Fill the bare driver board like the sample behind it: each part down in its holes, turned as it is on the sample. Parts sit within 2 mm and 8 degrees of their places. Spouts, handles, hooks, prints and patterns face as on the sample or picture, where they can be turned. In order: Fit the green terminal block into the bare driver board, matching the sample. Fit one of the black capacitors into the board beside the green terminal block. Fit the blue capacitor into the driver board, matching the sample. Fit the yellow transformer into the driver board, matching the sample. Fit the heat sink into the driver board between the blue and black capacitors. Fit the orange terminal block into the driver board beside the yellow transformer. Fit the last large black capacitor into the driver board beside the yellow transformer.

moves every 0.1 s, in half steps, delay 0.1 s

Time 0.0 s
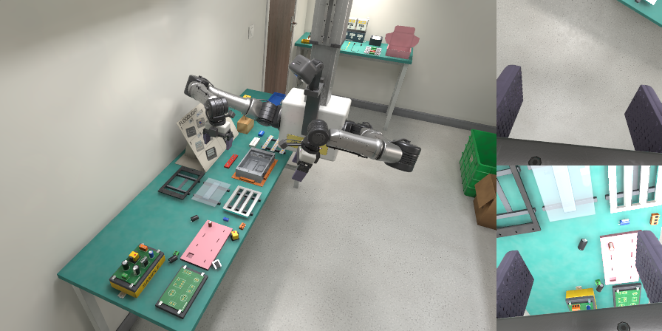C537 R478701548500600500592500461094e447669623 L555694497471596504512499599094e648670492

hold
R500498500 L500498500
R500492500e500492500 L500492500e500492500
R500482500e500482500 L500482500e500482500
R500474500e500472500 L500474500e500472500
R500466500e500466500 L500468500e500466500
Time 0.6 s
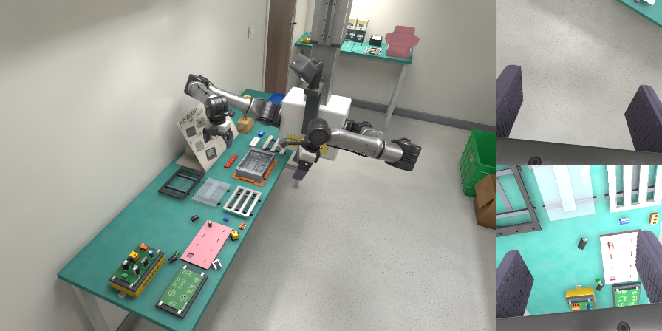C537 R478698548500600500592500461094e447666623 L555691497471596504512499599094e648667492

R500458500e500460500 L500460500e500460500
R500452500e500456500 L500450500e498454501
R500446500e502452499 L500444500e499450502
R500450500e502454499 L500450500e498454501
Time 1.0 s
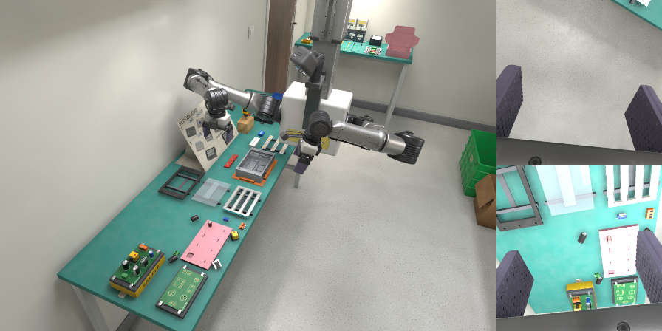C537 R478689548500600500592500461094e447657623 L555682497471596504512499599094e648657492

R500456500e500458500 L500458500e500458500
R500460500e500460500 L500462500e499460498
R500458500e500458500 L500458500e500458500
R500456500e500456500 L500456500e500458500
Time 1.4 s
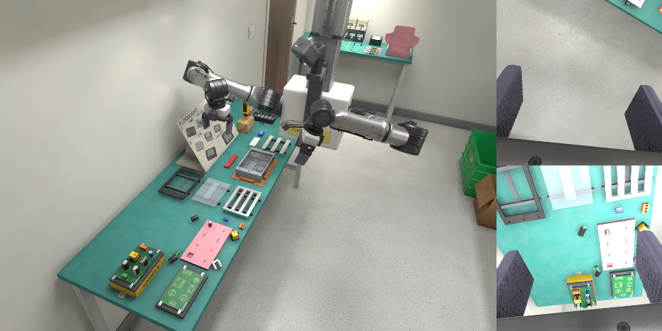C537 R478680548500600500592500461094e448648622 L555673497471596504512499599094e648649492

R500458500e500458500 L500458500e500458500
R500462500e500460500 L500460500e500458500
R500460500e500458500 L500458500e500458500
R500458500e500456500 L500456500e500458500
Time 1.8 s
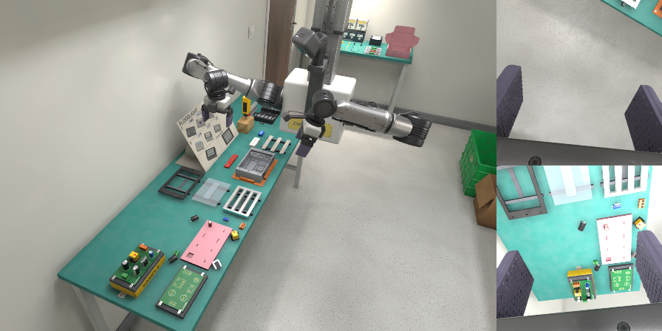C537 R478671548500600500592500461094e448639623 L555664497471596504512499599094e648640492

R500458500e500458500 L500460500e500458500
R500460500e500460500 L500462500e500460500
R500460500e500460500 L500460500e500460500
R500460500e500460500 L500460500e500460500
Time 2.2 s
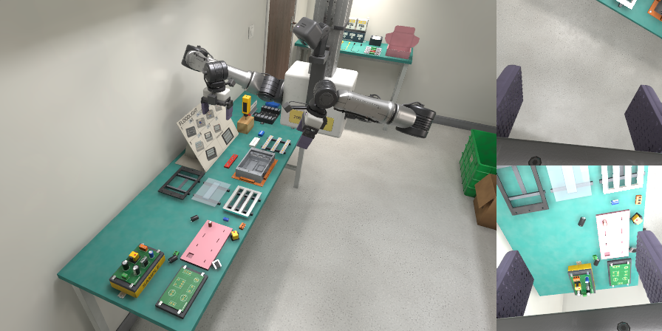C537 R478663548500600500592500461094e448631623 L556655497471596504512499599094e648631492

R500460500e500460500 L500460500e500460500
R500460500e500460500 L500460500e500460500
R500460500e500460500 L500460500e500460500
R500458500e500460500 L500458500e500458500
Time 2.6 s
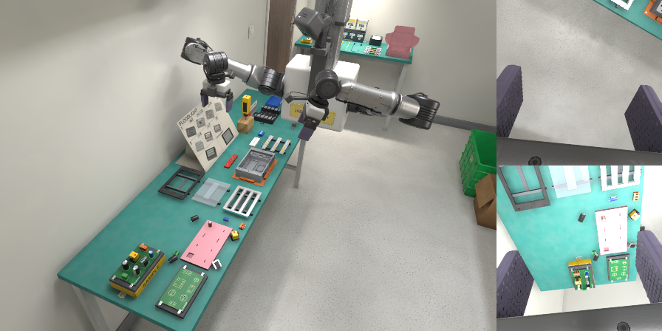C537 R478654548500600500592500461094e448622623 L555647497471596504512499599094e648623492

R500460500e500460500 L500460500e500460500
R500462500e500460500 L500462500e500460500
R500462500e500460500 L500462500e500462500
R500460500e500460500 L500460500e500460500
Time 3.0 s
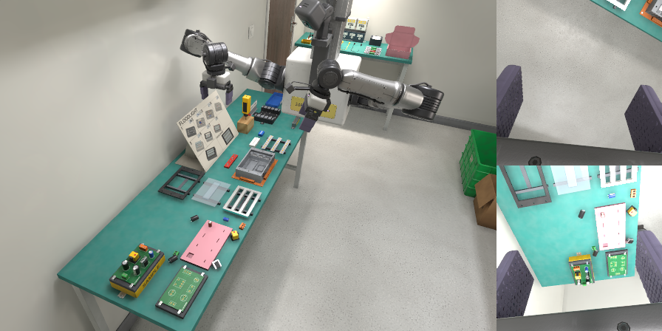C537 R478646548500600500592500461094e448614623 L555639497471596504512499599094e648615492

R500460500e500460500 L500460500e500460500
R500458500e500460500 L500460500e500460500
R500460500e500460500 L500460500e500460500
R500460500e500460500 L500460500e500460500
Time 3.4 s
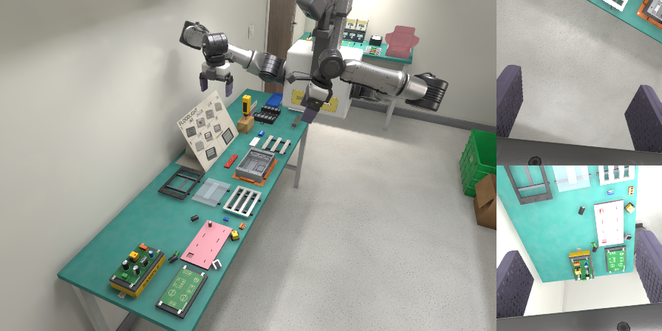C537 R478637548500600500592500461094e448606623 L555630497471596504512499599094e648606492

R500462500e500460500 L500460500e500460500
R500462500e500462500 L500462500e500462500
R500466500e498464501 L500466500e499464498
R500472500e498464501 L500472500e501466498
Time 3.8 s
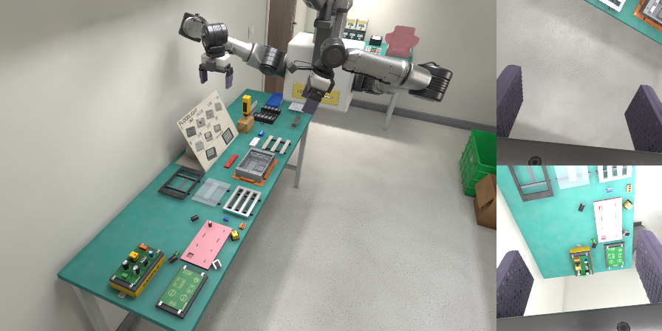C537 R478629548500600500592500461094e448598622 L555622497471596504512499599094e648598492

R500480500e498474501 L500480500e501474498
R500490500e500488500
hold
L500498500
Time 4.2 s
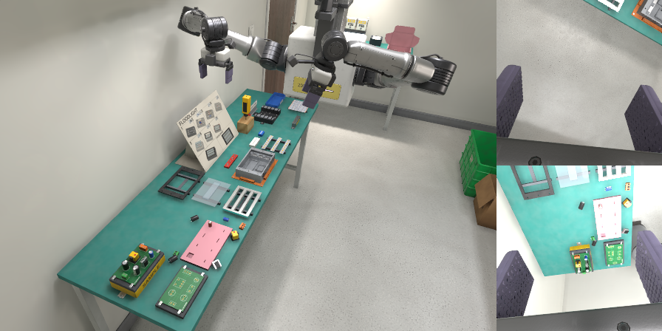C537 R478626548500600500592500461094e447594623 L555619497471596504512499599094e648595492

hold
hold
hold
B502500500
B508500500
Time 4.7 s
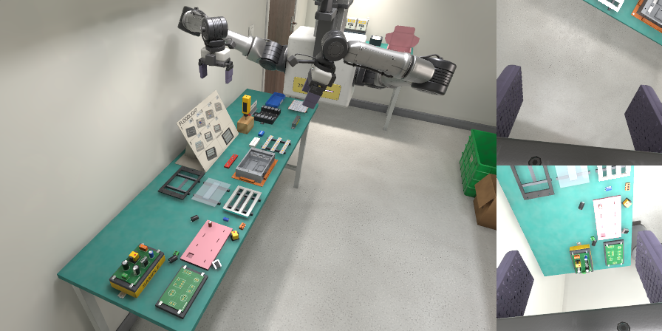C537 R478626548500600500592500461094e447594622 L555619497471596504512499599094e648595492

B517500500
B527500500
B535500500
B543500500
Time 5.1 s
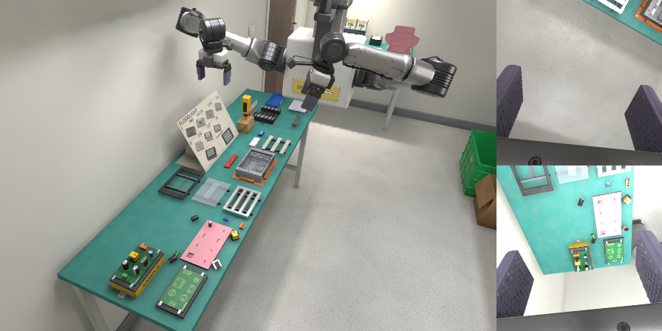C537 R475626541500600500592500461094e443594613 L552619490471596504512499599094e644595483

B550500499
B556500499
B561499500
B566499500
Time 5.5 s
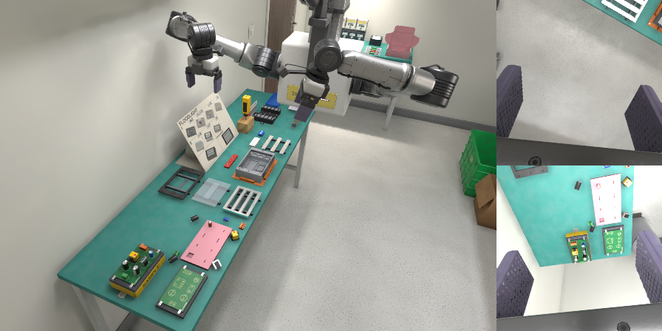C537 R466626522500600500592500461094e434594593 L544619470471596504512499599094e635595462

B570500500
B572501499
B574500499
B574499499
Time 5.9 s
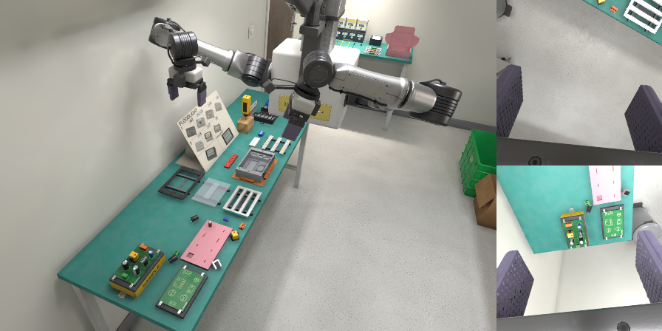C537 R455626495500600500592500461094e423594566 L532619443471596504512499599094e623595434

B574500500
B572500500
B569500500
B564500499
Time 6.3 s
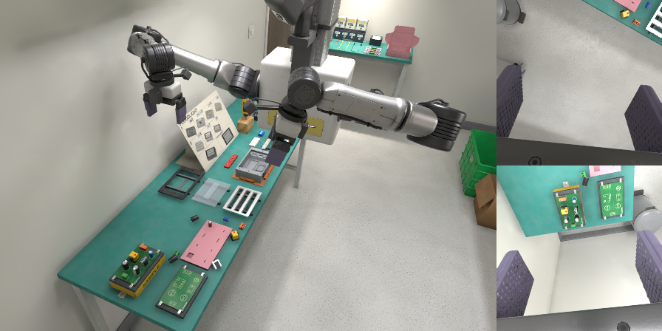C537 R442626467500600500592500461094e411594538 L520619415471596504512499599094e611595407

B559500499
B554500500
B547500500
B540500500
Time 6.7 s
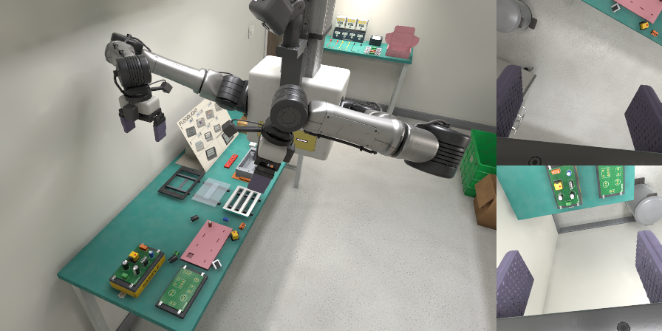C537 R433626445500600500592500461094e402594517 L510619393471596505513499599094e602595386

B532500500
B524500500
B515500500
hold
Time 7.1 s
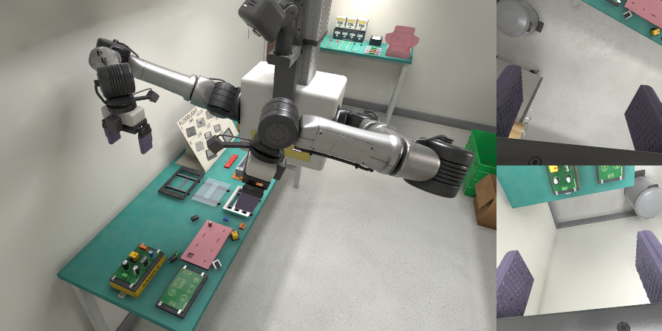C537 R428626433500600500592500461094e398594508 L505619382471596505513499599094e598595376

hold
hold
R501504502500500500460 B501500500
R501510504500500500460
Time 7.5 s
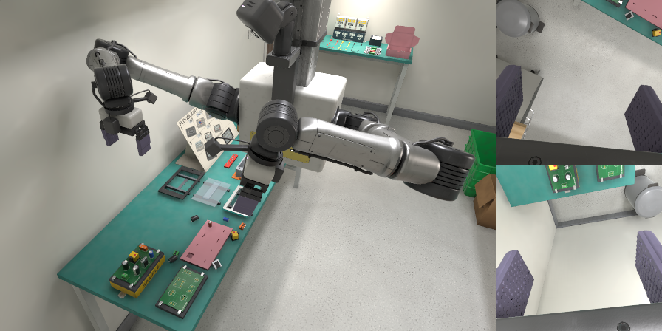C537 R428626433500600500592500461094e398594508 L505619381471596505513499599094e598595376

R505534509500500500460
R509558516500498500460
R510580520500498500460
R508590523500498500460
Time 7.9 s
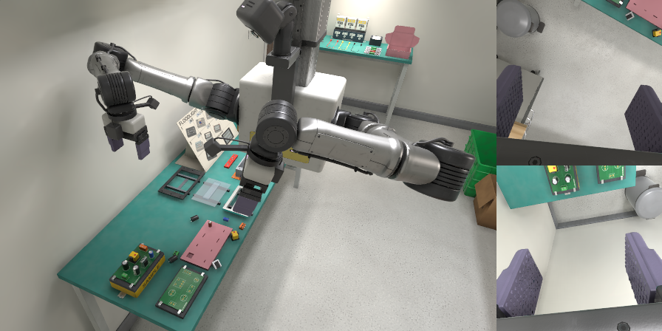C537 R429635435500600500592500462067e396600510 L505619381471596505513499599094e597595375

R508596523500498500468e488538518
R511598524e490536517
R511598524500498500500e491538513
R511600524e492540508
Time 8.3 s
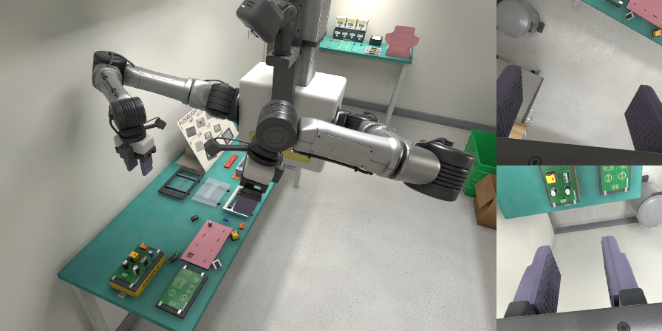C537 R431655440500600500593500463032e393608513 L505619381471596505513499599094e597595375

R510600522e491544507
R510600522500498500500e491552505
R510602522
R511602524500498500500
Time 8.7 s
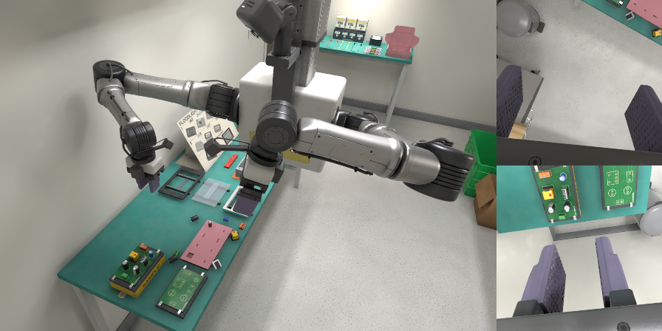C537 R433676445500600500593501464031e392618514 L505619381471596505513499599094e597595375

R511604524
R511604524499498498500e496552501
R510606522e497554497 Le500502500
R508604523500498500500
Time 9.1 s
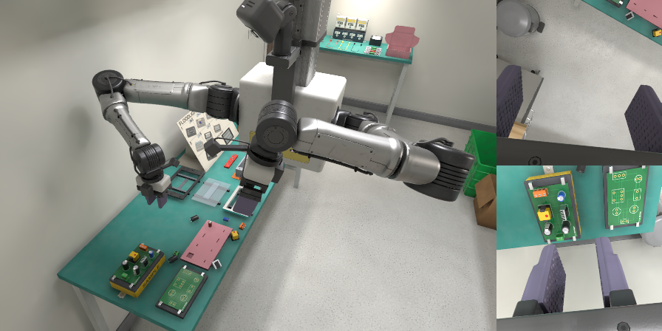C537 R435698449500600500594500465031e391628513 L505619381471596505513499599094e597595375

R508604523
R510608522498498501500e502552485
R511608524500498500500e503552481
R511608524500498500500e505554480
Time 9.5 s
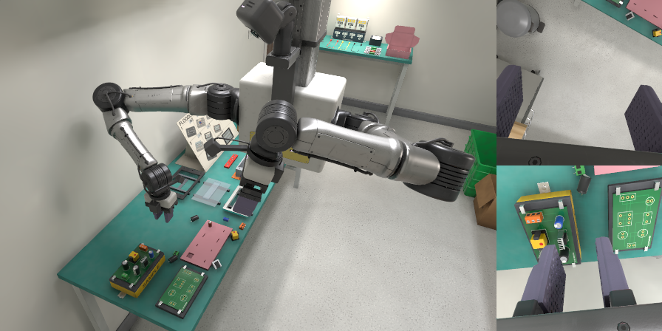C537 R437717453500600500594500466031e391634510 L505619381471596505513499599094e597595375

R508610523e508558477
R510612522500498500500e510562476
R511612524e512558470
R510610522500498500500
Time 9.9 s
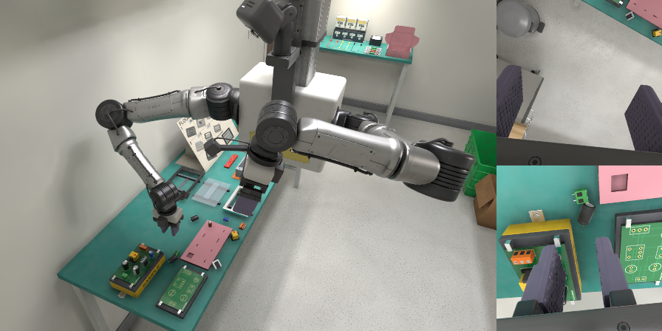C537 R439743459500600501595500468031e393650504 L505619381471596505513499599094e597595375

R508602521498498501500
R509588516
R506566513
R502546508
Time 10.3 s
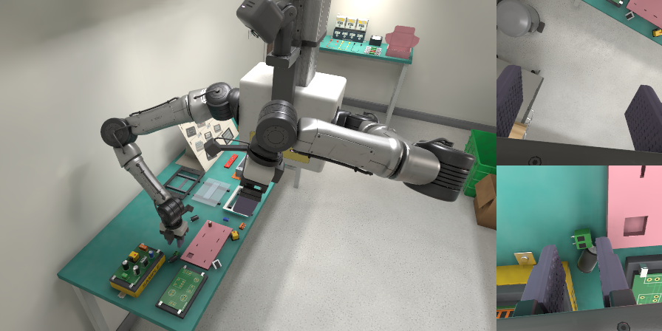C537 R441762462500600500595500469031e396658500 L505619381471596505513499599094e597595375

R501524502
hold
R500500500
hold
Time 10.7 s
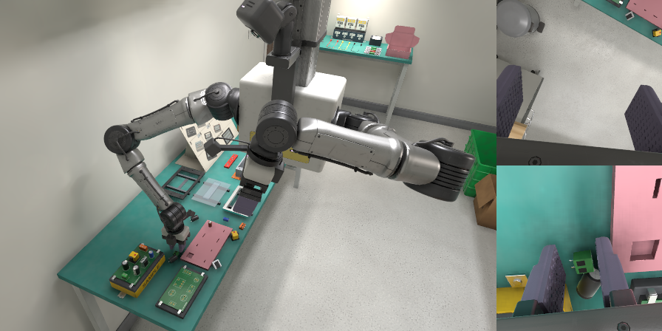C537 R441768463500600500595500469031e397663498 L505619381471596505513499599094e597595375

hold
R498504499502498499500
R495508495502496499500
R495516495
R498520499e505508488
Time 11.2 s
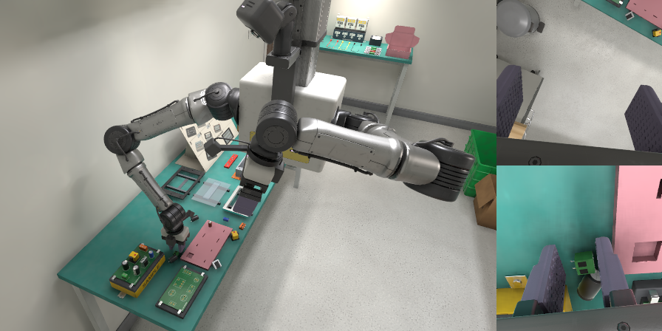C537 R440769463500600501595500470031e398663497 L505619381471596505513499599094e597595375

R501520502e505510488
R500516500e504508493
R500512500e503508497
R500508500e503504497
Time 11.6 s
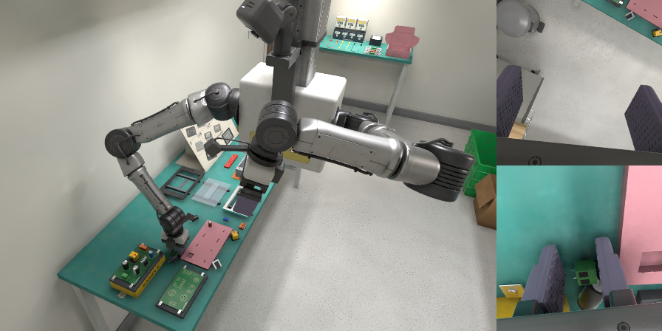C537 R440773463500600501595500470031e399665495 L505619381471596505513499599094e597595375

hold
hold
hold
R500500500500500500469
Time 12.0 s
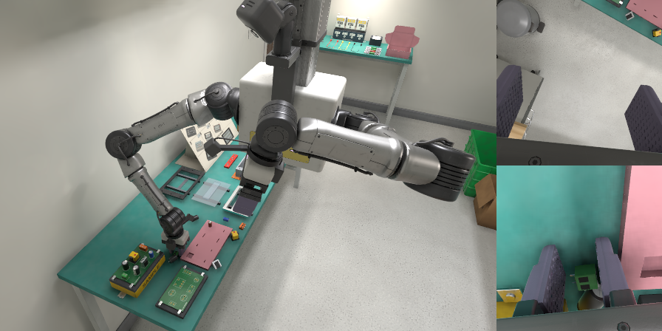C537 R440774463500600501595500470031e399665495 L505619381471596505513499599094e597595375

hold
hold
hold
hold
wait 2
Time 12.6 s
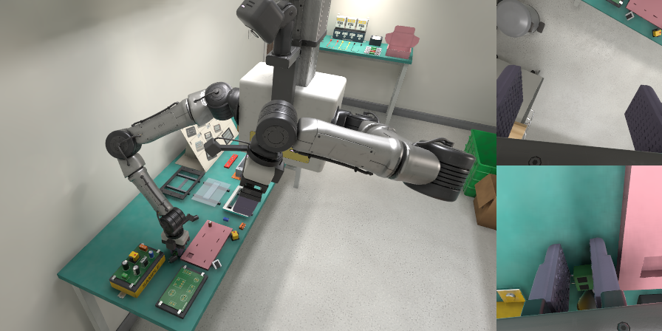C537 R440774463500600501595500470021e399665495 L505619381471596505513499599094e597595375

hold
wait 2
R500492500
R500484500
R498474501
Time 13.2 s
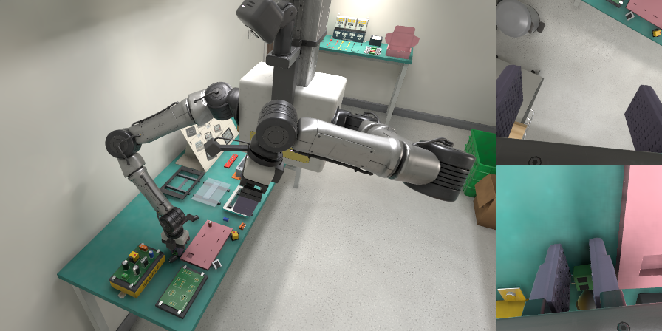C537 R440772463500600501595500470021e398664496 L505619381471596505513499599094e597595375

R498470501
R491476507500494500500
R481488516500488500500e490486525
R468496526500478500500e492488538
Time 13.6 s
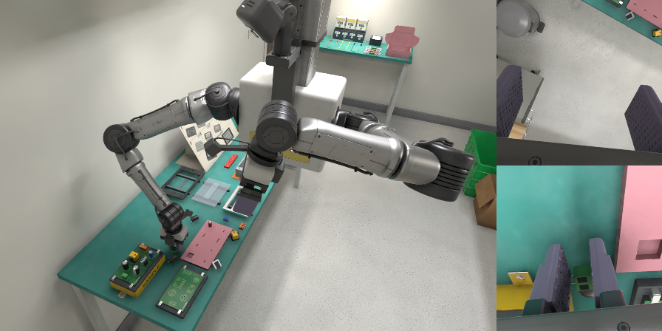C537 R439768464500600500597500474021e397661499 L505619381471596505513499599094e597595375

R455502533500472500500e491484542
R446504538500468500500e492482546
R443508541502466501500e493484541
R449514539502468501500
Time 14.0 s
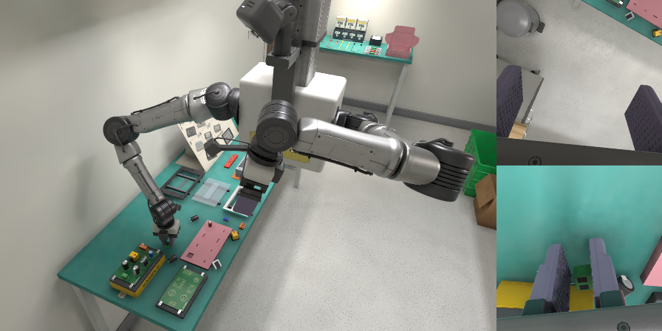C537 R428768472500600501600500496021e395657508 L505619381471596505513499599094e597595375

R457522533500472500500
R471522523500480500500e502504516
R481518516500488500500e504510513
R491514507e504510505
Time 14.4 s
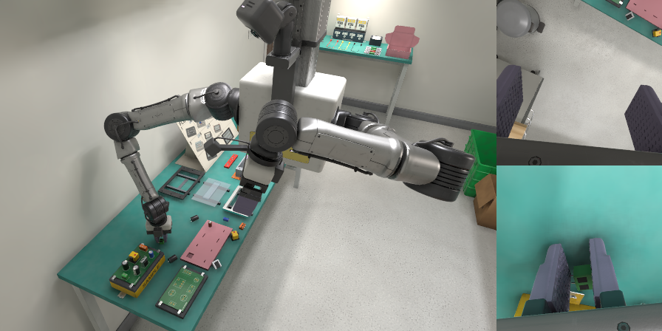C537 R422773477500600501599500511021e395658512 L505619381471596505513499599094e597595375

R498508501e502508499
R501504498
R502504499
hold
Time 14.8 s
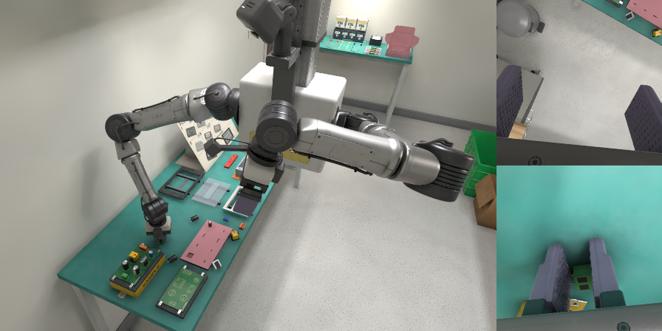C537 R421774477500600501599500512021e395659512 L505619381471596505513499599094e597595375

hold
R500502500502500501514
hold
R500502500500500500500
hold
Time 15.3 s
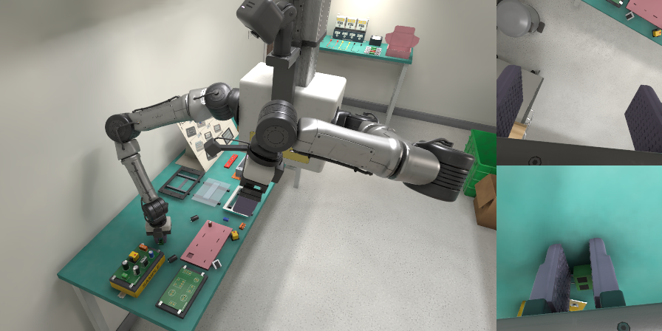C537 R421774477499600502599501512022e395659511 L505619381471596505513499599094e597595375

hold
hold
R502500501
R502492499501496502500
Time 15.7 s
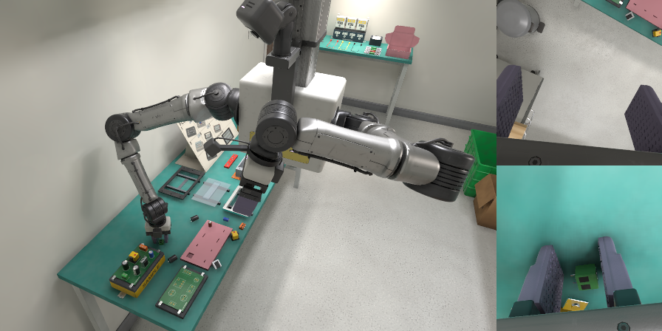C537 R421774477500600501599500512035e395659512 L505619381471596505513499599094e597595375

R500484500500492506500
R498474499499484511500
R499470498500478515500
R499474496501472518500
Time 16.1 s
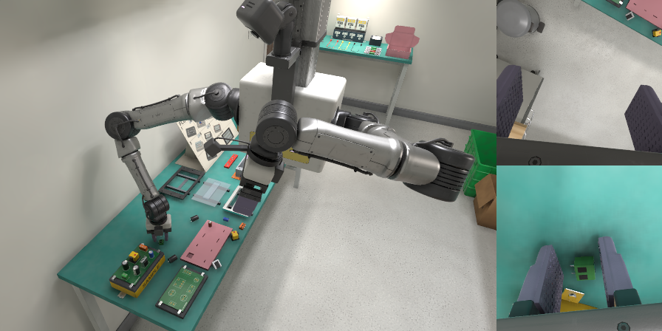C537 R421769477493600501597507522035e395656513 L505619381471596505513499599094e597595375

R499482496502468522500
R499488496503468524500
R501490496503468524500
R499492496505468524500
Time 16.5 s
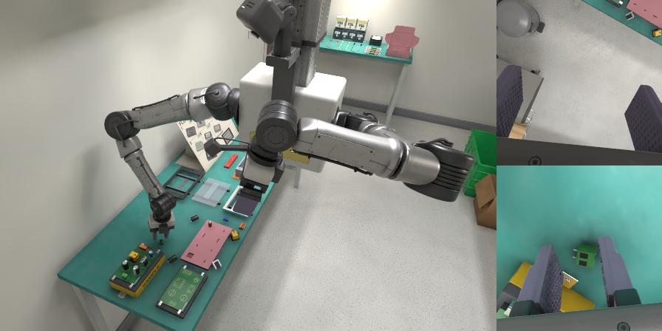C537 R421766476476597499587522544035e395657512 L505619381471596505513499599094e597595375

R499494496506468523500e506516490
R499494496508468523500
R499494498508468523500
R499494496511468524500
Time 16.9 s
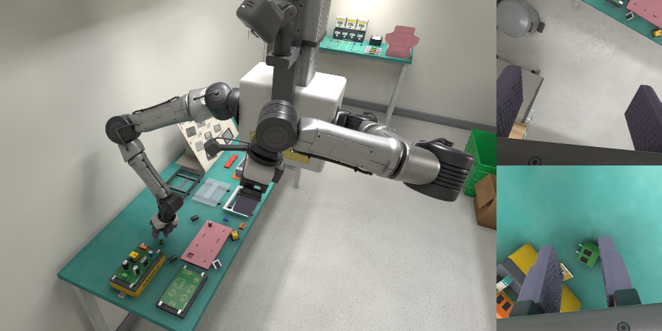C537 R421765475461592496570532564035e396660509 L505619381471596505513499599094e597595375

R499494496511470526500e508522485
R499494496513470525500e510526493
R499494498515472523500
R499494498515472525500
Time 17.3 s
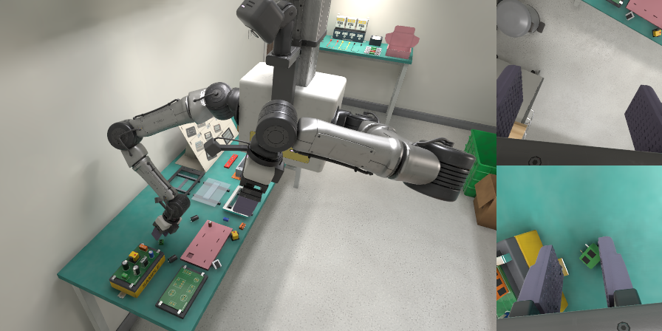C537 R420763475447584495549536580035e398665507 L505619381471596505513499599094e597595375

R500494494515472525500
R501496496517474524500e512526484
R499496496518476526500
R498498501520476526500
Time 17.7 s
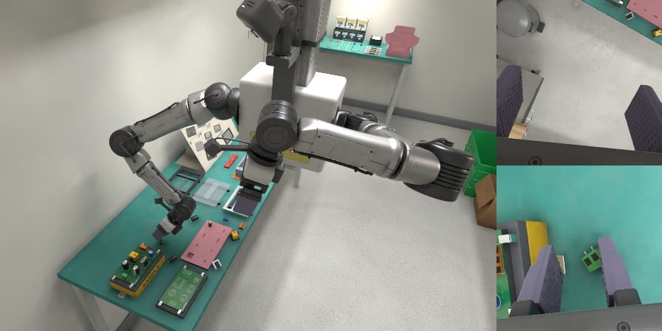C537 R420762474435576493529533590035e399668503 L505619381471596505513499599094e597595375

R501498496522476525500
R501500496522476525500e516528477
R501502496522478525500e518532491
R502504499522480527500
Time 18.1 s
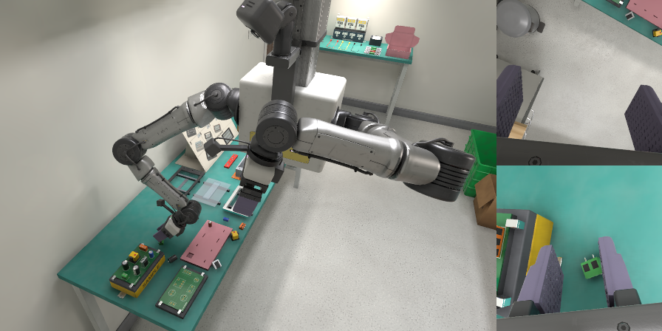C537 R420762473422563491505520598035e403675498 L505619381471596505513499599094e597595375

R499504498524482527500
R501506496521484523500
R501508496518486520500
R502512499514490515500
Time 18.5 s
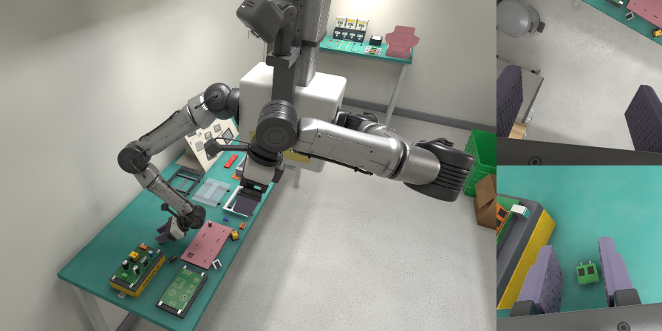C537 R420764473414550490491505599035e407680493 L505619381471596505513499599094e597595375

R500516500508494508500e512518499
R500510500503498503500e508512506
hold
hold
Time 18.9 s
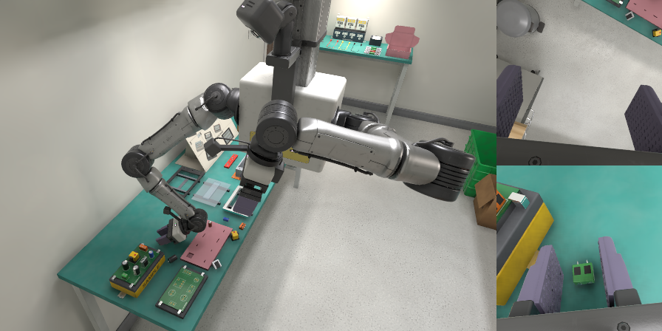C537 R421765473412547489488500599035e409683493 L505619381471596505513499599094e597595375

hold
R498508499
R498514499500502500500
R498516499
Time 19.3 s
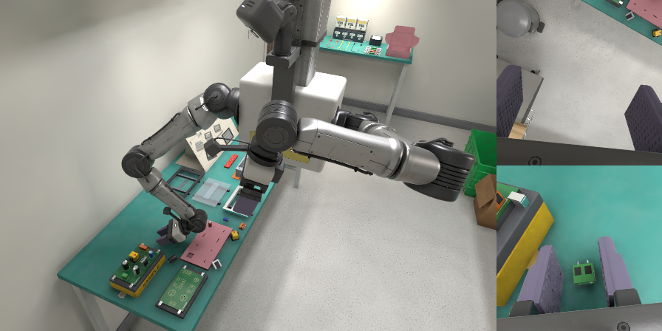C537 R420767472412547490489500599035e410684493 L505619381471596505513499599094e597595375

R500514500
R500512500
R500508500
hold
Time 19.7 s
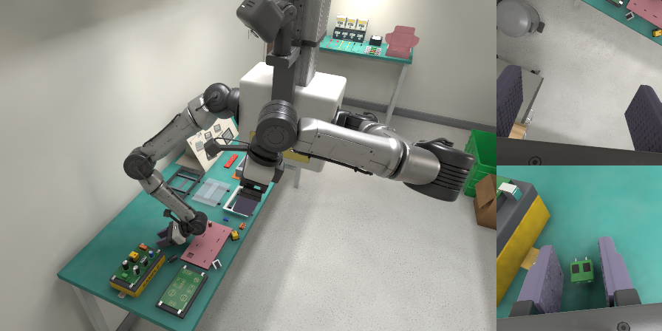C537 R420769472412547490489500599035e411685492 L505619381471596505513499599094e597595375

hold
R500500500499500498465
hold
R500500500500500500500
hold
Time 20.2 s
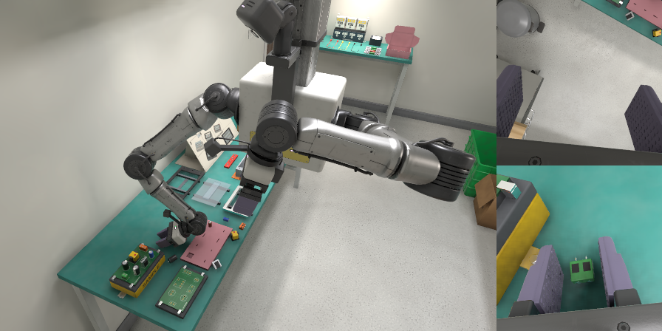C537 R420770472413547490489501599034e411685493 L505619381471596505513499599094e597595375

hold
hold
hold
hold
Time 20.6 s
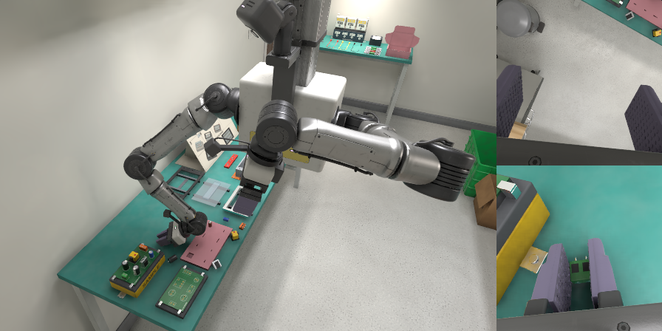C537 R420770472412547490489501599019e411685492 L505619381471596505513499599094e597595375

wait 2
R502492493503500497500
R504482486507498494500
R506464476513496488500
R509448466519496484500
R512432455523494479500
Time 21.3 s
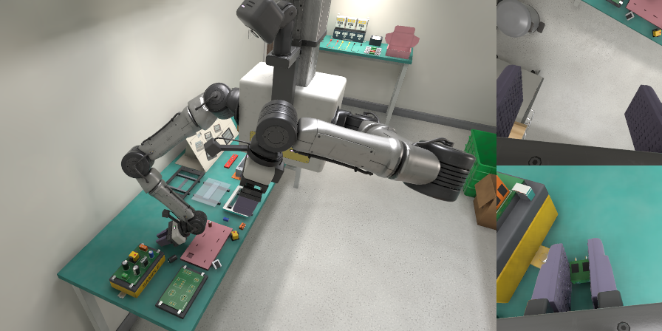C537 R421764469416553492487494599019e407679491 L505619381471596505513499599094e597595375

R517430448527492476500
R516444446528490474500
R516466446528490474500e485456469
R516486446528488474500
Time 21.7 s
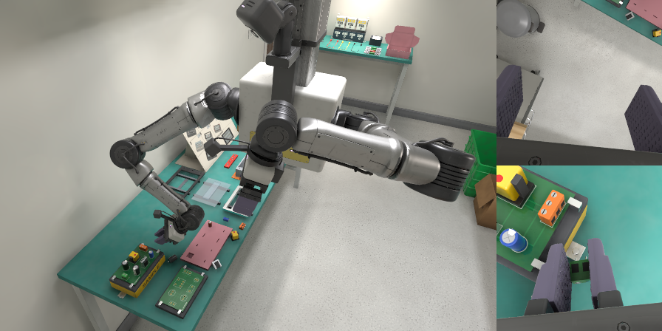C537 R425752458427568499479479595019e402668487 L505619381471596505513499599094e597595375

R518496445526488474500
R519502447525488472500
R519508447525488470500
R519512447523486471500
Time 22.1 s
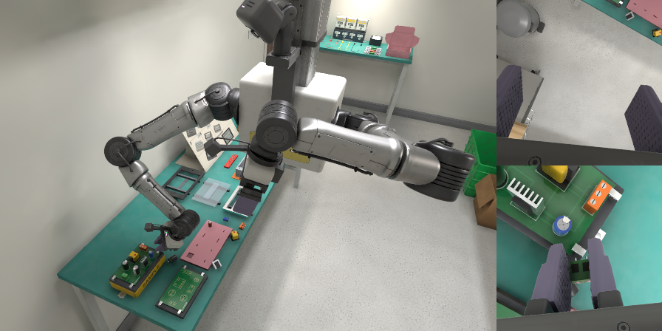C537 R428751447441580507465467588019e402664480 L505619381471596505513499599094e597595375

R519514447521486471500
R519514447521484469500
R519514447521484469500
R519512447521484469500
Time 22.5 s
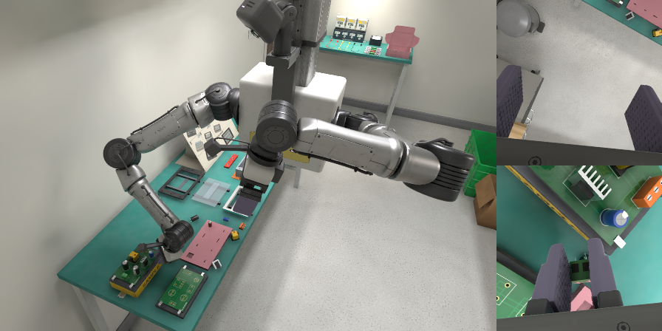C537 R432754436458589515449463577019e405663473 L505619381471596505513499599094e597595375

R519514447519484470500
R519514447518484468500
R519514447516484469500
R519512447516484467500
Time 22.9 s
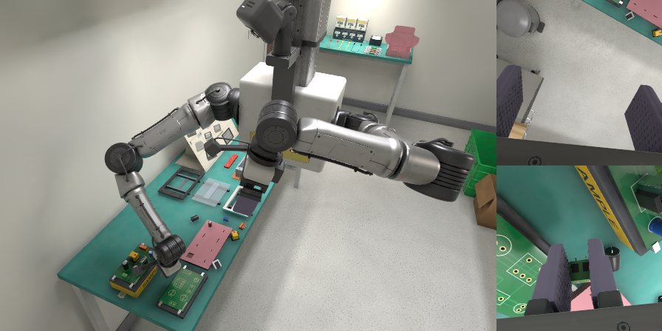C537 R436757425476594525432466565019e409665466 L505619381471596505513499599094e597595375

R519512449516482467500
R519512447514482467500
R520512447512484468500
R520512447511484466500
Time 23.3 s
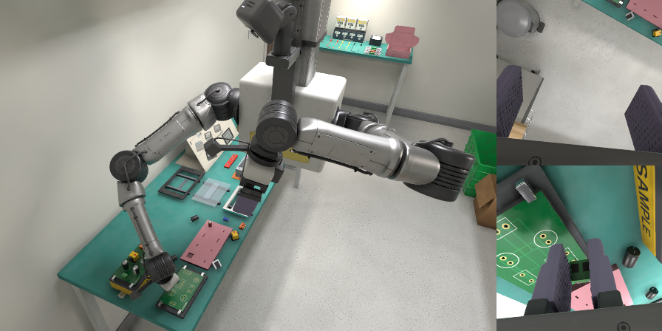C537 R440759414495594533418477553019e416668458 L505619381471596505513499599094e597595375

R519512449511484466500
R516520454510484470500
R514524461508486475500
R509524473503492482500
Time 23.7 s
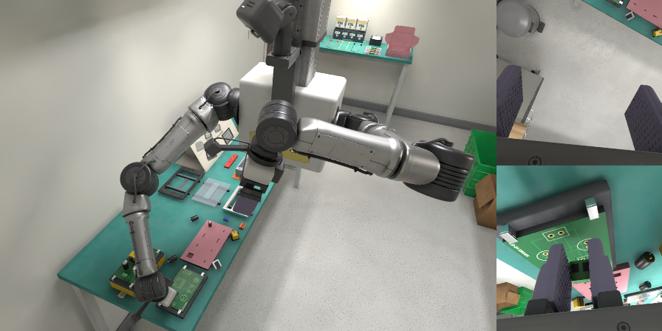C537 R444763404513590541410494543019e427675450 L505619381471596505513499599094e597595375

R504520484501496489500
R500512494500498494500
hold
hold
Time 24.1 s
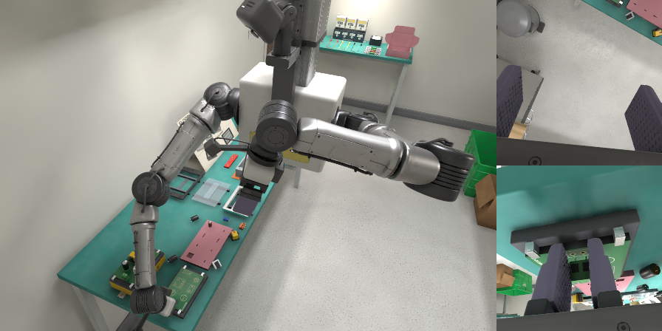C537 R445766401519589542408500540019e432678448 L505619381471596505513499599094e597595375

hold
hold
R502502499
R502504499500498500500
R502508501
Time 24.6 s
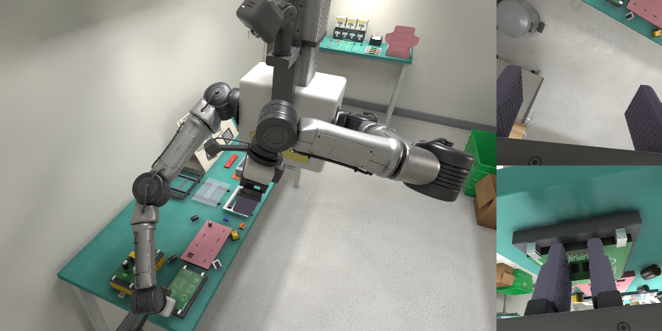C537 R445766401519589542408500540019e432678448 L505619381471596505513499599094e597595375

R501508502
R500508500
R500508500
hold
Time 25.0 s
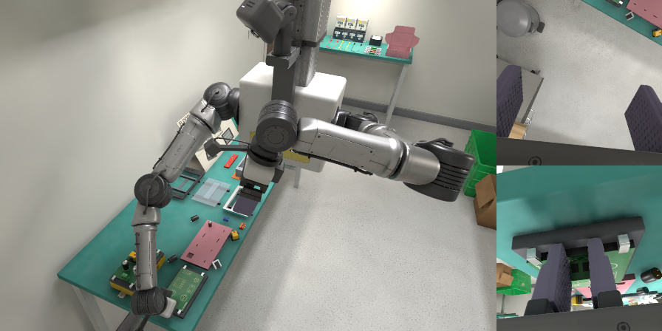C537 R445768401518589542408500539019e434679447 L505619381471596505513499599094e597595375

hold
R500502500
hold
hold
R500502500498500501510
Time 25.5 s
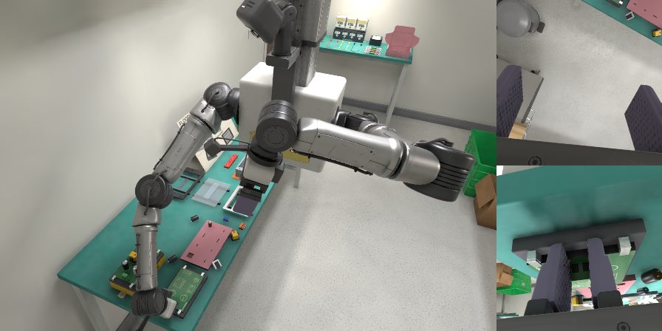C537 R445768401519588543408500539019e434679447 L505619381471596505513499599094e597595375

hold
hold
hold
hold
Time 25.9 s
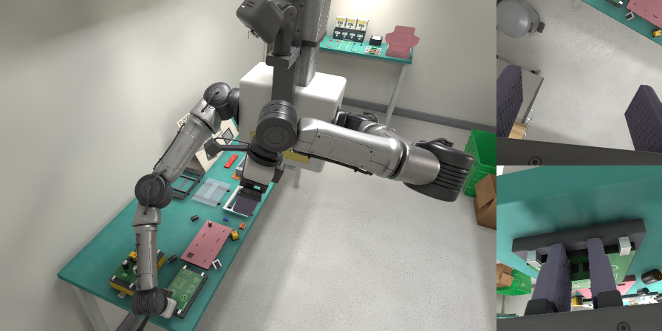C537 R445768401518589542408500539026e434679447 L505619381471596505513499599094e597595375

hold
hold
R501492502
R501482504500500500507
R499464511497502505500e454468515
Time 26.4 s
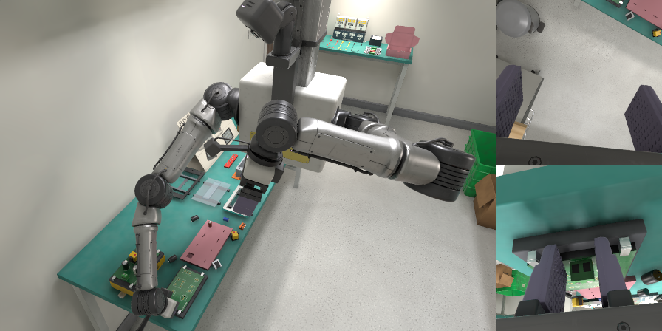C537 R445768401518589542408500539029e432678448 L505619381471596505513499599094e597595375

R499452525494504508500
R501456549488506516500
R503472572483508521500
R509488591480510524500
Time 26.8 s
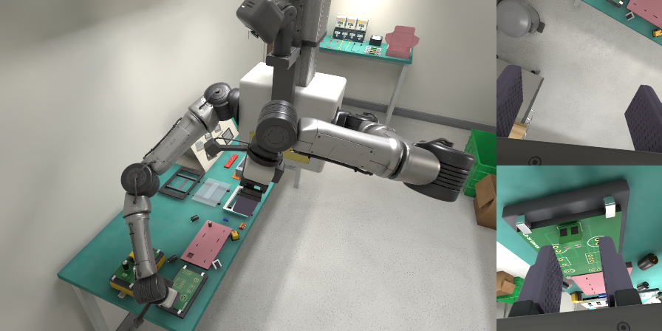C537 R445759408511593536409495542036e417670458 L505619381471596505513499599094e597595375

R508498597478510527500
R509504601475512528500
R509506601474512526500
R508506604474512526500e469498567
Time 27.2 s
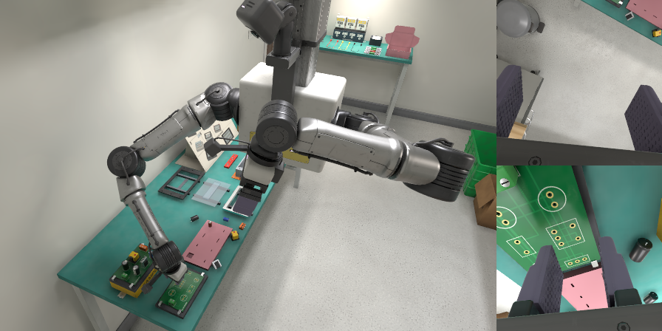C537 R447759428495598519415486551036e406666473 L505619381471596505513499599094e597595375

R508504602472512526500
R509504599472512526500
R508506602472512525500
R507506600470512525500
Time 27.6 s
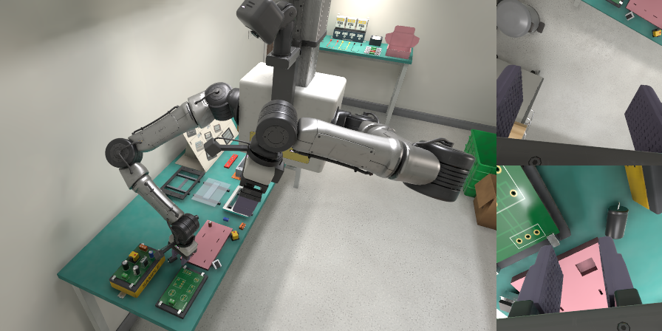C537 R448760449477597501423482561036e402669487 L505619381471596505513499599094e597595375

R507504600470512525500
R506502598469512523500
R507502600469512521500
R507502600467510522500
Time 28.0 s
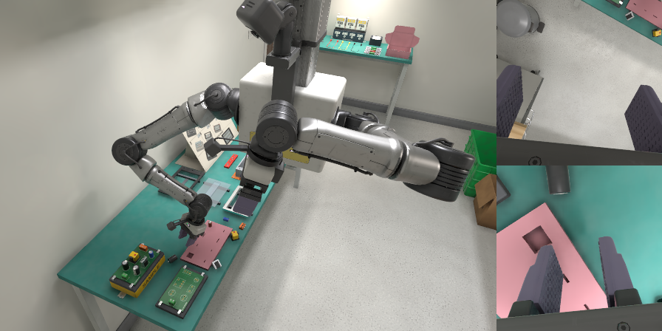C537 R450760470461590483432484571036e403675502 L505619381471596505513499599094e597595375

R509502599467510522500
R509502599467508522500e527540575
R506504598467508522500e533538590
R506512590470508519500e536536583
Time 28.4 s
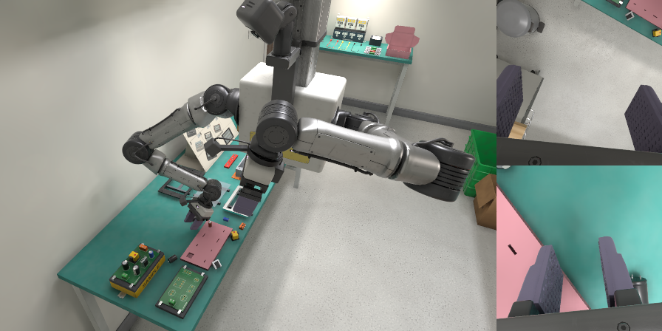C537 R452761491446577466439492579036e408683518 L505619381471596505513499599094e597595375

R506520575475506515500e535532567
R505524548482502509500e528526542
R502520531489502505500
R501512512
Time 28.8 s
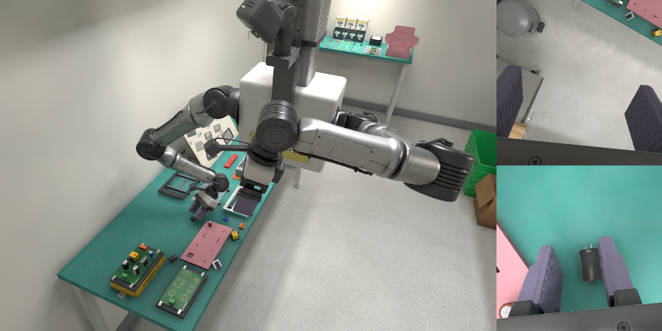C537 R453765505438565456442500581036e414689528 L505619381471596505513499599094e597595375

R501504502
R499500498500500500500
hold
hold
R498504499
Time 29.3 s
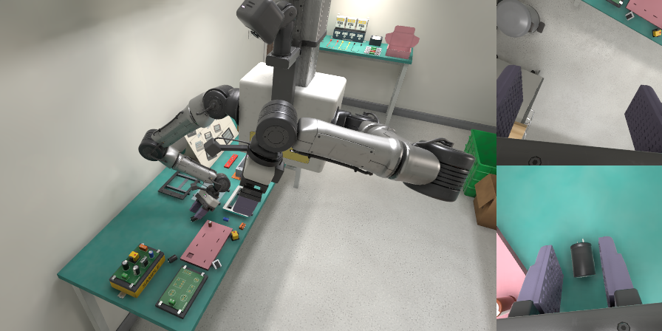C537 R453766506437564456443500582036e414689528 L505619381471596505513499599094e597595375

R495510495
R495514495
R498514499
R500514500
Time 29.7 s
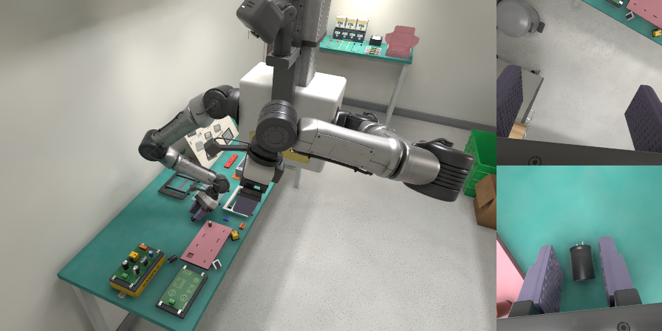C537 R452768505437564456443500582036e415690528 L505619381471596505513499599094e597595375

R500512500
R500510500
R500506500
hold
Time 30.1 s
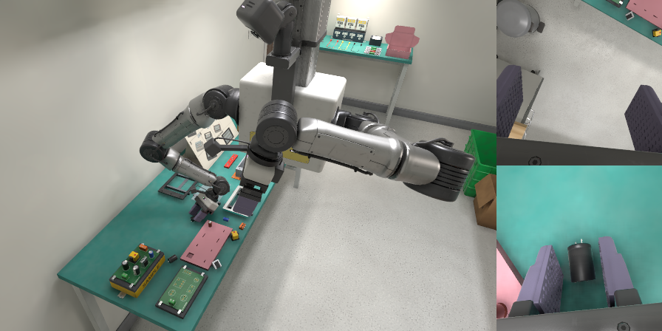C537 R452770505437564456442500582036e416691527 L505619381471596505513499599094e597595375

hold
R500500500501500502464
hold
hold
hold
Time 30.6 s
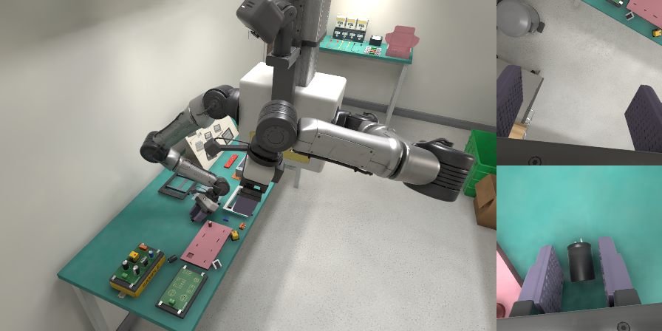C537 R452770505437564456443500582031e416691527 L505619381471596505513499599094e597595375

hold
hold
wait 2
R500492494497502497500
R501482487493504491500
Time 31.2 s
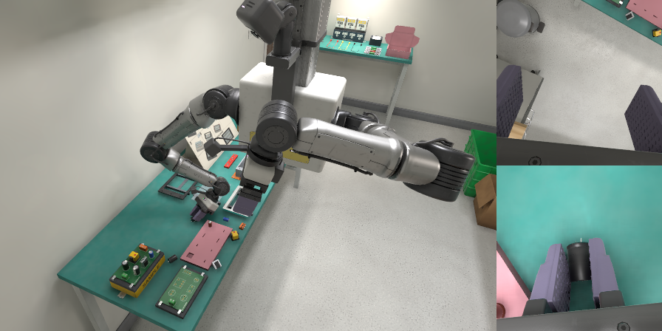C537 R452770505437564456443500582020e416691527 L505619381471596505513499599094e597595375

R499478473490508486500
R500478463486512481500
R503484449483514476500
R501488446479516470500
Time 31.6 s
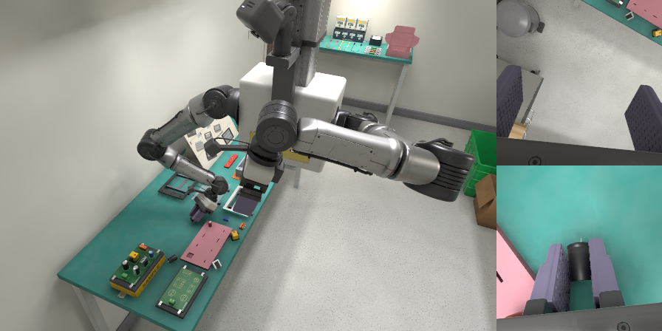C537 R452766499441567455449513585020e412687527 L505619381471596505513499599094e597595375

R501490444481518468500
R500490442481518470500
R502492441481518470500e487486485
R503492443481518470500e487486483
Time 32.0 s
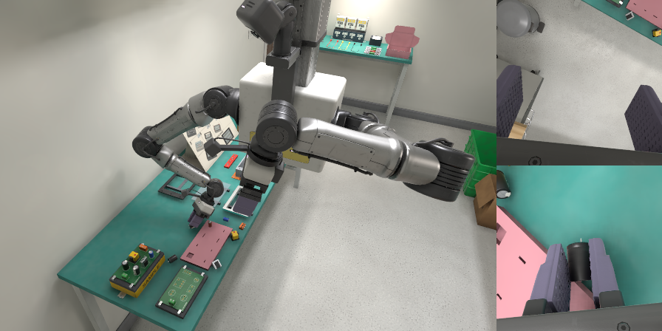C537 R452764487451573452465534587020e409684525 L505619381471596505513499599094e597595375

R501492444483520469500
R501494444485520469500
R503494443485520467500
R502494441485520467500
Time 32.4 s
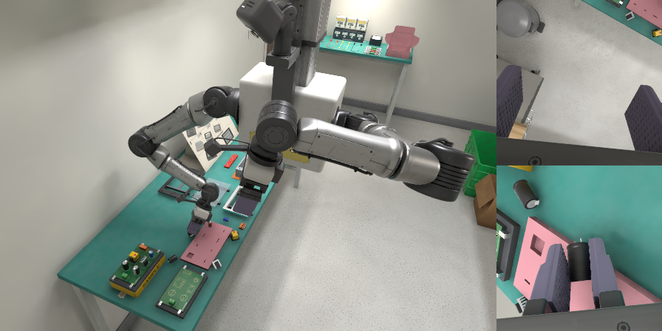C537 R453762475460577450487550586020e407681523 L505619381471596505513499599094e597595375

R501494444487520468500
R501496444487520468500
R503494443487520468500
R502494441489522468500
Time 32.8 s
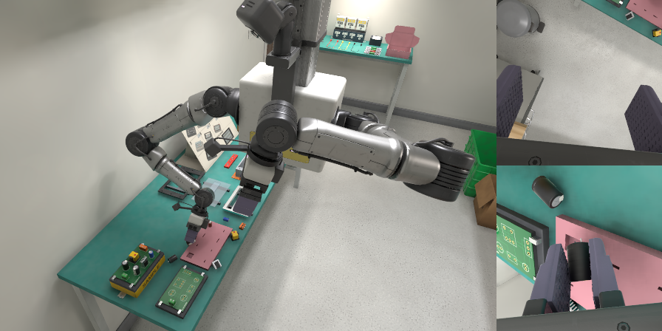C537 R453761463471579447512558580020e406680521 L505619381471596505513499599094e597595375

R503494443491522467500
R501494444491522467500
R501494444491520467500e495496481
R501494444491520467500e496498478
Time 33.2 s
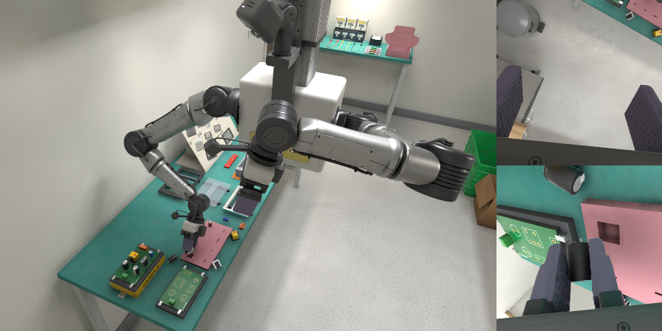C537 R453760452481581445538558572020e405680517 L505619381471596505513499599094e597595375

R503496443493522467500
R503496443493522467500
R503496443495522466500
R501498444495522466500
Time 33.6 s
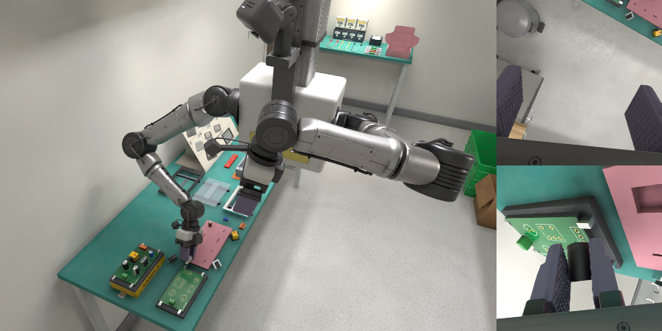C537 R454759440492581443562549561020e406680513 L505619381471596505513499599094e597595375

R501500444497520466500
R501500444497520466500
R503500443497522468500
R503500443499522467500
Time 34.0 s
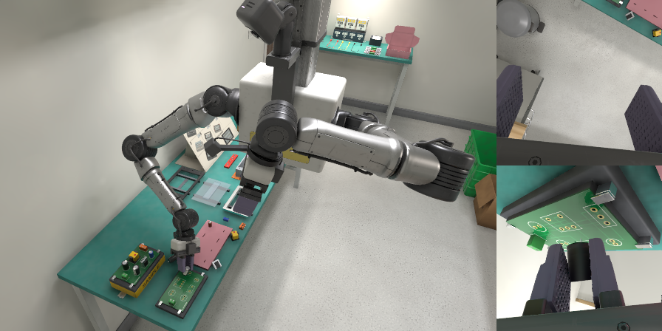C537 R454759428503580441581533549020e407682509 L505619381471596505513499599094e597595375

R503502443499520465500
R501502446501520466500
R501506452502518468500
R503510458501516473500e508506469
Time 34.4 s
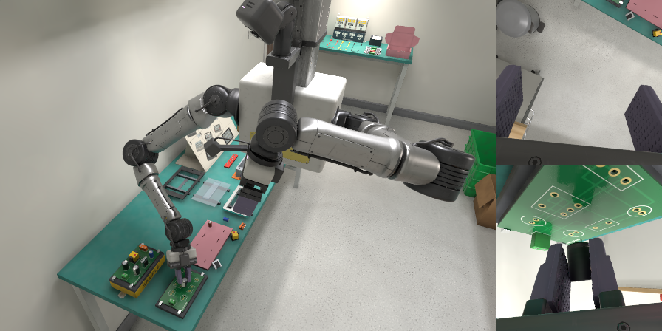C537 R455760416514579440593512536020e409684503 L505619381471596505513499599094e597595375

R500514469501512481500
R499516482501506489500
R500512492
hold
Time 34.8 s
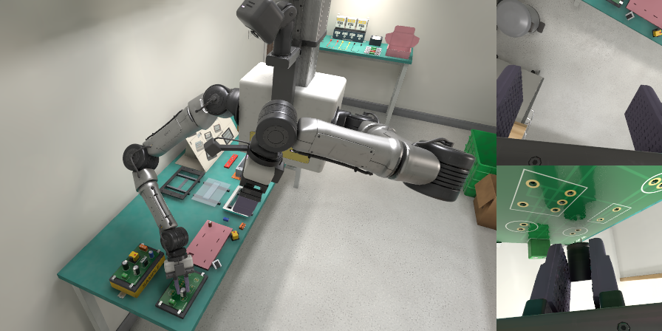C537 R455763410519577439596500529020e410686499 L505619381471596505513499599094e597595375

hold
hold
R498500501
R498502499498498501500
R498504499496498501500
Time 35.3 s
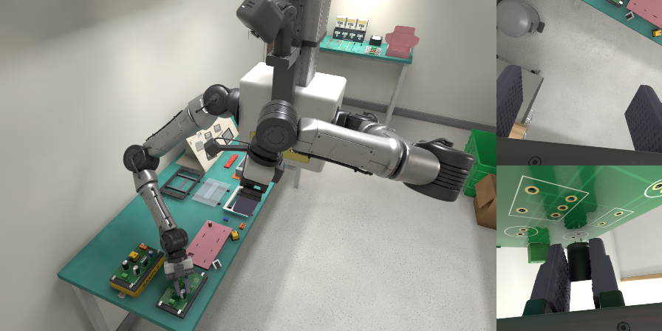C537 R455763410519577439595500530020e410686499 L505619381471596505513499599094e597595375

R499506498
hold
R500504500
R500508500
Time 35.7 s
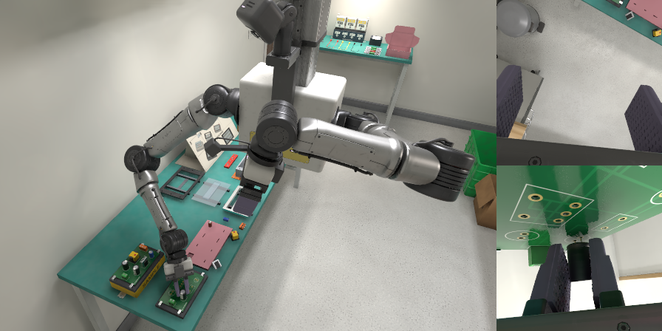C537 R455764410519576438595501530020e410686499 L505619381471596505513499599094e597595375

R500510500
R500508500
hold
hold
R500500500
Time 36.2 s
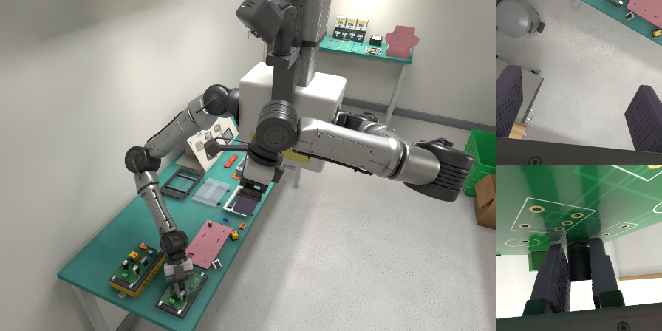C537 R455765410519576438595501530020e411687499 L505619381471596505513499599094e597595375

hold
hold
hold
R500500500500500500511
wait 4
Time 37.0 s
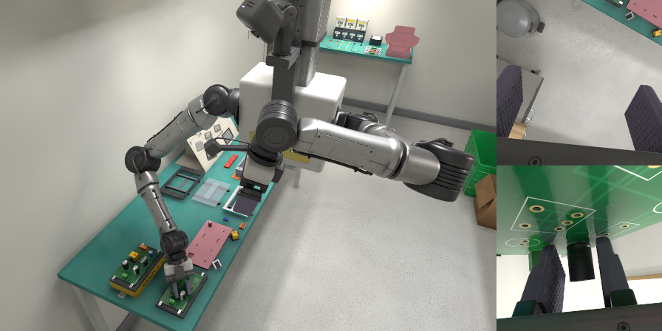C537 R455765410519576438595501530031e411687499 L505619381471596505513499599094e597595375

hold
R500498500
R500490500
R501480504
R503466512502498501500
R507464525504494505500
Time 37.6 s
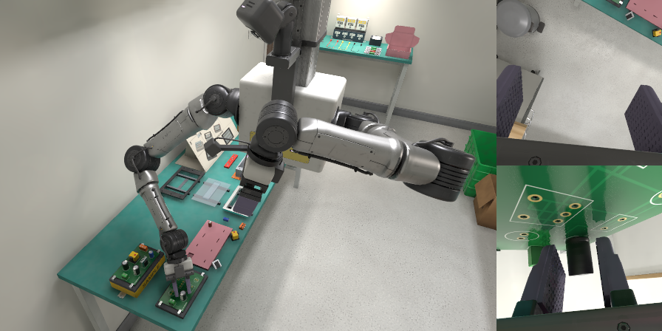C537 R455762411519576438595501530031e409685500 L505619381471596505513499599094e597595375

R513476546507490510500
R522494571511486516500
R530504591514480519500
R533506603516476520500
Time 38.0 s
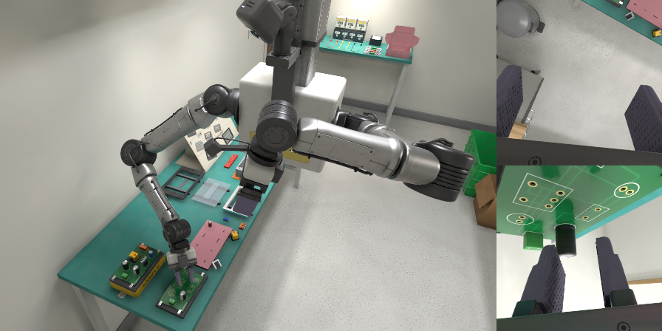C537 R457758419518580443593506537031e407682504 L505619381471596505513499599094e597595375

R532504607519474522500e489484526
R534504609518474520500e492486523
R534504607518474520500e494490524
R534506609519474517500e499496525
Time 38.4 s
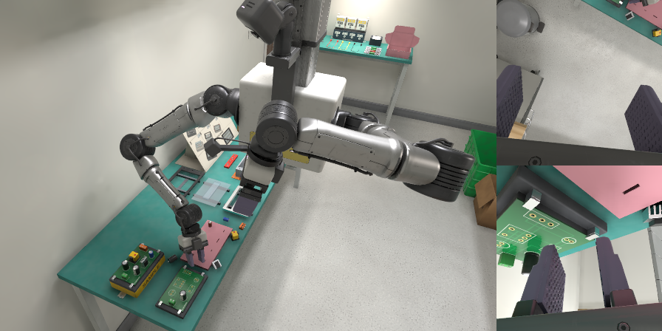C537 R464759441514589456583514553031e405679510 L505619381471596505513499599094e597595375

R534506609519474517500e500498523
R534504609519472516500e503502520
R534502609519472516500e503504520
R532504609521472515500
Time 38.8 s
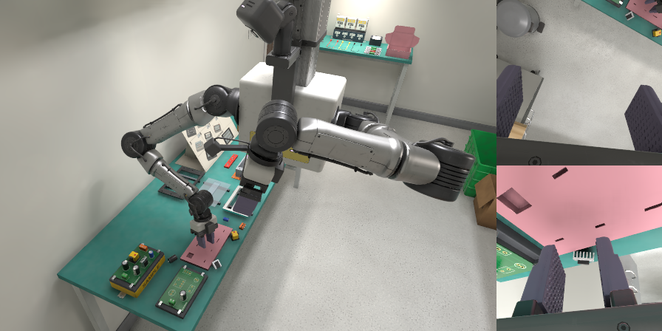C537 R472760467509596472567515572031e405679516 L505619381471596505513499599094e597595375

R532504609520472513500
R534504609522472511500
R534504609522472511500
R532514601519474509500
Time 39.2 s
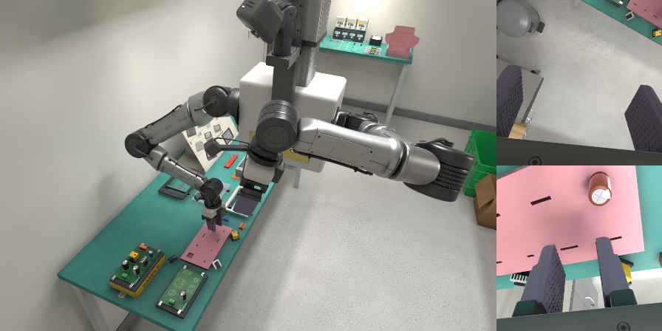C537 R479761489504599488550508586031e407682521 L505619381471596505513499599094e597595375

R525536584516478506500e521528502
R520548563514482504500
R510542537
R505524519504496501500
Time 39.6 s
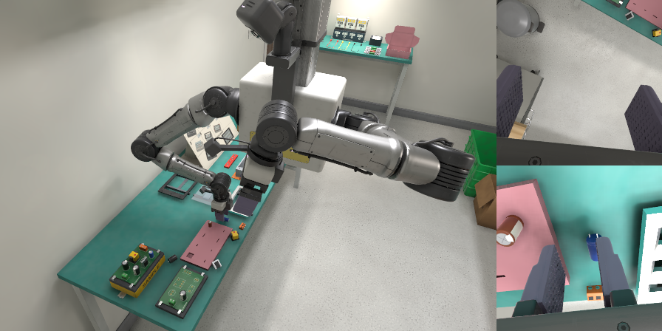C537 R484768505500600499536501593031e412687521 L505619381471596505513499599094e597595375

R500510508502498501500
hold
hold
hold
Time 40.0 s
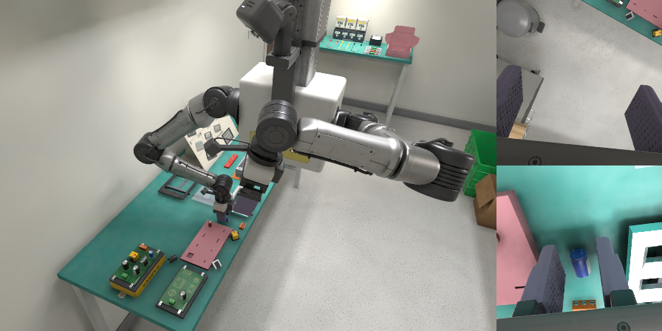C537 R484770507500600500535500594031e412688521 L505619381471596505513499599094e597595375

R499506498
R499514498
R499516498
R498514501
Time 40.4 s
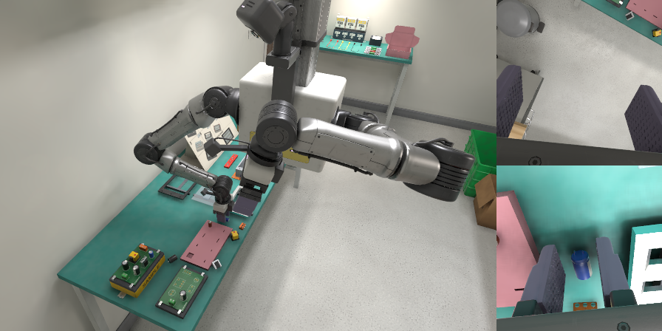C537 R484772507500600500535500594031e413689521 L505619381471596505513499599094e597595375

R498510501
R500508500
R500504500
hold
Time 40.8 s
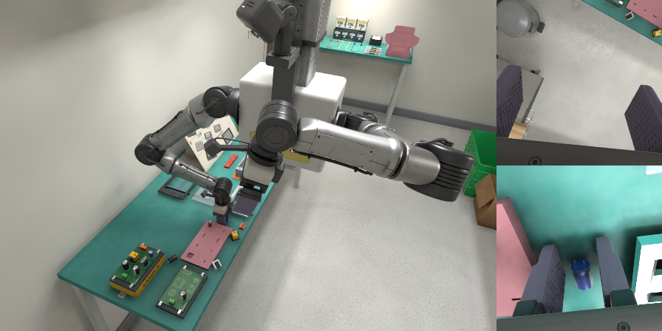C537 R484774507500600500535500594031e413689521 L505619381471596505513499599094e597595375

hold
R500500500500500500469
hold
hold
hold
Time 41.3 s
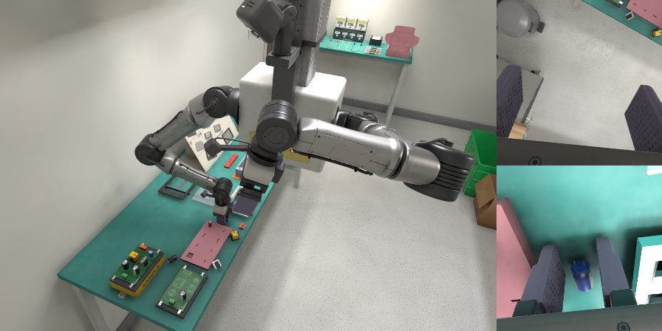C537 R484774507500600500535500594029e413689521 L505619381471596505513499599094e597595375

hold
hold
hold
hold
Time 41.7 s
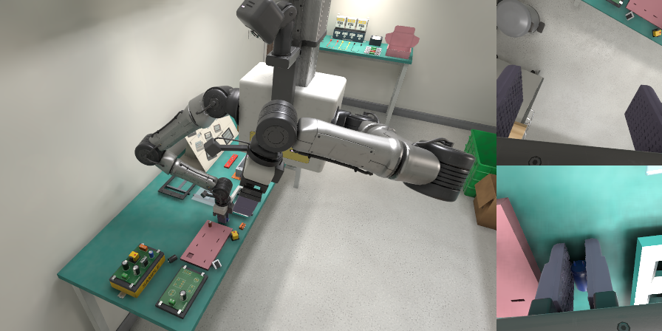C537 R484774507500600500535500594015e413689521 L505619381471596505513499599094e597595375

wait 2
R496492499500498500500
R489482497500496500500
R471466492500494500500
R453452486501490502500
R428448479501484502500
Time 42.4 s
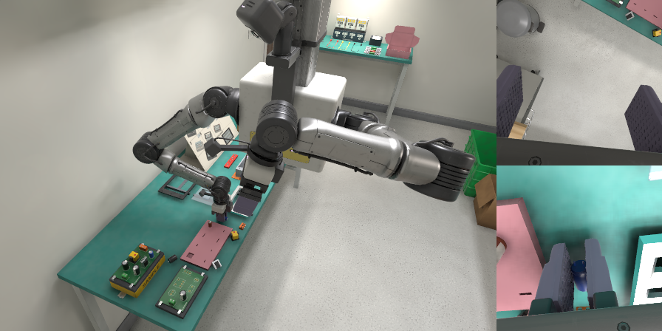C537 R482770506500600500533500594015e411686521 L505619381471596505513499599094e597595375

R411454473501480502500
R402472469501478502500
R400492468499476502500
R400508468499476502500
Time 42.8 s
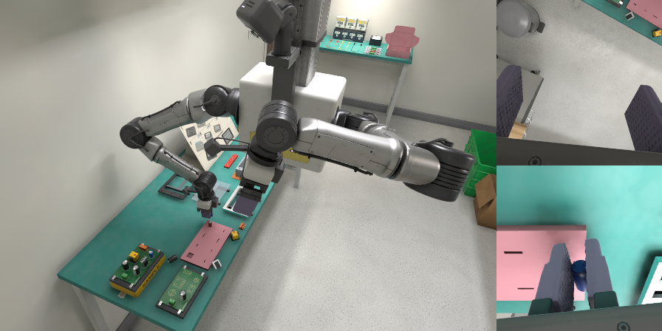C537 R462761500498600500518500598015e400666524 L505619381471596505513499599094e597595375

R400514470501476502500
R398518470501478502500e485458498
R400524470501478502500
R411534471499480502500
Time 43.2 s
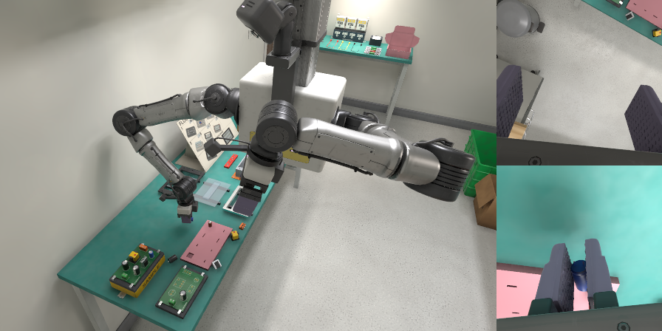C537 R444764494497600500503500600015e397659525 L505619381471596505513499599094e597595375

R427544477501482502500
R448538483501486502500
R468526488501492502500
R484514496
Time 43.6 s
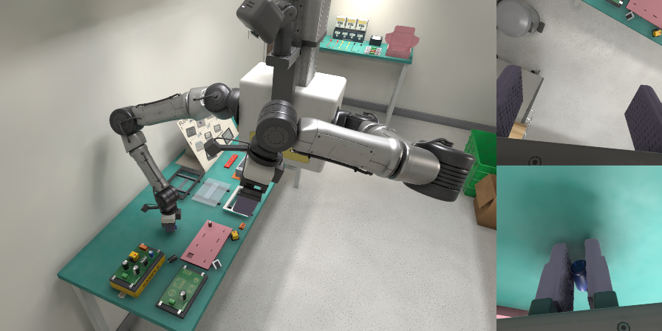C537 R427772489496600499490500599015e396658521 L505619381471596505513499599094e597595375

R496508501
R501506502
hold
hold
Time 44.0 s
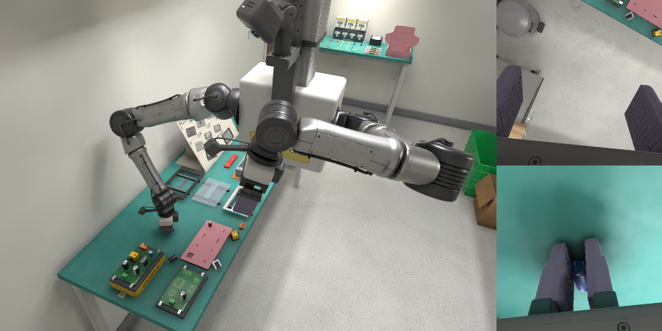C537 R426774489495600500489500599015e396659521 L505619381471596505513499599094e597595375

R502502499500500500515
hold
hold
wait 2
R500500500
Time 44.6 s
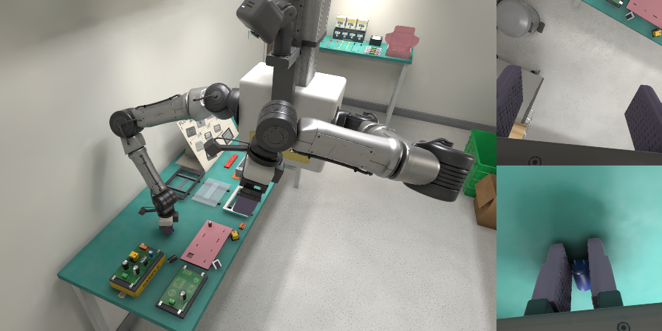C537 R426774489496600500489500599023e396659521 L505619381471596505513499599094e597595375

hold
R500496500499500504500
R500490500498500509500
R502490499499500517500
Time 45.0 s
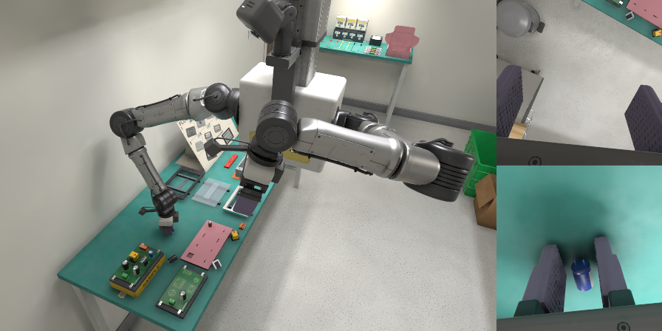C537 R426773489494600499489500599030e396659521 L505619381471596505513499599094e597595375

R502494499497500526500
R504496501496498532500
R504494501496498537500
R504494501494500539500
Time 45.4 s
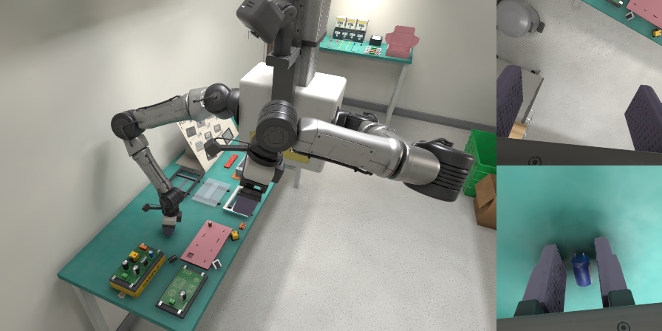C537 R427772489475597497488500599030e398664520 L505619381471596505513499599094e597595375

R504494499494500539500
R504494501496500538500
R504494501496500538500e517542472
R506494500496500538500
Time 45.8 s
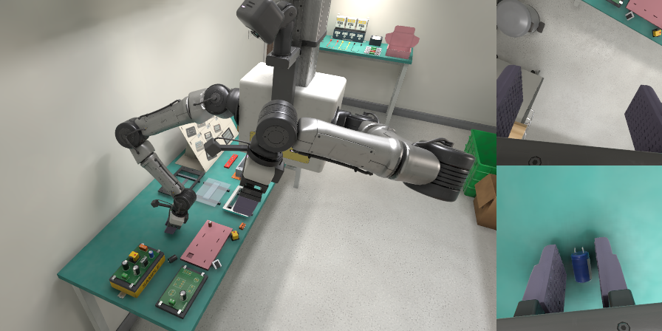C537 R427770489450586494488500599030e401672516 L505619381471596505513499599094e597595375

R504494499496500538500
R505494503496500538500
R505494503496500538500
R506494500495500535500
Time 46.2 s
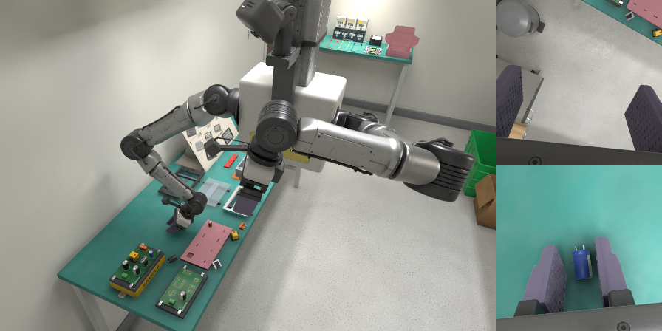C537 R428769489431572492488500599030e405679513 L505619381471596505513499599094e597595375

R506496500496500530500
R502498501498500521500
R502502501499500513500
R500502500
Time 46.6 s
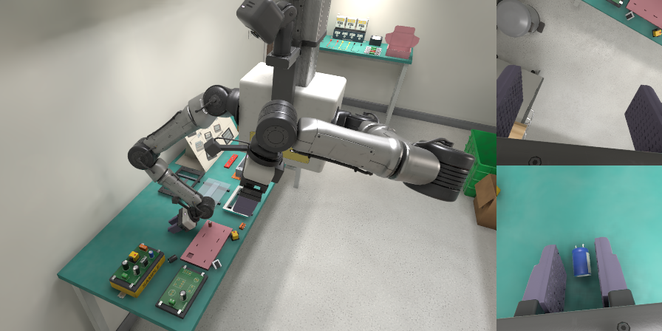C537 R429768489417554490488500599030e411688509 L505619381471596505513499599094e597595375

R500502500501500502500
hold
R500500500
hold
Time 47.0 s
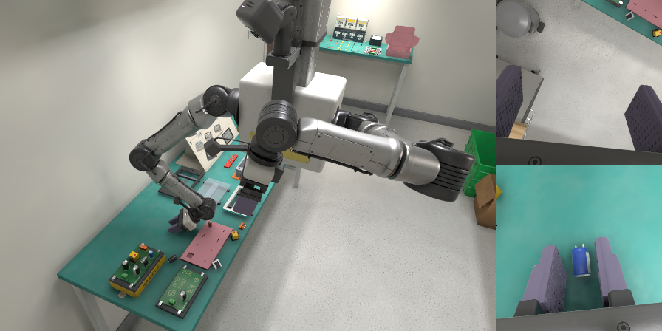C537 R429769489416553490488500599030e411688509 L505619381471596505513499599094e597595375

R498502499
R498504499
R498506499500502500500
R500506500
hold
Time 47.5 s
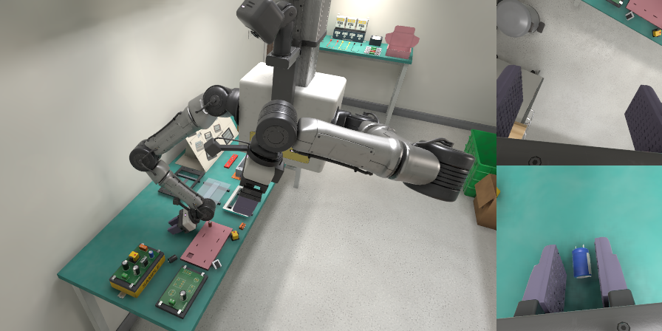C537 R429770489416553491489500599030e411688509 L505619381471596505513499599094e597595375

hold
R500500500500500500471
hold
hold
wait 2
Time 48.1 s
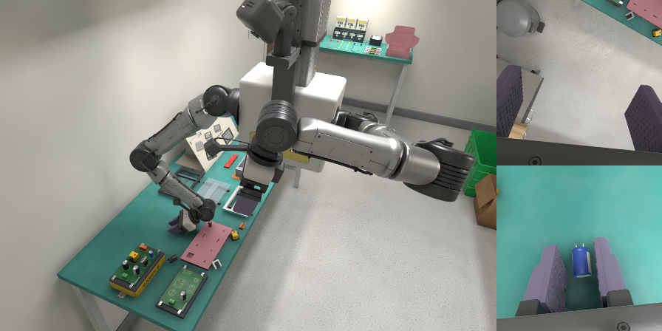C537 R429770489416553491489500599019e411689509 L505619381471596505513499599094e597595375

hold
hold
hold
R503490495503498497500
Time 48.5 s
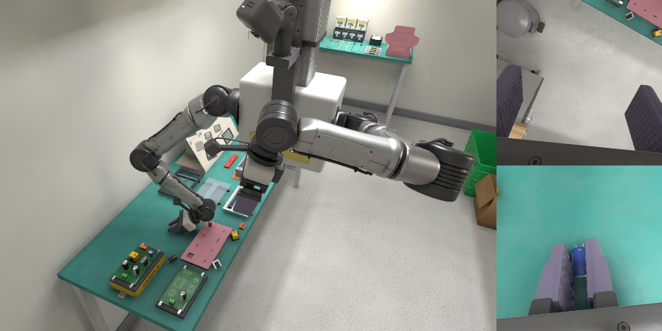C537 R429770489416553491489500599015e411689509 L505619381471596505513499599094e597595375

R507482488506498492500
R512478476513496486500
R515478465517496481500
R521484455522494475500
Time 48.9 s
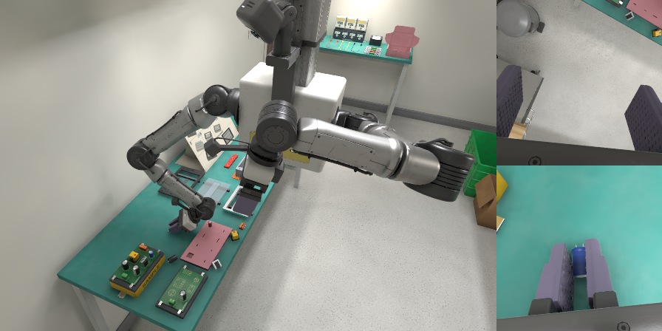C537 R431766485421561493486493599015e409685507 L505619381471596505513499599094e597595375

R523490450525492472500
R527492447525490470500e488478464
R527492449524490468500
R525492447524490468500
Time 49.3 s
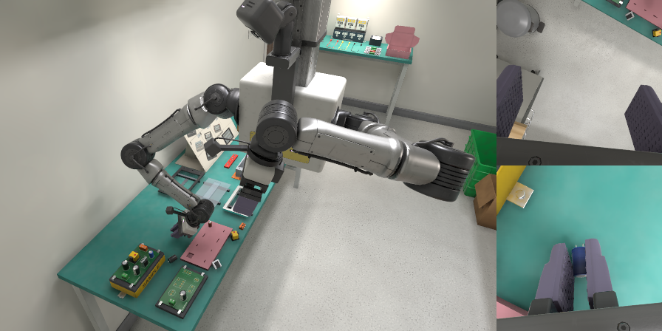C537 R436764476434575500478481596015e407682503 L505619381471596505513499599094e597595375

R525492449524490468500
R527492449522488469500
R527494449521488469500
R527494449520488467500
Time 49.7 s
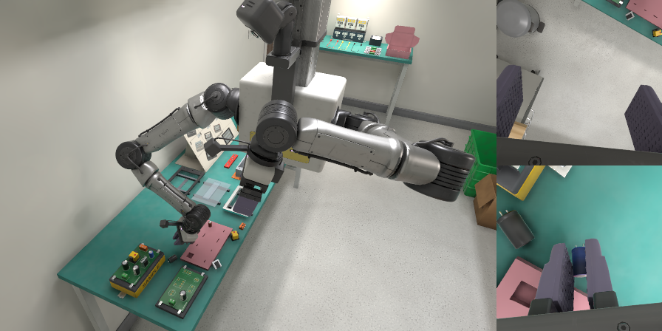C537 R442762464454588510464470588015e405677494 L505619381471596505513499599094e597595375

R527494449519488466500
R527492447519486466500
R527492449518486466500
R529492448518486466500
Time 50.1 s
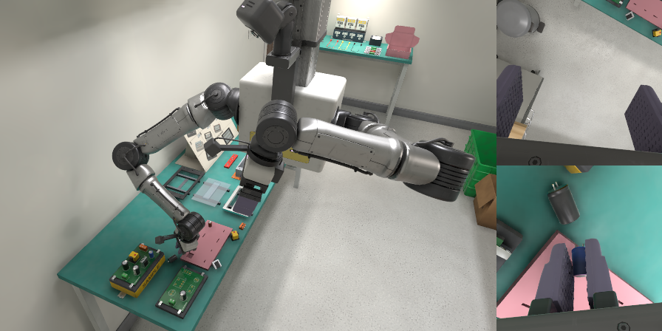C537 R448761453475595520448469580015e405674487 L505619381471596505513499599094e597595375

R527492449516486467500
R527492449515486465500
R527494449515486465500
R527496449513486463500
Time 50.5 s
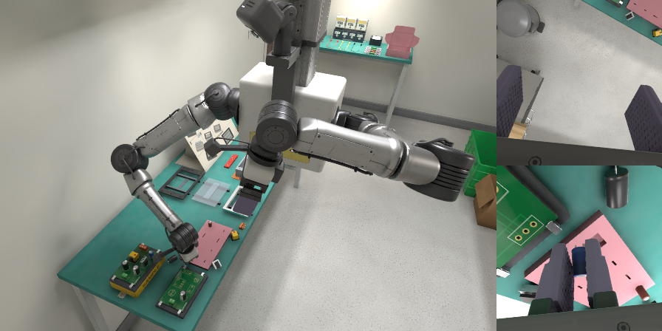C537 R454759442496595530433476570015e407674480 L505619381471596505513499599094e597595375

R529496448513488463500
R527500449511488464500
R527504449509486464500
R525510456507488467500
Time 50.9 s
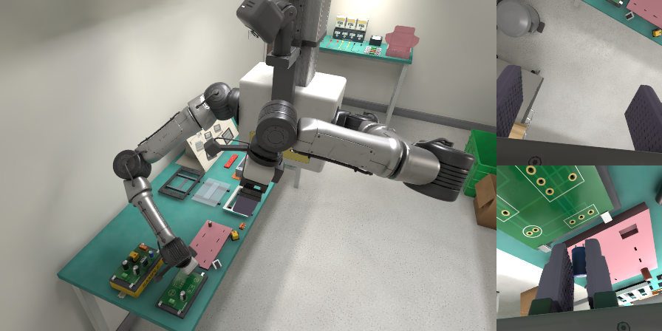C537 R459759432518591538422489562015e412676473 L505619381471596505513499599094e597595375

R521516463507490471500
R515520473505492480500
R510518483503496487500
R504512493
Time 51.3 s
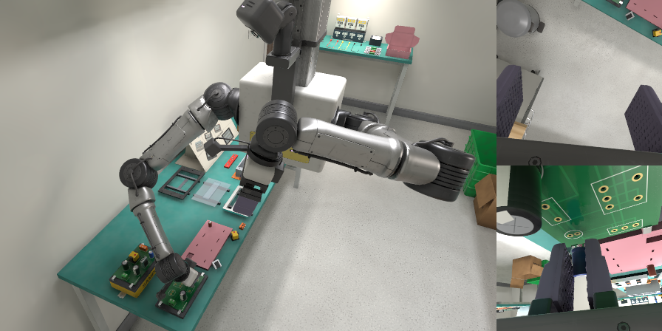C537 R463763425530585542418500557015e417680468 L505619381471596505513499599094e597595375

hold
R498500501500500500500
hold
R500500500
R500504500500498500500
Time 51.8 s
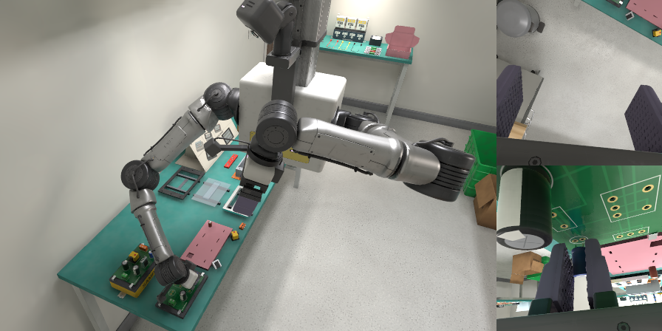C537 R463763425531585543418501558015e418681468 L505619381471596505513499599094e597595375

R500506500502496499500
R500508500
R500508500
R500508500
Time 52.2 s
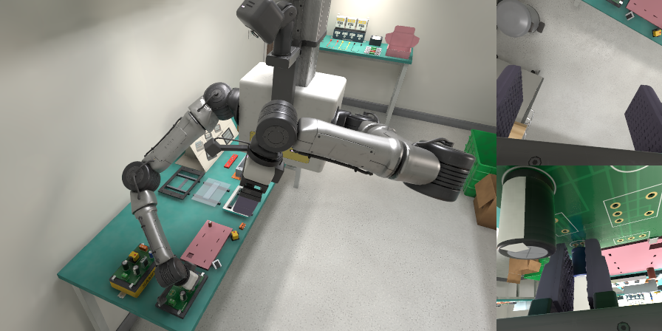C537 R463765425530585544417500556015e419682467 L505619381471596505513499599094e597595375

R501508502
R501506502
hold
hold
R500500500
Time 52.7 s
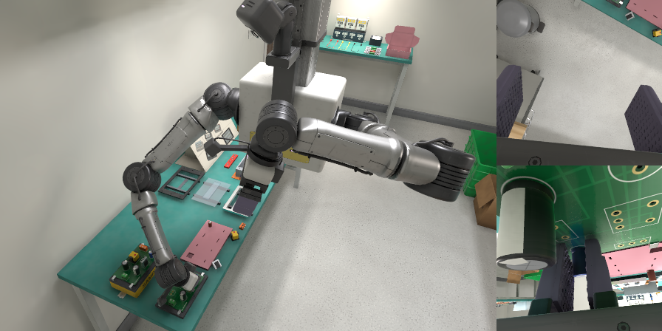C537 R463766425530585544417500556015e419682467 L505619381471596505513499599094e597595375

hold
hold
hold
R500500500500500500511
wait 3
R500498500
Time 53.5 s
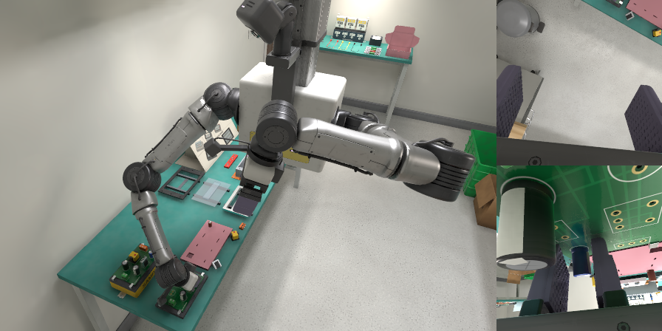C537 R463766425530585544417500556026e419682467 L505619381471596505513499599094e597595375

R501492502
R504482505500502500519
R510466512500504500500
R518456526500508500500
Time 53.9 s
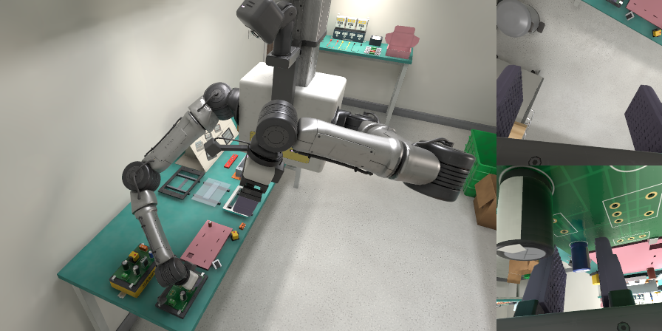C537 R463763426530585543418500557039e417681468 L505619381471596505513499599094e597595375

R531460543498514501500
R542474561500518500500
R552490575500522500500
R558498581499526498500
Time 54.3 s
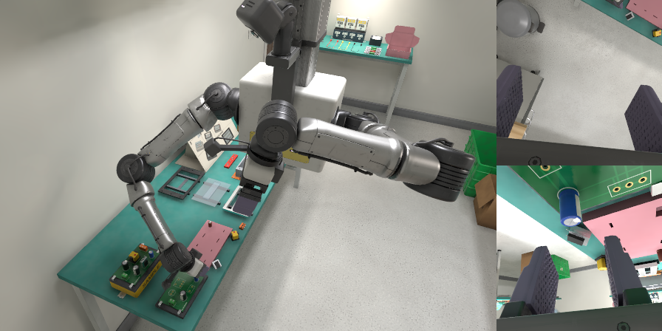C537 R470756436534585539424501565045e411679478 L505619381471596505513499599094e597595375

R559504585499526498500e486508554
R558506583501526498500
R560506581501526498500
R560504583501526498500
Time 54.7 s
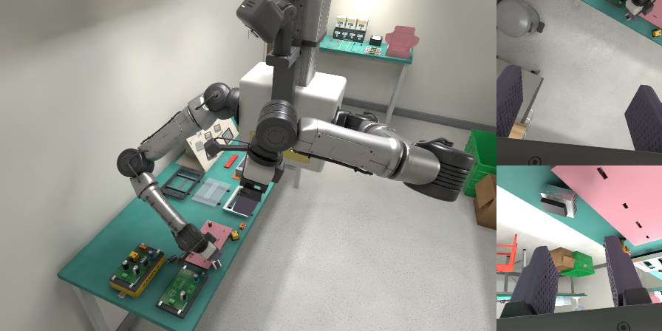C537 R482757453542585532438501578045e409682489 L505619381471596505513499599094e597595375

R558504583503524497500
R556506582503524497500
R557506580503524497500
R554510576503524497500
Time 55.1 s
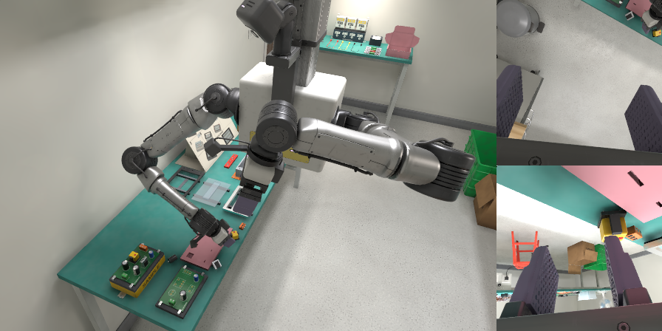C537 R495758470548584525453501588045e410686500 L505619381471596505513499599094e597595375

R544520562503520495500
R531526545501514498500
R518524526501508498500
R510518512
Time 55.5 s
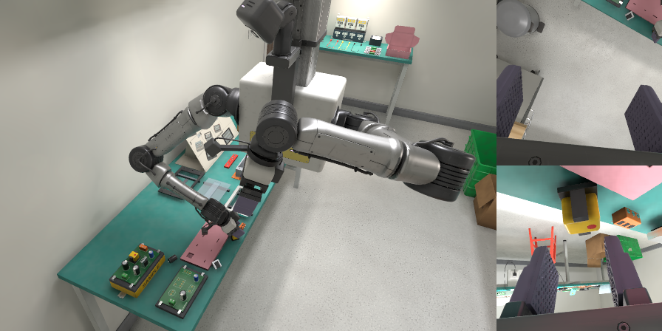C537 R503762482553582520464500593045e413690508 L505619381471596505513499599094e597595375

hold
R501502502
hold
hold
R502510499
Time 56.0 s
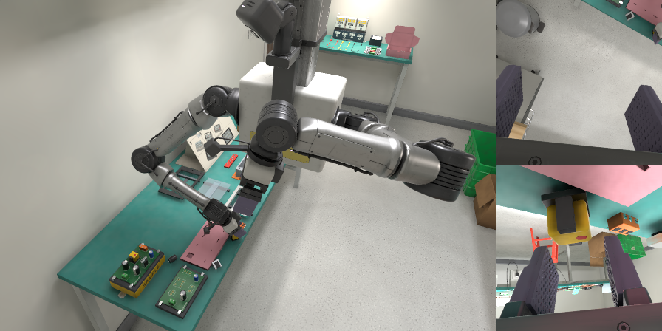C537 R504764483554582520465500594045e413691508 L505619381471596505513499599094e597595375

R501520498498500501500
R502524499
R500522500
R498516501
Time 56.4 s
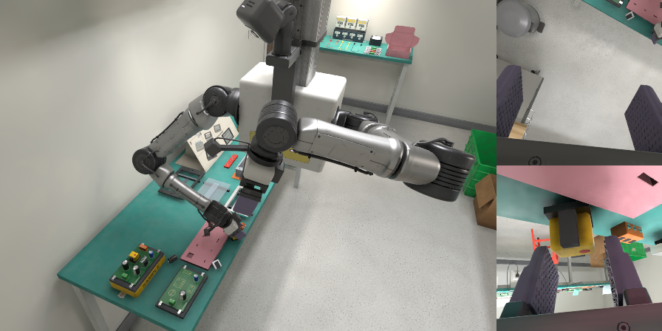C537 R504767483554582520465501594045e415692508 L505619381471596505513499599094e597595375

R500510500
R500504500
hold
hold
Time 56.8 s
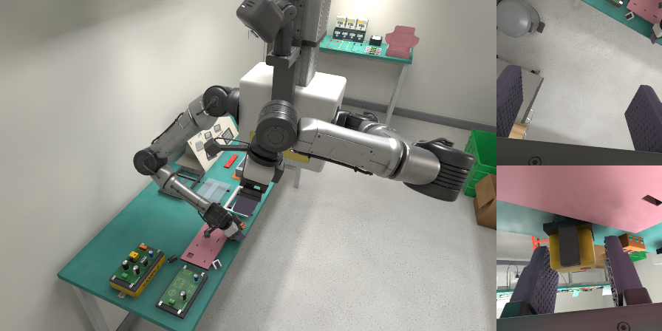C537 R504769483554582520465501594045e415693508 L505619381471596505513499599094e597595375

R500500500500500500460
R500500500500500500460
R500500500500500500460
hold
R500500500500500500464
hold
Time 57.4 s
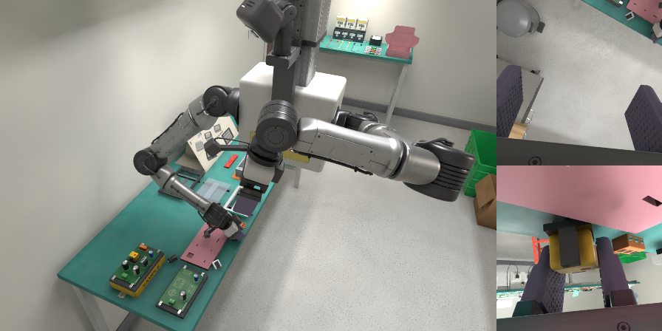C537 R504769483554582520465501594029e415693508 L505619381471596505513499599094e597595375

hold
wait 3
R497492497501504502500
R494482493501506504500
R488472487502512508500
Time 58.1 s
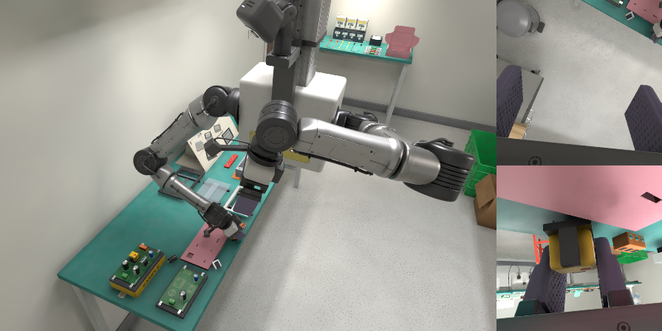C537 R503767482553583519467500594029e415692508 L505619381471596505513499599094e597595375

R481468478505520511500
R475476472506528515500
R470488467507532517500
R469494463505534517500
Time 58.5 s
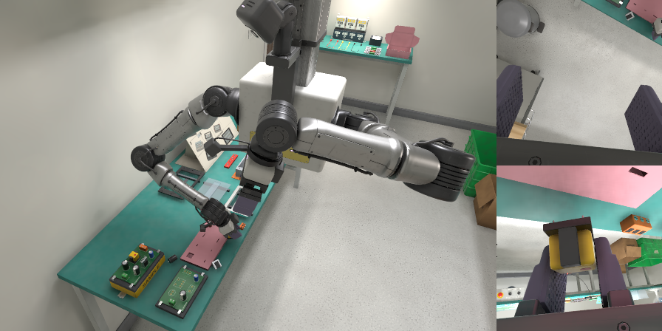C537 R499763477548587513485494599029e413690510 L505619381471596505513499599094e597595375

R466496462505536517500
R466496462502536516500
R467496463502536516500
R469496463502538516500
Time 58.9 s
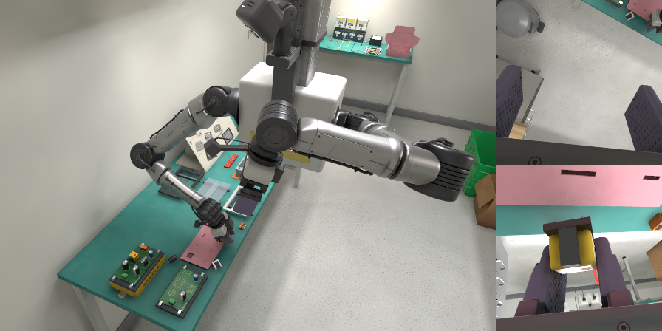C537 R492762469539592504511491599029e412689512 L505619381471596505513499599094e597595375

R469498463502538514500
R467498463499538513500
R467496463499538513500
R467494463499538511500
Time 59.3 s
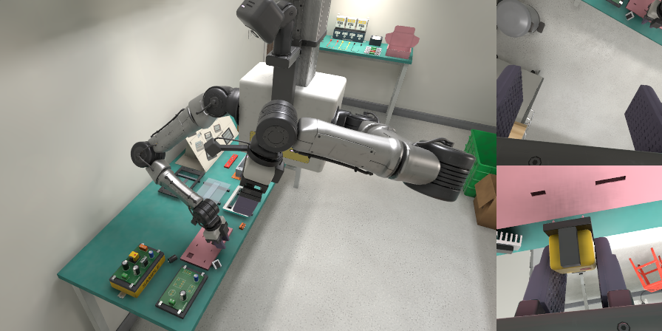C537 R486761462531595496536492593029e412689513 L505619381471596505513499599094e597595375

R468496461499538511500
R466496462496540509500
R467496463496540509500
R467494463494538508500
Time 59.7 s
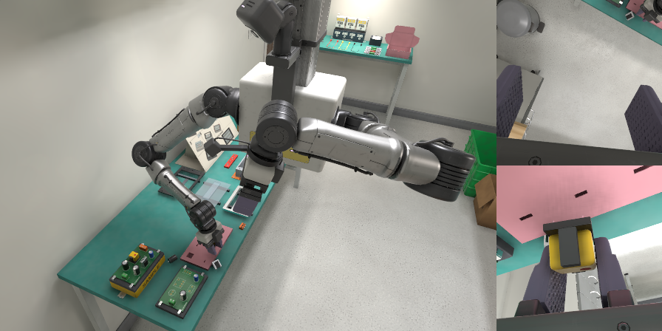C537 R479760454522597487561497579029e413690514 L505619381471596505513499599094e597595375

R469494463494538508500
R468494461493538506500
R469496463493540504500e504504499
R467496463491540505500
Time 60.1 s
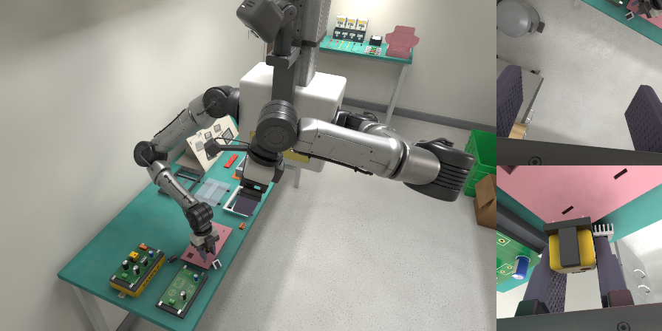C537 R472759446512597477582503557029e414691515 L505619381471596505513499599094e597595375

R465494464491538505500
R467494463490538503500
R467494463488538501500
R467494463486538502500
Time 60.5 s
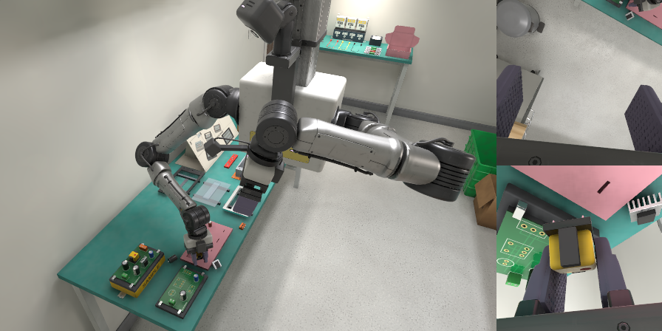C537 R465758438502595468595508531029e416693515 L505619381471596505513499599094e597595375

R469494463485538500500
R468494461485538498500
R467494463485538498500
R467496463485536498500
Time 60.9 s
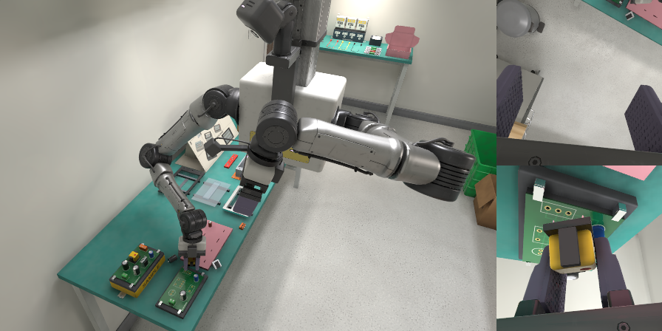C537 R458757430493591459600509503029e419696516 L505619381471596505513499599094e597595375

R469496463485536498500
R467500463482536497500
R467504463482534495500
R471516469482530495500
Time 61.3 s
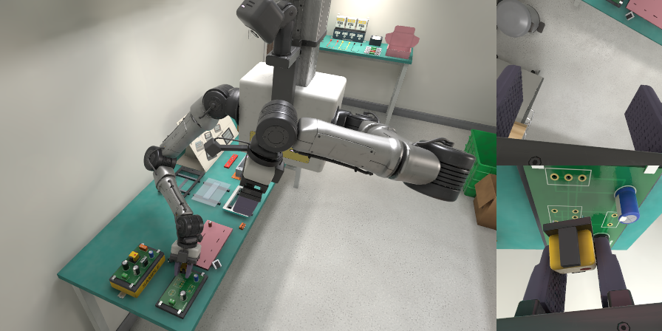C537 R451757423484586452597505477029e423700516 L505619381471596505513499599094e597595375

R478526473484526496500
R484528481489518497500
R490522488493512498500e511510495
Re503504495
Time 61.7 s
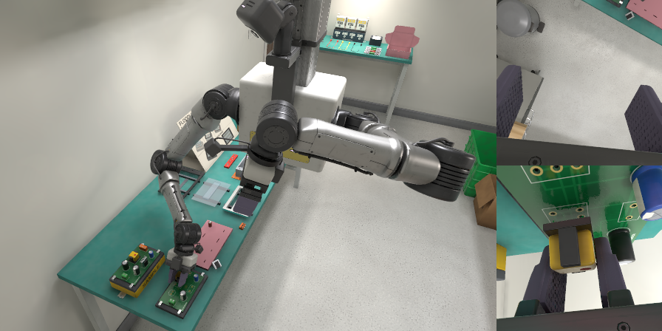C537 R447762418479582447593500463029e427704516 L505619381471596505513499599094e597595375

R498502499
hold
hold
R499500498
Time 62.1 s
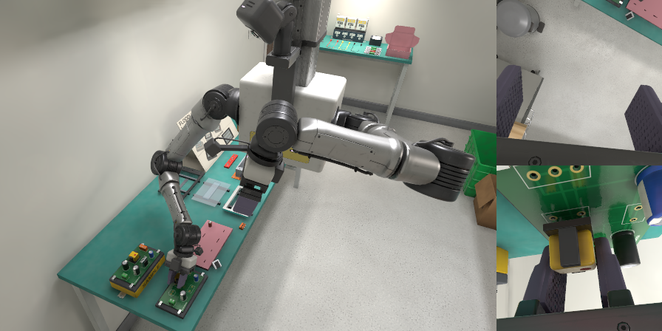C537 R447763418478582447593500462029e428704516 L505619381471596505513499599094e597595375

R497502497500502500500
R497502497
R498502499500502500500
R498504499
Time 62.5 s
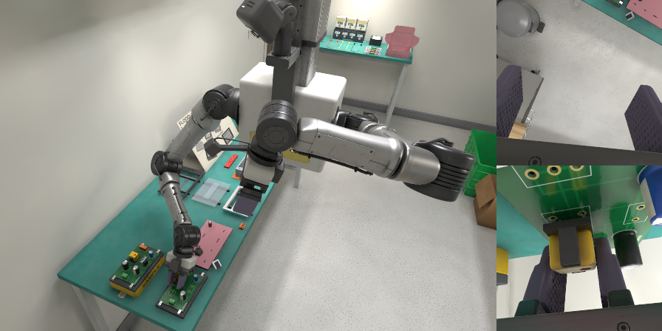C537 R447763418478582447592500461029e428704516 L505619381471596505513499599094e597595375

R500506500
R500506500
R500508500
R500510500
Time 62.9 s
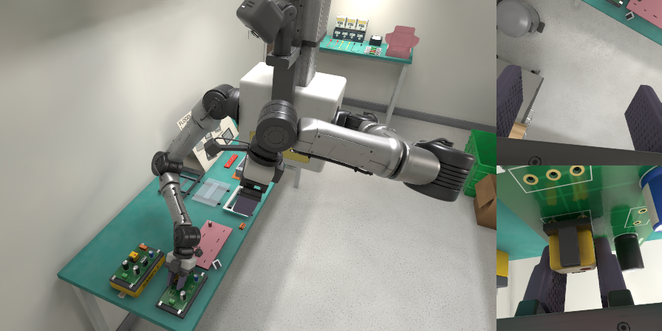C537 R446764417478582447592500461029e428705515 L505619381471596505513499599094e597595375

R501506502
hold
hold
R501502502500500500510
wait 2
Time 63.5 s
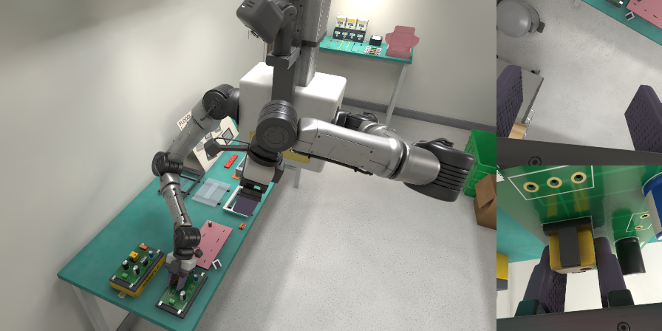C537 R446765417478582447592500461029e429705515 L505619381471596505513499599094e597595375

hold
hold
hold
R499498498
R500492500
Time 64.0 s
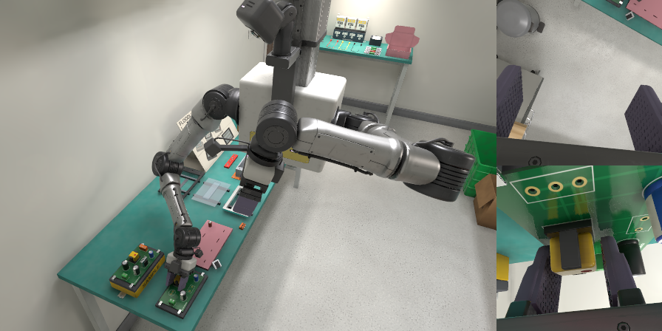C537 R447765418478582447592500461039e429705515 L505619381471596505513499599094e597595375

R500480500
R503462503500496500500
R510450507502492499503
R521458517504482499500
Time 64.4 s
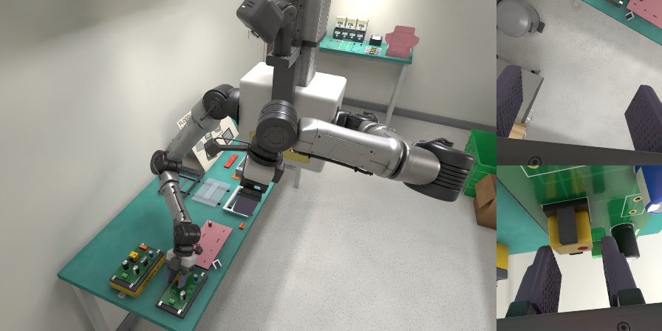C537 R447758418479582447593500464039e426703516 L505619381471596505513499599094e597595375

R532476526505474496500
R542492532503466497500
R548498537503462497500
R548502539501460498500
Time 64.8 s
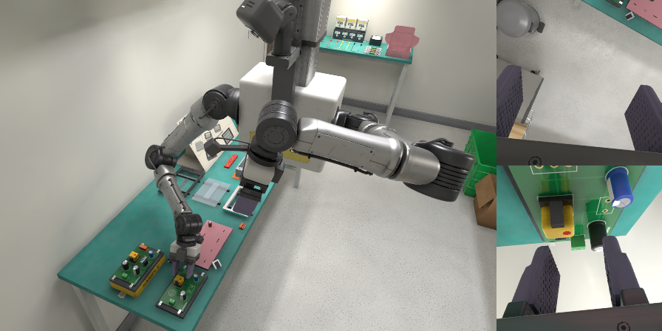C537 R455755424492584446599499485042e421698520 L505619381471596505513499599094e597595375

R548504539501458498500e474474511
R548508539499458498500e477476508
R548510537497460497500e482480509
R550512538495460497500e487484512
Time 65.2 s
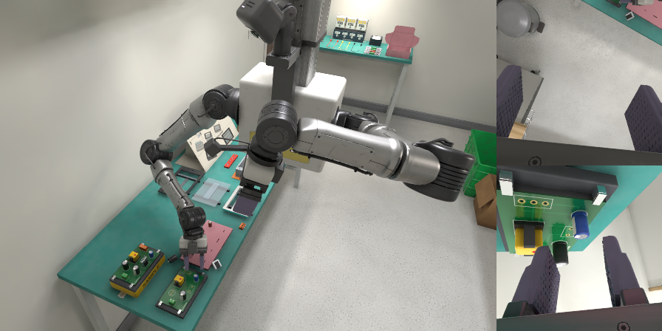C537 R464756431507584446599498511042e418694521 L505619381471596505513499599094e597595375

R548512539493460498500e488486510
R548512539491460496500e490486509
R548514539489462497500e491488507
R543516536489466497500e495494505
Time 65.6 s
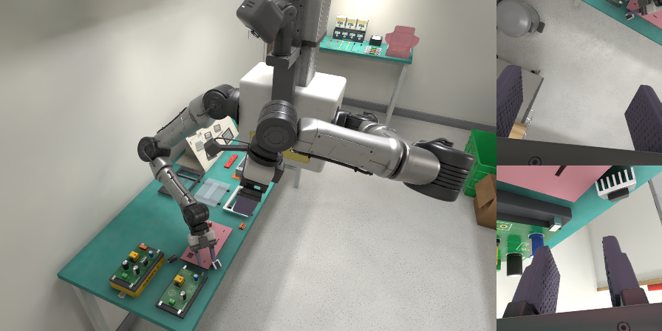C537 R475759440527580446591498542042e415691524 L505619381471596505513499599094e597595375

R537520529489470499500
R526520520493478498500
R516518512496486499500
R505512505
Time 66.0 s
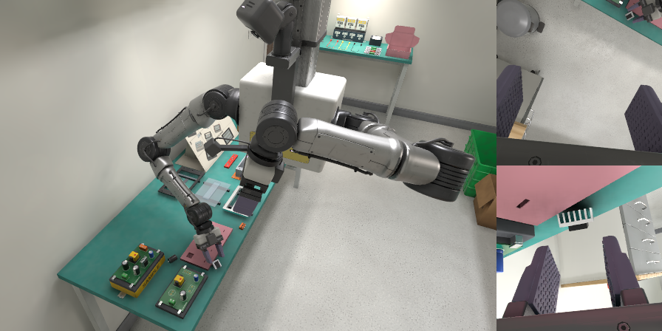C537 R481762445536576447583500556042e415691524 L505619381471596505513499599094e597595375

R503506503
hold
hold
R499506498497500497500
R499512496495498495500
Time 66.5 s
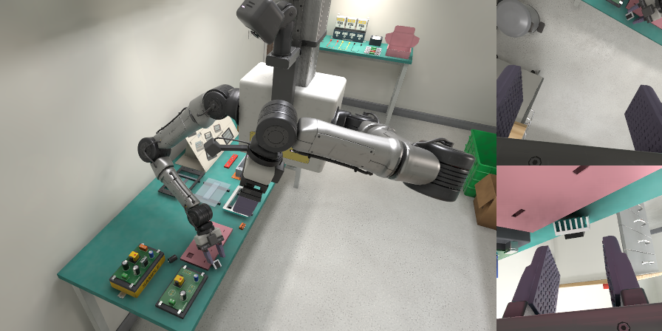C537 R482764445537576447582500557042e416692524 L505619381471596505513499599094e597595375

R499516496
R499514498
R500510500499500498500
R501508502
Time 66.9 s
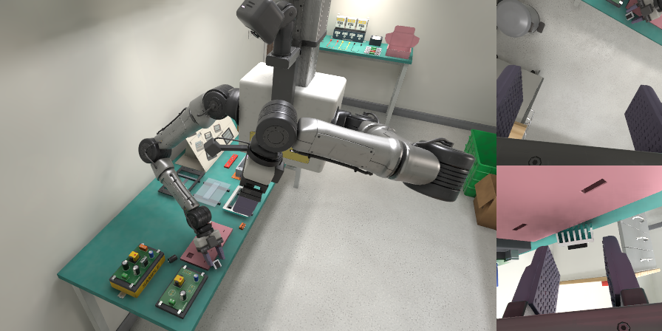C537 R482766445539574445582500558042e416692524 L505619381471596505513499599094e597595375

hold
hold
hold
R500500500500500500460
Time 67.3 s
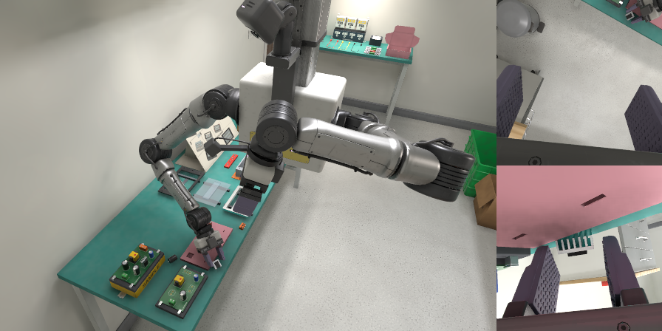C537 R482767445539574445582499558042e417693524 L505619381471596505513499599094e597595375

R500500500500500500460
R499500498500500500460
R499500498500500500463
R500500500
hold
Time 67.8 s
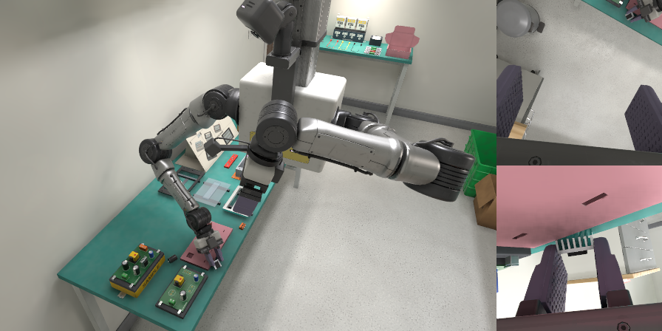C537 R482767445539574445582499558027e417693524 L505619381471596505513499599094e597595375

hold
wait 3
R497492497501498504500
R495482491505498509500
R491468484508496514500
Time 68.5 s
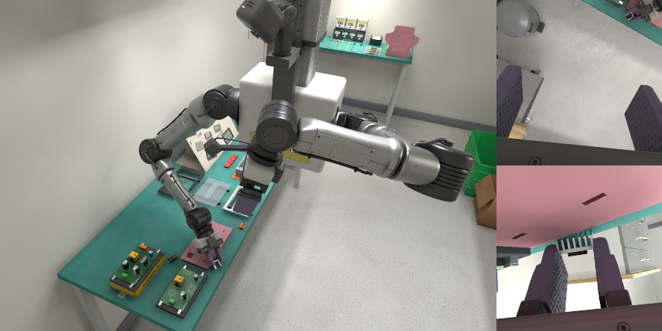C537 R481766444538575446581501558027e416692523 L505619381471596505513499599094e597595375

R488462480512492520500
R483462476516490527500
R481468470519488530500
R483472467519488532500
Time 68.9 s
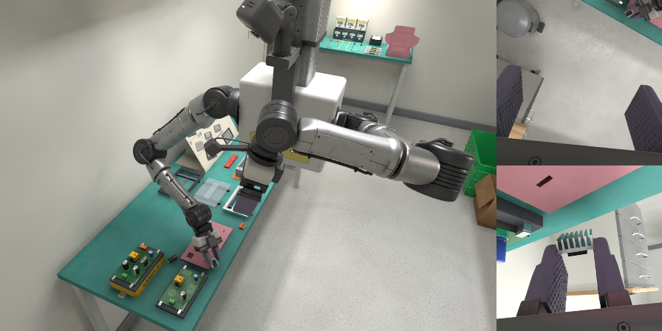C537 R478759440528585455577508563027e412689513 L505619381471596505513499599094e597595375

R481476468519488532500
R481478470521486531500
R481480470523486529500
R481484468523486529500
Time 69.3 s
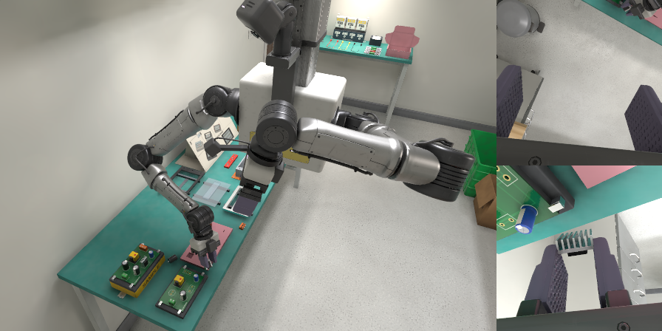C537 R474754434512595470568514572027e412688500 L505619381471596505513499599094e597595375

R479488469523486529500
R479492469525486528500
R479492469524486527500
R481494470526486526500
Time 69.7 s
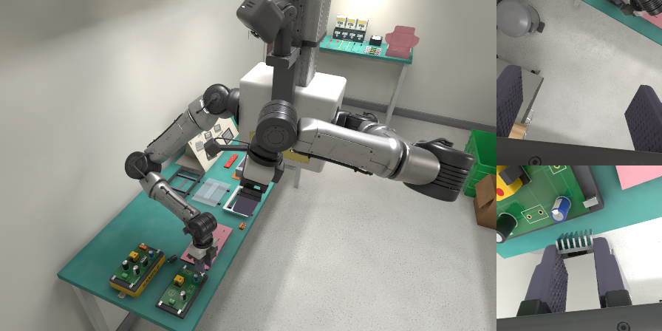C537 R471752428496599484559515579027e414688489 L505619381471596505513499599094e597595375

R481498470526486526500
R481512468526486526500
R479526470525486524500
R482538474524488520500
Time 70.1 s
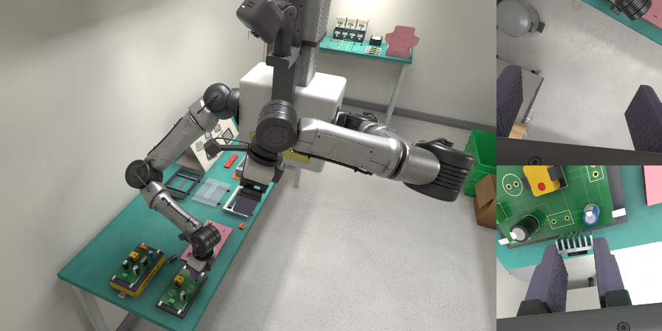C537 R466753421476597504547508588027e420687472 L505619381471596505513499599094e597595375

R486544481521490517500e537506452
R492536486513494511500
R493522491506496507500
R497512497503498503500
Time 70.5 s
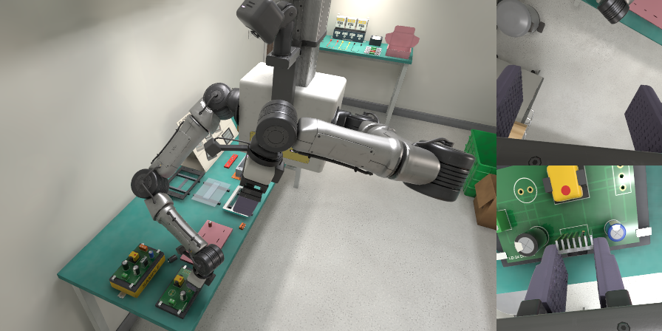C537 R463760417466593514541501591027e426689465 L505619381471596504513499599094e597595375

hold
R502500499
hold
R500500500499500498500
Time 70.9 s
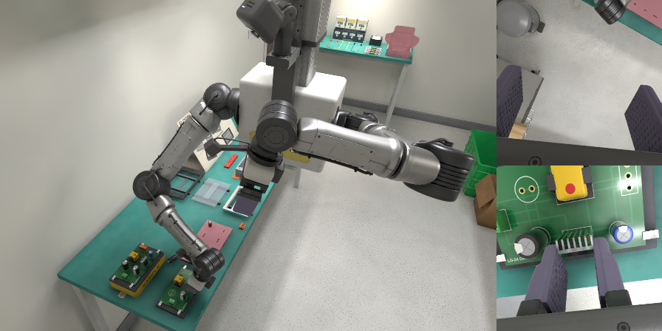C537 R463761417465592515540501592027e427689465 L505619381471596505513499599094e597595375

R499500498496500493500
R501502498495500489500
R499504498495500491500
R500506500
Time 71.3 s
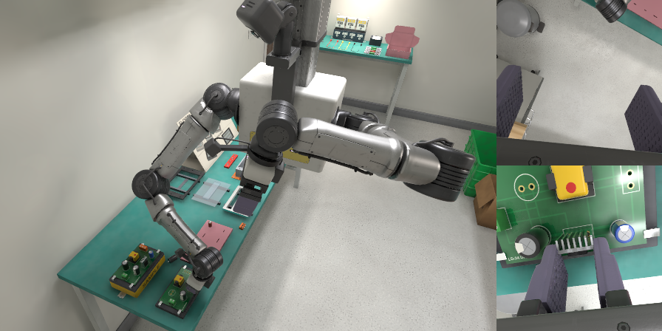C537 R463762416469594513540501592027e425689467 L505619381471596505513499599094e597595375

R500506500
R500506500
R500508500
R500512500
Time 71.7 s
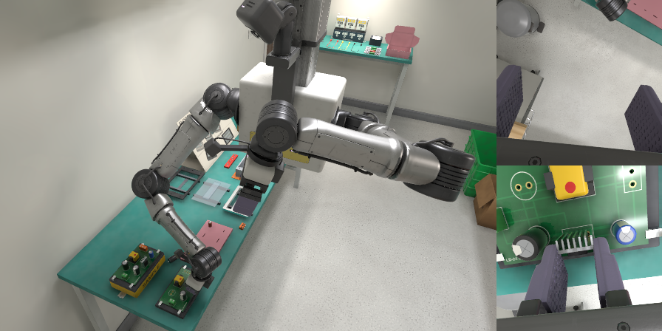C537 R463763416470595512540501592027e426689467 L505619381471596505513499599094e597595375

hold
R500500500
R500500500499500498500
hold
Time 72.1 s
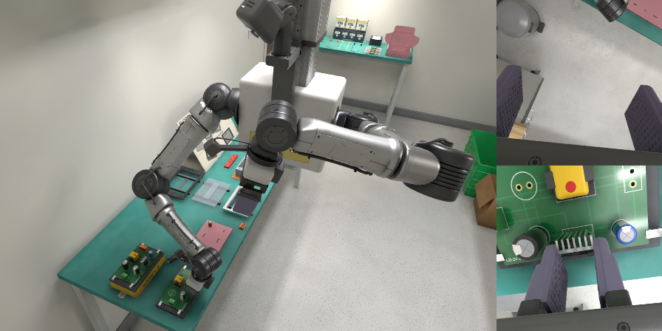C537 R463763416470595512540501592027e426689467 L505619381471596505513499599094e597595375

hold
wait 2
R501498502
R501498502499500498500
R500496500494500493500
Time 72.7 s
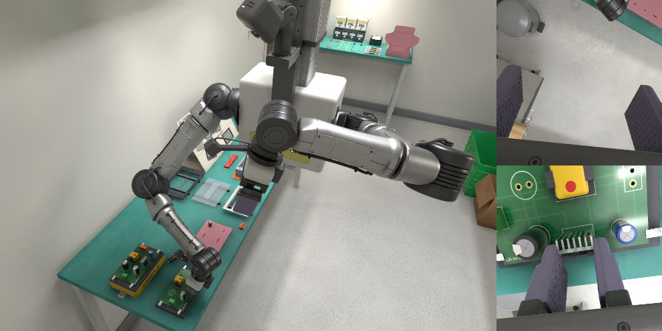C537 R463762416470595512540501592027e425689467 L505619381471596505513499599094e597595375

R500496500489500489500
R498496501490500493500
hold
hold
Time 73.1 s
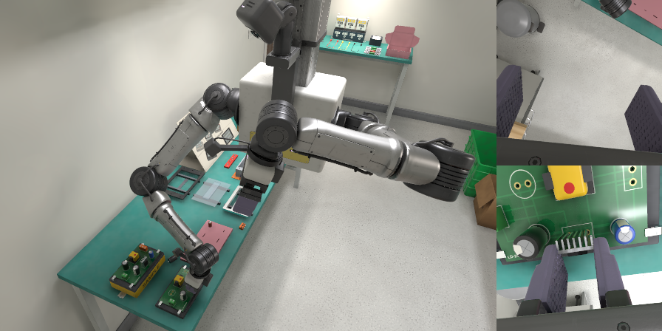C537 R463762417475597507540504592027e423688470 L505619381471596505513499599094e597595375

hold
hold
R502500499498500494500
R502498499495500491500
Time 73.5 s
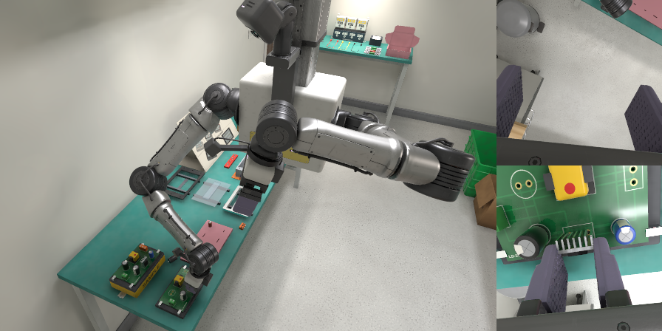C537 R463762416476597507540504592027e423688470 L505619381471596505513499599094e597595375

R500500500
R500502500499500498500
R502506499
R500506500
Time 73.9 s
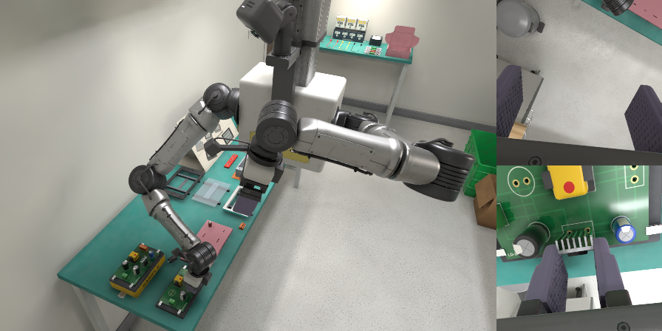C537 R464762416479598505540504591027e422689471 L505619381471596505513499599094e597595375

R498508501
R498510501
hold
R500500500
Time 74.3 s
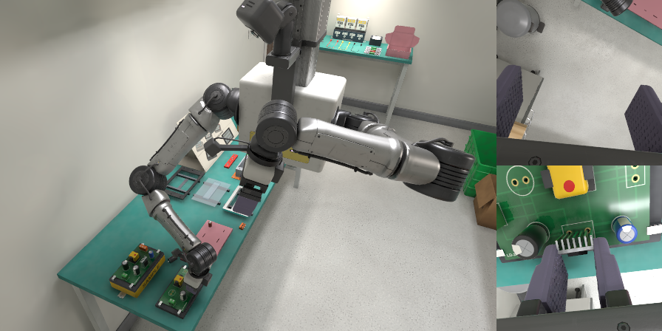C537 R463762416479598506540503591027e422689471 L505619381471596505513499599094e597595375

hold
hold
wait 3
R500496500
R500492500501500502500
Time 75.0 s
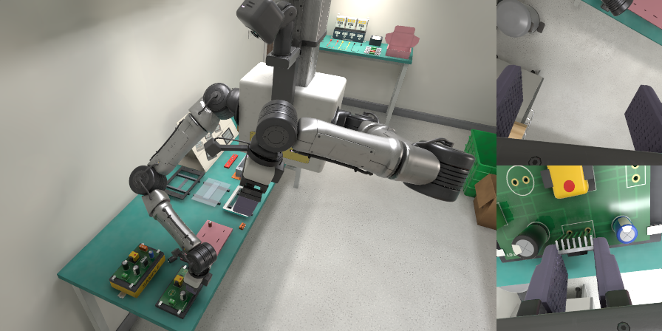C537 R464762416479598505540504591027e422689471 L505619381471596505513499599094e597595375

R498494501505500511500
R499500502512500520500
R501502502515500523500
R498500501513500523500
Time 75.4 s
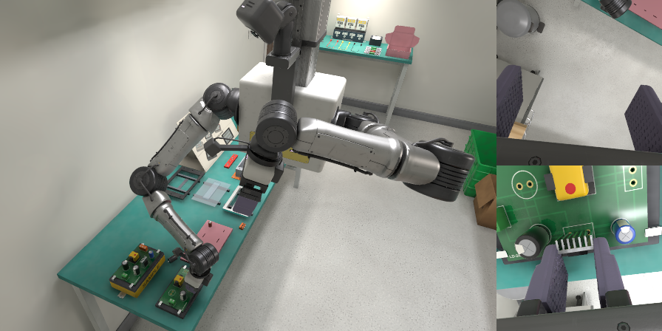C537 R463762417471595510540503592027e425689467 L505619381471596505513499599094e597595375

R498500501509500516500
hold
R500500500
hold
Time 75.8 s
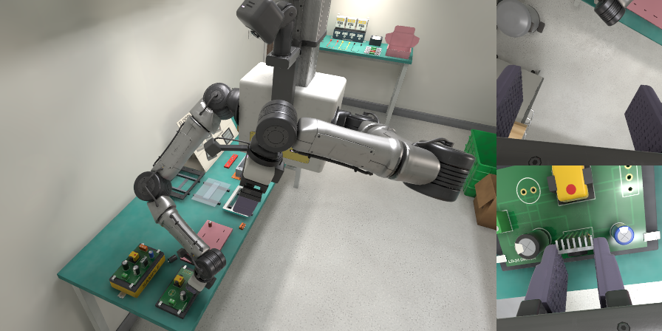C537 R463762417462591515540502592027e428690464 L505619381471596505513499599094e597595375

hold
R500502500
R498506501
R498508501
R500508500
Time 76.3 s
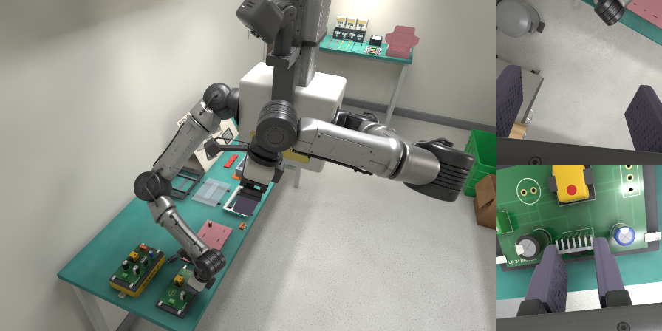C537 R463762417462591515540502592027e428690465 L505619381471596505513499599094e597595375

R502508499
R502508499
R500506500
hold
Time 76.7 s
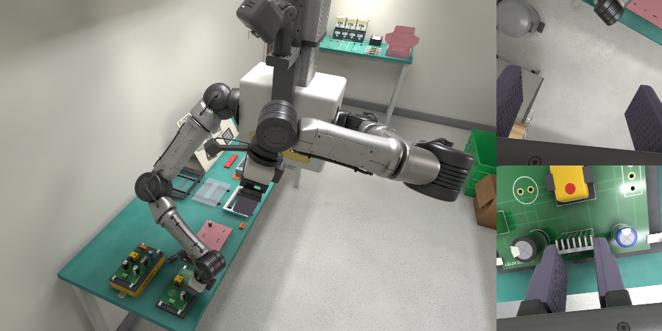C537 R463764416462591515540502592027e429690465 L505619381471596505513499599094e597595375

hold
R500500500500500500510
R500500500500500500508
hold
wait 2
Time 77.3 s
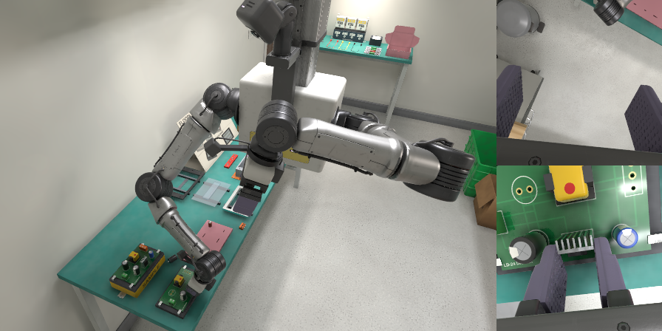C537 R463764416462591515540502592035e429690465 L505619381471596505513499599094e597595375

hold
hold
R501492502
R502484506499500498503
R507470519497500497500
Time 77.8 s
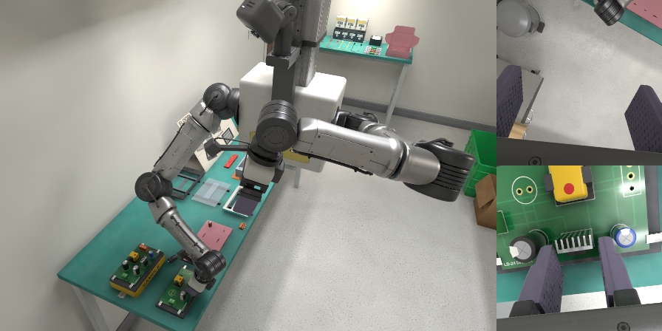C537 R463763417463592515540502592035e428690465 L505619381471596505513499599094e597595375

R516464535496500493500
R528474557494502487500
R535494575493502483500
R541506588493502481500
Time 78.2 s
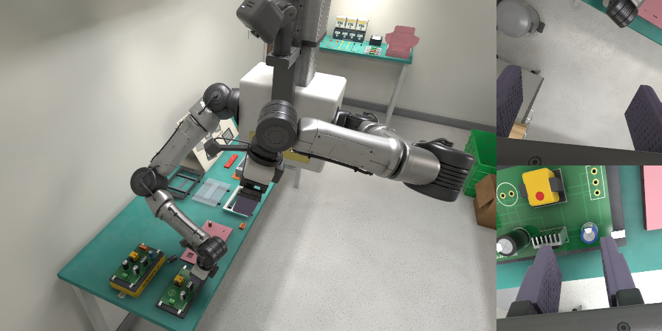C537 R468758427470595511541502591038e422690473 L505619381471596505513499599094e597595375

R545508593493502481500
R547508595490502480500e481508566
R547508595490502478500
R545508593492502477500
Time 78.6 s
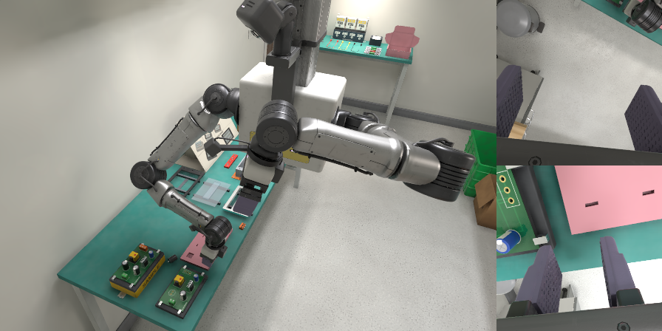C537 R478759447484599504542503591038e418692487 L505619381471596505513499599094e597595375

R547510595492502479500
R547510595492502479500
R547510595490502480500
R545510595492502479500
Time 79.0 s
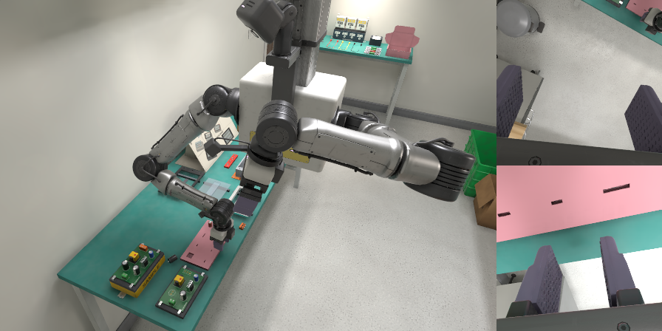C537 R487761467499600498544502590038e417694502 L505619381471596505513499599094e597595375

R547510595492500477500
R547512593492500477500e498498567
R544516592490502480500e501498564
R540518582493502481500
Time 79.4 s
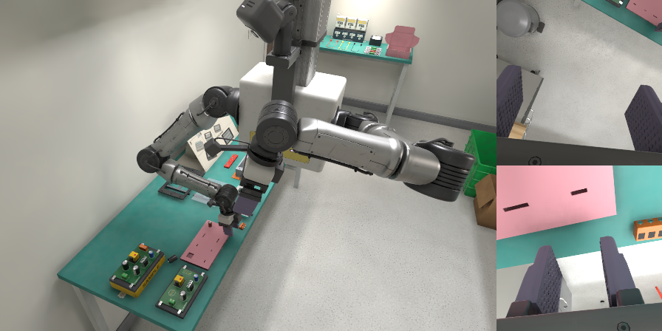C537 R497764486514599492545501589038e417694517 L505619381471596505513499599094e597595375

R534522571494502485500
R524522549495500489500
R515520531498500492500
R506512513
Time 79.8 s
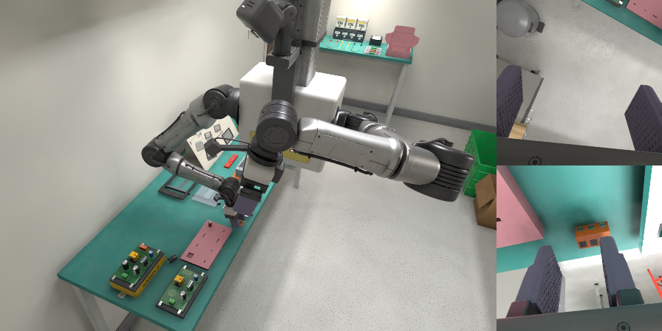C537 R502768497523597489545500589038e419694525 L505619381471596505513499599094e597595375

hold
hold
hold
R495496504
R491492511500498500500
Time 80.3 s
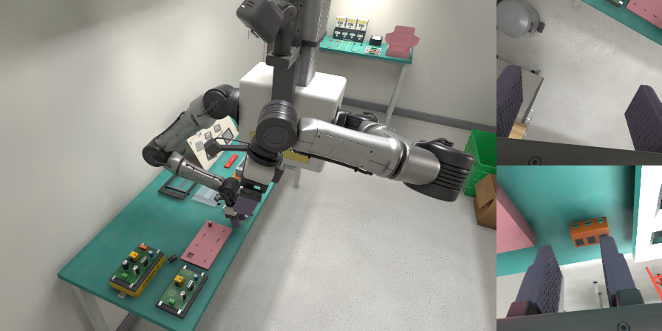C537 R502768498523597489545500589038e419694525 L505619381471596505513499599094e597595375

R483492521500496500500
R478496527500494500500
R480504524500494500500
R486510516500496500500
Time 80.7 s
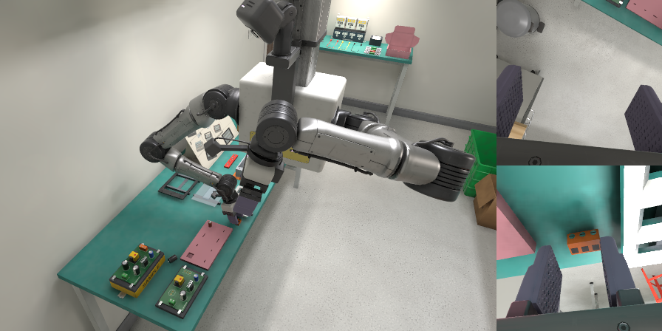C537 R498768503523597489542500591038e416690528 L505619381471596505513499599094e597595375

R494508508
hold
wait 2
R501506498
R503514497
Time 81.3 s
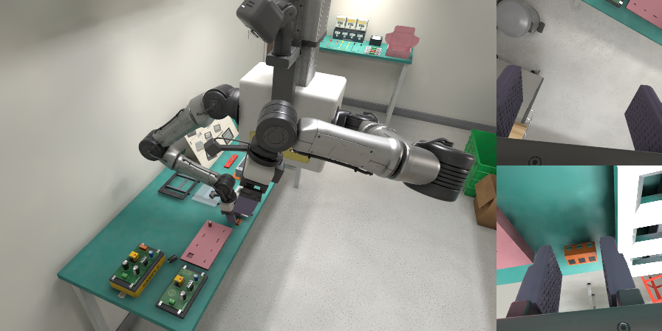C537 R498769504523597490542500591038e415690529 L505619381471596505513499599094e597595375

R501516498
R500514500
R498512501498500501500
R500508500
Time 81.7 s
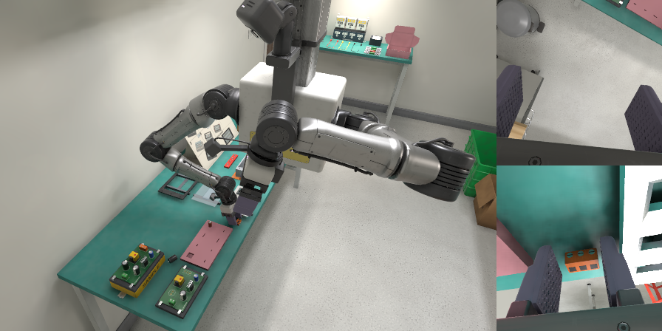C537 R498772503523597490542500591038e416691528 L505619381471596505513499599094e597595375

R502504499
hold
hold
R500500500500500500462
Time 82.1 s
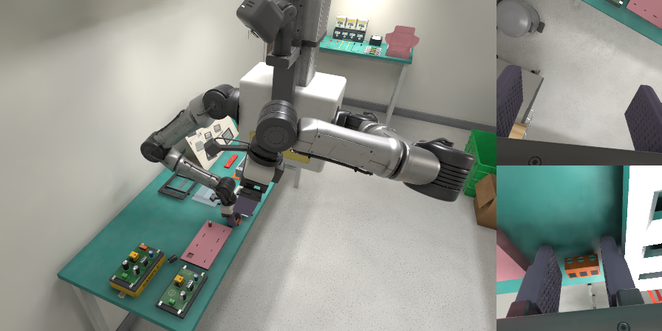C537 R498773503523597489542501591038e417691528 L505619381471596505513499599094e597595375

hold
hold
hold
hold
hold
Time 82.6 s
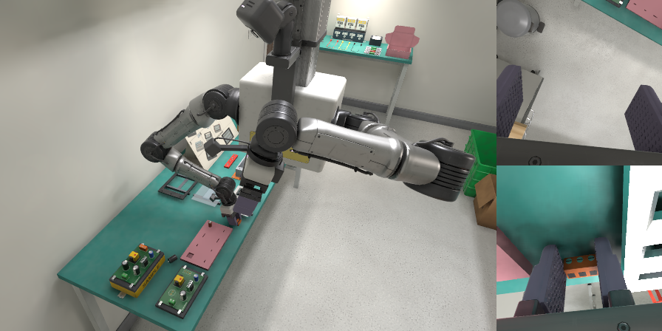C537 R498773503523597489542501591029e417691528 L505619381471596505513499599094e597595375

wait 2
R496490495498498501500
R493480490495494504500
R486468479488488508500
R481464470483484513500
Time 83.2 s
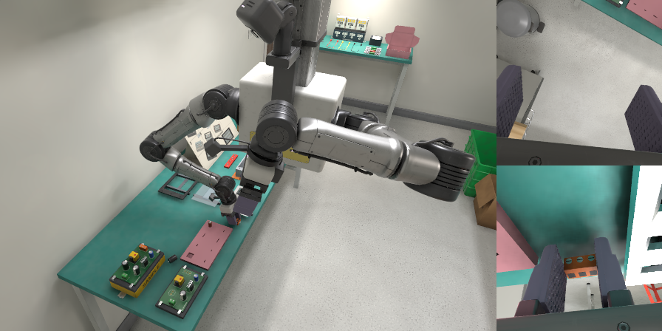C537 R496769501521597486538505593029e415690528 L505619381471596505513499599094e597595375

R477470461480480516500
R474482458476476519500e489494484
R471490456475474522500e491496482
R471492454475476522500
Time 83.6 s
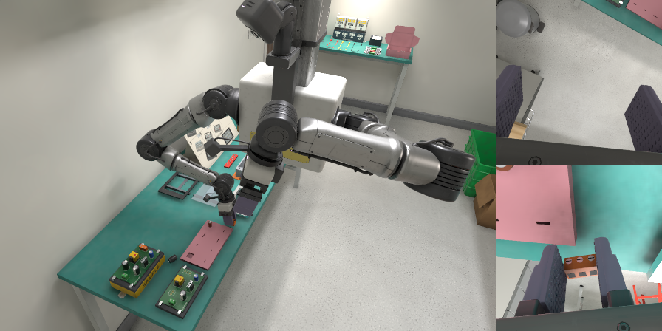C537 R491764493512595473520525595029e413688526 L505619381471596505513499599094e597595375

R473494456477476523500
R471494456478476525500
R473494456480476524500
R471494454480476524500
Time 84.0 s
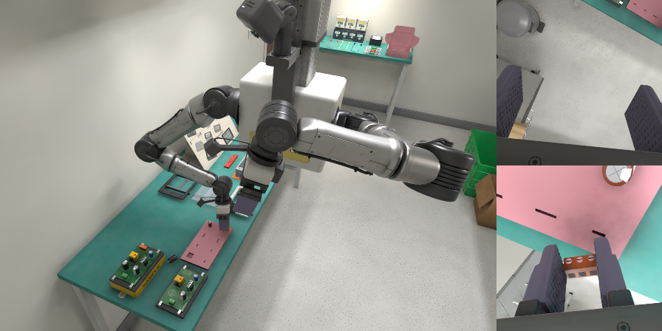C537 R485763483502591459498541591029e412688523 L505619381471596505513499599094e597595375

R471494454480476526500
R471494456481478528500
R473494456481478528500
R473494456481478530500e497502476
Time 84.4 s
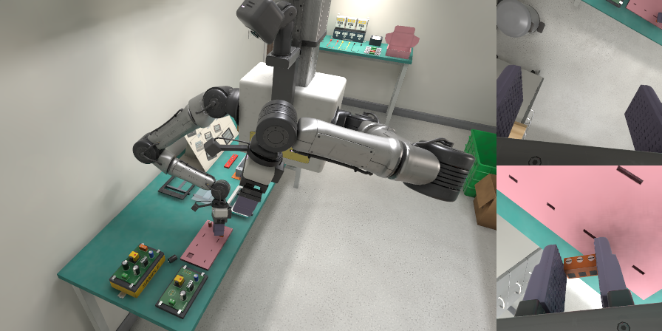C537 R479762474493584447474550583029e412688520 L505619381471596505513499599094e597595375

R473494456481480530500
R473494456483480530500
R472494458484482531500
R471494456484482533500
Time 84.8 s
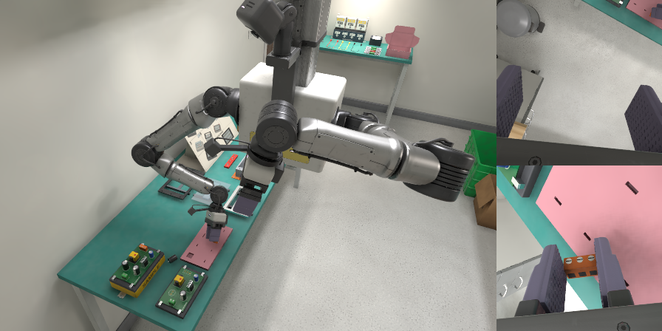C537 R474760465484574435452552571029e412688516 L505619381471596505513499599094e597595375

R473496456484482533500
R473494456486482533500
R471494456487484535500
R472496458487486535500e503502472
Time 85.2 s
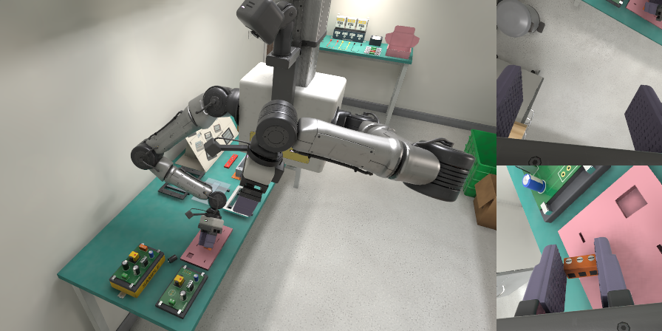C537 R468759456476562426432544559029e412689512 L505619381471596505513499599094e597595375

R474496458487486535500
R473496456487488537500
R471496456487488537500
R474496458489488536500
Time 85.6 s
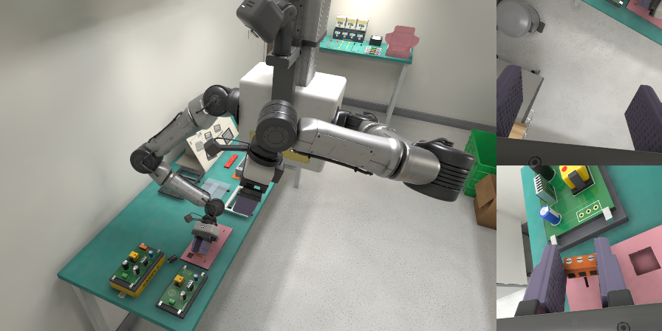C537 R462759446469548418417529548029e413690506 L505619381471596505513499599094e597595375

R474496458490490538500
R474498458490492538500
R477502463491494534500
R479506470493494529500
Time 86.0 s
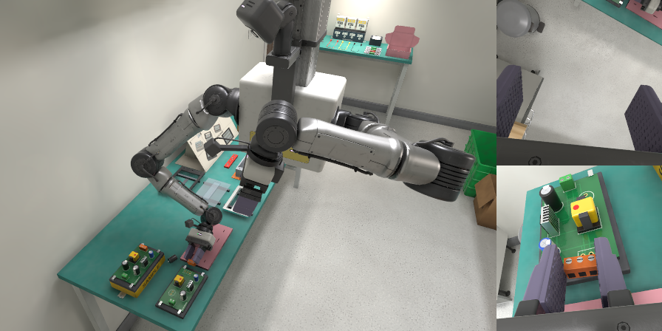C537 R457758438464533413409509541029e415692502 L505619381471596505513499599094e597595375

R486510479495496520500e509508479
R492514486495498512500
R496510493497500505500
hold
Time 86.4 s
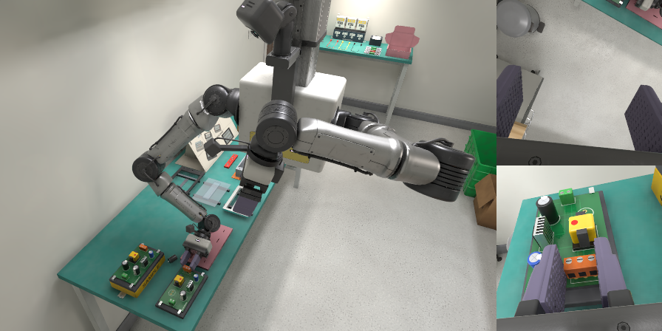C537 R455761434462526411408500539029e416693499 L505619381471596505513499599094e597595375

hold
R500500500
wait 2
R499502498500498500500
R499504498
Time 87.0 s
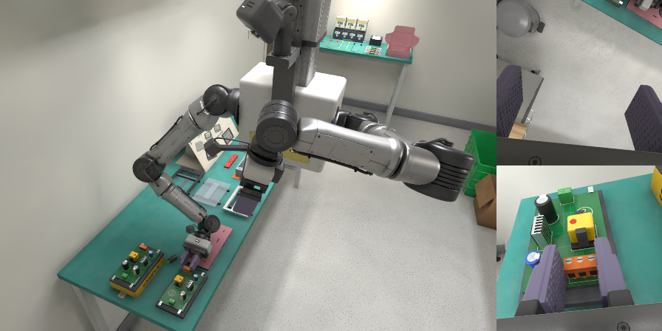C537 R454761435462526411408500539029e416693499 L505619381471596505513499599094e597595375

R500506500
R500508500
R500508500
R500508500
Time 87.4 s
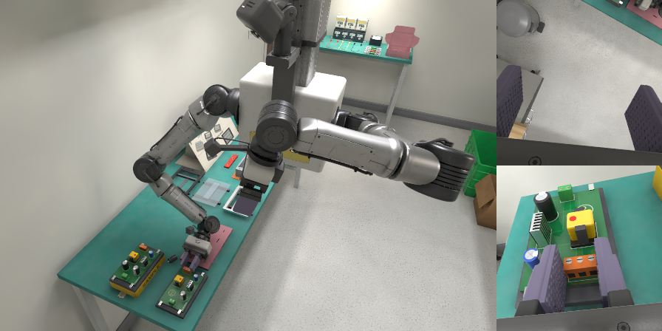C537 R454762434463526411408500539029e417694498 L505619381471596505513499599094e597595375

R500508500
hold
hold
R500502500500500500510
hold
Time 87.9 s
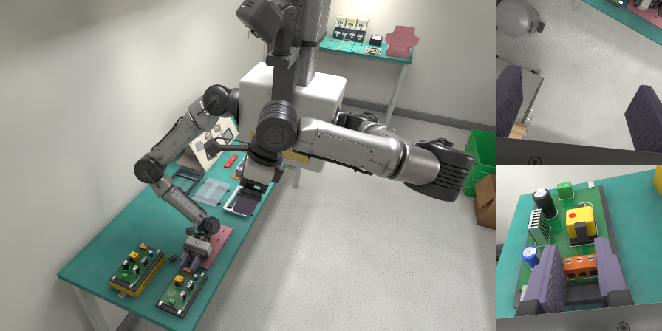C537 R454763434463526411408500539029e417694498 L505619381471596505513499599094e597595375

hold
hold
hold
R498492501
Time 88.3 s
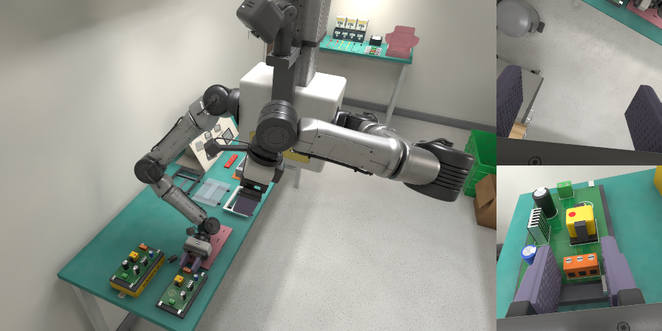C537 R455763434463526411408500539039e418694498 L505619381471596505513499599094e597595375

R499482502502502499497
R493468506503504497500
R487460512507508494500
R476470519512514490500
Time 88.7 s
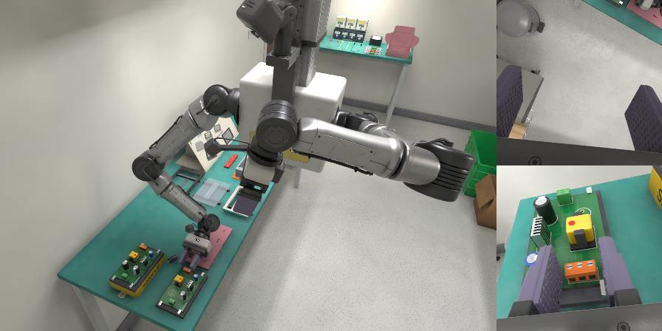C537 R453758436461529413409501541036e414691500 L505619381471596505513499599094e597595375

R470488527517520487500
R465502532520524484500e482478517
R463508537520528484500e483480515
R460512536519530486500
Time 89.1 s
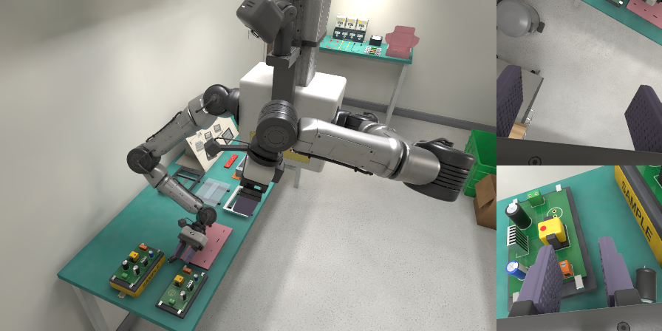C537 R446757442451545425417504556036e410686504 L505619381471596505513499599094e597595375

R463518537520530488500
R466526534518528491500
R471534529515526494500
R479532520509518495500
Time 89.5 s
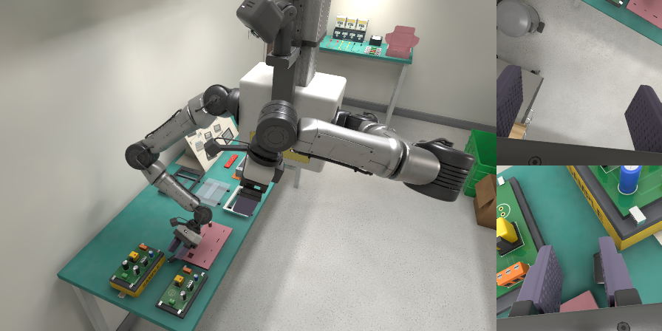C537 R439762449441557442430501572036e409686507 L505619381471596505513499599094e597595375

R487524514506512498500
hold
R498504501500502500500
hold
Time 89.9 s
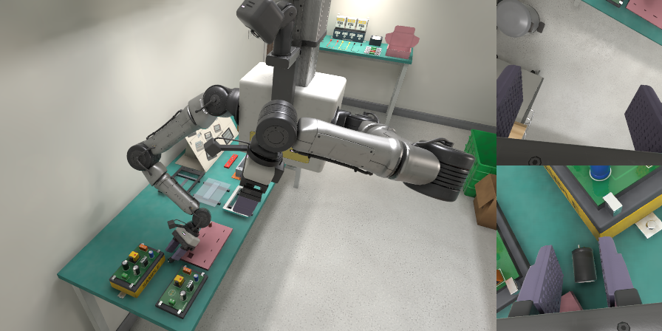C537 R437765451439559447434500576036e410687507 L505619381471596505513499599094e597595375

hold
R499506498
R498514499500502500500
R498516501
R500514500
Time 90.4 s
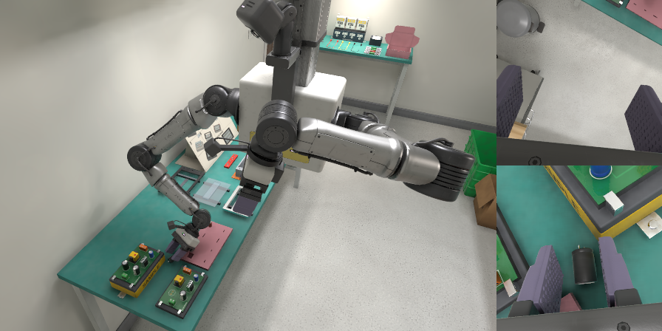C537 R437767451438559447435500576036e411688507 L505619381471596505513499599094e597595375

R500512500
R500508500
hold
hold
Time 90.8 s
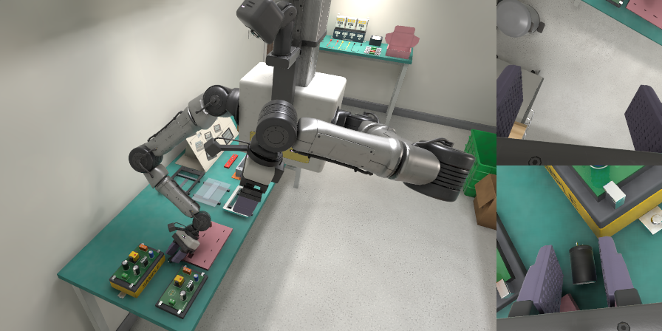C537 R437769451438559447435500576036e412689507 L505619381471596505513499599094e597595375

R500502500500500500464
hold
R500500500
hold
hold
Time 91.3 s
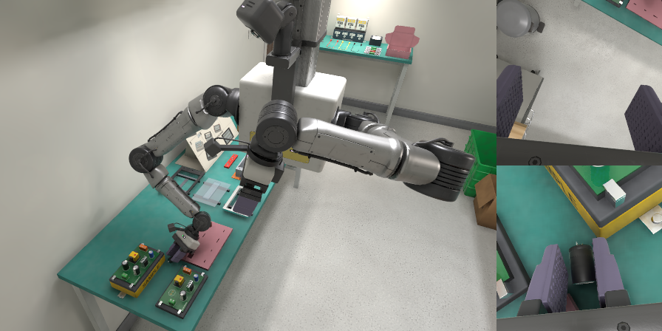C537 R437769451438559447435500576022e412689507 L505619381471596505513499599094e597595375

hold
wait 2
R500492500502500499500
R499484498503500497500
R500468492506500492500
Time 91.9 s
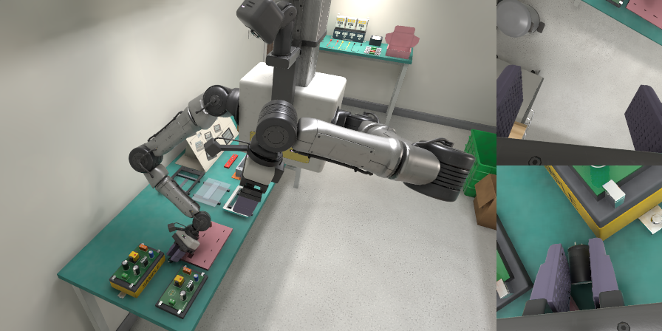C537 R437768451439559448435500576020e411688507 L505619381471596505513499599094e597595375

R500460485509500487500
R502466477513502480500
R502480470518502474500
R503488466521502469500
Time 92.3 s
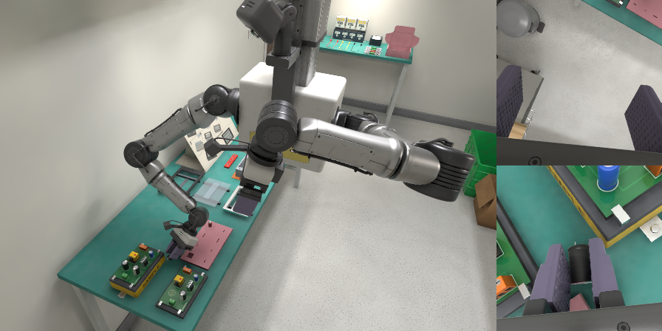C537 R437762448444567452436501576020e408683507 L505619381471596505513499599094e597595375

R503488466521502469500e479466477
R504488468521502469500
R504488468522502469500
R504488468522502469500
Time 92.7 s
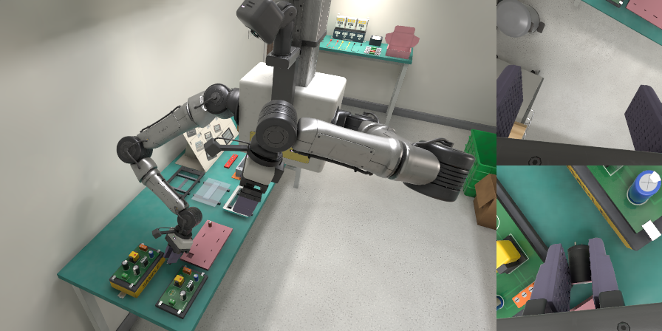C537 R438759440462586466437504578020e403675502 L505619381471596505513499599094e597595375

R503486466522502469500
R505486467522502469500
R505486467522502469500
R505486467522502469500
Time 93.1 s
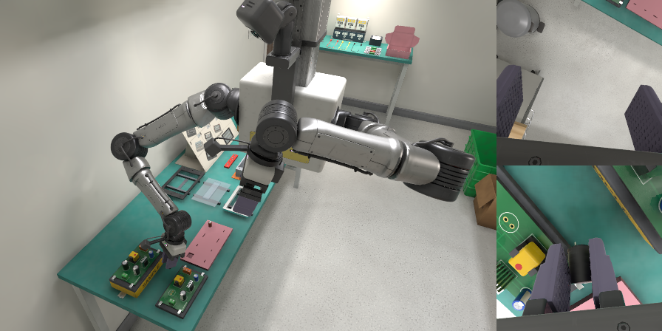C537 R439757434480596479439504579020e401672497 L505619381471596505513499599094e597595375

R505486467524504468500
R506486469524504468500
R506488469522502469500
R506490469523502471500
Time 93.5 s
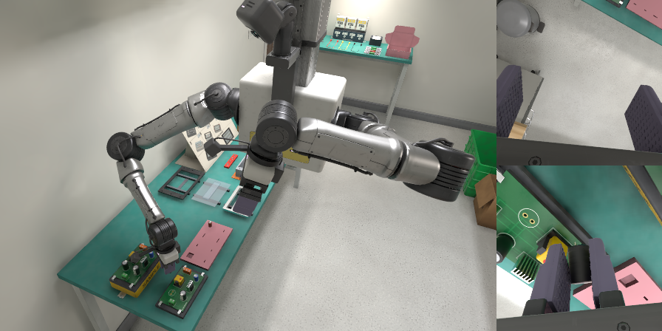C537 R440753427504600498442504581020e401668489 L505619381471596505513499599094e597595375

R505492467525502470500
R505494467525502470500
R505498467523504471500
R506516469523504471500
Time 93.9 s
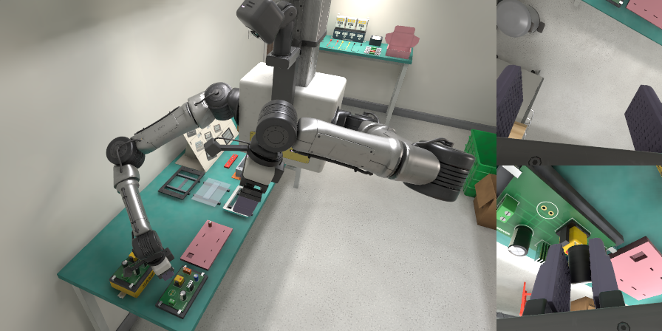C537 R441752420525596514444503583020e405670480 L505619381471596505513499599094e597595375

R506534469523502471500
R505546474520502476500
R504546478516502481500
R501536487511500489500
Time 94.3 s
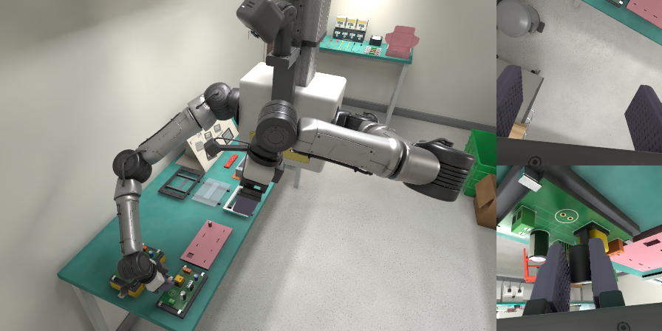C537 R442759414543586528446500584020e414678470 L505619381471596505513499599094e597595375

R500522494507500494500
R499510498
hold
R498500501500500500500
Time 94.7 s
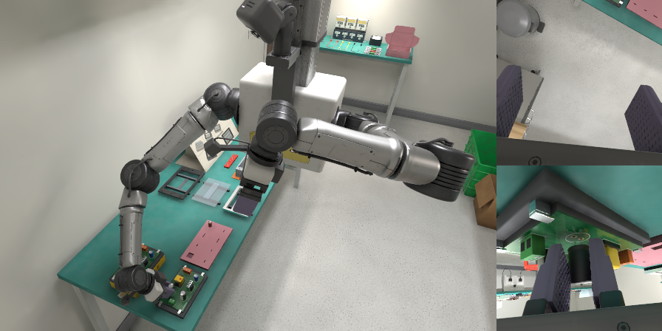C537 R442763413547583531446499584020e418680467 L505619381471596505513499599094e597595375

R500500500
hold
R502502499499500498500
R502506499501500496500
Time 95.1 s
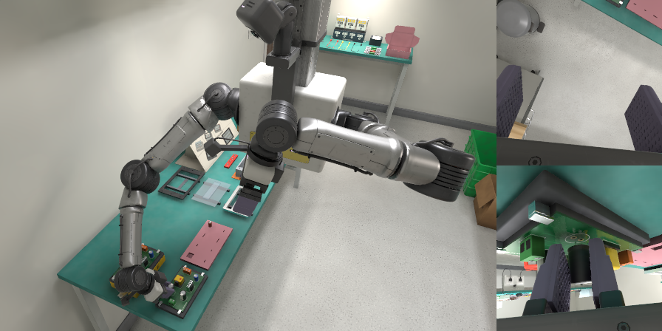C537 R442763413547582531446499584020e418681467 L505619381471596505513499599094e597595375

R500508500
R500508500
R500508500
R500508500
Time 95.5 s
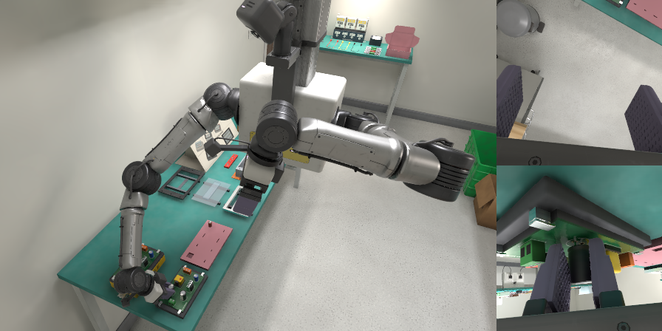C537 R442765413549581532446500584020e419682466 L505619381471596505513499599094e597595375

R500506500
hold
hold
R500500500500500500511
hold
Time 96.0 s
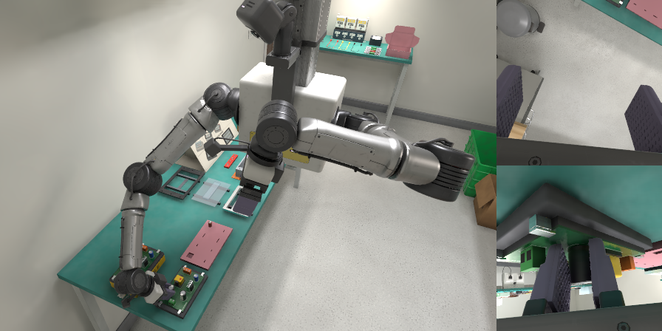C537 R442765413549581532446500584020e420682466 L505619381471596505513499599094e597595375

hold
hold
hold
hold
R500496500e495490497
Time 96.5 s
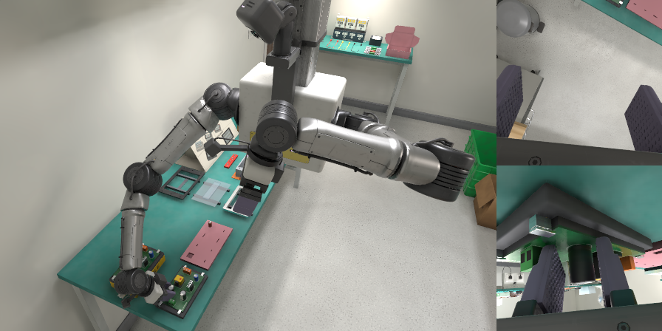C537 R442765413549581532446500584031e420682466 L505619381471596505513499599094e597595375

R500488500
R501474504
R503460512
R508444521500500500540
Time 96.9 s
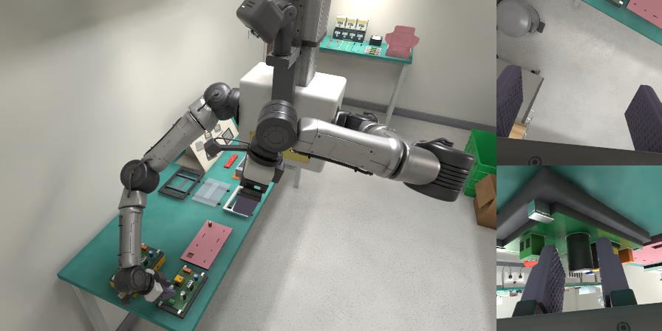C537 R443761414549581531446500584031e416679468 L505619381471596505513499599094e597595375

R512432530500500500540
R519420538500500500540
R521414544500500500540
R521416544500500500540e457452547
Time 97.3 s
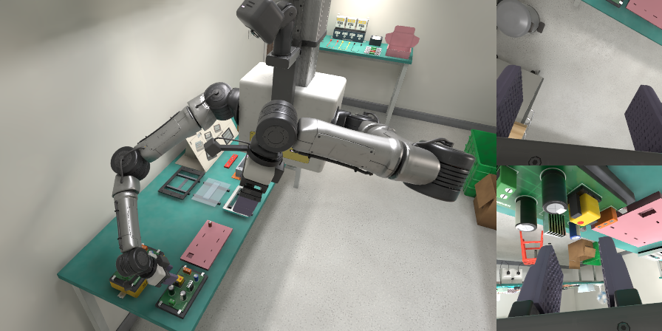C537 R446745421548582531446500584045e406671478 L505619381471596505513499599094e597595375

R518424541502500499540
R515444533501500498540
R510472522
R507492510
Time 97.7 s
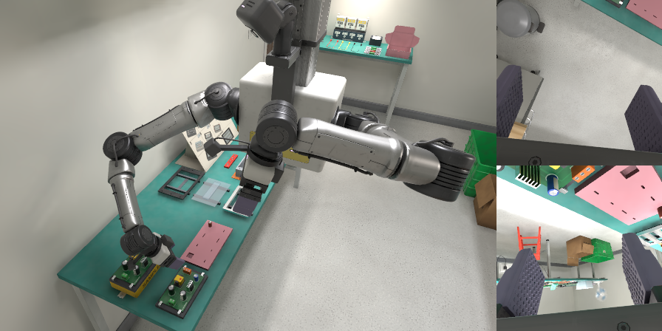C537 R449733428548582531446500584081e401664485 L505619381471596505513499599094e597595375

R503498503
hold
hold
hold
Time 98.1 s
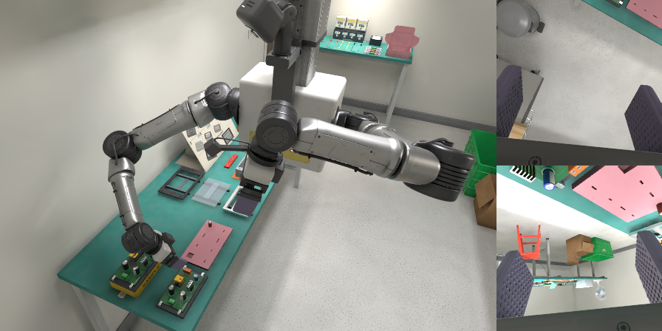C537 R449733429549581531446500584094e401664485 L505619381471596505513499599094e597595375

hold
hold
hold
hold
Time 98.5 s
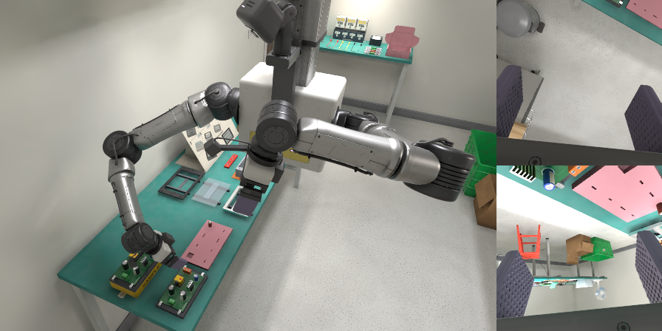C537 R449733429549581531446500584094e401664485 L505619381471596505513499599094e597595375

hold
hold
hold
hold
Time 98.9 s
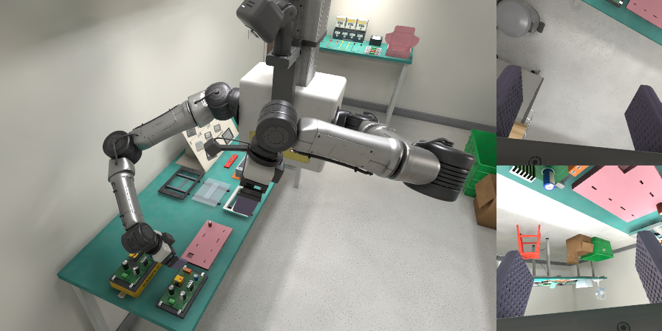C537 R449733429549581531446500584094e401664485 L505619381471596505513499599094e597595375

done
